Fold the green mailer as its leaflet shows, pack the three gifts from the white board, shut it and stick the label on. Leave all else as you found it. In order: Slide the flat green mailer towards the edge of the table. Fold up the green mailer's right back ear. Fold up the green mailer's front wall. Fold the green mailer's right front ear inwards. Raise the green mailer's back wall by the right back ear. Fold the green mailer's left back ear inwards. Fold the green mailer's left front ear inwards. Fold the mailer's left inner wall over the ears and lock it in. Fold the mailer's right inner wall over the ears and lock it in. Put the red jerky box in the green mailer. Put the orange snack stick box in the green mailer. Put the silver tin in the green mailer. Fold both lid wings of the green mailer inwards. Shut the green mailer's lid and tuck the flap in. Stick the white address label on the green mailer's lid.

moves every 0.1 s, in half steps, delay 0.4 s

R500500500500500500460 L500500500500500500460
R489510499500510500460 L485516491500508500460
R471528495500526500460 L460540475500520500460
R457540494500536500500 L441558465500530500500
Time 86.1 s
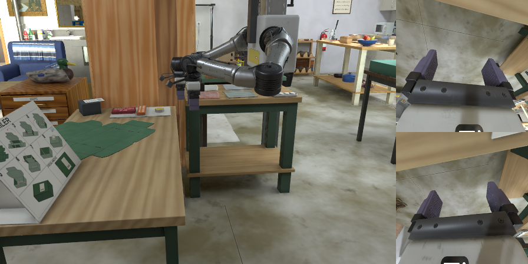C519 R477607698500600500490500599094e500569776 L496592591500600500489500599094e567556551

R454544493500540500460 L437562463500532500500
R455544495500540500460 L437564463498532501460
R457544494500540500460 L439564462498532501460
R455542495500540503460 L439564462498532501460
R454542493500540503460 L436564461498532501460
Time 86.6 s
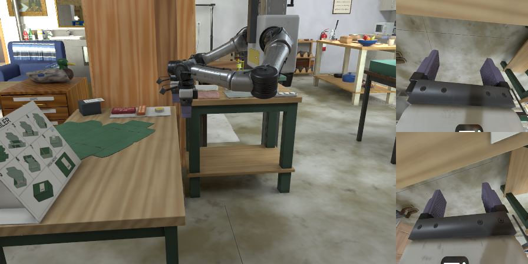C519 R472612698500600500504500600076e500571774 L490599587501600500501500600087e563559553

R465532494500530500461 L436562461501532502460
R485516497500514500500 L436562461501532502460
R497502500 L454548470498526501467
L477524487
hold
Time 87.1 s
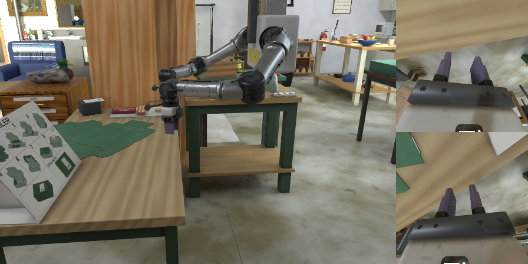C519 R459624696500600500542500591026e501575767 L472617576501600500532500595037e553565560

hold
hold
B504500500
B513500500
B526500500
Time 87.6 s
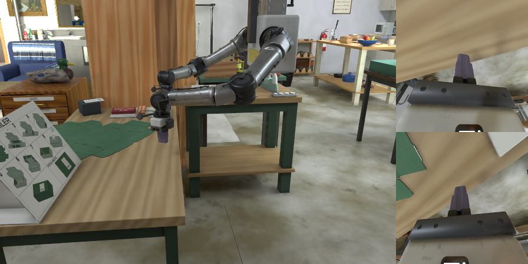C519 R458625696500600500545500589000e501576765 L465625572500600500545500589000e545568566

B539499500
B550499500
B558499500
B564499500
B567499501
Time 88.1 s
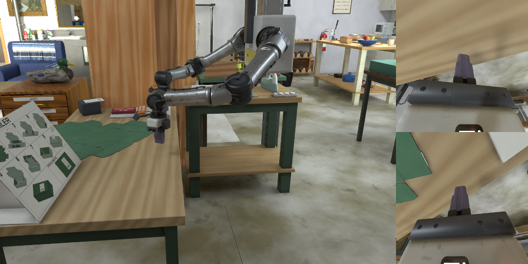C519 R454625695500600500545500589000e496576764 L461626571500600500545500589000e541568565

B567500501
B564499500
B559499500
B550499500
L503502500 B540500500
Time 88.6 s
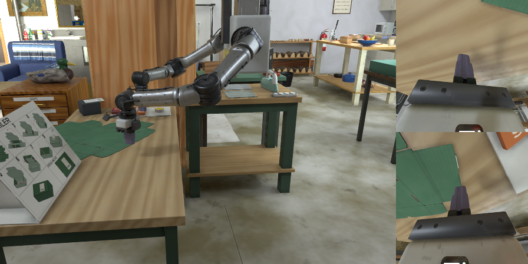C519 R420625692500600500545500589000e467576762 L427625568500600500545500589000e511568563

B527500500
B515500500
hold
hold
hold
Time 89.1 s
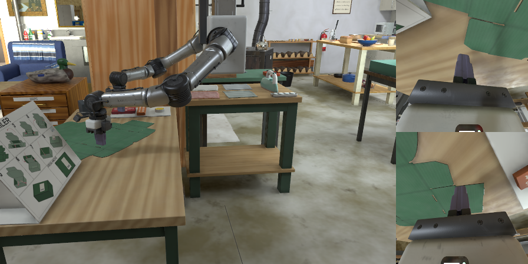C519 R394625690500600500545500589000e438576759 L401625566500600500545500589000e483568560

hold
hold
hold
hold
R500504500 L497504500
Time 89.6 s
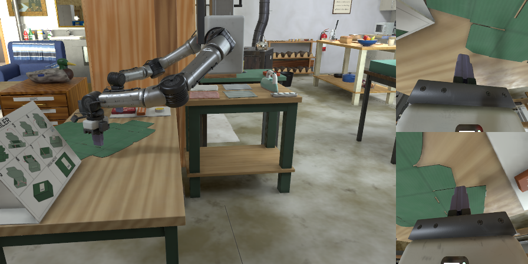C519 R392625689500600500545500589000e435576759 L399625565500600500545500589000e479568560

R500528500 L483528501
R500554500 L467554503
R501570502 L459570507
R500568503 L459568507
R500548500 L474548503
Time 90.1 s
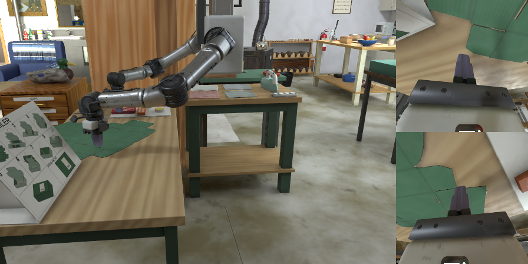C519 R391626689500600500545500589000e435576758 L398626565500600500545500589000e479568560

R500528500 L489528499
R500516500 L498516497
R500516500 L500516500
hold
hold
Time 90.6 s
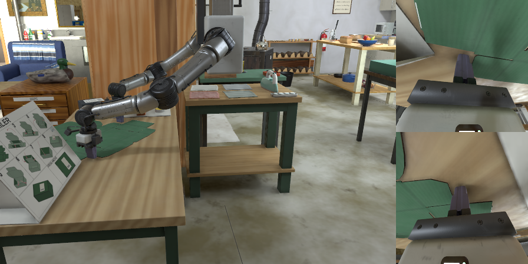C519 R391640690500600500545500589000e438582755 L389640566500600500545500589000e468573572

R508508494 L502508503
R513502487 L505502509
R518500484 L506500521
R519498485 L504498528
R512498493 L502498519
hold
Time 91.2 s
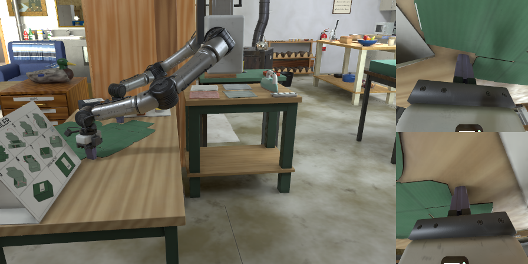C519 R391641690500600500545500589000e438582755 L389641566500600500545500589000e468573572

hold
hold
B499500500
B491500500
B478500500
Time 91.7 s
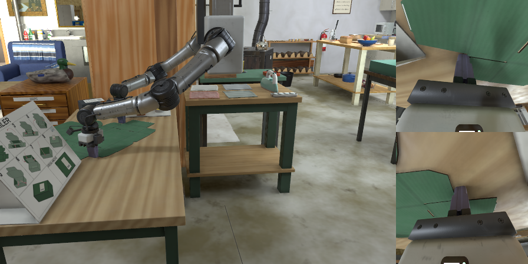C519 R394641687500600500545500589000e438583755 L390641570500600499545500589000e469574572

B462500500
B450501500
B442501500
B439501500
B442501500
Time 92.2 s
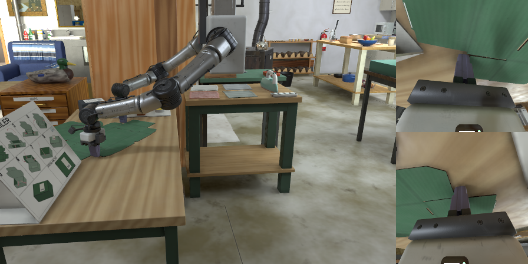C519 R396640687500600500545500589000e442583755 L392640570500600500545501589000e473574573

B450501500
B463500500
B479500500
hold
hold
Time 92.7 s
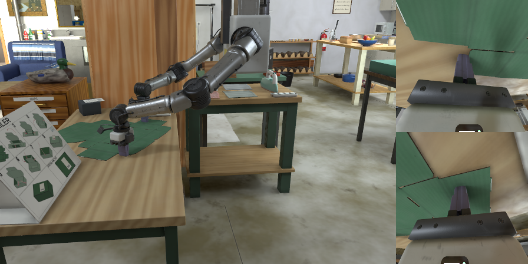C519 R429640690500600500545500589000e470583758 L425641573500600500545500589000e501574575

hold
hold
hold
hold
hold
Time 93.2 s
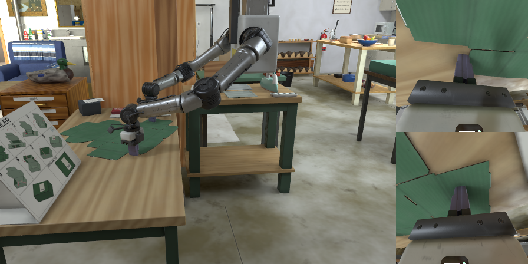C519 R436640691500600500545500589000e481583759 L432641574500600500545500589000e511574576

R491486502500498500500 L496500495500494500500
R477474506500496500500 L494500492500486500500
R450478511500492500500 L490500490500482500500
R430494515500488500500 L490500490500484500500
R423504515500486500500 L493500495500490500500
R427506514498488501500
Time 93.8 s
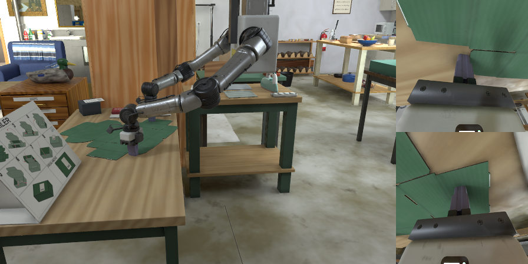C519 R435639691500600500544500590000e480583759 L432641574500600500543500590000e511574576

R452516510498492501500
R481522505
R498520501
hold
hold
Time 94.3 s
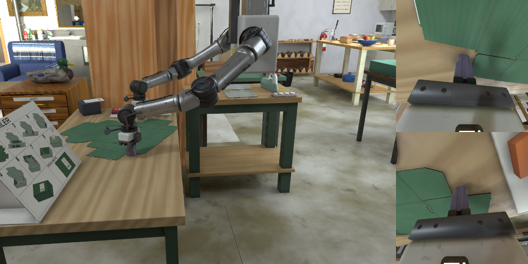C519 R418638695500600500535500594000e476577752 L430640572500600500534500594000e509574578

hold
hold
R505500493 L498500504
R507498487 L494500512
R508498484 L492500516
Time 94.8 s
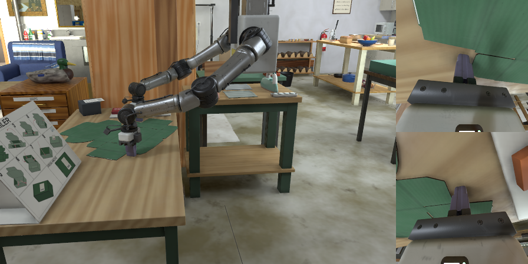C519 R417641695500600499534501594000e476577749 L430641572500600500534500594000e509574578

R507498487500498500500 L497500515
R514500492502494499500 L527500512500494500500
R520502497502488499500 L563502509500488500500
R527502499500486500500 L592502506500484500500
R530502499500484500500 L601502512500484500500
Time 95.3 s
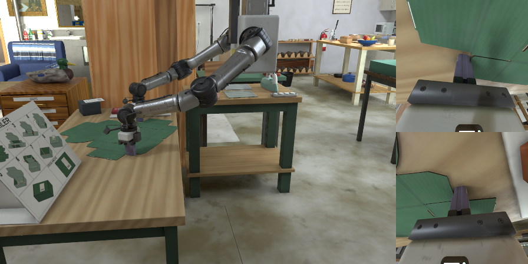C519 R418641693500600499534501594000e476577748 L429641574500600500534500594000e508574579

R528500500500482500500e501502524 L602500516502482499500
R527500499500480500500 L602500516502482499500
R529500498500480500500 L600500517502482499500e583486450
R530502496500482500500 L602502519500482500500e579480455
R530500496500482500500 L601502522500480500500e576478460
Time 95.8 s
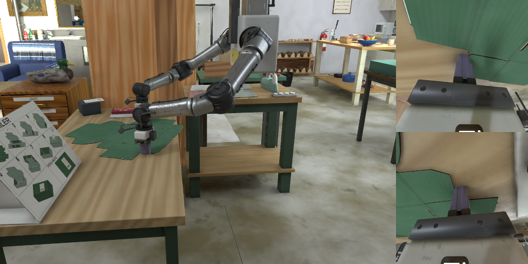C519 R424641692500600500523500597000e477579751 L447641577500600499523501597000e524577567

R530500496500482500500 L600500523502480499500
R530500496500482500500 L599500526502482499500
R529500495500482500500 L598500527502482499500
R526500495500482500500 L589504526502482499500
R522500495500484500500 L575508524500484500500
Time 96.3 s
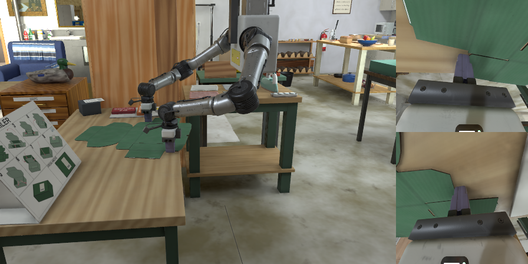C519 R432640691500600500506500600000e478579757 L474641582500600499506501600000e545573555

R513500497 L545506515
R503500500 L518502506
R489496506 L508496494
R482484512 L514486486
R480454516 L518456484
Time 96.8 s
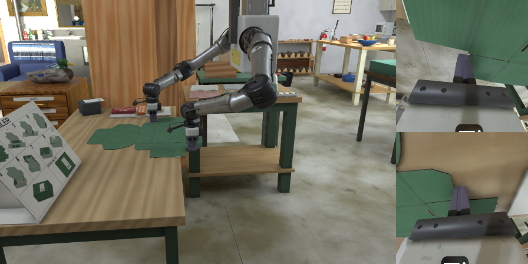C519 R438641690499600500491500600000e479581760 L496641589500600499491501600000e560567549

R484430515 L516430485
R489444509 L507444489
L502478496
hold
hold
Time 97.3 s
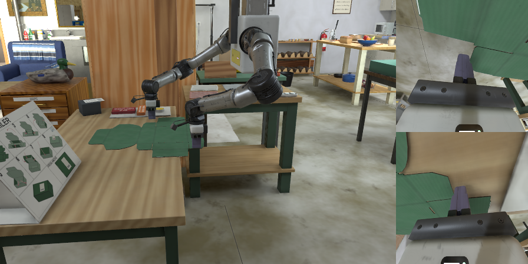C519 R436634693500600500491500600000e478579761 L500636587500600499491501600000e564562546

hold
R500500497e508516494
Re521536488
Re529548482
Re531548478
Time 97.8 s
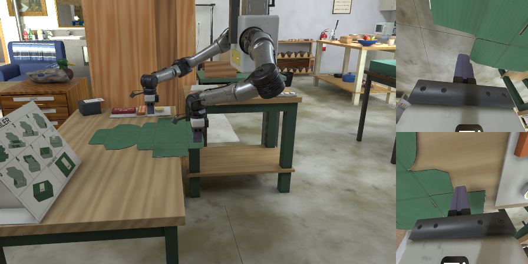C519 R435630694500600500491500600000e477576763 L501631586500600500491500600000e565556544

Re531546475
R498500501e532544472
Re532542470
Re524530476
hold
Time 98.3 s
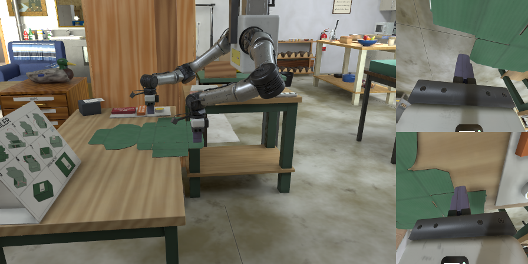C519 R435630693500600500491500600000e482584760 L501631586500600499491501600000e565556544

hold
hold
hold
R497502500486500498500 L485500522505512509540
R496502501472500497500 L470500546508524519540
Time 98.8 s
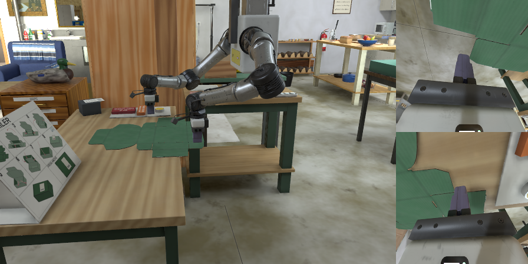C519 R435630693500600500491500600000e488593754 L501631586500600499491501600000e565556544

R495502504466500496500 L463502563510530525540
R495500504468500498500 L464502561508530527540
R496500501466500499500 L463502557507530525540
R494500499465500497500 L465500559507532525540
R494502502465500497500 L464500561508532527540
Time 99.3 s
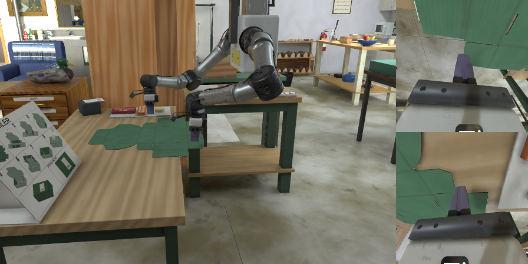C519 R434630693501599488491512599000e490594756 L497631592492600503502497600003e564558545

R494500502466502496500 L464502561508530527540
R497500502466502496500 L465502559509530524540
R496498501465500497500 L465500559509530524540
R494500502466500499500 L465498559508530527532
R494498502468500498500 L466500560508530527500
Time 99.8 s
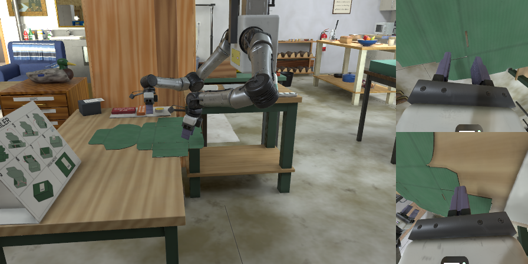C519 R433630694503591459492542591000e495598762 L487631607471595515531494595048e561566548

R497500502480500498500 L466500560508530527500
L468498556507528522500
L479498535504518515500
L493500513502508506500
hold
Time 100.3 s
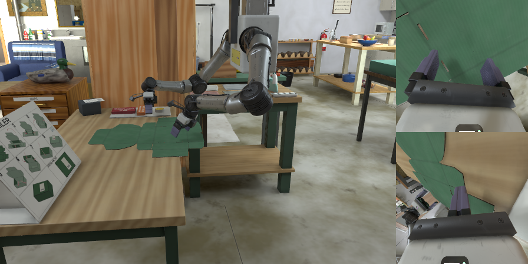C519 R431630695505575434494566575000e500602764 L478631622458585532556497583093e557575553

L502500499
hold
Re508510484
Re517518466
Re521522455
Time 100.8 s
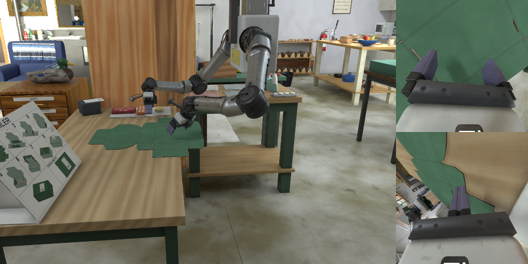C519 R431630695505574433494567574000e500602764 L475631629454580539565500576093e554578556

R500500497e520518454
Re514512463
hold
hold
hold
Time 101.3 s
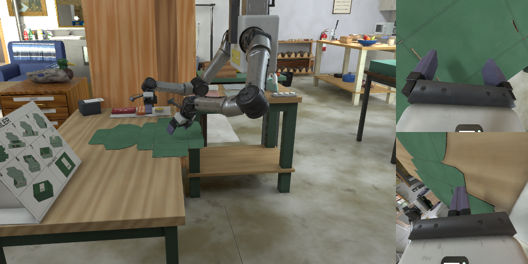C519 R431630695505574433494567574000e503605759 L475631629454580539565500576093e554578556

R502516496 L500516500
R504532492500502500500 L500532500
R507544489 L502540499500502500500
R505540491 L503536500500502503500
R502524493 L502522499500500513500
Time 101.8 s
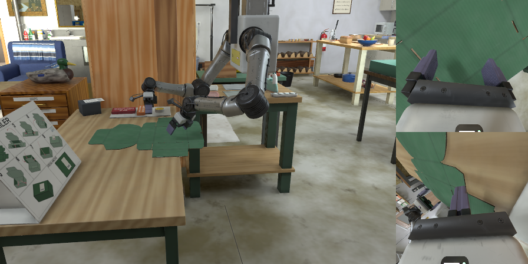C519 R431630694505574433494567574000e504607754 L475631629454580539565500576093e554578556

R499508496 L502512499499500524500
R501500492 L503512500497500528500
R503500478 L503512500497500528500
R501498469 L501512502496500518500e521514507
R500498472 L500512500498500504500
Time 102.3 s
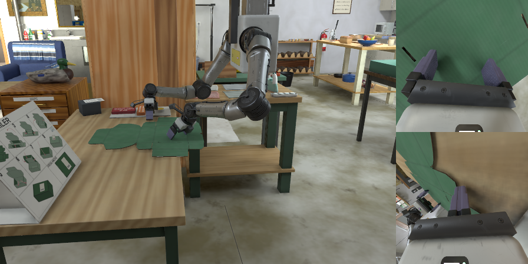C519 R432638692505574433495567574000e506608752 L475637629450577540565504576093e556581557

R499498483 L497514500500500487500
L497514500500500474500
L496516501501500469500
R502496496 L496516501501500469500
R506476482 L498516501499500480500
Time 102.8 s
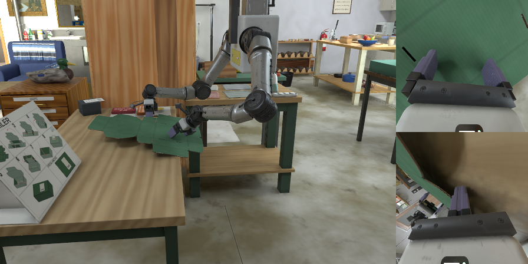C519 R433638686505575433495567574000e506608749 L475637629438569539564515575093e562583558

R508454465
R512450450513500500500
R512458444527500502500
R508468443535500503500
R506478439535500503500
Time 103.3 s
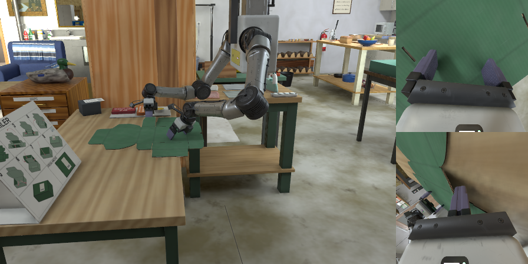C519 R433635684505574433495567574000e505607748 L475637628454580539566500575093e554580557

R506492437538500503500
R505504435538500503500
R506520439538500503500
R505534445537500501500
R504550456537500501500
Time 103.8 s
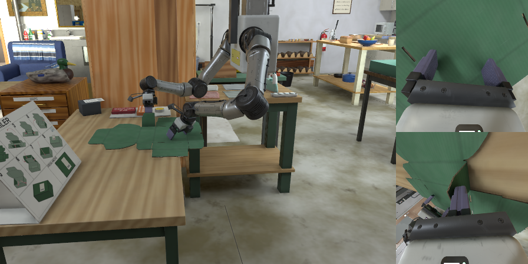C519 R435626669503589454494546588000e500602738 L475637629454580539566501575093e554580557

R502554468535500503500 L500512500500498497500
R502538483522500503500 L494508499499490488500
L488500497495480478500
L485494497495474474500
R501500502500500500500 L483488495495474474500
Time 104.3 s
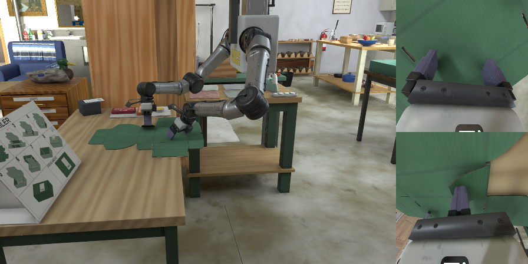C519 R436635654502599486493514599000e494591720 L475637628454580539566501575093e554580557

L483482495495474474500
L483482495495474474500
L485482497495476474500
R501494502 L485482497496476475500
R500458503 L483492498493474478500
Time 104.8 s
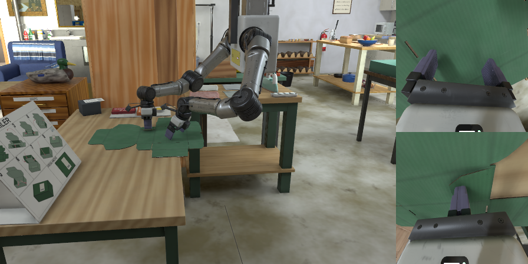C519 R436638653500600493493507600000e493588715 L472636628462588530553493585093e549582559

R499420506 L482504499491474479500
R503404508 L481510502489474480500
R515414509e487498523 L480510501488474482500
R539442510501500507500e497516538 L482508499488474482500
R560474511501500514500e518540545 L483508501489474480500
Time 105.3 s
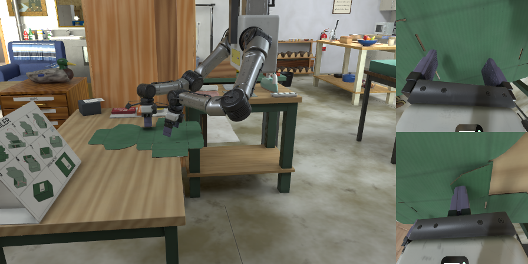C519 R436635653501600493493507600000e493588715 L468632627477596519530489595093e539584564

R582506514502500519500e540560545 L484508502489472480500
R597522513501502520500 L486512501488474482500
R602528513501502520500 L490516500491484489500
R600530513501500520500 L496524501
R600530513502500522500 L500528500
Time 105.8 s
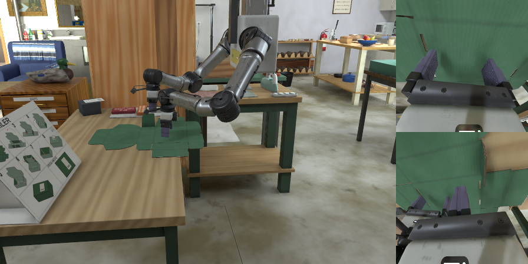C519 R445617656493600493493506600000e492591723 L462634627494600505503496600093e530587572

R600528513502500522500 L502530499
R600526513501502520500 L500530500
R600528513501502520500 L499530498
R599528516502500522500 L502532499
R598526517502500522500
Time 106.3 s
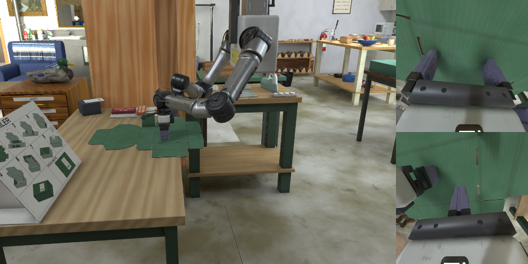C519 R471623659474596494492504600000e507607733 L461640627500600500493500600093e525589577

R599524516502502522500
R598526514501502520500
R595526514501500520500
R587530510502500519500
R558544493503500513500e532508498
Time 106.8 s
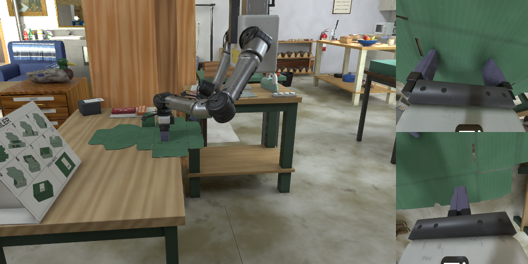C519 R496630663456590495492502600000e522616742 L461640627500600500493500600093e526590578

R522560473e515502483
R493568459e506498472
R488568459500500500500e505498468
R492544473
R495516491
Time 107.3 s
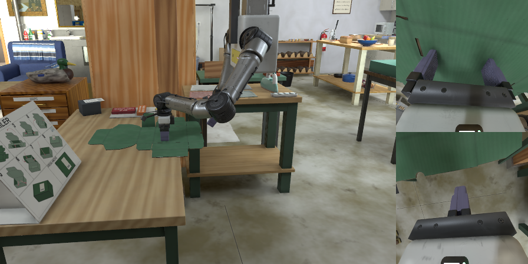C519 R517639663443582496493500600000e535620745 L461640627500600500493500600093e525590578

R498500501
hold
hold
hold
hold
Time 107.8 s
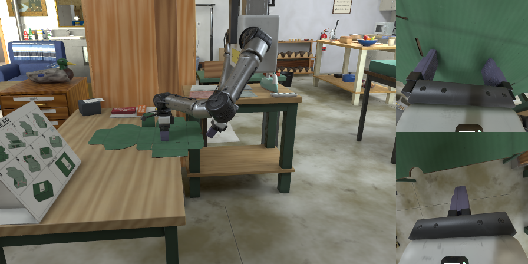C519 R515650656443582496493500600000e536620739 L461640627500600500493500600093e525590578

R499500506
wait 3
R484500500
R469500499
R459498499
R463496501
R473482501
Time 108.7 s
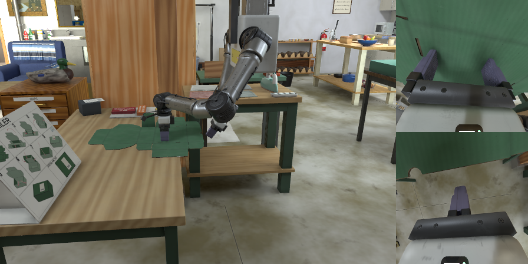C519 R515650656443582496493500600000e536620740 L461640627500600500493500600093e525590578

R484466502e482494496
R490450500e479494493
R486444501
R477442500
R466442499
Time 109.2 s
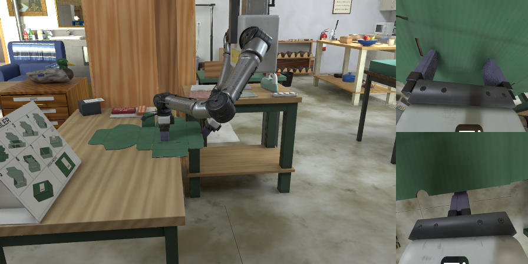C519 R507650656443582496493500600000e532619739 L461640627500600500493500600093e525590578

R458448498499500498500
R452456497499500496500
R448466498501500492500e464484487
R442474497502500486500
R438484498502500483500 L502532499
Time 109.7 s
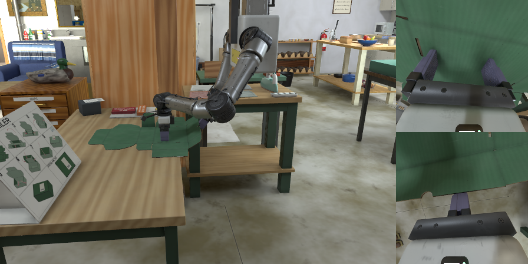C519 R503636655443582496493500600000e528617737 L461640627500600500493500600093e525590578

R439496497502500480500
R440512499501500479500
R445524498502500480500
R450538501502500486500
R460544501500500490500
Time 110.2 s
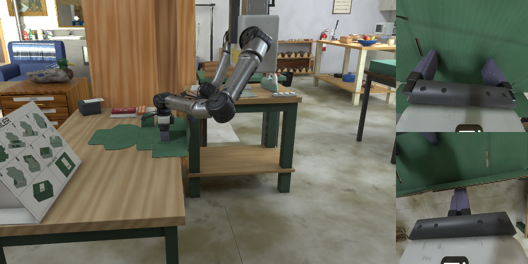C519 R491628654450587496493500600000e520614734 L460640627500600500493500600093e525590578

R474532503
hold
R485520504502502499500
hold
hold
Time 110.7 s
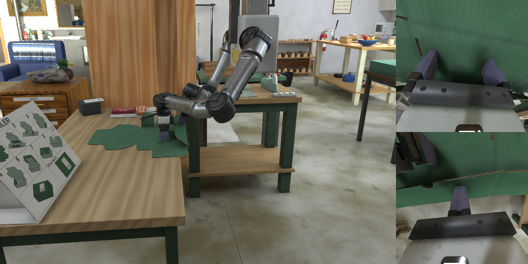C519 R478633653465594497492501600000e516611731 L460640627500600500492500600093e525590578

hold
hold
R494510505
R512490506501500504500e499502506
R536470507501500512500e506504508
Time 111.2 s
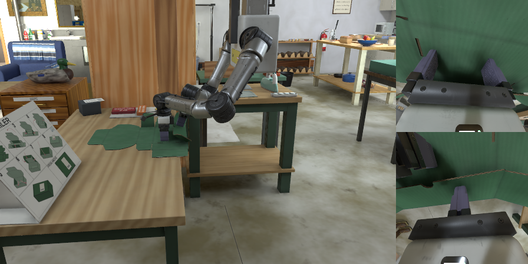C519 R477634653466594497493501600000e516611731 L460640627500600500492500600093e525590578

R559466510499500518500e517510512
R573476511499500524500e528516516
R585490520499500521500e537522524
R590498531498500514500e542522531
R589504542e543522538
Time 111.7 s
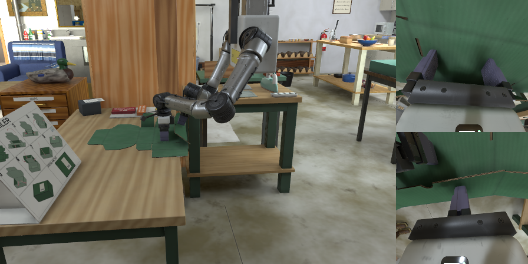C519 R480631654462592497492500600000e516611731 L460640627500600500492500600093e525590578

R577508546497500500500e539520543
R546516545492496486500
R513520546485492474500
R492522545481492466500
R489520544481492466500
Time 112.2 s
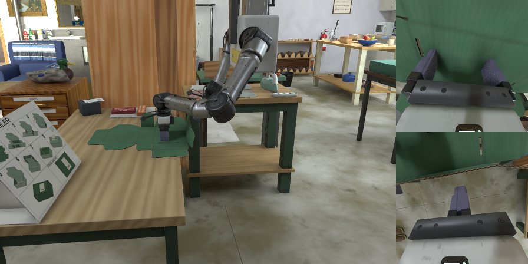C519 R498628658449586496492501600000e525616738 L460640627500600500492500600093e525590578

R489520544481492469500
R486516547482492471500
R471506551488496482500e490490561
R456496550
R446492548
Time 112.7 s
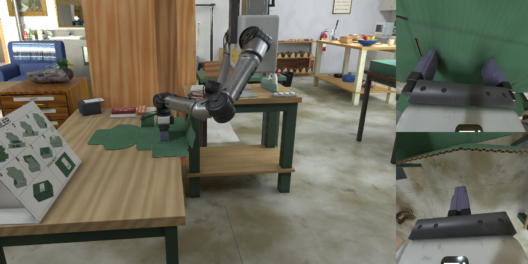C519 R505632670468593482489515598000e531619754 L460640627500600500492500600093e525590578

R442494543
R438496534502500496500
R433498522501500492500
R431498506501500489500
R435500492502500486500
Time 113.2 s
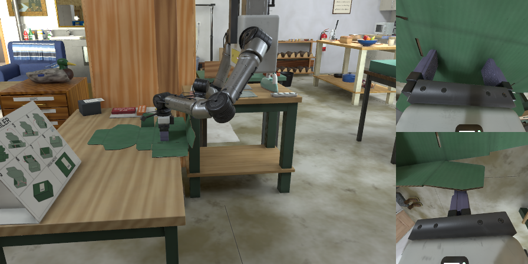C519 R498633681482594472488526596000e528617769 L460640627500600500492500600093e525590578

R442500475502500486500
R446502461500500484500
R456502448502500486500
R468502441501500489500
R485500436501500492500
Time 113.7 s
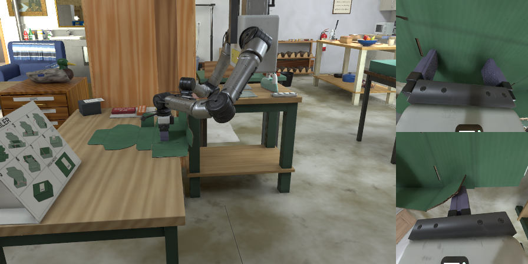C519 R480633686489596473490526596000e519613768 L460640627500600500492500600093e525590578

R498498433501500494500
R516498434e491492443
R533498438e501498453
R547502450
R552506459
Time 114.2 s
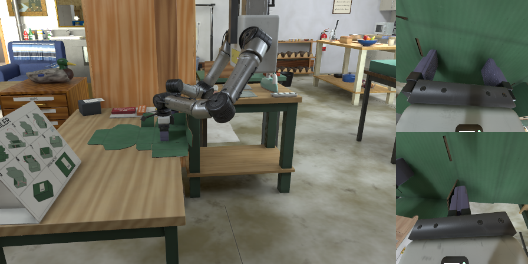C519 R470633674500597474492526596000e509610752 L460640627500600500492500600093e525590578

R538506477
hold
hold
hold
hold
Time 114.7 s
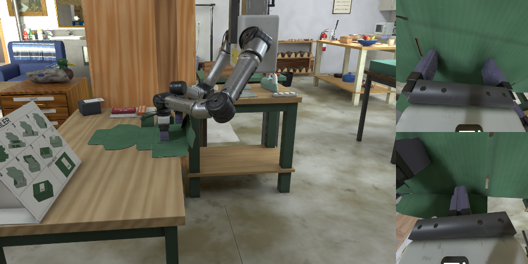C519 R476633658502597474493526596000e511610741 L460640627500600500492500600093e525590578

hold
R501502502
R504504502
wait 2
R500500503
hold
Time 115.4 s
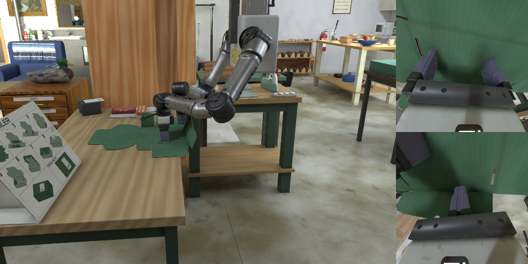C519 R479633656501597474493526596000e512610740 L460640627500600500492500600093e525590578

hold
hold
R497478502
R485438504
R475410504500498500540
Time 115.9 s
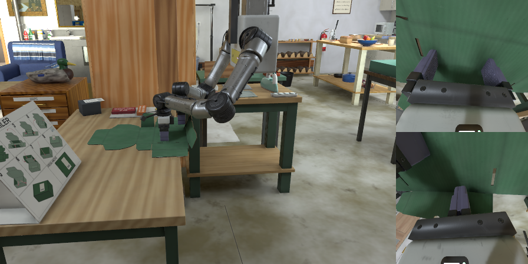C519 R480633656501597474493526596000e512611740 L460640627500600500492500600093e525590578

R472412507500494500540e452466487
R471438508501484502540e438458506
R466468512505474503540e438456516
R464490513505466503540
R466498512504462505540
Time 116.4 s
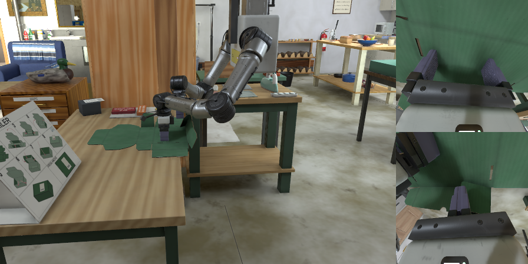C519 R477623656501597474492526596000e508608738 L460640627500600500492500600093e525590578

R466500512504460505540
R465498510505460506540
R465498510505462506540
R463498511505462506540
R463498511505462506540
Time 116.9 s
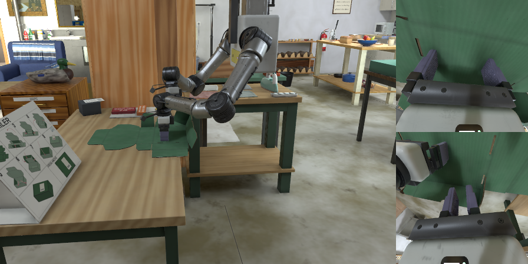C519 R469614658504597477473523593020e495598740 L460640627500600500492500600093e525590578

R463498511505462506534
R464500513505462503500
R464500513507462505500
R463498511505462506500
R465498510505462506500
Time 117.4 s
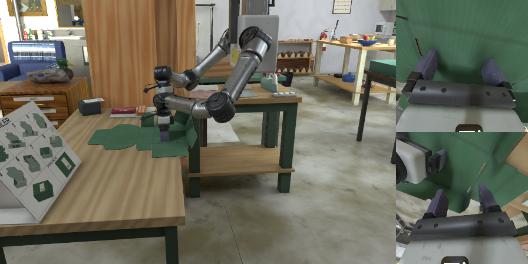C519 R459614660506598484438517577069e487590741 L460640627500600500492500600093e525590578

R463498511504462505500
R465500510504460505500
R463498511505462506500
R463498511505462506500
R463498511505462506500
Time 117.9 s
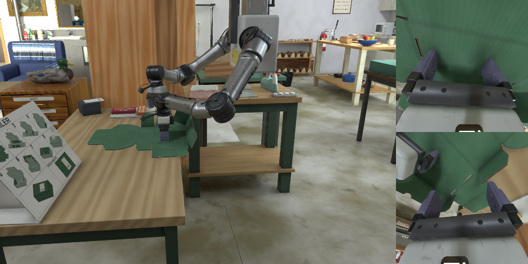C519 R450613663506599489417511555094e481583740 L460640627500600500492500600093e525590578

R463498511505462506500
R463498511505462506500
R463498511505462506500
R472500510504470505500
R487500506501484502500
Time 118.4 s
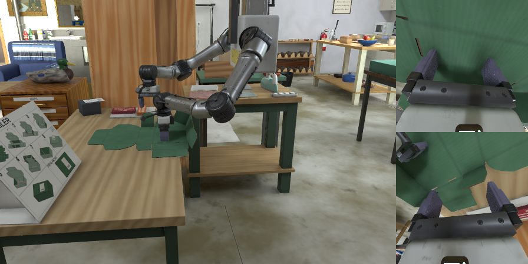C519 R439613665503600496402504520094e476575739 L460640627500600500492500600093e525590578

hold
hold
hold
hold
R504536502 L500532497500500500500
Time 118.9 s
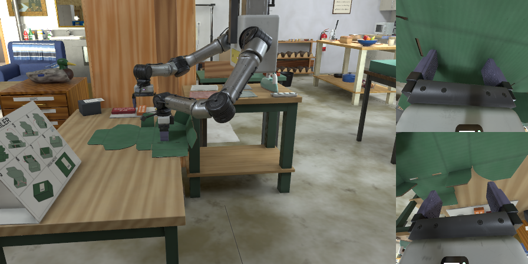C519 R432612667500600500400500493094e474570737 L460640627500600500492500600093e525590578

R507570499500498500500 L499532496500498500500
R513586500502498499500
R514570499
R524540501
R534508504500500497500
R536482507501500494500
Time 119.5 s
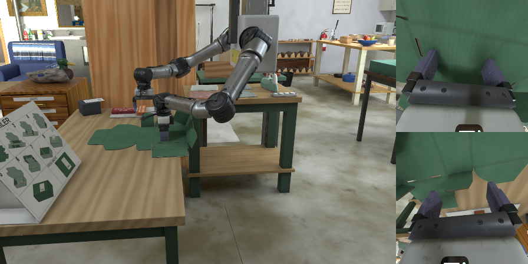C519 R432619667500600499400500492094e475573737 L460640627500600500492500600093e525590578

R535468506501500492500
R541466503501498489500e494496515
R547470504502500486500
R553476506502500486500
R558482505500500484500
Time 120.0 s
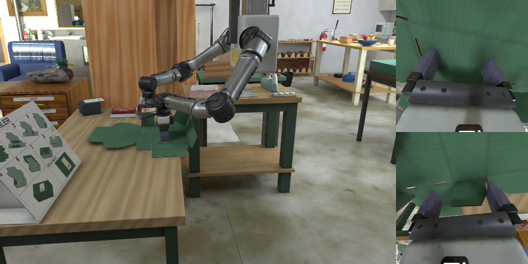C519 R439627667502600500400502492094e478578738 L460640627500600500492500600093e525590578

R559490507502500486500
R559498507502500486500
R559506507e505510516
R558514505e499502518
R555522505e504508518
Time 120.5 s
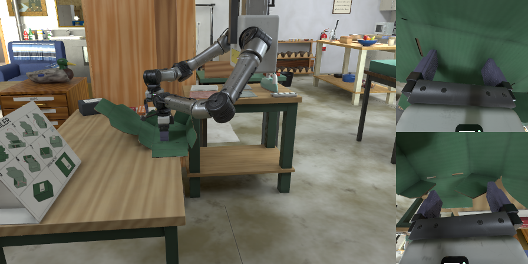C519 R447619668509600500401509492094e478579742 L460640627500600500492500600093e525590578

R551526506
R538530506500500500500
R524528504501498504500
R511522504
R508522504500500500493
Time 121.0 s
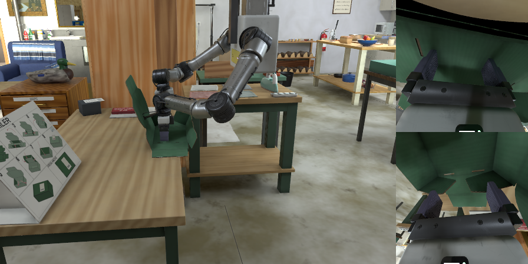C519 R462618669514599501401514492094e479580747 L460640627500600500492500600093e525590578

R505524503501500502500
R501524504502500503492
R498526504501500504500
R498528504499500506500
R499528506501500507492
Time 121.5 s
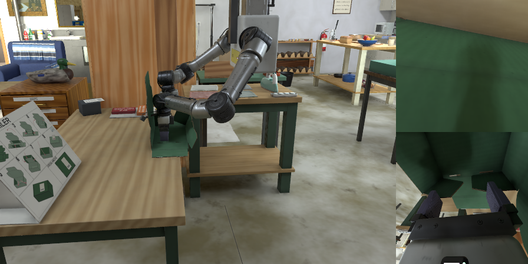C519 R466620669512599500401512491094e480583748 L460640627500600500492500600093e525590578

R499530506501500507500
R501530504500500510492
R502532506501500512500
R504532505500500513494
R507534505500500513500
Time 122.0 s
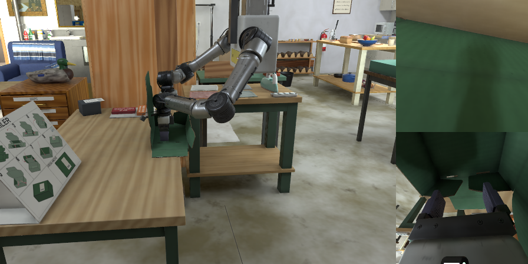C519 R465621669509600500401509491076e480582748 L460640627500600500492500600093e525590578

R508530504
hold
hold
L504498489500496500492
L509468480
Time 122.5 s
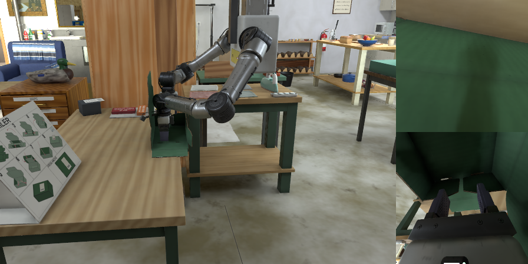C519 R463622669499600499400499492059e480582749 L460640627500600500492500600093e525590578

L520450464507496502500
L528454452515498503500
L526478436527500502492e554464439
L517494425534500501500
L511502417538500503492
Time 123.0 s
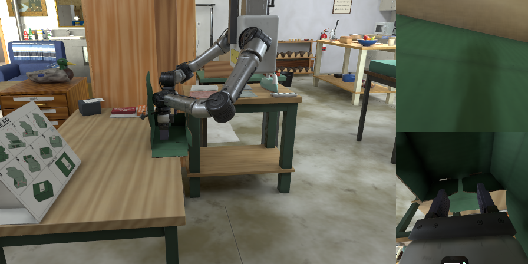C519 R462622669497600499400497491059e480583749 L460636624500600500491500600086e526589576

L510502419538500503500
L510500419538500503492
L508500420539500505500
L508500420539500505492
L503500423537500504500
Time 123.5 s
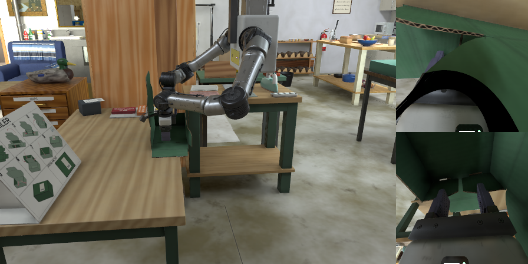C519 R462622669497600499400497491059e480582749 L464631606498596527491473596069e539581562

L482506435530500502492
L456512451521500501500
L428518470514500502492
L410520479508500501500
L407522492507500499492
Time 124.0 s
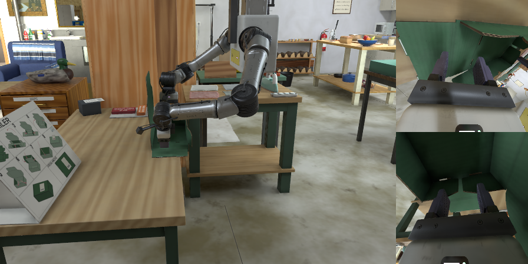C519 R462622669497600499400497491059e480582749 L464630586494582557492443582049e548577557

L416518503504500499500
L448516531502500499492
L479510555
L509510557497500500492
L528506545
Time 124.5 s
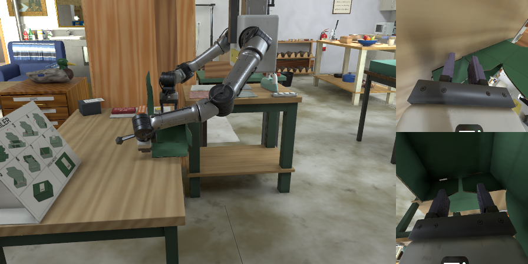C519 R462622669497600499400497491059e480582749 L443634579493574567493433574029e526580569

L550502519500500500494
L567500504500500503500e574508455
L575500502498500507497
L574500513495500509500
L569498529489500509500
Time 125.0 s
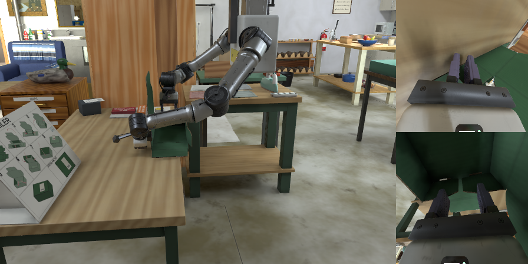C519 R462622669497600499400497491059e480582749 L440636590493575566493433574009e521582574

R512530506 L561494541484500505500
L548490551477498503500
L535488557473498501500
L523488558468498502500
L513490556465496504500
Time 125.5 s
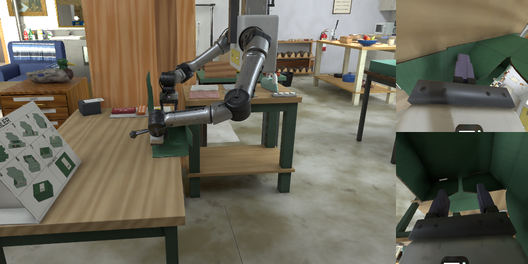C519 R462622669497600499400497491059e480582749 L457634593488578561497438578000e542583563

L506494549464496506500
L499498544465496507500
L490502549472496510500
L481502553480496513500
L467504552488498514500
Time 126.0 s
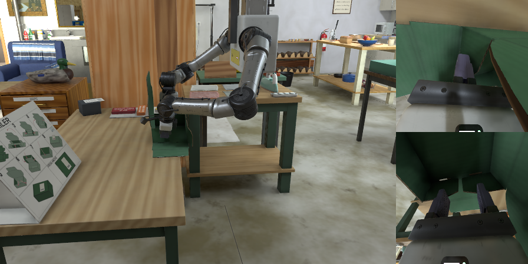C519 R462622669497600499400497491059e480582749 L462631607483591537496462592000e547581559

L457504542494500515500
L470504526499500511500
L493504511
hold
hold
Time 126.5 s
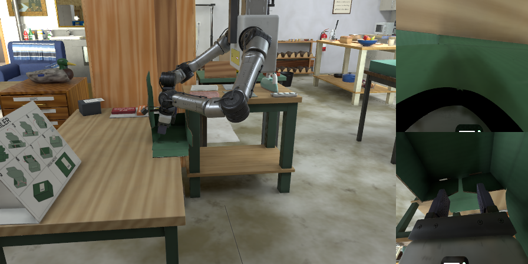C519 R462622669497600499400497491059e480582749 L457631617474595518496480598000e539586566

hold
L516460498500502497500
L532420492501504494500
L558422480501504494500
L582456471502502493500
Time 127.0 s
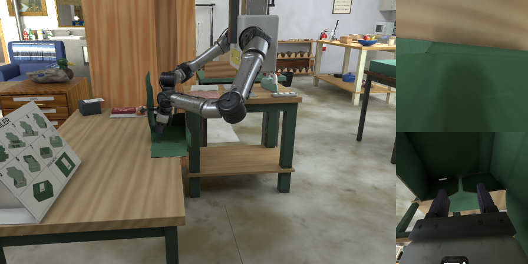C519 R462622669497600499400497491059e480582749 L453631621469593518497480598000e537588569

L603484462503502495500
L610492459503502495500
L615498458503502495500
L613498459503500495500
L612500458503500495500
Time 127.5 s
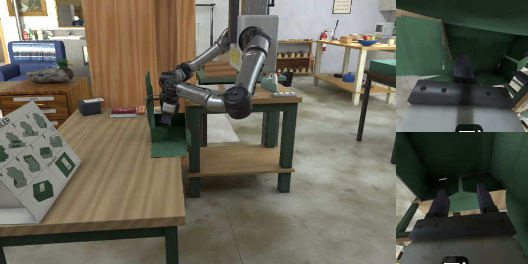C519 R462622669497600499400497491059e480582750 L464617616473594519498479598000e542580561

L609502460503502495500
L591514466505502496500
L565532476
L537554489
L516568495
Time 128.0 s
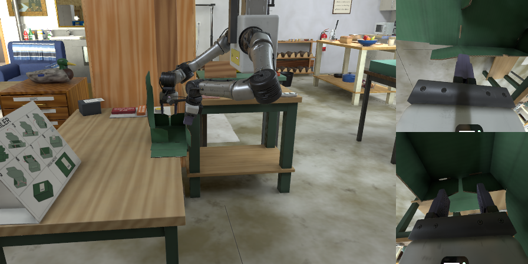C519 R462622669497600499400497491059e480582749 L489616607476595522498477597000e564562546

L497564492
L482548481
L465524469500500497500
L451508464501500494500
L438500470500500490500
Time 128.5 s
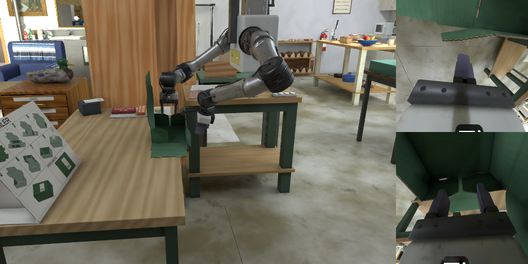C519 R462622669497600499400497491059e480582749 L503626601477594524498475597000e572550543

L435498482500500487500e452546517
L434498504502500486500
L436498520500498484500
L443500537500500484500
L453500550500500484500
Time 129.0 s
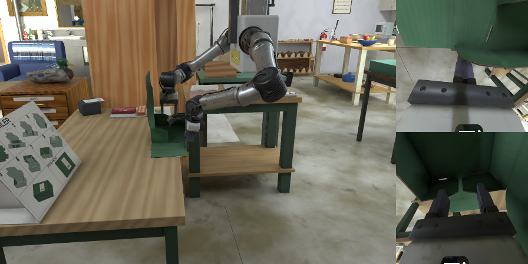C519 R462622669497600499400497491058e480582750 L490632594482595525497474597000e568560545

L468500563500500487500
L480500572500500490500
L498502575
L514504576
L535504570
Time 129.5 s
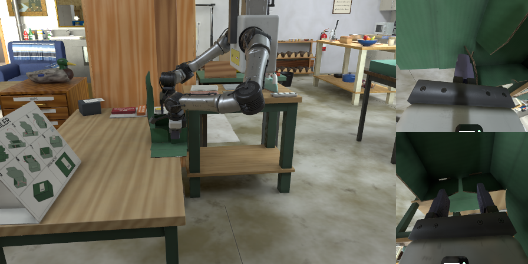C519 R462622669497600499400497491058e480582749 L474631601495596526494474596000e552574554

L544504559
L536504536
L518502514
hold
hold
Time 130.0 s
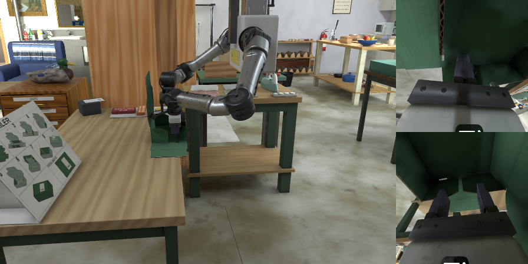C519 R462622669497600499400497491059e480582749 L474631618498597526493474596000e544582561

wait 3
L504496499
L499460496
L493426485
L498428458498500507500
L511456433494500515500
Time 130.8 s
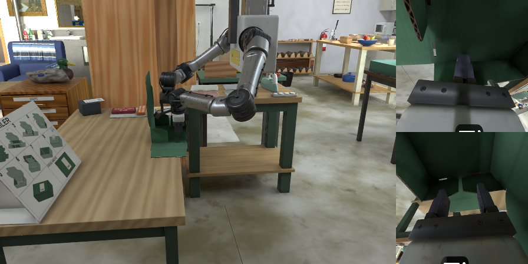C519 R462622669497600499400497491059e480582749 L478631623498597526493474596000e545583562

L523482410493498521500
L526496401491498525500
L530512405491500527500
L535528416492500532500
L541546427492498535500
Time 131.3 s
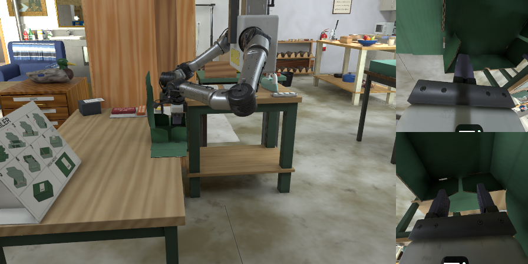C519 R462622669497600499400497491059e480582749 L477618615493597524494476597000e547575556

L546558436493496536500
L547560443493496539500
L547560443491498537500
L544554450493498533500
L541548455495498529500
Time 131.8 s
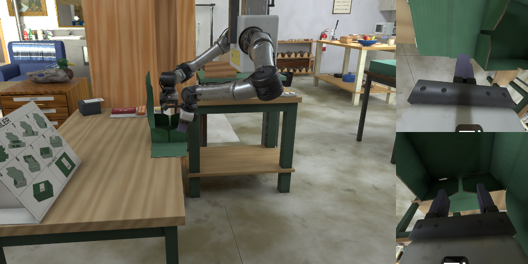C519 R462622669497600499400497491059e480582749 L484622591468593516498482598000e567557544

L534538466496500524500
L522522480
L511508494498500504500
hold
hold
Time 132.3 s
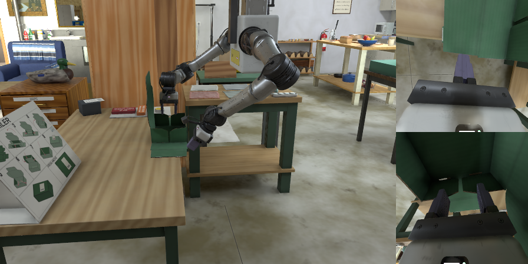C519 R462622669497600499400497491059e480582749 L494636578440579510500488599000e577548542

L504538492500500500500
L498572484
L486576483
L473548485
L468512492500502500500
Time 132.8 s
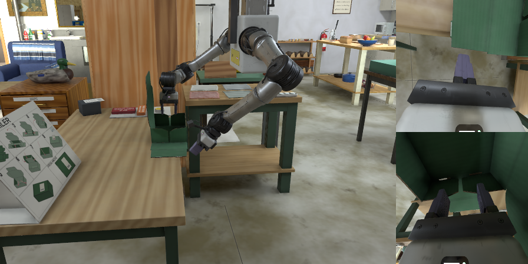C519 R462622669497600499400497491059e480582749 L496639575436576509501489599000e580549543

L469482499504504499500
L479452506507506499500
L491434515513510500500
L497428528516512500500
L496430537516514500500
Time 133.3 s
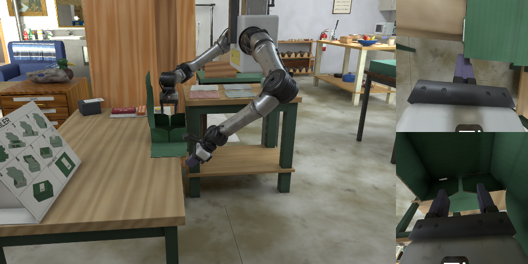C519 R462622669497600499400497491058e480582749 L490651572435576510502489599000e578562547

L501438543516512495500
L505446542514510489500
L506450543512508483500
L504450550507504477500
L499450554503502475540
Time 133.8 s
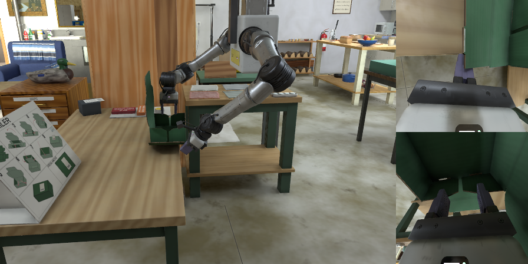C519 R462622669497600499400497492058e480582750 L486638575436574521509480598000e572548542

L497454551499500476540
L491462543500498477540e476510501
L487468536500498477540e471514502
L483474526500500474540e462518504
L479482519501500469540
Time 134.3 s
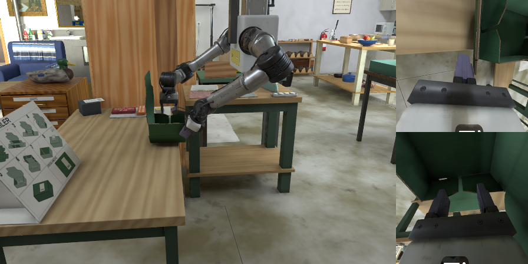C519 R462622669497600499400497492059e480582749 L485623586448579532512470595000e570541541

L474486513504500466540
L473486511506500465540
L473488511506500465540
L473490514506500465533
L472500517509502473500
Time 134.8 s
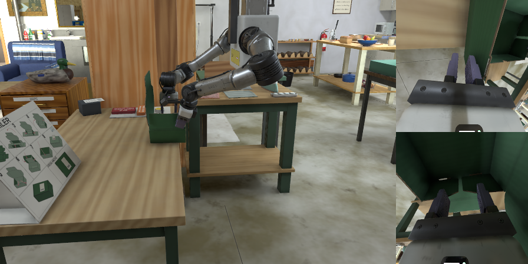C519 R462622669497600499400497491058e480582749 L481614595466589531504468595018e561545542

L470520524517502486500
L474538528523500497500
L486548534528498500500
L497544541521498501482
L500536548501498502500
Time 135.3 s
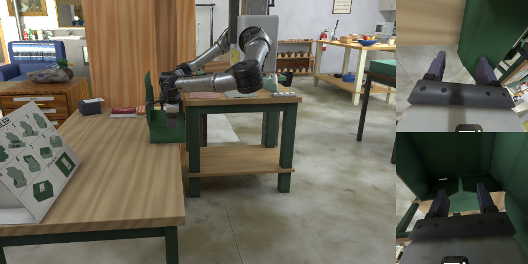C519 R462622669497600499400497491059e480583749 L472611598496593537494463593068e547553546

L503528549482500499500
L503522536470500498500
L505522522462500497479
L506524508460500498500
L506528501460500498500
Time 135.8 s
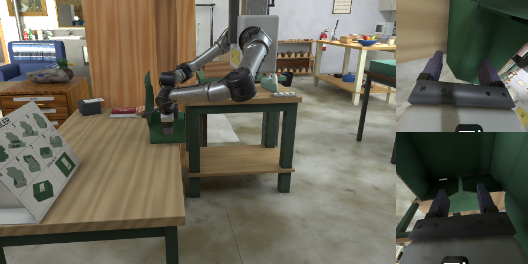C519 R462622669497600499400497491059e480582749 L467620607497586551493449586073e541561551

L508536497462500497500
L508544497463500496500
L508556497468500498500
L508552497476500499460
L509532495488500497460
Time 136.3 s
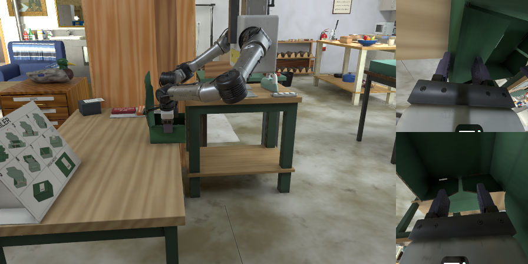C519 R462622669497600499400497491059e480583749 L466625612498597524493476597045e533564555

L508510494496500498460
L508502494
L507500492
L506498488500498500463
L506496485
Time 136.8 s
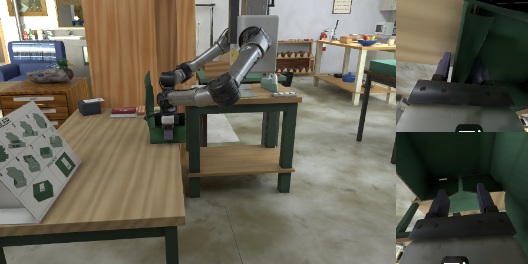C519 R462622669497600499400497491059e480583749 L467635611500600500493500600045e528568560

L506496482
L506498485
L505500493
hold
L503498495500496497500
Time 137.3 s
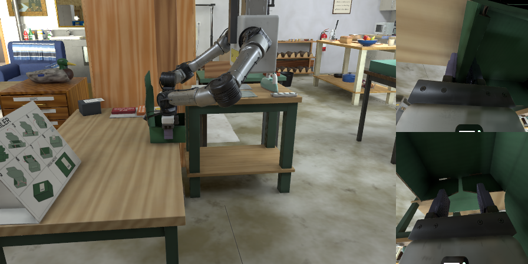C519 R462622669497600499400497491059e480582749 L467634610499600502494498600018e529568559

hold
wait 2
L503504495500496497508
L503510495
L503514495
L503520495
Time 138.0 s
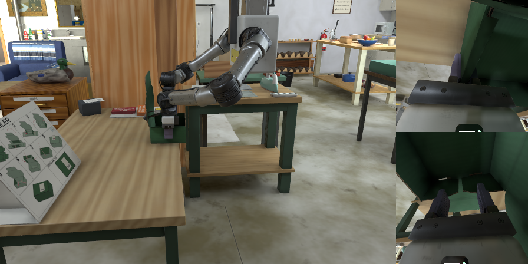C519 R463622669497600499400497491059e480582749 L467634608499600500495500600009e529567558

L505526496
L507530499499496498508e497506505
L511532501
L514532504
hold
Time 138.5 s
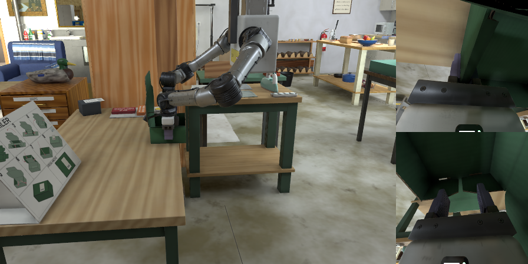C519 R463622669497600499400497491059e480582749 L467635608499600500494500600010e529568559

hold
hold
hold
R509496508500506497494 L510528503502498499504
R510468513500514497500 L507524499
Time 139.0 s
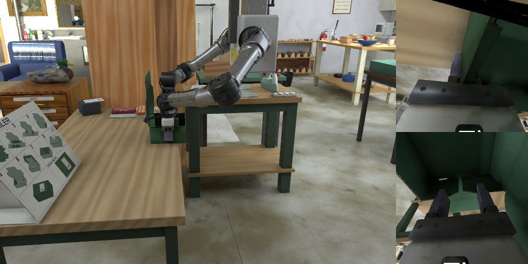C519 R463623669497600499400497491058e480582750 L467637608499600499494501600010e529568559

R515466519497524502500 L503522498
R518482526493530508500 L499518496499500498500
R525502531493534511494
R523504533493536513500
R521504529493538513494
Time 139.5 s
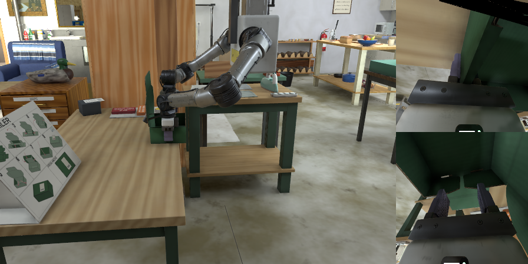C519 R464619670498600499400498497055e480582750 L467637608499600500494500600010e528568559

R522504531493536513500
R524504530493536513494
R522504531493536513500
R524504530494536512494
R522506531494536512500
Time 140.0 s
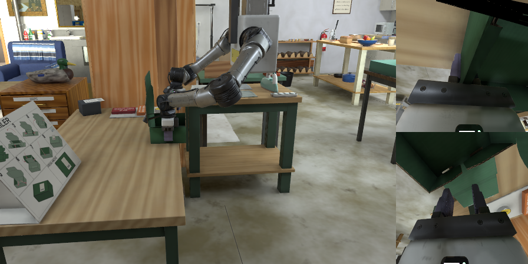C519 R469618678486599495405488529040e484587759 L467637608499600500494500600009e528568559

R522508531493536513494
R522510531493534513500
R521514529490532513494
R520518528486532511500
R518524529482530512494e539522540
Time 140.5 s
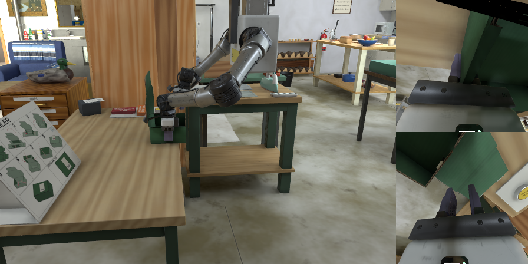C519 R475619686473596496421481558024e491593766 L467637608499600500494500600009e528568559

R515528526477528513500e543520545
R514532527477528513497
R515534526477528513500
R514534524476526514497
R514534524474526513500
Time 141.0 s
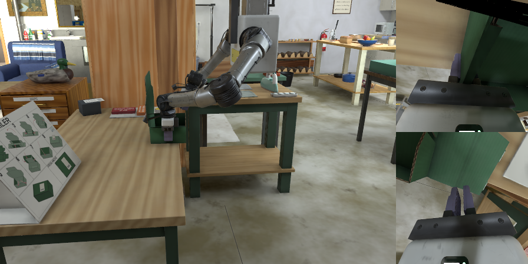C519 R481624693461592493443482581010e500599775 L467637608499600500494500600009e528568559

R514534527476526511500
R514534527477528513500
R513534526476528514500
R513532526477526513500
R508522517486516508500
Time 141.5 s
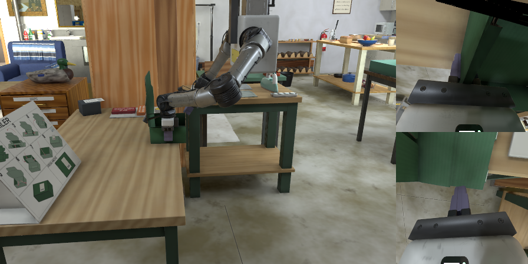C519 R484632700448584485466496594000e514605786 L467637608499600500494500600009e528568559

hold
R499500498498500501500
hold
hold
hold
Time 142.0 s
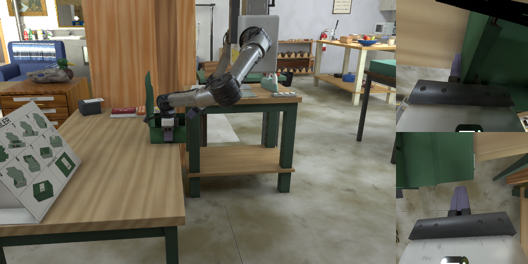C519 R487639705437576483485510598000e528607794 L467637608499600500494500600009e528568559

hold
hold
R499498498
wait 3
R495536509e502496506
R490570516500502500500e507496509
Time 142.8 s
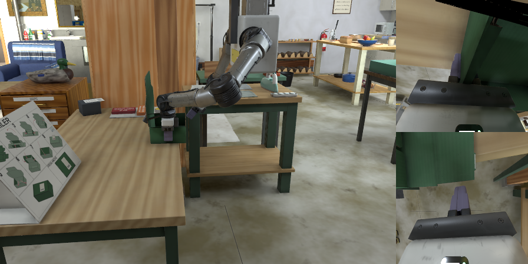C519 R487639705437576482485511598000e528607794 L467637608499600500494500600009e528568559

R479574519
R469548512
R462512504497498500500
R463480499496496498500
R473450491492494499500
R486434483489490499500e472482512
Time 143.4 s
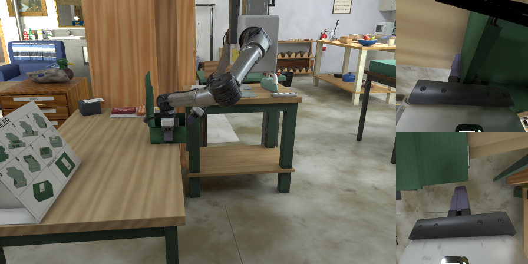C519 R485649707437576483486511598000e529607795 L467637608499600500494500600009e528568559

R493426472484488500500e469484506
R496428462483486498500e468486498
R500430454484488492500
R504432451488488484500
R506438449493492478500
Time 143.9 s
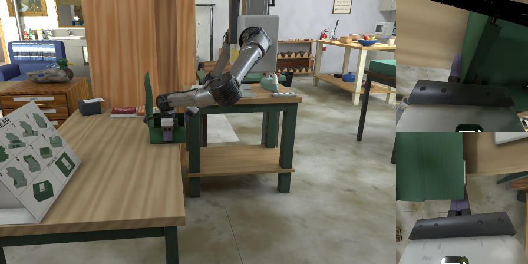C519 R478645706438575477483515597000e524604797 L466637608499600500493500600009e528568559

R503442446497498474540
R499450450503502475540
R494458454504502476540e446494435
R489466463505502478540
R484470470504500476540
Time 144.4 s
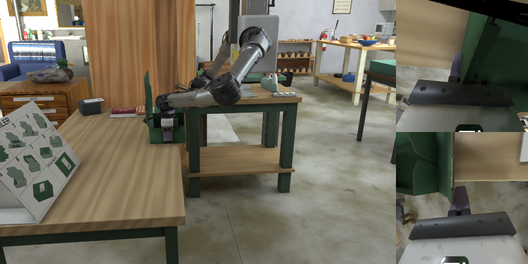C519 R478626695449577461475529592000e515602793 L466637608499600500493500600009e528568559

R480478478500500472540
R475482484500500467540
R472484487500500464540
R470484485500500464537
R470486485498500466500
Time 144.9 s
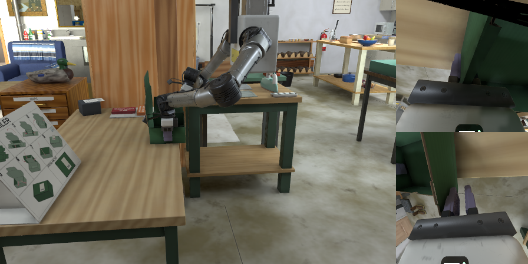C519 R476616684466587464482531593020e503601777 L466637608499600500493500600009e528568559

R470492485496500470500
R470510478489498480500
R470528472481500492500
R481542466473500498500
R491546463473502498482
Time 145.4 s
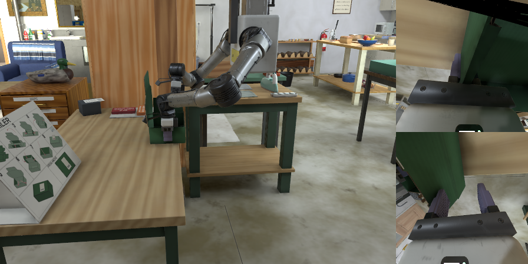C519 R468611680494593464492536593065e495597769 L466637608499600500493500600009e528568559

R499540457490502500500
R501530453510502503500
R503520459525500503500
R503518475535500503477
R503522490541500503500
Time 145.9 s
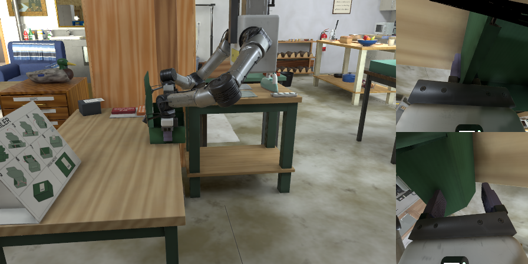C519 R462617672503586448496552585075e498600766 L466637608499600500493500600009e528568559

R503526500541500503500
R502534503540500502500 L504518499
R504540505537500501500
R502550506532500502500
R502554509527500502460
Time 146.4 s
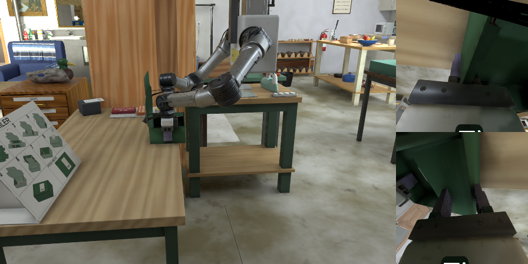C519 R463623665502595467495533594047e493598753 L466637608499600500493500600009e528568559

R502540509517500499460
R502518509507500499460
R502502506
R502496509500500500460
R500494510
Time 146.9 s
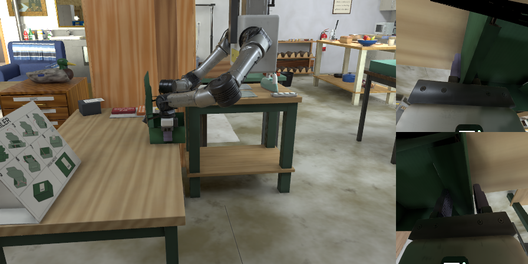C519 R463632665500600495495505600046e491595743 L466637608499600500493500600009e528568559

R501496512
R500498513
R500498513
R501498507e492494503
hold
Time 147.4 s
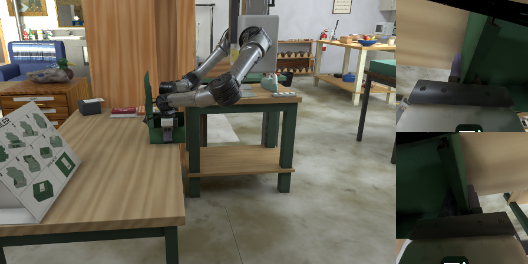C519 R463634667500600499494501600024e491595744 L466637608499600500493500600009e528568559

hold
hold
R500504503500502500508
R500510503
R500514503
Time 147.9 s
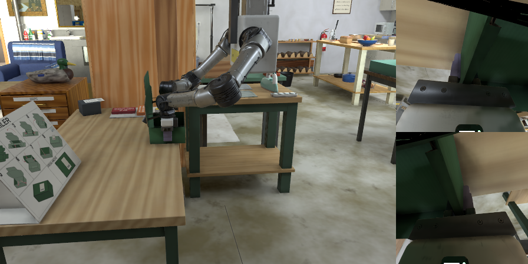C519 R463634669500600500494500600009e490595746 L466637608499600500494500600009e528568559

R501518502500502500500
R503524500
R504528499
R506532495500502500508
R508532494
R509530493
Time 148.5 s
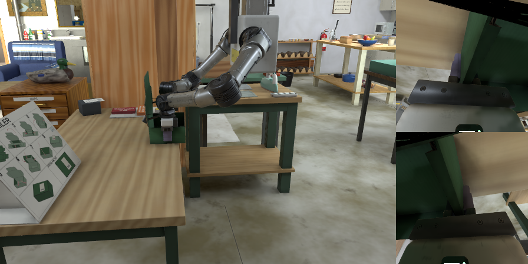C519 R462635669500600500494500600010e490595746 L466637608499600500494500600009e528568559

hold
hold
hold
R499514498500502500504 L498508501
R488502501500500500500 L488500501502500499500
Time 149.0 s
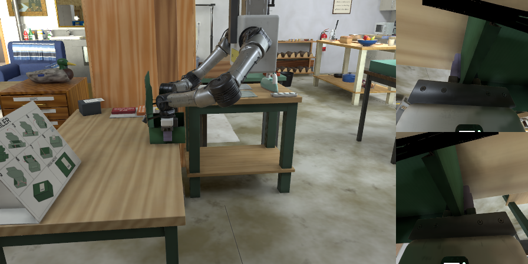C519 R462637669500600500494500600010e491595745 L466637608499600499494501600009e528568559

R464498503 L461498503
R443498502499498498500 L434498504502498499500
R433498502 L420500505
R436500500500496500500 L418500503500494500500
R442500497 L420500502
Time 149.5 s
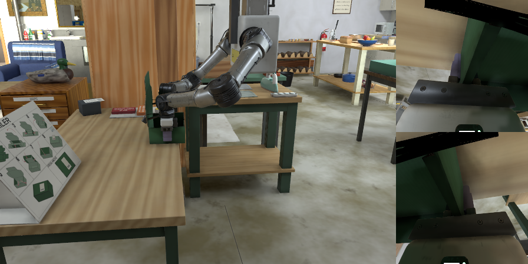C519 R461637669500600500494500600010e490595745 L465637607500600500494500600009e528568560

R443500496498492501500 L424502501498490501525
R442500497498490501500 L447506501
R448502498500488500525 L476510501
R469504496500492500500 L497516500
R489508499 L504520499
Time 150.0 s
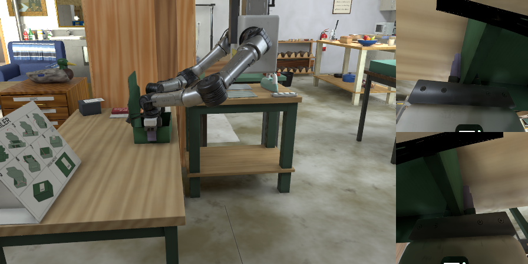C519 R444636669501600500496500600010e486589740 L446636608501600500495500600009e516570569

R498512501 L508522504e500502503
R501518502 L511524507
R504520499 L511524507
R508524497
hold
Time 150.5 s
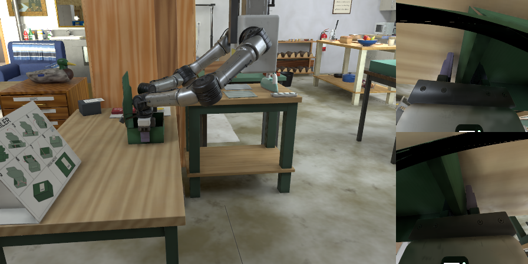C519 R435636669500600500491500600018e483584735 L440637608500600500491500600034e511570573

hold
R507478499 L510478503
R507434502e480478513 L510434500
R504400505502498499500e472466520 L504398492500500500500
R499396511503494500500e474466525 L502394480500506500500
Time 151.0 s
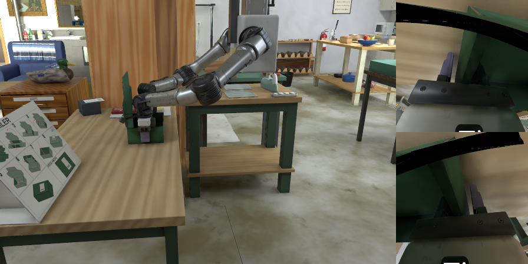C519 R435637668499600499491501600035e483584735 L440637609499600500491500600034e511570573

R514414530500484500500 L518412455500518500500
R534436550500470500500 L539436431500532500500
R547454562502462499500e491490579 L550448415500538500500
R544454562502460499500e485472584 L550450412499538498500
R540452563502460499500e478452589 L545448411500538500500
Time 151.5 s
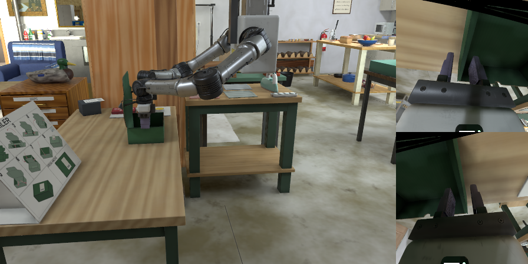C519 R435620670500600500489500599035e479579739 L441620607500600500493500600034e512563568

R537454560500462500500e479444583 L541452419502536499500
R528472539502476499500e488460553 L530470448500524500500
R515490516500490497500
L502500499
hold
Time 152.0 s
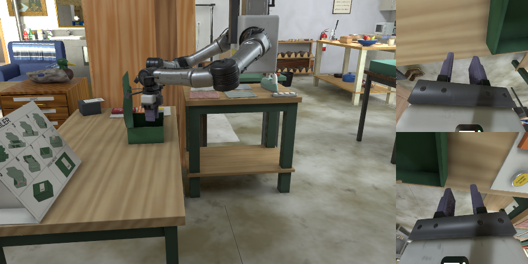C519 R446604685499600500456500590035e475574758 L453603584499600500527500596034e527552554

hold
R500502500 L500502500
L499502498
L497504500
R500502500
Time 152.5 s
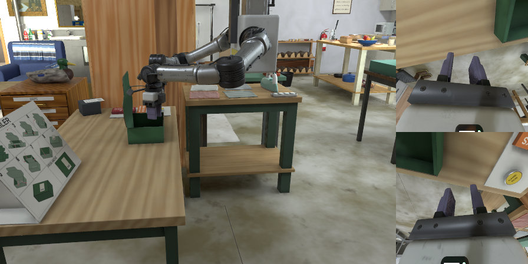C519 R448602689500600500450500586035e473569765 L456601580499600500534500594034e532549550

hold
hold
hold
L500500500 B500500502
B500500508
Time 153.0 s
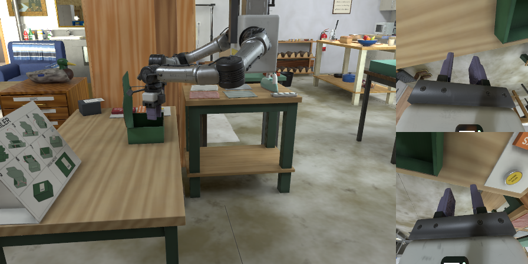C519 R448602689500600500450500586035e473569765 L456601580500600500534500594034e532549550

B500500518
B499500528
B498500538
B497500546
B497500554
B497500562
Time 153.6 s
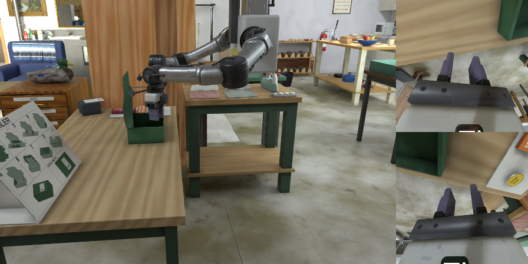C519 R448602686500600500448500585035e472569763 L458601578500600500531500595034e535549550

B497501569
B496501574
B495501578
B495501582
B496502585
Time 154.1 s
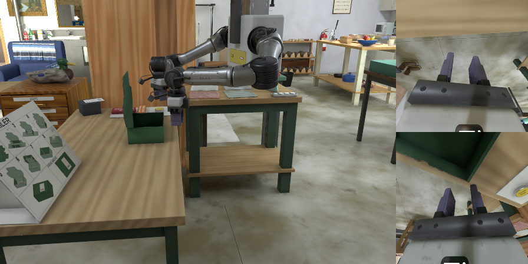C519 R454602662500600500432500573035e463569745 L485601557499600500512500599034e562549545

B496502586
B496502586
L501500502502500499500 B496503584
B496503582
B496503579
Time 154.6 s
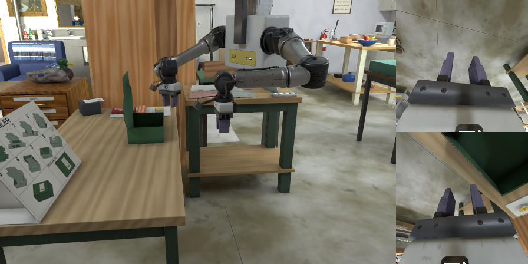C519 R470602628500600500414500551035e455569712 L530601537500600500483500599034e606549548

B497503574
B498503569
B498502563
B498502556
B498502548
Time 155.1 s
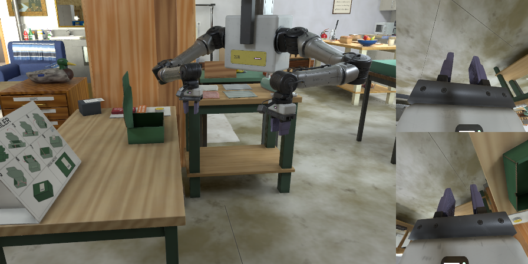C519 R497602600500600500403500523035e458569675 L580601531500600500455500589034e650549563

B499502538
B499501529
B500501520
B500500510
hold
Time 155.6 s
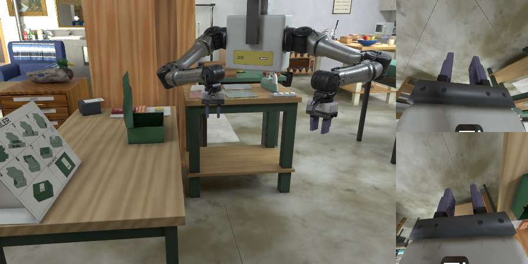C519 R519602586500600500400500503035e467569649 L615601534500600500438500578034e679549582

hold
L498502501
hold
R502500499
hold
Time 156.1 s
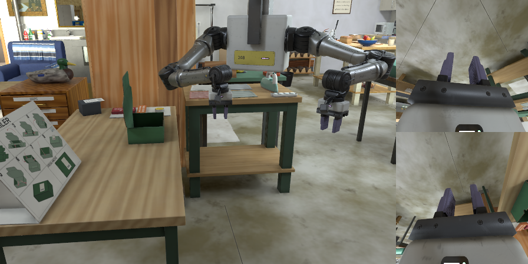C519 R525602583500600500400500498035e470569642 L623601536500600500434500575034e686549588

hold
hold
R470504534500508500540
R440510566500518500540
R420514586500524500540
R423514586500524500540
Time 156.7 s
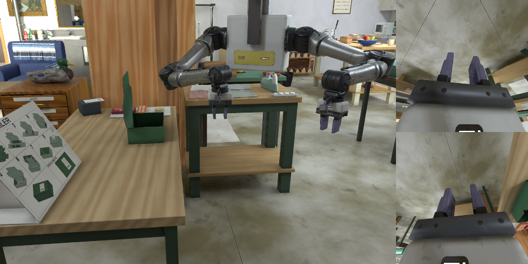C519 R525602583500600500400500498035e470569642 L623601536500600500434500575034e686549588

R426512581500522500540
R426514581502522499540
R425514582503522500532
R426514584501522502500
R425512582500522500500
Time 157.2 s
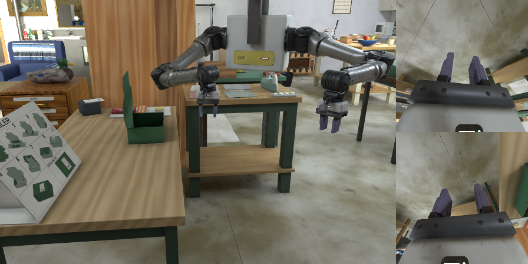C519 R511604598500600500401500513053e457572658 L623601536500600500434500575034e686549588

R425512582500522500500e453468608
R423512584500524500500
R425512582500524500500
R425512582502522499500
R425512582503522500500
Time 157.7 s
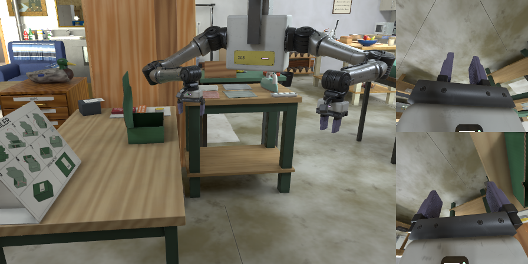C519 R492608619500600500405500532094e443570684 L623601536500600500434500575034e686549588

R425514582501522502500
R425514582500522500500
R425512582500522500500
R425512582500524500500
R425512582500524500500
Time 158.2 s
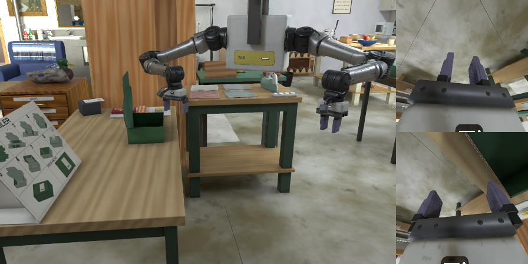C519 R472611640501600500414500551094e434558712 L623601536500600500434500575034e686549588

R425512582500522500500
R425512582500522500500
R425512582500522500500
R425512582500524500500
R425512582501522502500
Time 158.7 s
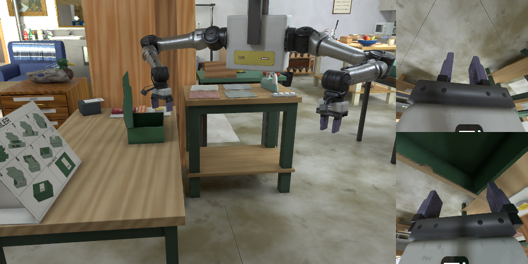C519 R453614661500600500426500567094e434538735 L623601536500600500434500575034e686549588

R425512582501522502500e517456528
R425512582500522500500
R426512581500524500500
R426512581500522500500
R425512582500522500500
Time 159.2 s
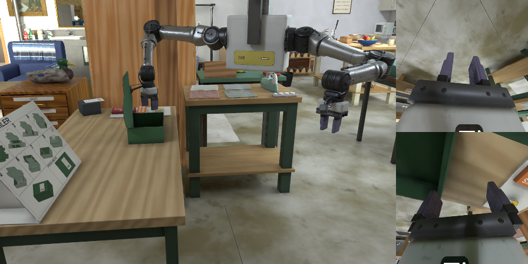C519 R434617683500600500441500581094e438520746 L623601536500600500434500575034e686549588

R425512582500522500500
R425512582501522502500
R425512582501522502500
R426512581500522500500
R426512581500524500500
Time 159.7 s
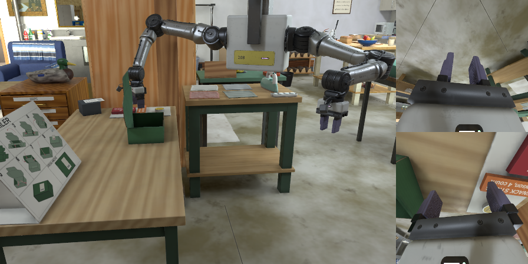C519 R414621704501600499458501591094e441513750 L623601536500600500434500575034e686549588

R425512582501524502500
R430512576501520502500
R456506548500512500500
R484504518
hold
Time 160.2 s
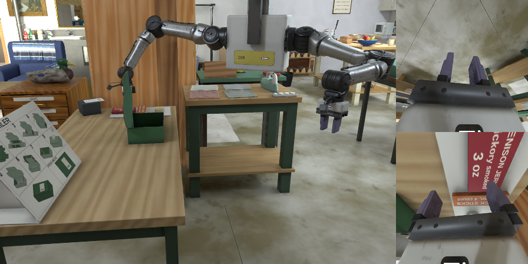C519 R397623723500600499475501597094e441515751 L623601536500600500434500575034e686549588

hold
hold
hold
R500498500
R501498502
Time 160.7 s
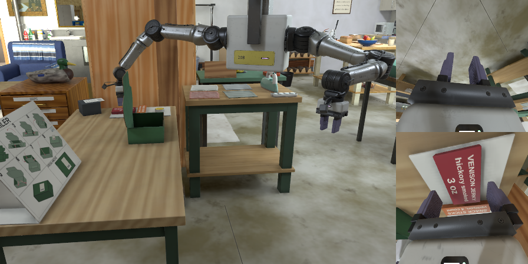C519 R385625736500600499487501599094e440520750 L623601536500600500434500575034e686549588

hold
hold
hold
R500526503500502500500
R500550503
R501564502
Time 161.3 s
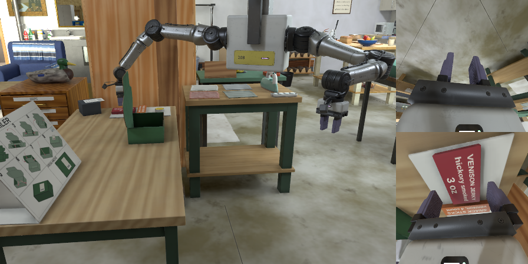C519 R385625736500600500487500599094e440520750 L623601536500600500434500575034e686549588

R500556500
R498534501
hold
hold
R500500500501500502496
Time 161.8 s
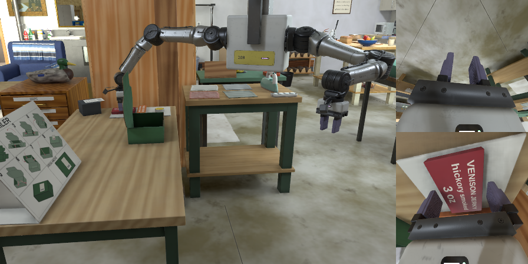C519 R385635736500600500488500599094e438526747 L623601536500600500434500575034e686549588

hold
R502502499500500500500
R500500500
R500500500500500500496
hold
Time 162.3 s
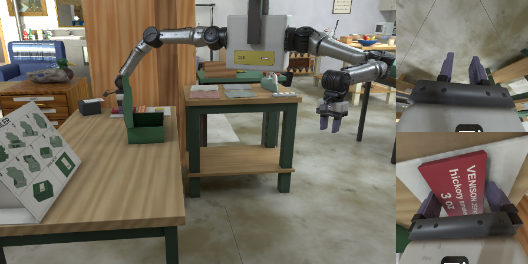C519 R385638736500600500488500599094e437529746 L623601536500600500434500575034e686549588

R500500500500500500496
hold
hold
hold
R500498500500500500496
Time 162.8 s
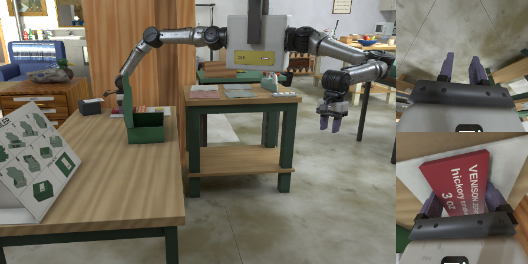C519 R385638736500600500488500599085e437529746 L623601536500600500434500575034e686549588

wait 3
R498454501
R500412500
R502392499
R511406491499498498500
R524428481499488498500
R537452473500474500500
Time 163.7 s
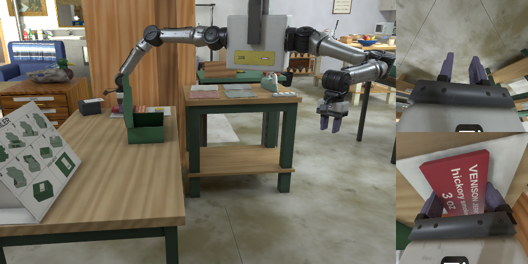C519 R386632736500600500488500599084e438527747 L623601536500600500434500575034e686549588

R548474464500464500500
R556490458500462500500
R561498454499462498500e509484508
R564500452499460498500
R562500453500460500500
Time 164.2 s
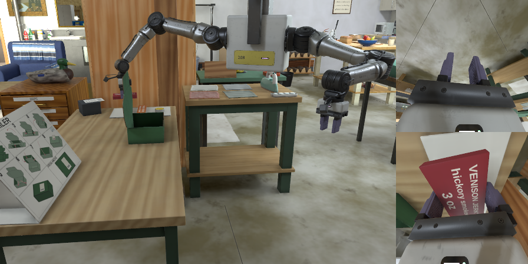C519 R391613732499600500476500597084e444510754 L623601536500600500434500575034e686549588

R562500453502460499500
R561500452500460500500
R561498452500460500500
R561500454499460498500
R561500454499460498500
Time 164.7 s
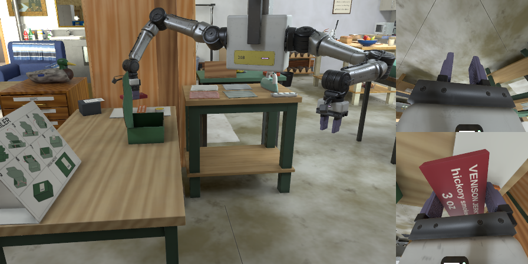C519 R407613720499600500444500583084e446504755 L623601536500600500434500575034e686549588

R560500450500460500500
R555498444500462500500
R546500433500464500500
R537500425502466499500
R527500412502470499500
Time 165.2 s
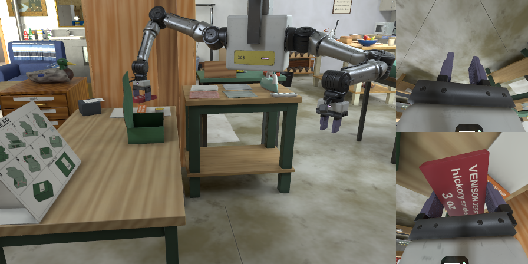C519 R421613709500600500420500560084e446502754 L623601536500600500434500575034e686549588

R519500401499474498500
R512500393499476498500
R509500389500474500500
R508500387498474501500
R509500386498474501500
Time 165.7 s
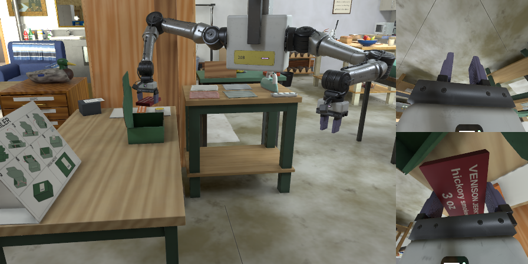C519 R433613689500600501405500530084e441510750 L623601536500600500434500575034e686549588

R509500389500476500500
R508500391500476500500
R508506397498476501500
R506520411498478501500e499566424
R505550442500486500500
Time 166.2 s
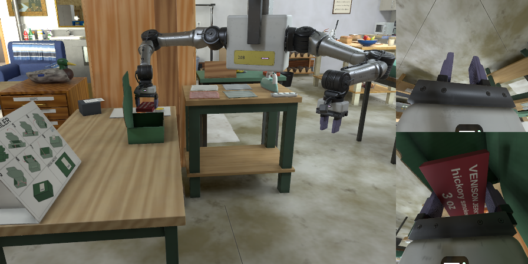C519 R435613660500600500400500508084e435533738 L623601536500600500434500575034e686549588

R502578473
R501598494
R500598503
R500578503
R498548501498500501510
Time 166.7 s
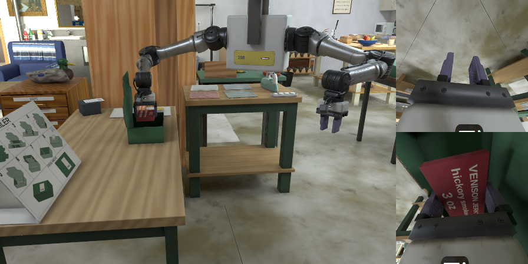C519 R437619639500600500400500491084e434553719 L623601536500600500434500575034e686549588

R498522501
hold
hold
hold
hold
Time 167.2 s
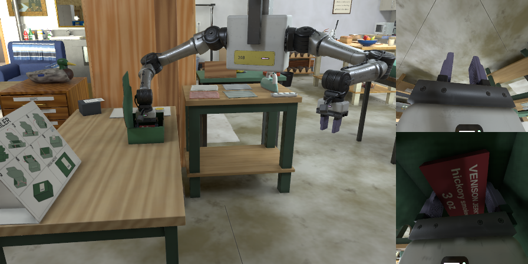C519 R437638639500600500400500491084e436563715 L623601536500600500434500575034e686549588

R500466500
R500432500
R497414500
R498416501
R502416499
R502420499
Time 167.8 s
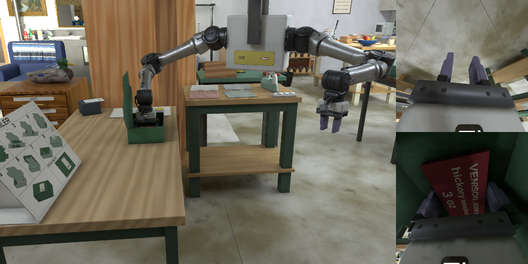C519 R437637639500600500400500491094e436563716 L623601536500600500434500575034e686549588

R500450500
R500482500
hold
hold
hold
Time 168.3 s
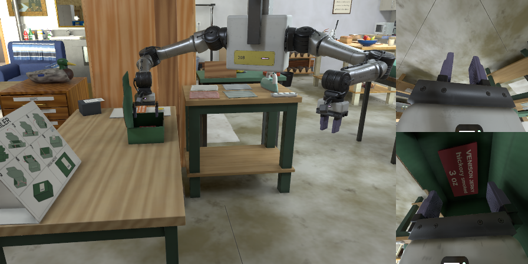C519 R437615639500600499400500491094e434553719 L623601536500600500434500575034e686549588

hold
R500496500 L500496500
R500482500e499478498 L500482500e500482500
R500464500e499460498 L500464500e500464500
R497454500e500452500 L499456498e500454500
R500462500e500460500 L500462500e500460500
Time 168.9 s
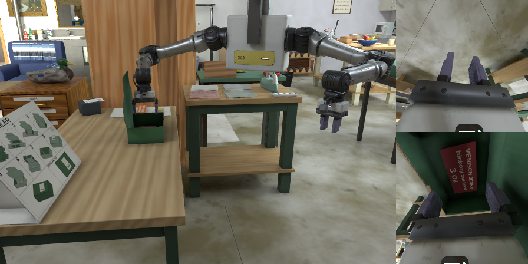C519 R437613639500600500400500491094e433553719 L623601536500600500434500575034e686549588

R501476502e502474499 L501474502e500472500
hold
hold
L500502500
hold
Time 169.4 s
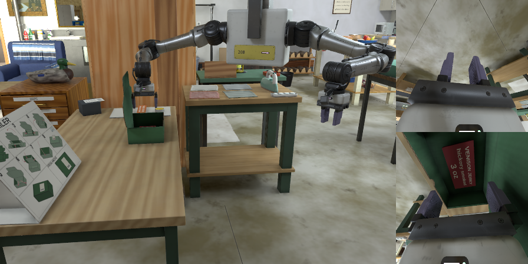C519 R437605639500600500400500491094e433544719 L623593536500600500434500575034e686541588

hold
R501508540500500500496
R500516581
R499522608
R502522606
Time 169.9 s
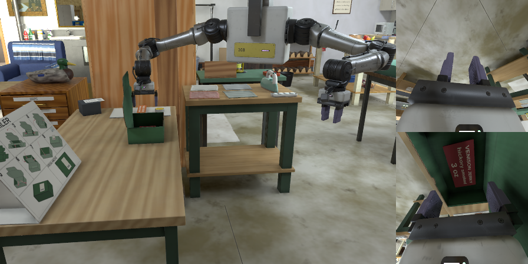C519 R437604639500600500400500491094e433543719 L623592536500600500434500575034e686540588

R503522600502500499496
R501522601
R499522602500500500496
R497520602
R491520599500498500496
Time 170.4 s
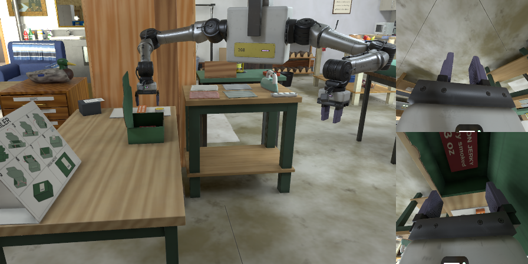C519 R437608660500600500400500490087e434531733 L623592536500600500434500575034e686540588

R486520598
R477520597502500499496e516454523
R470520595e514462517
R462520591
R458520592
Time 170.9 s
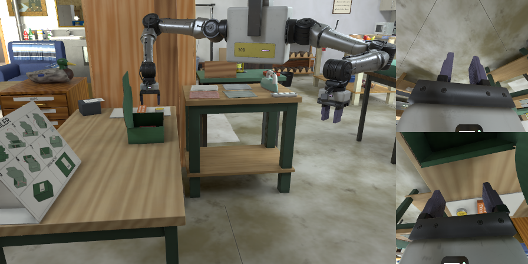C519 R436614686500600500401500490078e437512744 L623592536500600500434500575034e686540588

R457520590
R455520592
R454520590
R454520590
R454518590
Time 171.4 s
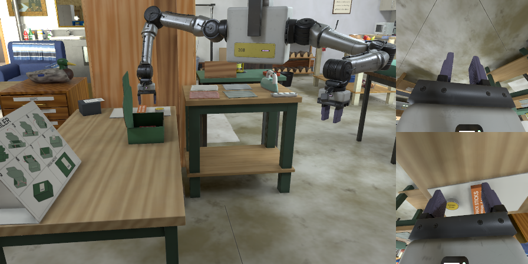C519 R427619710500600500400500490074e440502748 L623592536500600500434500575034e686540588

R457518585
R472512555
hold
R498500501500498500500
hold
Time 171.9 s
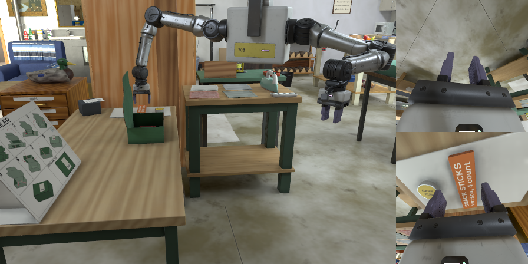C519 R415624733500600500400500490074e441501749 L623592536500600500434500575034e686540588

hold
R502524499
R502550499
R503564498
R502556499
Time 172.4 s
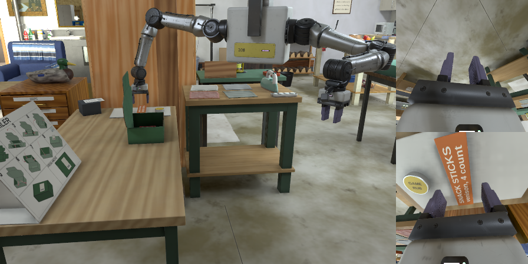C519 R413625738500600500401500489074e442503751 L623592536500600500434500575034e686540588

R500534500
R498512501
hold
R498500501500500500496
R500500500
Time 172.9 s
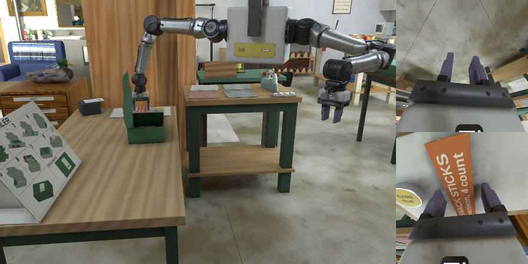C519 R413637738501600500401501489074e439513748 L623592536500600500434500575034e686540588

hold
hold
hold
R500500500500500500496
hold
R500500500500500500496
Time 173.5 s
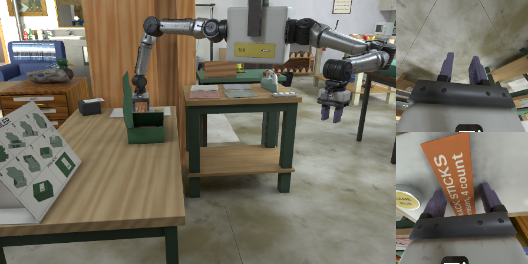C519 R413638738500600500401500489074e439514748 L623592536500600500434500575034e686540588

hold
R500500500500500500496
hold
R500500500500500500496
hold
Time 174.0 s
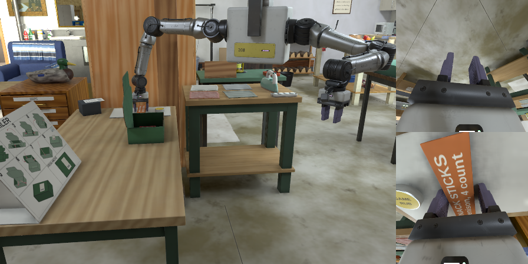C519 R413638738500600500401500489062e439514748 L623592536500600500434500575034e686540588

R500500500500500500496
hold
R500500500500500500496
hold
R500500500500500500496
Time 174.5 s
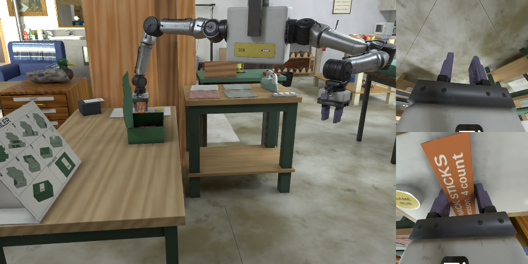C519 R413638738500600500401500489054e439514748 L623592536500600500434500575034e686540588

hold
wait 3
R500456500
R499412498
R501392494
R508406484
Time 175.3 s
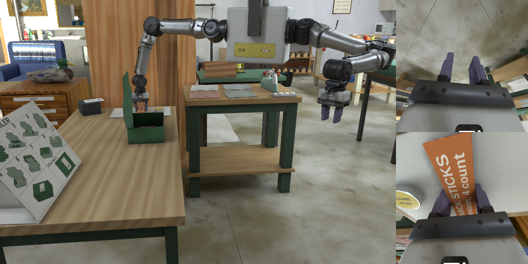C519 R413638738501600500401501489050e439514748 L623592536500600500434500575034e686540588

R519428462
R529450444
R539474423
R545490411
R547500402500500500500
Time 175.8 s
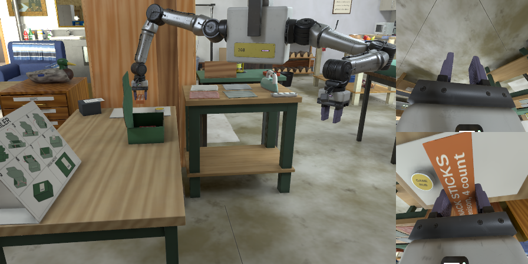C519 R414617736500600500401500489050e443498752 L623592536500600500434500575034e686540588

R547500399
R542500398
R536500397
R529500395
R522500393
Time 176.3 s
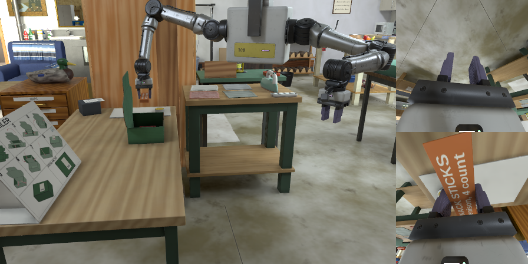C519 R425613714500600501401500489050e442493747 L623592536500600500434500575034e686540588

R514498392
R510500390
R507500390
R509500389
R510500390
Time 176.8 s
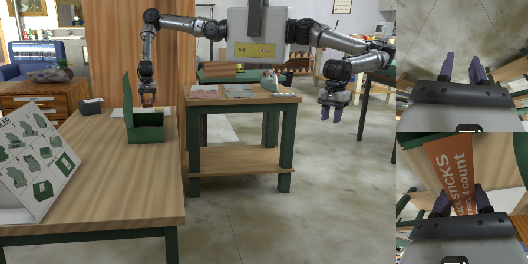C519 R433613687500600501401500489050e438505744 L623592536500600500434500575034e686540588

R510500390e496600440
R508500391
R507506395
R506530421
R504556451
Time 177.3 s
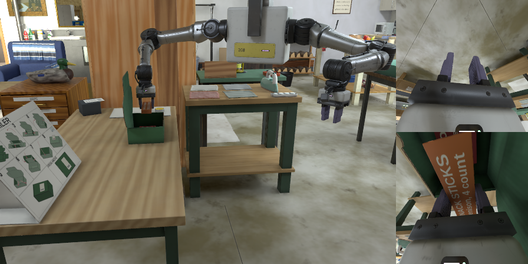C519 R435613659500600501401500489050e434531736 L623592536500600500434500575034e686540588

R502582480
R501592494498502501500
R501576502
R500548503500500500515
R497522502
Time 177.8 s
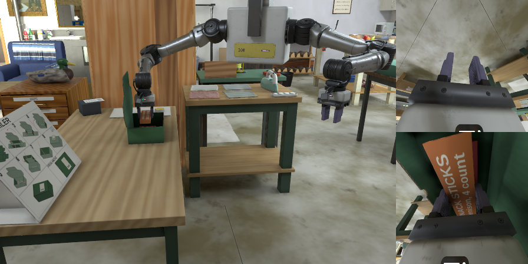C519 R437618639500600501401500489050e436552718 L623592536500600500434500575034e686540588

hold
hold
hold
hold
hold
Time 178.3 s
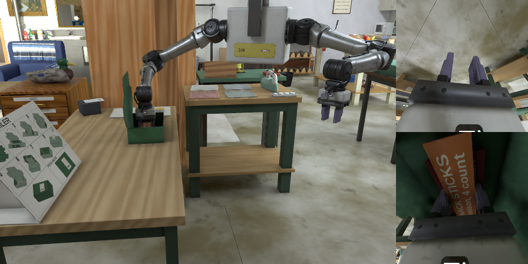C519 R437634639500600500401500490050e439560715 L623592536500600500434500575034e686540588

hold
R500456500
R500414500500500500518
R497396505
R498410520500496500500
R498442550500486500500
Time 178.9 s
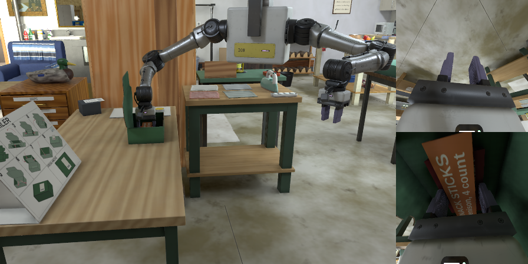C519 R437634639500600500401500490065e439560715 L623592536500600500434500575034e686540588

R496472579500474500500
R495492601502468499500
R493498607502468499500
R493500607500468500500
R495500606500468500500
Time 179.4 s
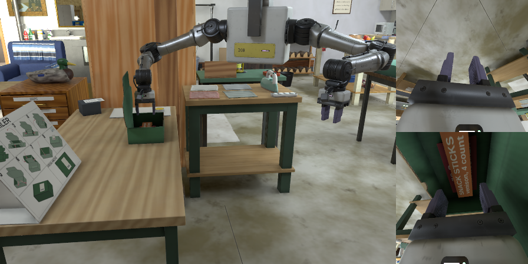C519 R436614643500600500401500486073e435547723 L623592536500600500434500575034e686540588

R496500608500468500500
R496502608502468499500
R499506608502468499500
R502510606500468500500
R506516605500468500500
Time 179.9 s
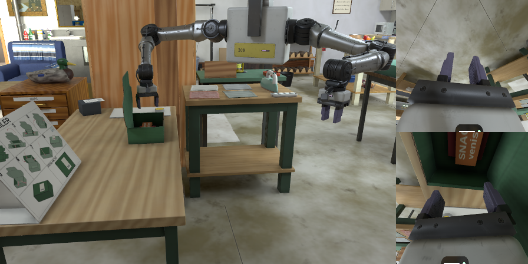C519 R435613670499600500409500458083e435523739 L623592536500600500434500575034e686540588

R509520605500468500500e513454510
R513524604500468500500e511468507
R515526603500468500500e507478502
R515526603502468499500e505488503
R515526603502468499500
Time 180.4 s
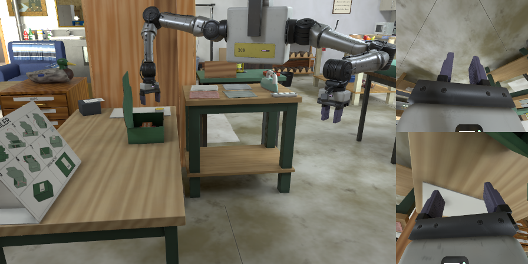C519 R435615697500600500425500434083e439501744 L623592536500600500434500575034e686540588

R517528602500468500500
R517526596500470500500
R510516561500480500500
R504506525
R500502500
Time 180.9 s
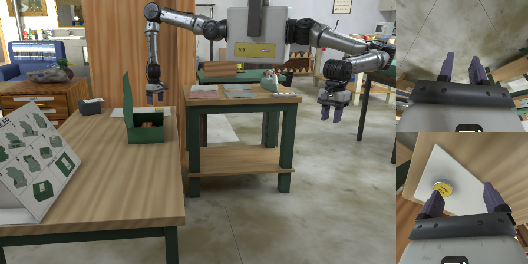C519 R438621724500600500447500415083e441496746 L623592536500600500434500575034e686540588

hold
hold
hold
R502524496
R503550495
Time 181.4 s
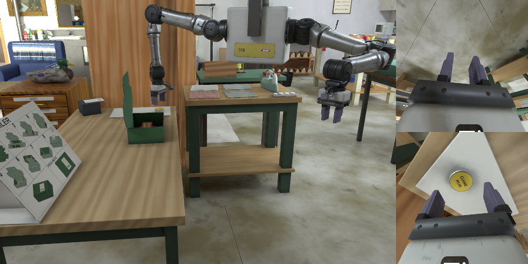C519 R441625737500600500460500408083e442498749 L623592536500600500434500575034e686540588

R505562496
R502556499
R499534498
hold
hold
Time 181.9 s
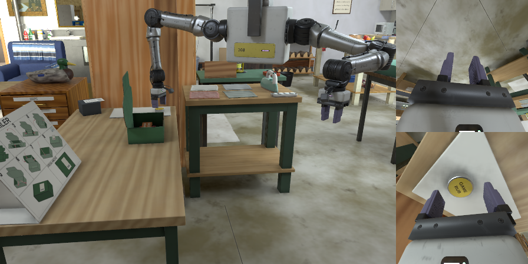C519 R441632737500600500460500409083e441503749 L623592536500600500434500575034e686540588

R501500502500500500496
hold
hold
hold
R499500498500500500496
hold
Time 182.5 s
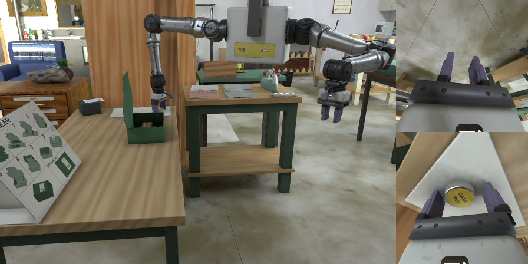C519 R441637737500600500460500409083e439510749 L623592536500600500434500575034e686540588

R500500500500500500496
hold
R501500502500500500496
hold
R500500500500500500496
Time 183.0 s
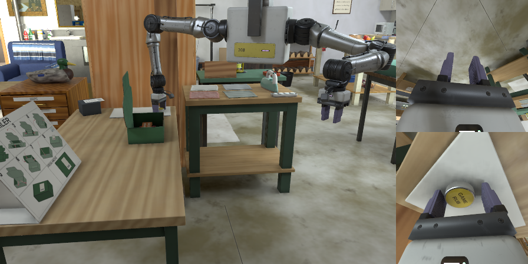C519 R441638736500600500460500409075e439511749 L623592536500600500434500575034e686540588

hold
R499500498500500500496
hold
R500500500500500500496
hold
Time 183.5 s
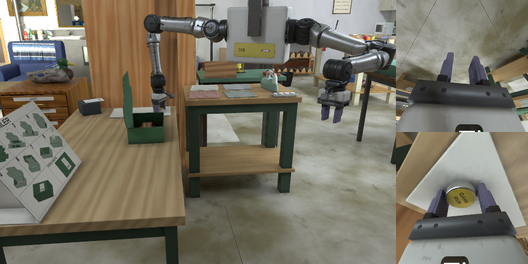C519 R442638737500600500460500409063e439511749 L623592536500600500434500575034e686540588

R501500502500500500496
hold
hold
hold
R499454498
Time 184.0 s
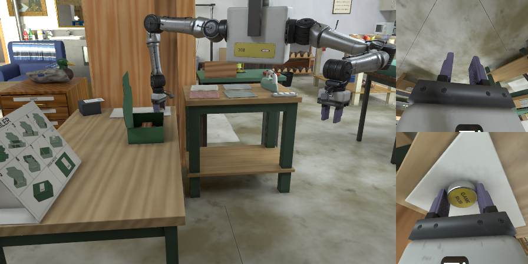C519 R441638737500600500459500409057e439511749 L623592536500600500434500575034e686540588

R499412498
R498394494
R498408481500502500500
R499430457500512500500e510432474
R498452436500522500500e504460476
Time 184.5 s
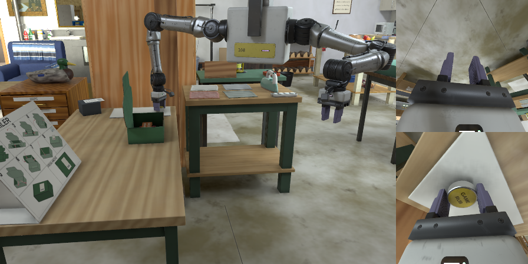C519 R442632736500600500459500409057e440508749 L623592536500600500434500575034e686540588

R496476414499528498500e495490481
R495490400500532500500
R496498391500534500500
R496500388500534500500
R496500388499534498500
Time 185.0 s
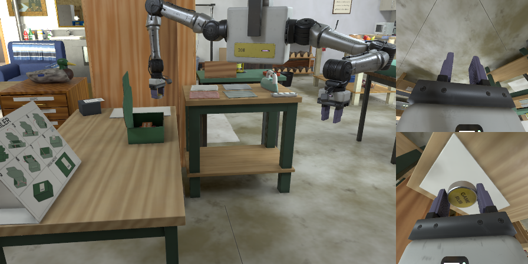C519 R441613727499600500450500413057e443487745 L623592536500600500434500575034e686540588

R493500388500534500500
R493500388500534500500
R493502388498534501500
R496500388498534501500
R494500390498534501500
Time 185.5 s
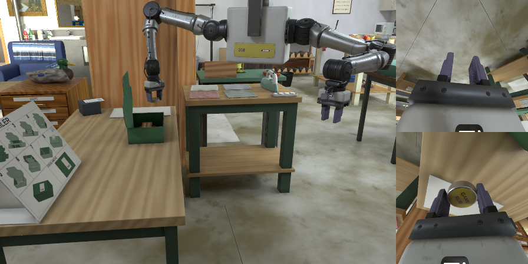C519 R440612699500600500427501432057e439496743 L623592536500600500434500575034e686540588

R493500388500534500500
R495502387500534500500
R496500388500534500500
R496502391498534501500
R494514403500532503500e507586425
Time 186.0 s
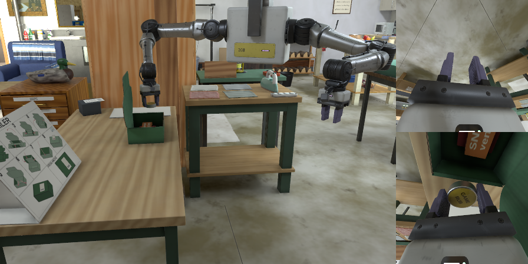C519 R438612670500600500410500457057e435520740 L623592536500600500434500575034e686540588

R497530418501526502500e511572430
R497558451500514500500
R499580483
R500574500
R500550503498500501516
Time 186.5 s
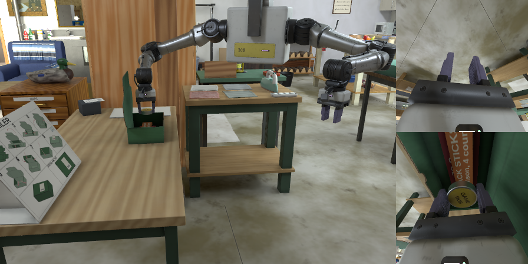C519 R437614643500600500401500486057e436548724 L623592536500600500434500575034e686540588

R498522501
R498508501
hold
hold
hold
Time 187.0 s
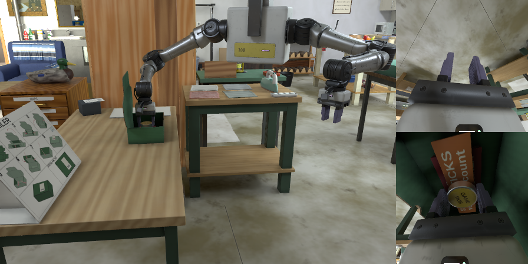C519 R437629638500600500401500490057e439560717 L623592536500600500434500575034e686540588

hold
hold
R500456500 L502470493500512503500
R504414499 L506440485499524506500
R520404487498494497500 L508422481499528506500
R544430475494486492500 L506426482499528506500
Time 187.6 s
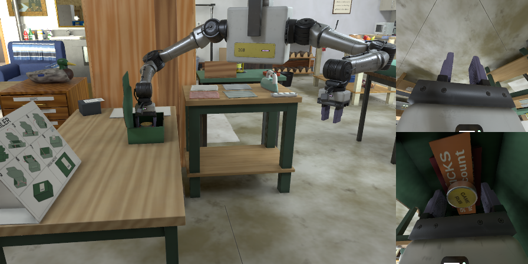C519 R437630639500600500401500490073e439560717 L623592536500600500434500575034e686540588

R573456460487478487500 L509426483499528506500
R594476451483472485500 L509430485499528506500
R603484447482470484500 L507454489500518503500
R605484445484470482500 L502482496
R602484445484470482500
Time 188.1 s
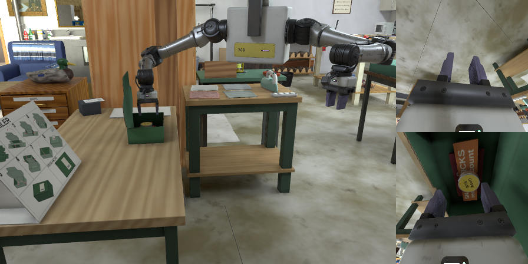C519 R442612635503600497401503484073e437554718 L624576533496600500451498587034e687535588

R600484446482470484500
R602484448481470482500
R603484447481470482500
R602484445481470482500
R600482446482470484500
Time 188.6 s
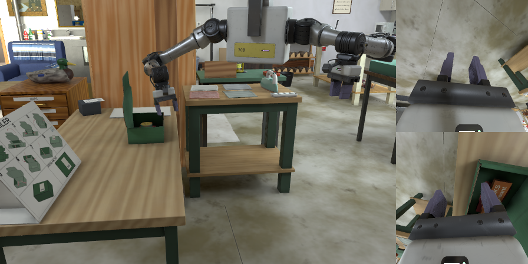C519 R469608621520597485410512457073e440562709 L625569531494600501461497592034e687532587

R603482449482470484500
R604482448482470484500
R602482448482470481500
R602482448482470481500
R603482449482470484500
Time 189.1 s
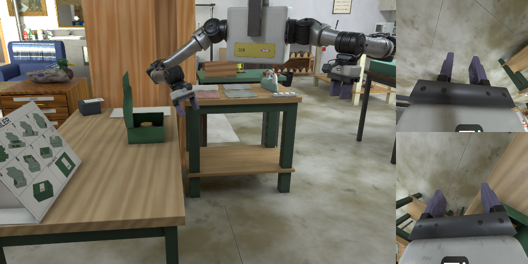C519 R495604608540589477428515433073e447572696 L625569531494600501460497592034e687532587

R603482449482470484500
R600482449482470484500
R600482449482470484500
R601482451481470482500
R595482456482472484500
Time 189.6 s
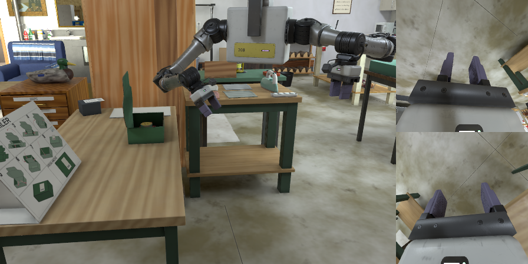C519 R522599595559578478451512414073e458580679 L625569531494600501460497592034e687532587

R559490471490484490500
R523494487495494497500
R500500500
hold
hold
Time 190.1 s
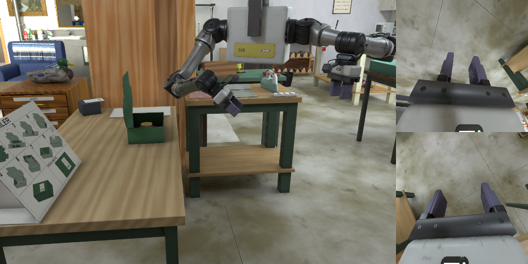C519 R547594582574565484476503403073e474584661 L626569531494600501460497592034e687532587

hold
L500498500
L500498500
hold
hold
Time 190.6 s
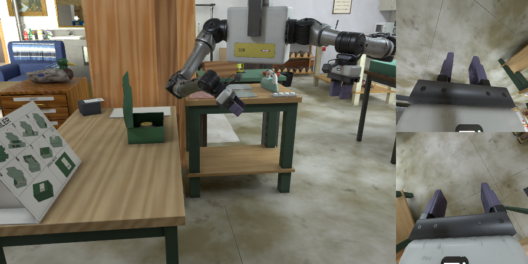C519 R548594582575564484477502403073e476584659 L626569531494600501460497592034e687532587

hold
B500500496
B501499488
B501499479
B501498470
B501498462
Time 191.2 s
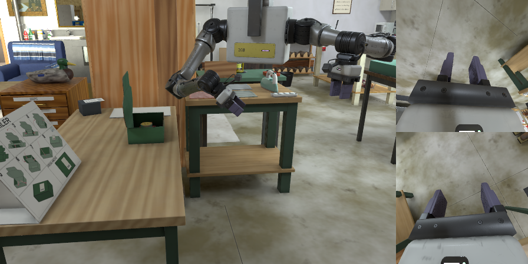C519 R548594582575564484477502403073e476584659 L625568531494600501460497592034e687532587

B502497454
B502497447
B503496440
B503496434
B503496428
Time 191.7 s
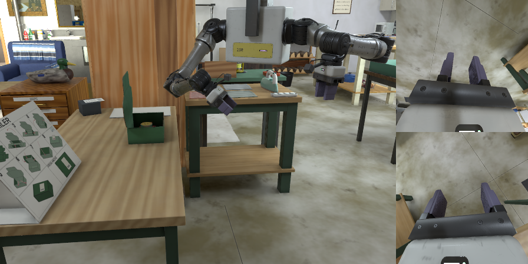C519 R538594585573564478469502405073e473584668 L611568528494600501468497595034e677532579

B504496423
B505495419
B505495417
B506496415
B506496413
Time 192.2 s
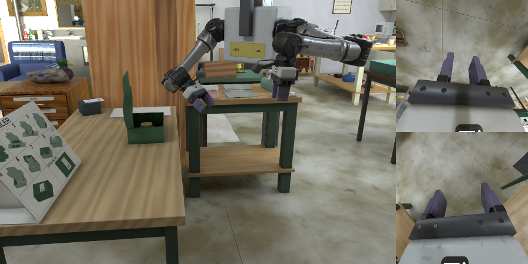C519 R510594598566564461447502415073e467584692 L567568525494600503492497600034e647532561

B506496413
B506497413
B507497414
B507497417
B506498420
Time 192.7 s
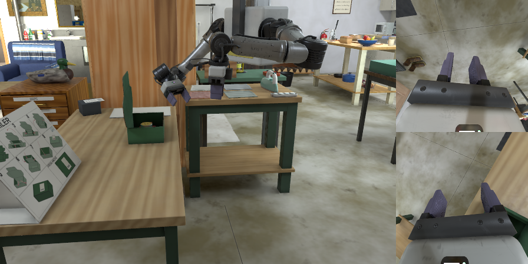C519 R480594622551564443424502435073e468584724 L513568536496600504522497597034e601532546

B506499424
B505499429
B505499434
B504500441
B504500448
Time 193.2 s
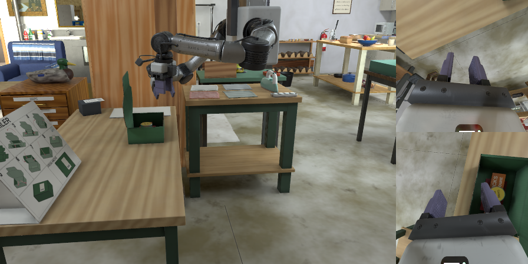C519 R460594653532564430408502461073e478584755 L466568561497600505550497586034e552532544

B503500456
B503500464
B502500472
B502500481
B501501490
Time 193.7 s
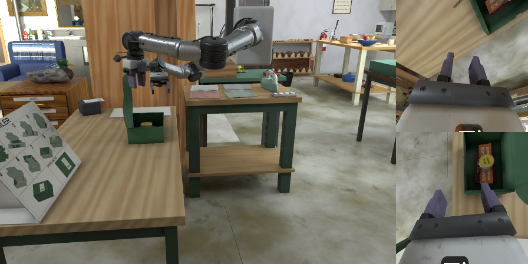C519 R452594678516564425402502481073e492584774 L437568586498600506568497574034e516532552

hold
hold
hold
hold
hold
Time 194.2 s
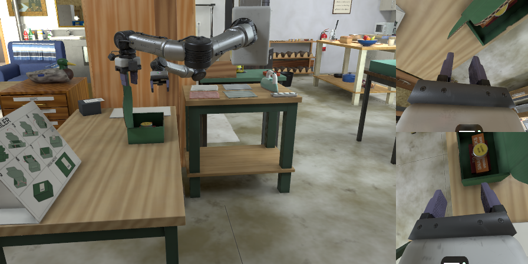C519 R450594687510564424401502489073e499584780 L429568596499600506573497568034e502532558

hold
R461500518500500500496 L493512495503514500510
R420500535 L485522491504528502500
R397498543500502500500 L479528489505536503500
R399498537 L479526489507538505500
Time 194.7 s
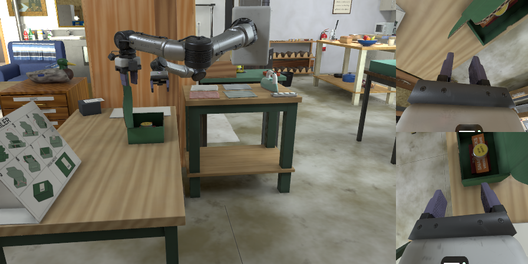C519 R450594686510564424401502489073e499584780 L429568596498600506573497568034e502532558

R403500516 L483526488507536502500
R405500493500502500496 L484526487507536502500
R404500469 L483528488505536503500
R411500455501502502496 L482528486505536503500
R443500463 L481528489505536503500
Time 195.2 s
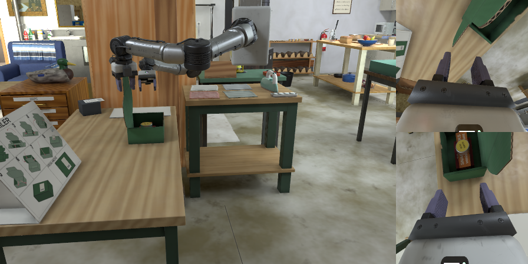C519 R430594695510564424401503489069e492578777 L425574594498599511588496547044e502534558

R478500485501502502496 L483524488505534503500
L492518496504522502500
R502502503500500500496
hold
R500500497500500500496
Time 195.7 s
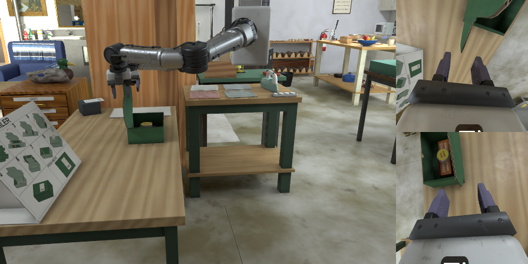C519 R410594688510564424401503490061e480566759 L421580591500599516598497519044e499537561

hold
R500502497500500500494 L500504500500500500494
R504514482 L502528503500498500500
R506528462500502500494 L503554508
R508540453501504502500 L507570512500496503500
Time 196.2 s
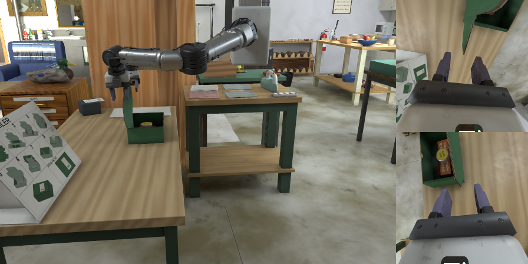C519 R410594688509564424401503490049e480566758 L420583590501598517599497510044e498538562

R508538455500502503494 L506568511500496503494
R506524472 L503544508
L500516503500500500497
hold
R498500501500502500494 L498498501500500500494
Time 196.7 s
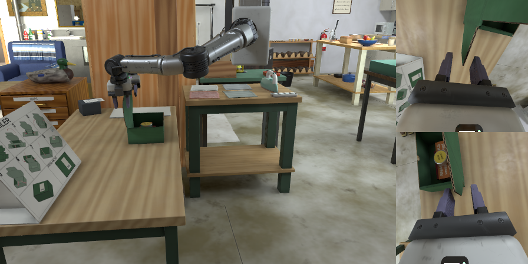C519 R411599681508564424400502491037e480567754 L420592591500598517599498511038e499542562

hold
R502502499500500500494 L500500500500500500494
hold
R499500498500500500494 L500500500500500500494
hold
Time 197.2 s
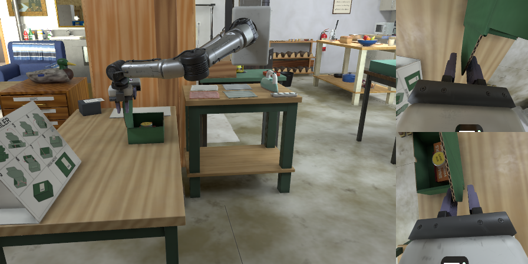C519 R412602678507564423400501492025e481568751 L421597592500599517599498512024e499544563

R500498500500500500496 L500500500500500500496
hold
R500500500500500500497 L500500500500500500497
hold
hold
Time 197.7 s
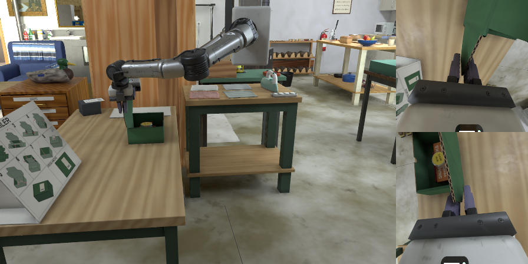C519 R412603678507564423400501492008e481568751 L421597592500599517599498512007e499544563

hold
R500500500500502500497 L501500502500496500500e500492497
R506500501502516499500 L505498503500484500500
R512500499502532496500 L512498506500470497500
R516500498502538496504 L516498508499462496500
R518500496503538495500e524530540 L516498508499460496500
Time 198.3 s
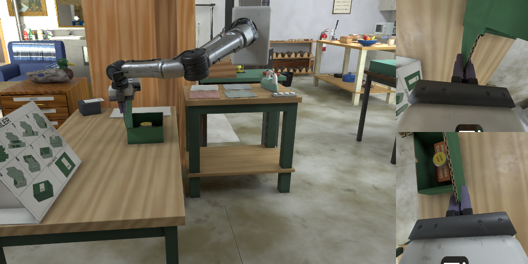C519 R412602678507564423400501492003e481568751 L421597592500599517599498512002e499544563

R515498493503540495500e522524534 L516498508499460496500
R515498493503540495500 L515498509499460496500
R515498490505540496500 L514498512499460496500
R514500489505540496500 L513498513498458497500
R513500487505540496500 L511496514498458497500
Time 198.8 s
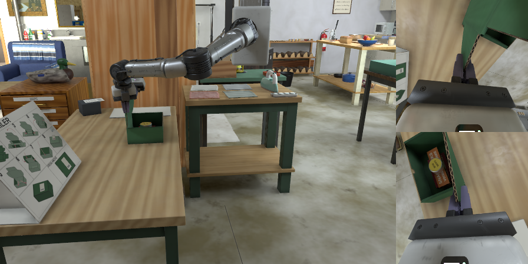C519 R414602678490565425401504517003e486576759 L424597593498599516593496536002e502543560

R513500487505538496500 L511496514498460497500
R514498486505538496500 L511496514498460497500
R514498486505538496500 L511498517498462497500
R512498486503538498500 L509498518498460497500
R510500484504538499500 L508498519496460498500
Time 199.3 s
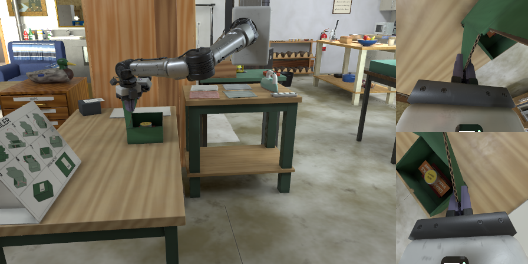C519 R418602676466567434414506551003e492582763 L427597596496599513574494567002e504543559

R509500483504538499500 L508498519497460500500
R509500480504540499500 L508498519497460500500
R508500481504540499500 L508498519497462500500e492496503
R509500483504540499500 L506498521497462500500
R508500481504538499500 L503500520497462500500
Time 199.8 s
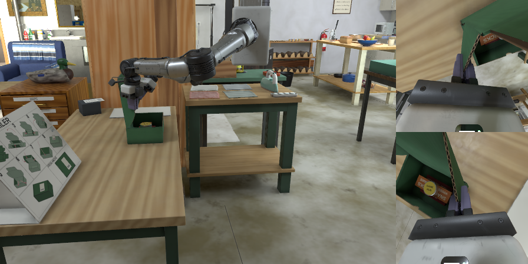C519 R421601673447570452437505577003e496587757 L430596601494599509546495589002e505543559

R506502482504538502500 L502500522496460501500
R505502481504538502500 L502500522497460502500
R505502481502538503500 L503502520497462502500
R510506484500530510500 L508506517497470510500
R515510490499520518500 L516510513498480520500
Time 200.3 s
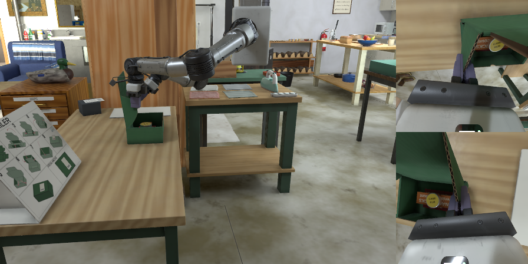C519 R424601669433571476468502595003e501591743 L432596606492600503512498599002e504543560

R523516497497510528500 L527518509498490530500
R528520500497504535500e531528526 L535522506496496537500
R528524503497500538500 L535526503495500539500
R525526503497500538500 L531528504495500539500
R522528503497500538500 L527530502494502538500
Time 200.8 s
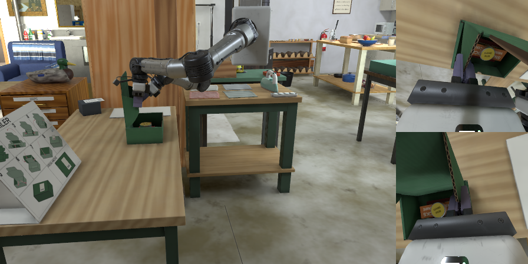C519 R426602665424565497497500600003e505592732 L433597610484599497483500598002e504545560

R520528502497498538500 L526530500494504538500
R518530504497496538500 L523532500494504538500
R517530505499494537500e512510521 L521530501493504533500
R510520503500496523500 L513520500496504521500
L506508501498502507500
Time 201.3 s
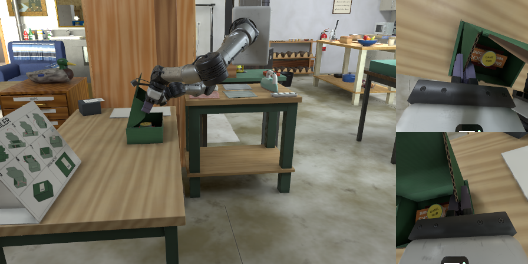C519 R432607665407536497498503600003e513599739 L441604611451587493481497598002e516547554

hold
hold
R498502501500500500500 L497498500499500498524
hold
hold
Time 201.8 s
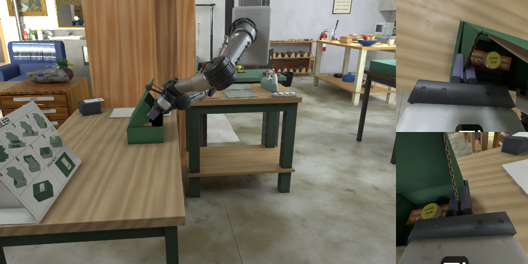C519 R436612666401512493494503600003e516601743 L446610611432573492485497599002e523550552

L498500501
hold
hold
hold
hold
L504494499
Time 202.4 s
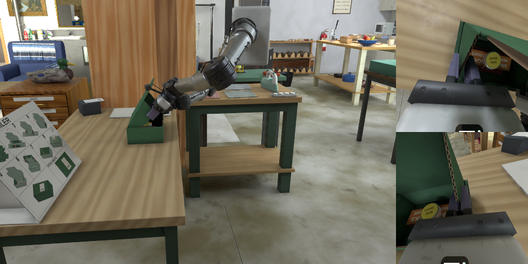C519 R436612666401512494494503600003e516601743 L445609611432573492485497599019e522550552

L527468502500502500500
L547440501500504500540
L539438495495512494540
L514452489490522487540
L493464485488528484539
L488468482486530483500
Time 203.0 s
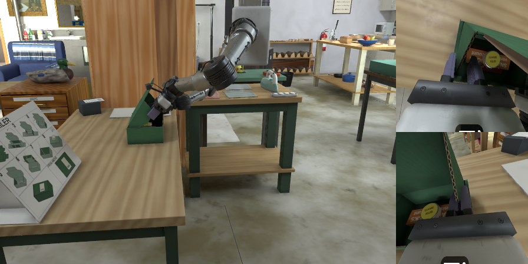C519 R436612666401512494494503600003e516601743 L446609611432573492485497599026e523549551

L487470480486530483500
L485470478486530483500
L487470480485530481500
L487470480485530481500
L487470480485530481500
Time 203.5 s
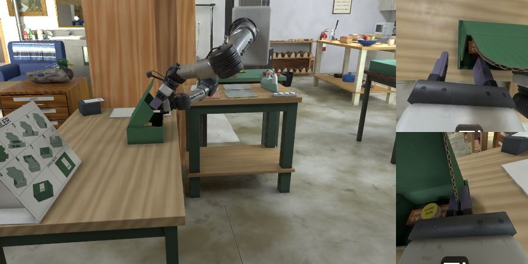C519 R436612666401512494494503600003e516601743 L452596609438578497502505600053e527538547

L487470477486530483500
L488470479486532483500
L488470479486532483500
L487470480486530483500
L487470480485530481500
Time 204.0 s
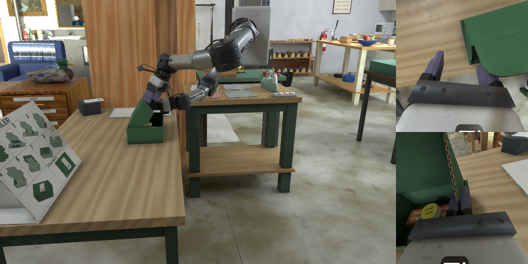C519 R436612666401512494494503600003e516601743 L448587604453588502532515593070e527533546

L487470480485530481500
L486470483486530483500e472490510
L485474494488532484500
L484480512489534489500
L482488535491534492500
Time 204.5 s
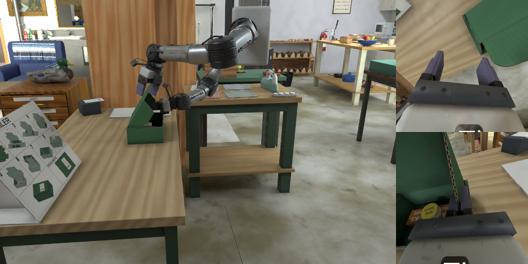C519 R436612666401512494494503600003e516601743 L445580599467594502556518580070e523531547

L478492553492536493500
L476496560493536495500
L476496563493538495500
L477494561493536495500
L477494561495536497500
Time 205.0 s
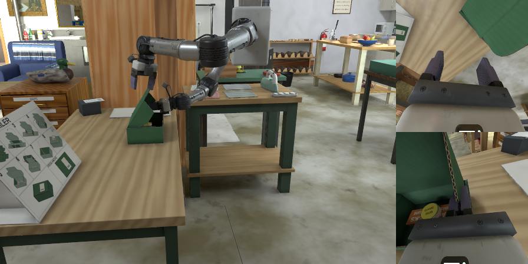C519 R436612666401512494494503600003e516602743 L441574598480598499579517558070e515531550

L477494561495536497500
L479496557495536497500
L486498537496524498500
L494498512
hold
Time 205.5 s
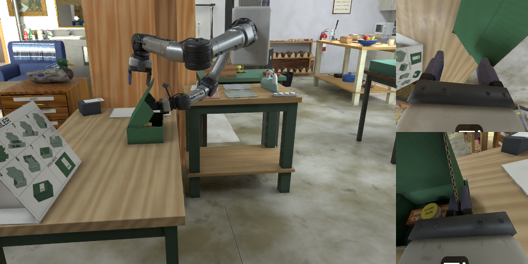C519 R436612666401512494494502600003e516602743 L435572615484599499595515526070e501534559

L500500500
L502502503
L512512518499500498500
L522522534500500497500
L530530535501500494500
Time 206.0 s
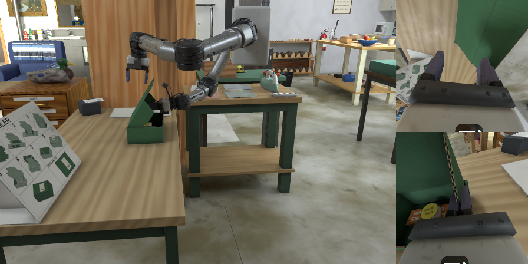C519 R436612666401512494494503600003e516602743 L432571623486599499599514509070e494535564

L533534525502500493500
L533544512501502492500
L529552508501502489500
R500500500 L521562504500500487500
L508564501501498489494
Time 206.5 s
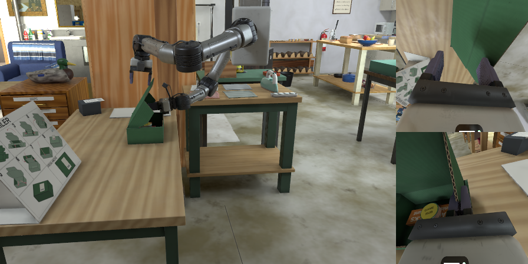C519 R436612666401512494494502600003e516602743 L434574627487599499599513509070e493537566

L496564501501498489500
L484560500500500490500
L482546499501500494494e490510513
L483530501e495504507
L486518501501500514494
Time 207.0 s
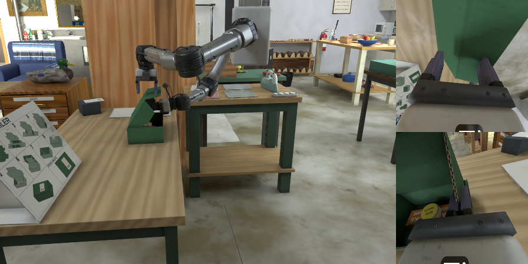C519 R435613666401511494494503600003e516601743 L442587630498600500600502508070e494542566

L488514501500500526500
L491506502499500521494
R502502499499500498522 L494504499
L496502501501500504494
R500502500 L497502500
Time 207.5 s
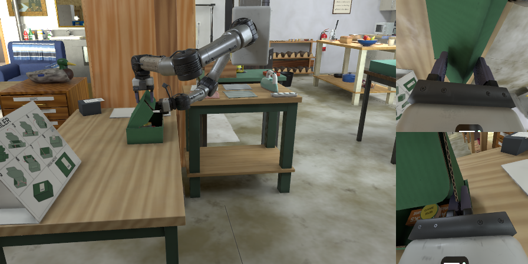C519 R435613666401512494494503600003e516601743 L438597629501600500600499508054e492545569

L498500501501500502496
hold
R500500500
hold
L500502500
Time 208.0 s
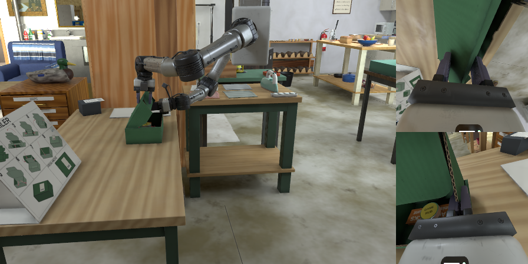C519 R435612666401512495495502600003e516601742 L437597630492600499599508508043e494545568

hold
hold
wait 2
R501500502 L500502500
R508500501
R539496505500502500500
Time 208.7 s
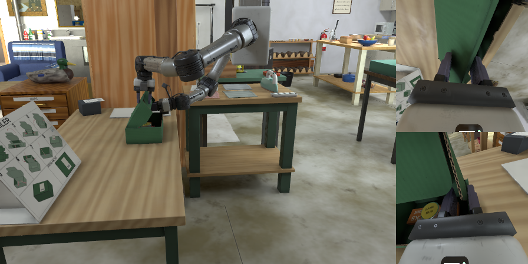C519 R435613666401512494494503600025e516601743 L437597630491600500599509508040e494545568

R571488510502502499536 L503504500500500503500
R575482527501502489500 L514516502497500512500
R556474545503500478500e527514550 L527528502497498522500
R533470561504498469500 L532536502499498524500
R520466571506496465500 L532538502497500522500
R517464573507496464500 L530540502498500520500
R518464568507496467500e493494552 L528542503499500518500
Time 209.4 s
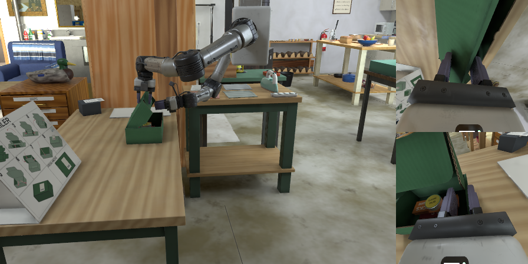C519 R446610669401515495495503600025e523605747 L438598630488599499599512508040e495546567

R513478543503496478500 L525546503500500513500
L522544503499500508500
L514530502
L507514499
L502504499502500499496
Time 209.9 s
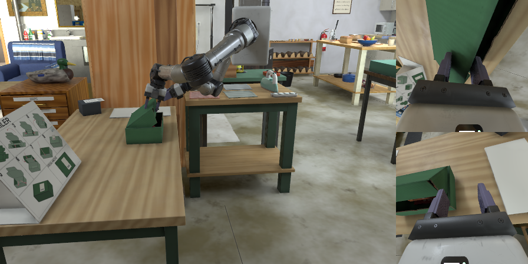C519 R453602685410543493492500600061e525605761 L445606630468595497594532508040e502550563

L502504499502500499490
R500500500
hold
hold
L503502500499500498506
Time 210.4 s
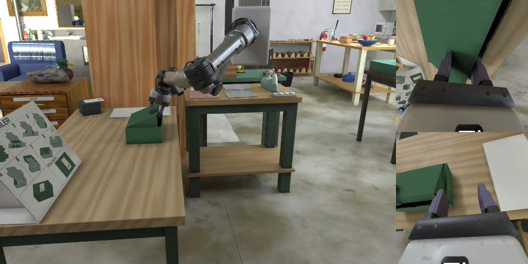C519 R454601687412547492492500600061e524605763 L448612631464593497593536508041e504552562

hold
hold
hold
hold
L509504498502500483526
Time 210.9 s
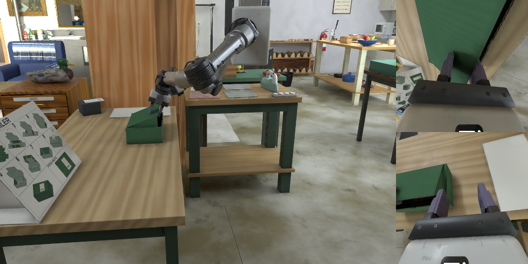C519 R454601687412547492492500600061e524605763 L448612631463593497593537508034e504552562

L517506499502500470500
L513504500501500476500
L506506501
L507514499501500492500
L511528501502500486500
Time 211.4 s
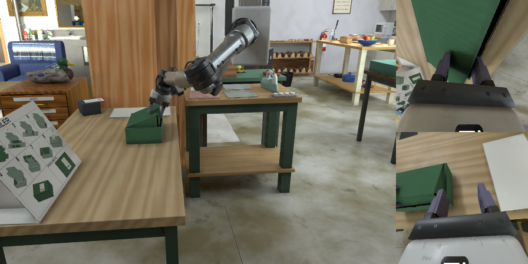C519 R454601687412547492492500600061e524605763 L449612631465594497593535508046e504552562

L511538501501500482500
L508538501502500483500
L506530501
L503522500
L502516499499500498500
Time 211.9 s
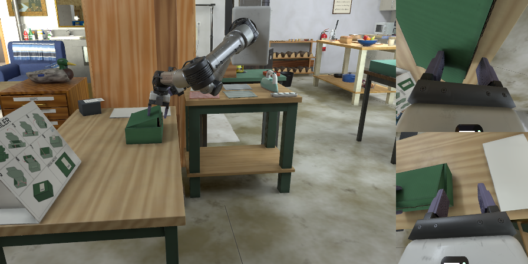C519 R454601687412547492492500600061e524605763 L452615631482598499598518508068e503553564

L500516500
hold
hold
hold
L502468499
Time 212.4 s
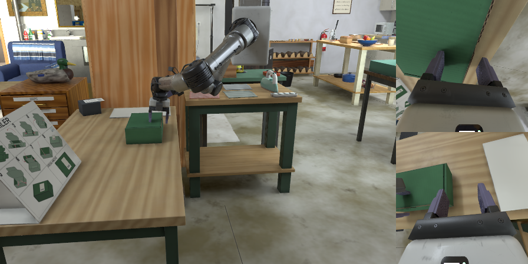C519 R454601687412547492492500600061e524605763 L453622631489599499599511508068e502555566

L502436499
L497440500
hold
L501498502
hold
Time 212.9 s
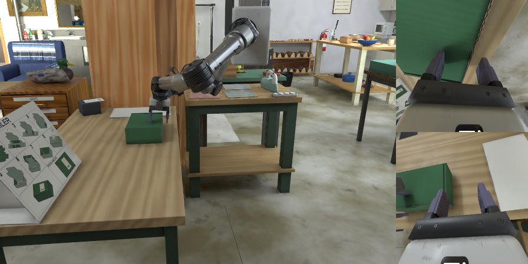C519 R454601688412547492492500600061e524605763 L453619631489599499599511508067e502555565

L500498500
R500492500e500492500 L499492498e497486500
R500480500e500478500 L500480500e497472500
R500464500e500464500 L500464500e499460498
R500452500e499456498 L500452500e500456500
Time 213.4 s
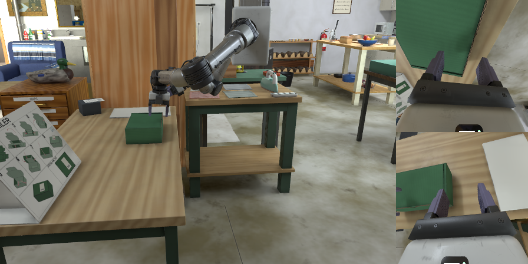C519 R454601688412547492492500600061e524605763 L453614631490599499599510508067e502552564

R500444500e498454497 L499444498e500452497
R500448500e498456497 L500448500e500452497
R500454500e499456498 L500454500e500456500
R500458500e500456500 L500460500e500458500
R500458500e500456500 L500460500e500458500
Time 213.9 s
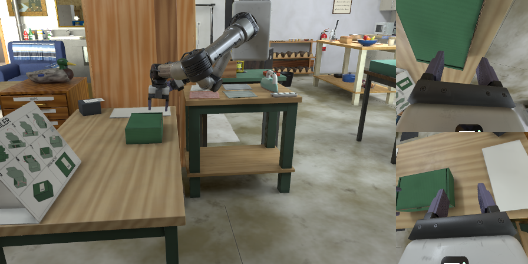C519 R454592687412547492491500600061e524599763 L453605631490599499599511508067e501545564

R500458500e500458500 L500456500e500456500
R500458500e500458500 L500456500e500456500
R500460500e500458500 L500460500e500458500
R500458500e500458500 L500460500e500458500
R500464500e503458500 L501466502e501462502
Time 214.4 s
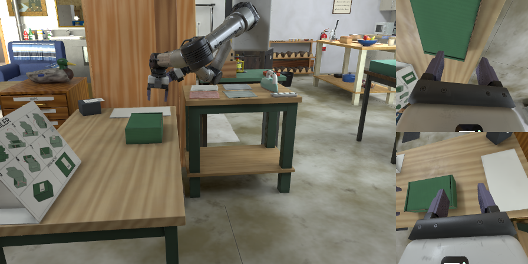C519 R454582687412547492492500600061e523587762 L453594631490599499599510508067e501533564

R500476500e504464502 L500476500e501468502
hold
L500498500
R500500500
hold
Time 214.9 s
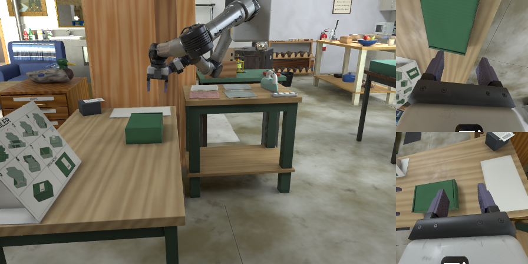C519 R454570687412547492492500600061e523576762 L453583631490599499599510508067e501522564

hold
B500500501
B502500506
B504500515
B507501525
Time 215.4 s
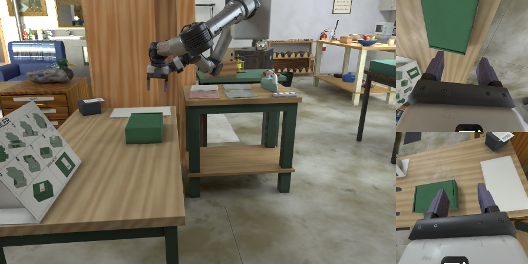C519 R454570687412547492492500600061e524574763 L453583631490599499599510508067e501520564

B509501536
B512501545
B514501553
B517501560
B519500568
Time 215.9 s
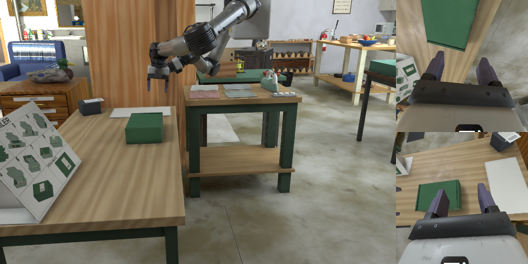C519 R452570682413547488487500599061e520574761 L454583625490599498599510513067e505520562

B521499573
B523498578
B524497582
B525496585
B524494585
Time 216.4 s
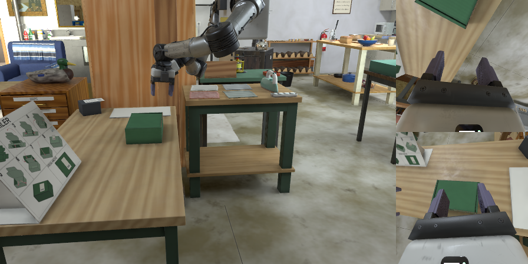C519 R449570660416547472469500595061e500574750 L461583605490599497595511531067e524520551

B524492586
B523490585
B522489583
B520489578
B518489574
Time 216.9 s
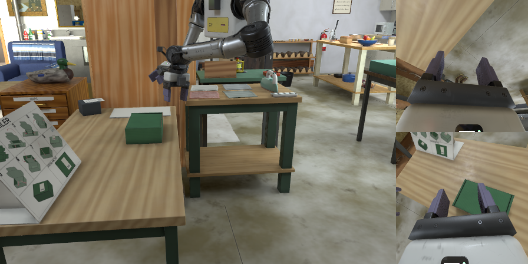C519 R450570629428547449443500582061e473574729 L478582579491599494582511557067e554520546

B516489568
B513490561
B511491554
B509492546
B507493537
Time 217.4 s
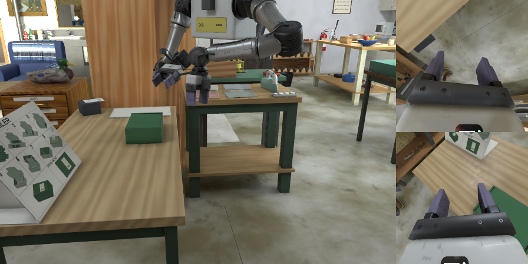C519 R461570601447547429420500560061e453574706 L503582563494599491560511579067e583520554

B505494527
B503496517
hold
hold
hold
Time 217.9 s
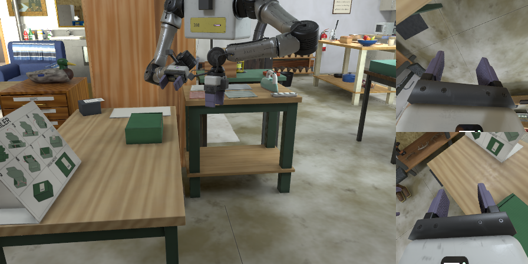C519 R471570589460547421411500545061e444574690 L519583559495599491545511588067e600520564

hold
hold
R476510537505500506494
R450518572511498514500
R436524594515498519500e435494582
R437524591513498520494e435486582
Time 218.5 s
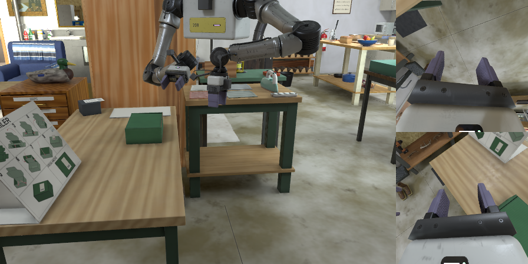C519 R472570589462547421410500544061e443574687 L520583559496599491544510589067e603520566

R440522588512498518500e439482584
R440524591514498517494e441476587
R438524592514500517500e443470586
R438524590512500518494e446462586
R440522588512498518500
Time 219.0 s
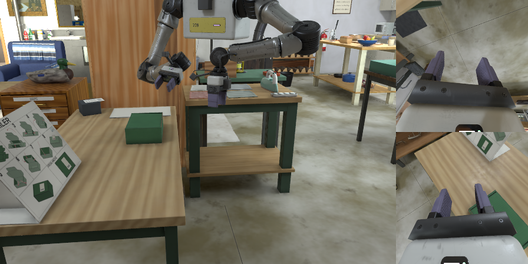C519 R461574605457549424410486542049e432573702 L520583559496599491544510589067e602520566

R438522590514498517493
R438522590514498517500
R438524590512498518500e455438579
R440524588513498520500e456432573
R438522590513500520500e461428569
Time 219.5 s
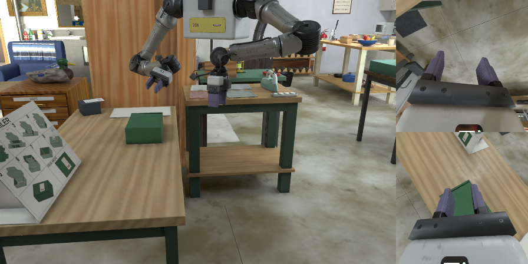C519 R445580628450550429413468538037e417564725 L520582559496599491544510589067e603520566

R438522590514500517500
R440524591514498517500
R440522591514498517500
R438522590512498518500
R438522590512500518500
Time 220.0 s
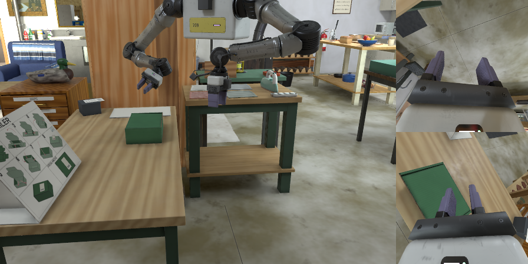C519 R429586651443549434420449531030e406548745 L520582559496599491544510589067e603520566

R438522590514500517500
R440522591514498517500
R438522590515498519500
R438522590513498520500
R438522590512500518500
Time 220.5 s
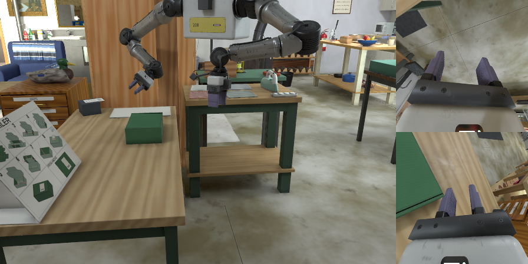C519 R414592675437547438429434523030e400529759 L520583559496599491544510589067e603520566

R440522591514500517500
R441520590514498517500
R441522590514498517500
R438522590512500518500
R438522590512500518500
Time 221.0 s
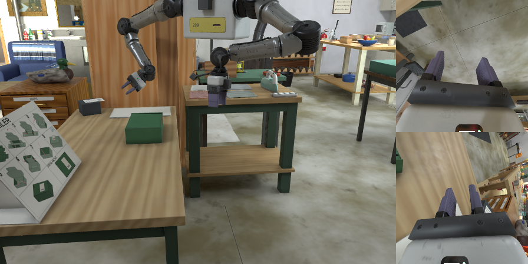C519 R398597698430543443440421514030e397514765 L520583559496599491544510589067e603520566

R438520590514498517500
R441520590515498519500
R441520590515500519500
R441522590514500517500
R438522590514498517500e507526499
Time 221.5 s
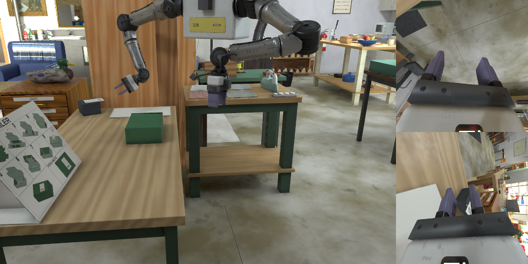C519 R382603721425537446454411503030e397509767 L520583559496599491544510589067e603520566

R441522590512498518500
R445520582512500518500
R465514553
R486506521
R498500501
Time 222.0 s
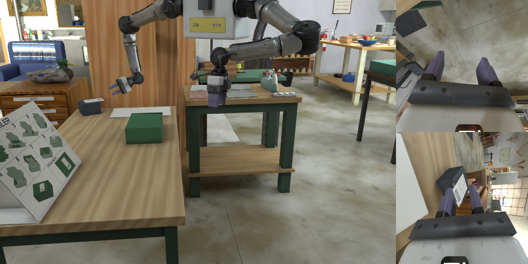C519 R366608745420532449468406491030e398512768 L520583559496599491544510589067e603520566

hold
R499504498500500503500
R485528491493500513500
R474552483486502524500
R471558477484502525500
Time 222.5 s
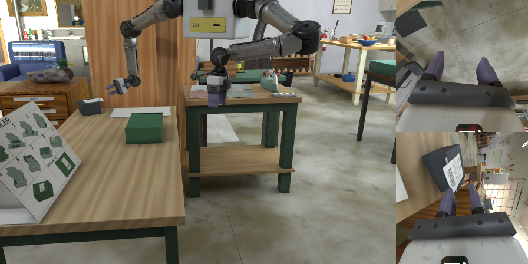C519 R358611756418527450476404486030e401517768 L520583559496599491544510589067e603520566

R469544476488502520500
R460522475
R459506477498502504500
R472500484
hold
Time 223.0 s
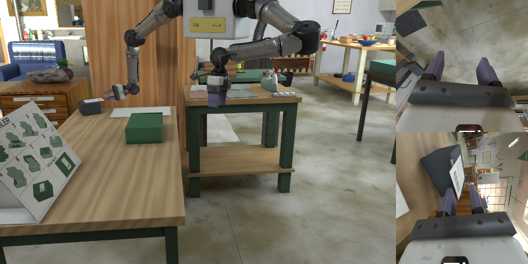C519 R354619753415513449489401493030e407533766 L521583559496599490544510589067e602520566

hold
R501500502500500500495
hold
R497500500
hold
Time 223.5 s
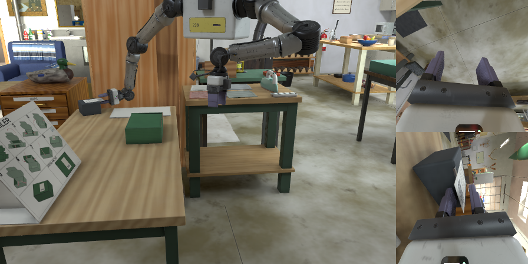C519 R347622749414507449494400497030e409541761 L520583559496599490544511589067e602520566

hold
R500500500500500500495
hold
R500500500500500500495
hold
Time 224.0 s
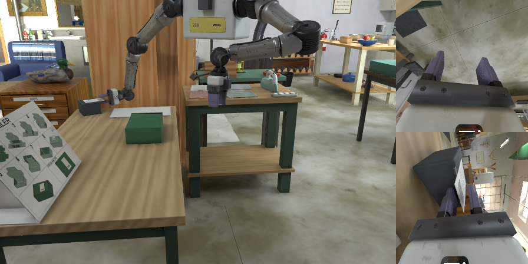C519 R347622749414507449494400497027e409541761 L520583559496599491544510589067e602520566

R500500500500500500495
hold
R500500500500500500497
hold
R500500500500500500497
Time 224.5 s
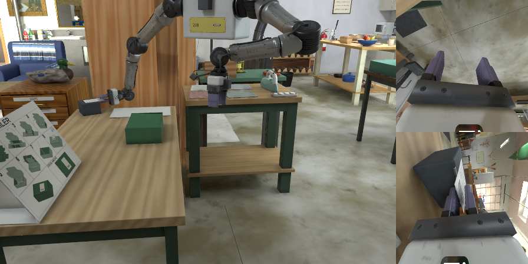C519 R347622749414507449494400497015e409541761 L520583559496599491544510589067e602520566

hold
hold
R501500502
hold
hold
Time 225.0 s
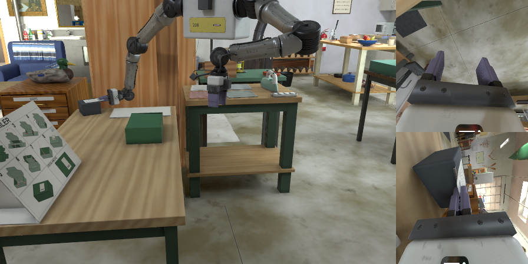C519 R347622749414507449494400497000e409541761 L520583559496599491544510589067e602520566

R501486502498500501500
R504468502498500504500
R513448507498500501500
R524432514502500496500
R532418521507498492500
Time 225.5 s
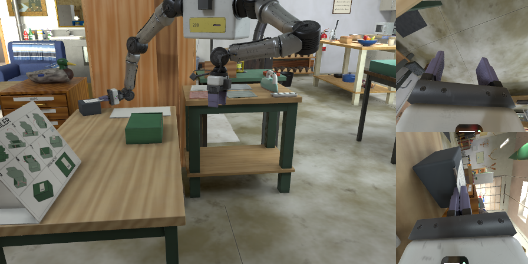C519 R347622749414507449494400497000e409541761 L520583559496599491544510589067e603520566

R536418523507498489500
R527444515
hold
hold
hold
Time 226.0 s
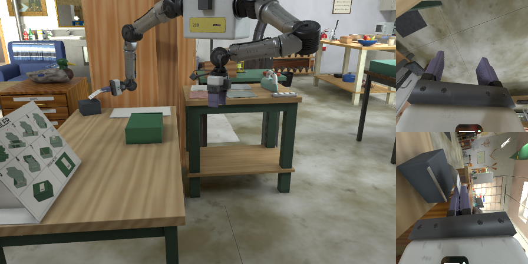C519 R352606752414510449492401495000e402523767 L520583559496599491544510589067e602520566

R529494472500504500500 L465506527502504503494
R561490442500508500500 L431514552507508505500
R577488424500510500500 L410516566509510508500
R577486424500510500500 L411516565509510508500
R579486425500510500500 L414516565509510508500
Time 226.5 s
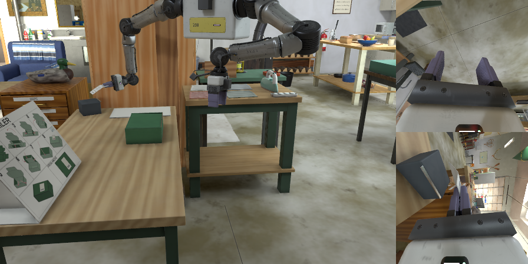C519 R354601753415512449489401494000e399514768 L521583559496599491544510589067e603520566

R577486426498510501500 L415516567508510507494
R577488426498508501500 L412516567508510507500
R579488425500508500500e505534491 L414516565509510508494
R577488424500508500500 L414514565509510508500e419526510
R577488424500510500500 L414514565509510508494
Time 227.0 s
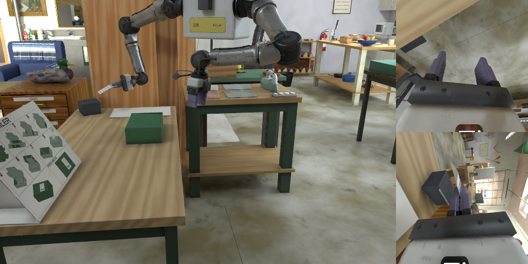C519 R374597734410513458488401495000e399512768 L498587576489599499551507586057e586530565

R577488426500510500500 L413514564508510507500
R577488426498510501500 L416516564508510507494
R574494423498508501500 L414516565509510508500
R571500419500508500500e555588489 L414516565509510508494
R565504418500508500500e577594498 L414514565509510508500
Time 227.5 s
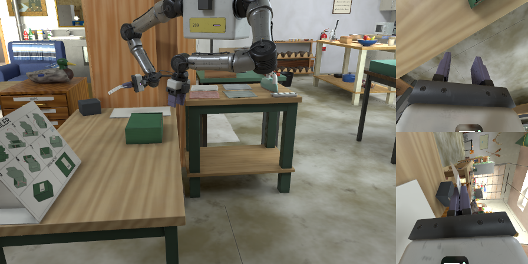C519 R395594715407513466488401496000e401522766 L476591592483598508558504581043e565538568

R562510418500510500500e596600496 L415514567509510508494
R560516414500510500500e604602484 L417516566508510507500
R556522410500508500500e617602474 L416514564508510507494
R553524409500508500500e624594463 L416514564508510507500
R552526411500508500500e616582447 L416514564509510508494
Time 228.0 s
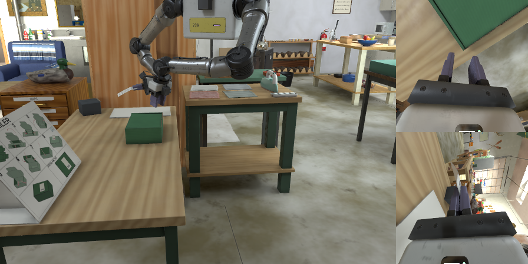C519 R413593695404512474488401497000e413543763 L453595609478596517565502576027e544544577

R553526409500508500500e598570427 L414514565509510508500
R552526408498508501500e596562419 L420514560508508507495
R552526408500510500500e589552412 L449508538504506505500
R553526409500510500500 L481504515502502503497
R554524407500508500500
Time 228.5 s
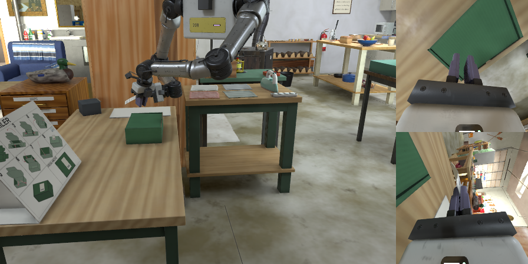C519 R427599672402513482488401498000e442568755 L431599626474593527572500570013e523547590

R549524413500508500500e576524409
R531516445e561512444
hold
hold
hold
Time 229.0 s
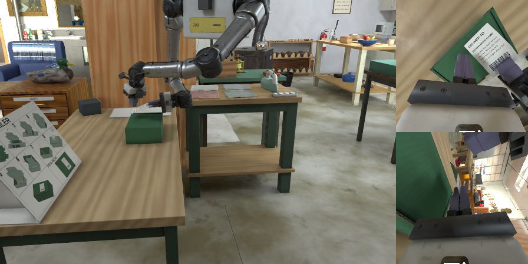C519 R440606648401512491488401499000e463580731 L423600633473591530574500567000e514547599

hold
hold
R502520499 L501508520
R503540495500502500500 L499518541
R505542496 L501524556
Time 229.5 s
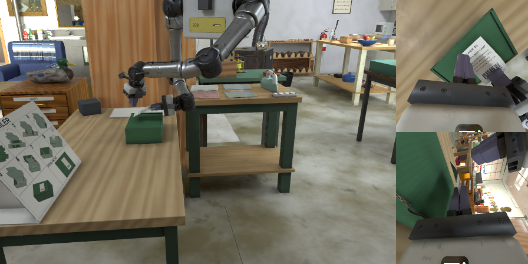C519 R443607643401512492488401499000e471582724 L422600633473591530574500567000e514547599

R506534498 L501526550
R503530500 L500534536
R504526499 L501540520
R503516500 L501530507
R503506500
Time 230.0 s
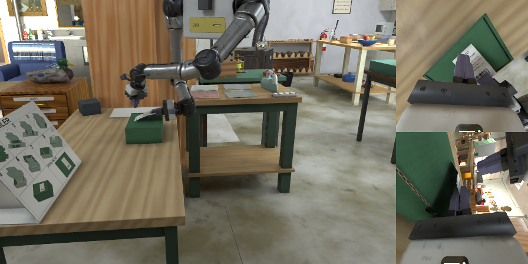C519 R444614643401512493488401499000e472582722 L423604641473591530574500567000e513549603

hold
hold
hold
L500526500
L500548500
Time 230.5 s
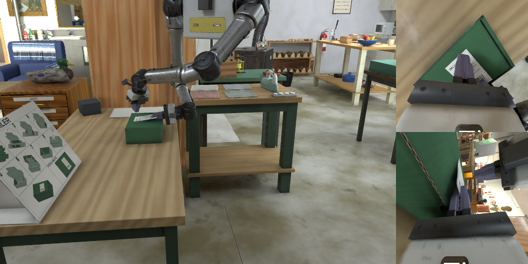C519 R444618643401512493488401499000e473582720 L423610645473591530574500567000e512552608

L501552502
R500500500500500500510 L500536500
R499500498500500500509 L500522497
hold
hold
L502510499
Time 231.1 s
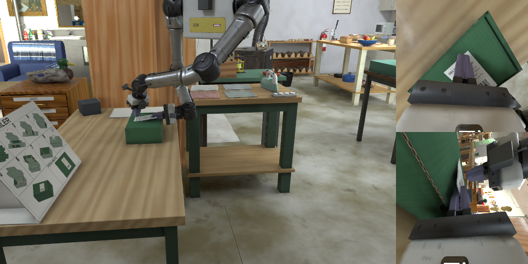C519 R445618643401512493488401499000e473582720 L423617645473591531574500567000e512554611

R502500499
R507496499
R521494501
R535494503
R547496504
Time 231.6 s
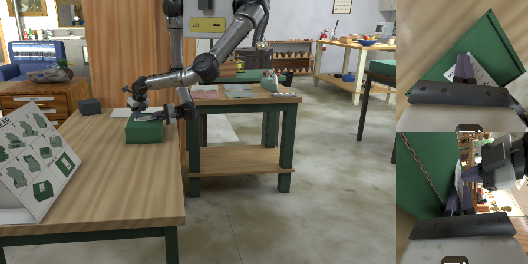C519 R444618643401512493488401499008e473582720 L423619645473591531574500567000e511554612

R547496508500500500540 L503508498
R546490535500500500540e534494534 L513496500
R538482564500500500540e538488567 L526486500
R524480585500500500540e523484587 L541486503
R505480593500500500536 L549496504500502500500
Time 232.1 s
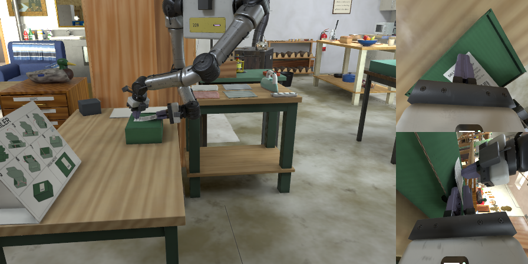C519 R450617643401512493488401499009e477582720 L422619645473591531574500567000e511554612

R493482595 L535512503
R495484588e511470585 L512522503
R498490555e521476555 L498520501500500500500
R500496523 L503506500
L513496500
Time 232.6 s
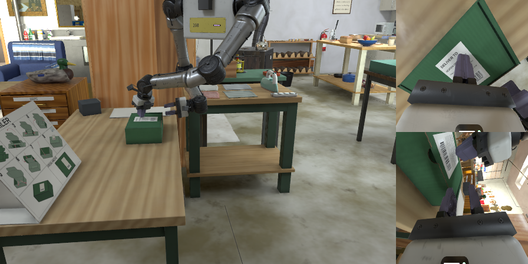C519 R458613659401513493487401499032e483579736 L430617645473591530574500567000e518556607

L527484502
L544484504e534502468
L551496503
R499500498 L537514501
L515524503
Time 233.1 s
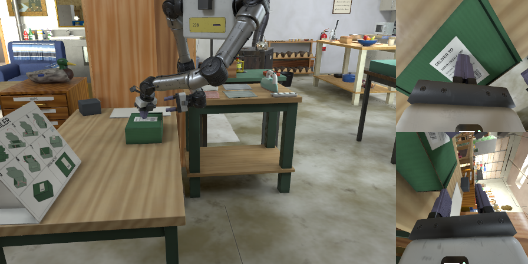C519 R457611671401512493488401499050e484575748 L432619645473591530574500567000e520557606

L498520501
L499502498500500500540
L502472486500500500540
L504436469500500500540
L505420442500500500540
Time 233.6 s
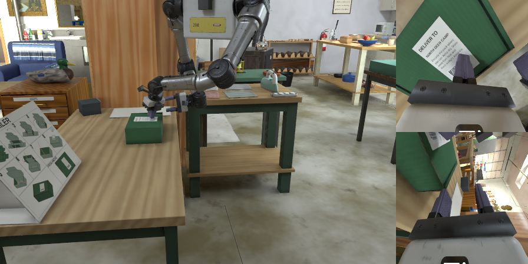C519 R458611671401512493488401499050e484575748 L441620646473591530574500567000e528559602

L511430420500500500538
L513438410
L513442413
L507462444
L503486478
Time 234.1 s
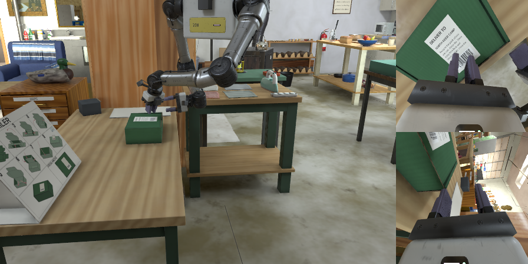C519 R457611671401512493488401499050e484575748 L442610640473591530574500567021e529556595

hold
hold
hold
hold
L500500503
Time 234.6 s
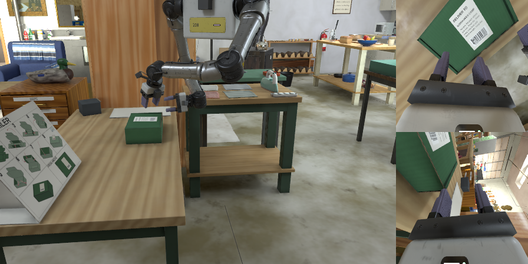C519 R457611671401512493488401499050e484575748 L444598623473591530574500567050e535549585

L500502503
hold
hold
hold
hold
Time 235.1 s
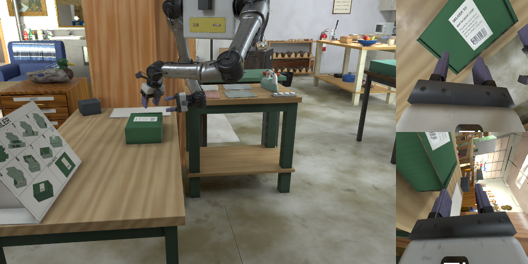C519 R457611671401512493488401499050e484575748 L444598624473591530574500567050e535549585

hold
hold
hold
hold
hold
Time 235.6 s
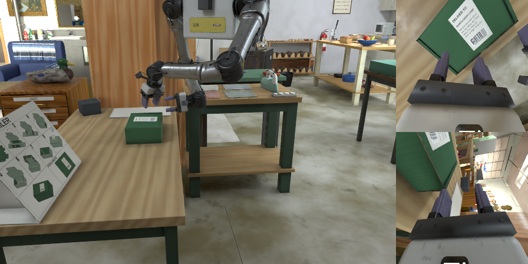C519 R457611671401512493488401499050e484575748 L444599624473591530574500567050e535549585

hold
hold
hold
hold
hold
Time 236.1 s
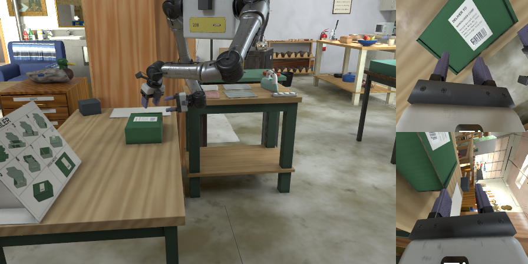C519 R457611671401512493488401499050e484575748 L444599624473591530574500567050e535549585

done
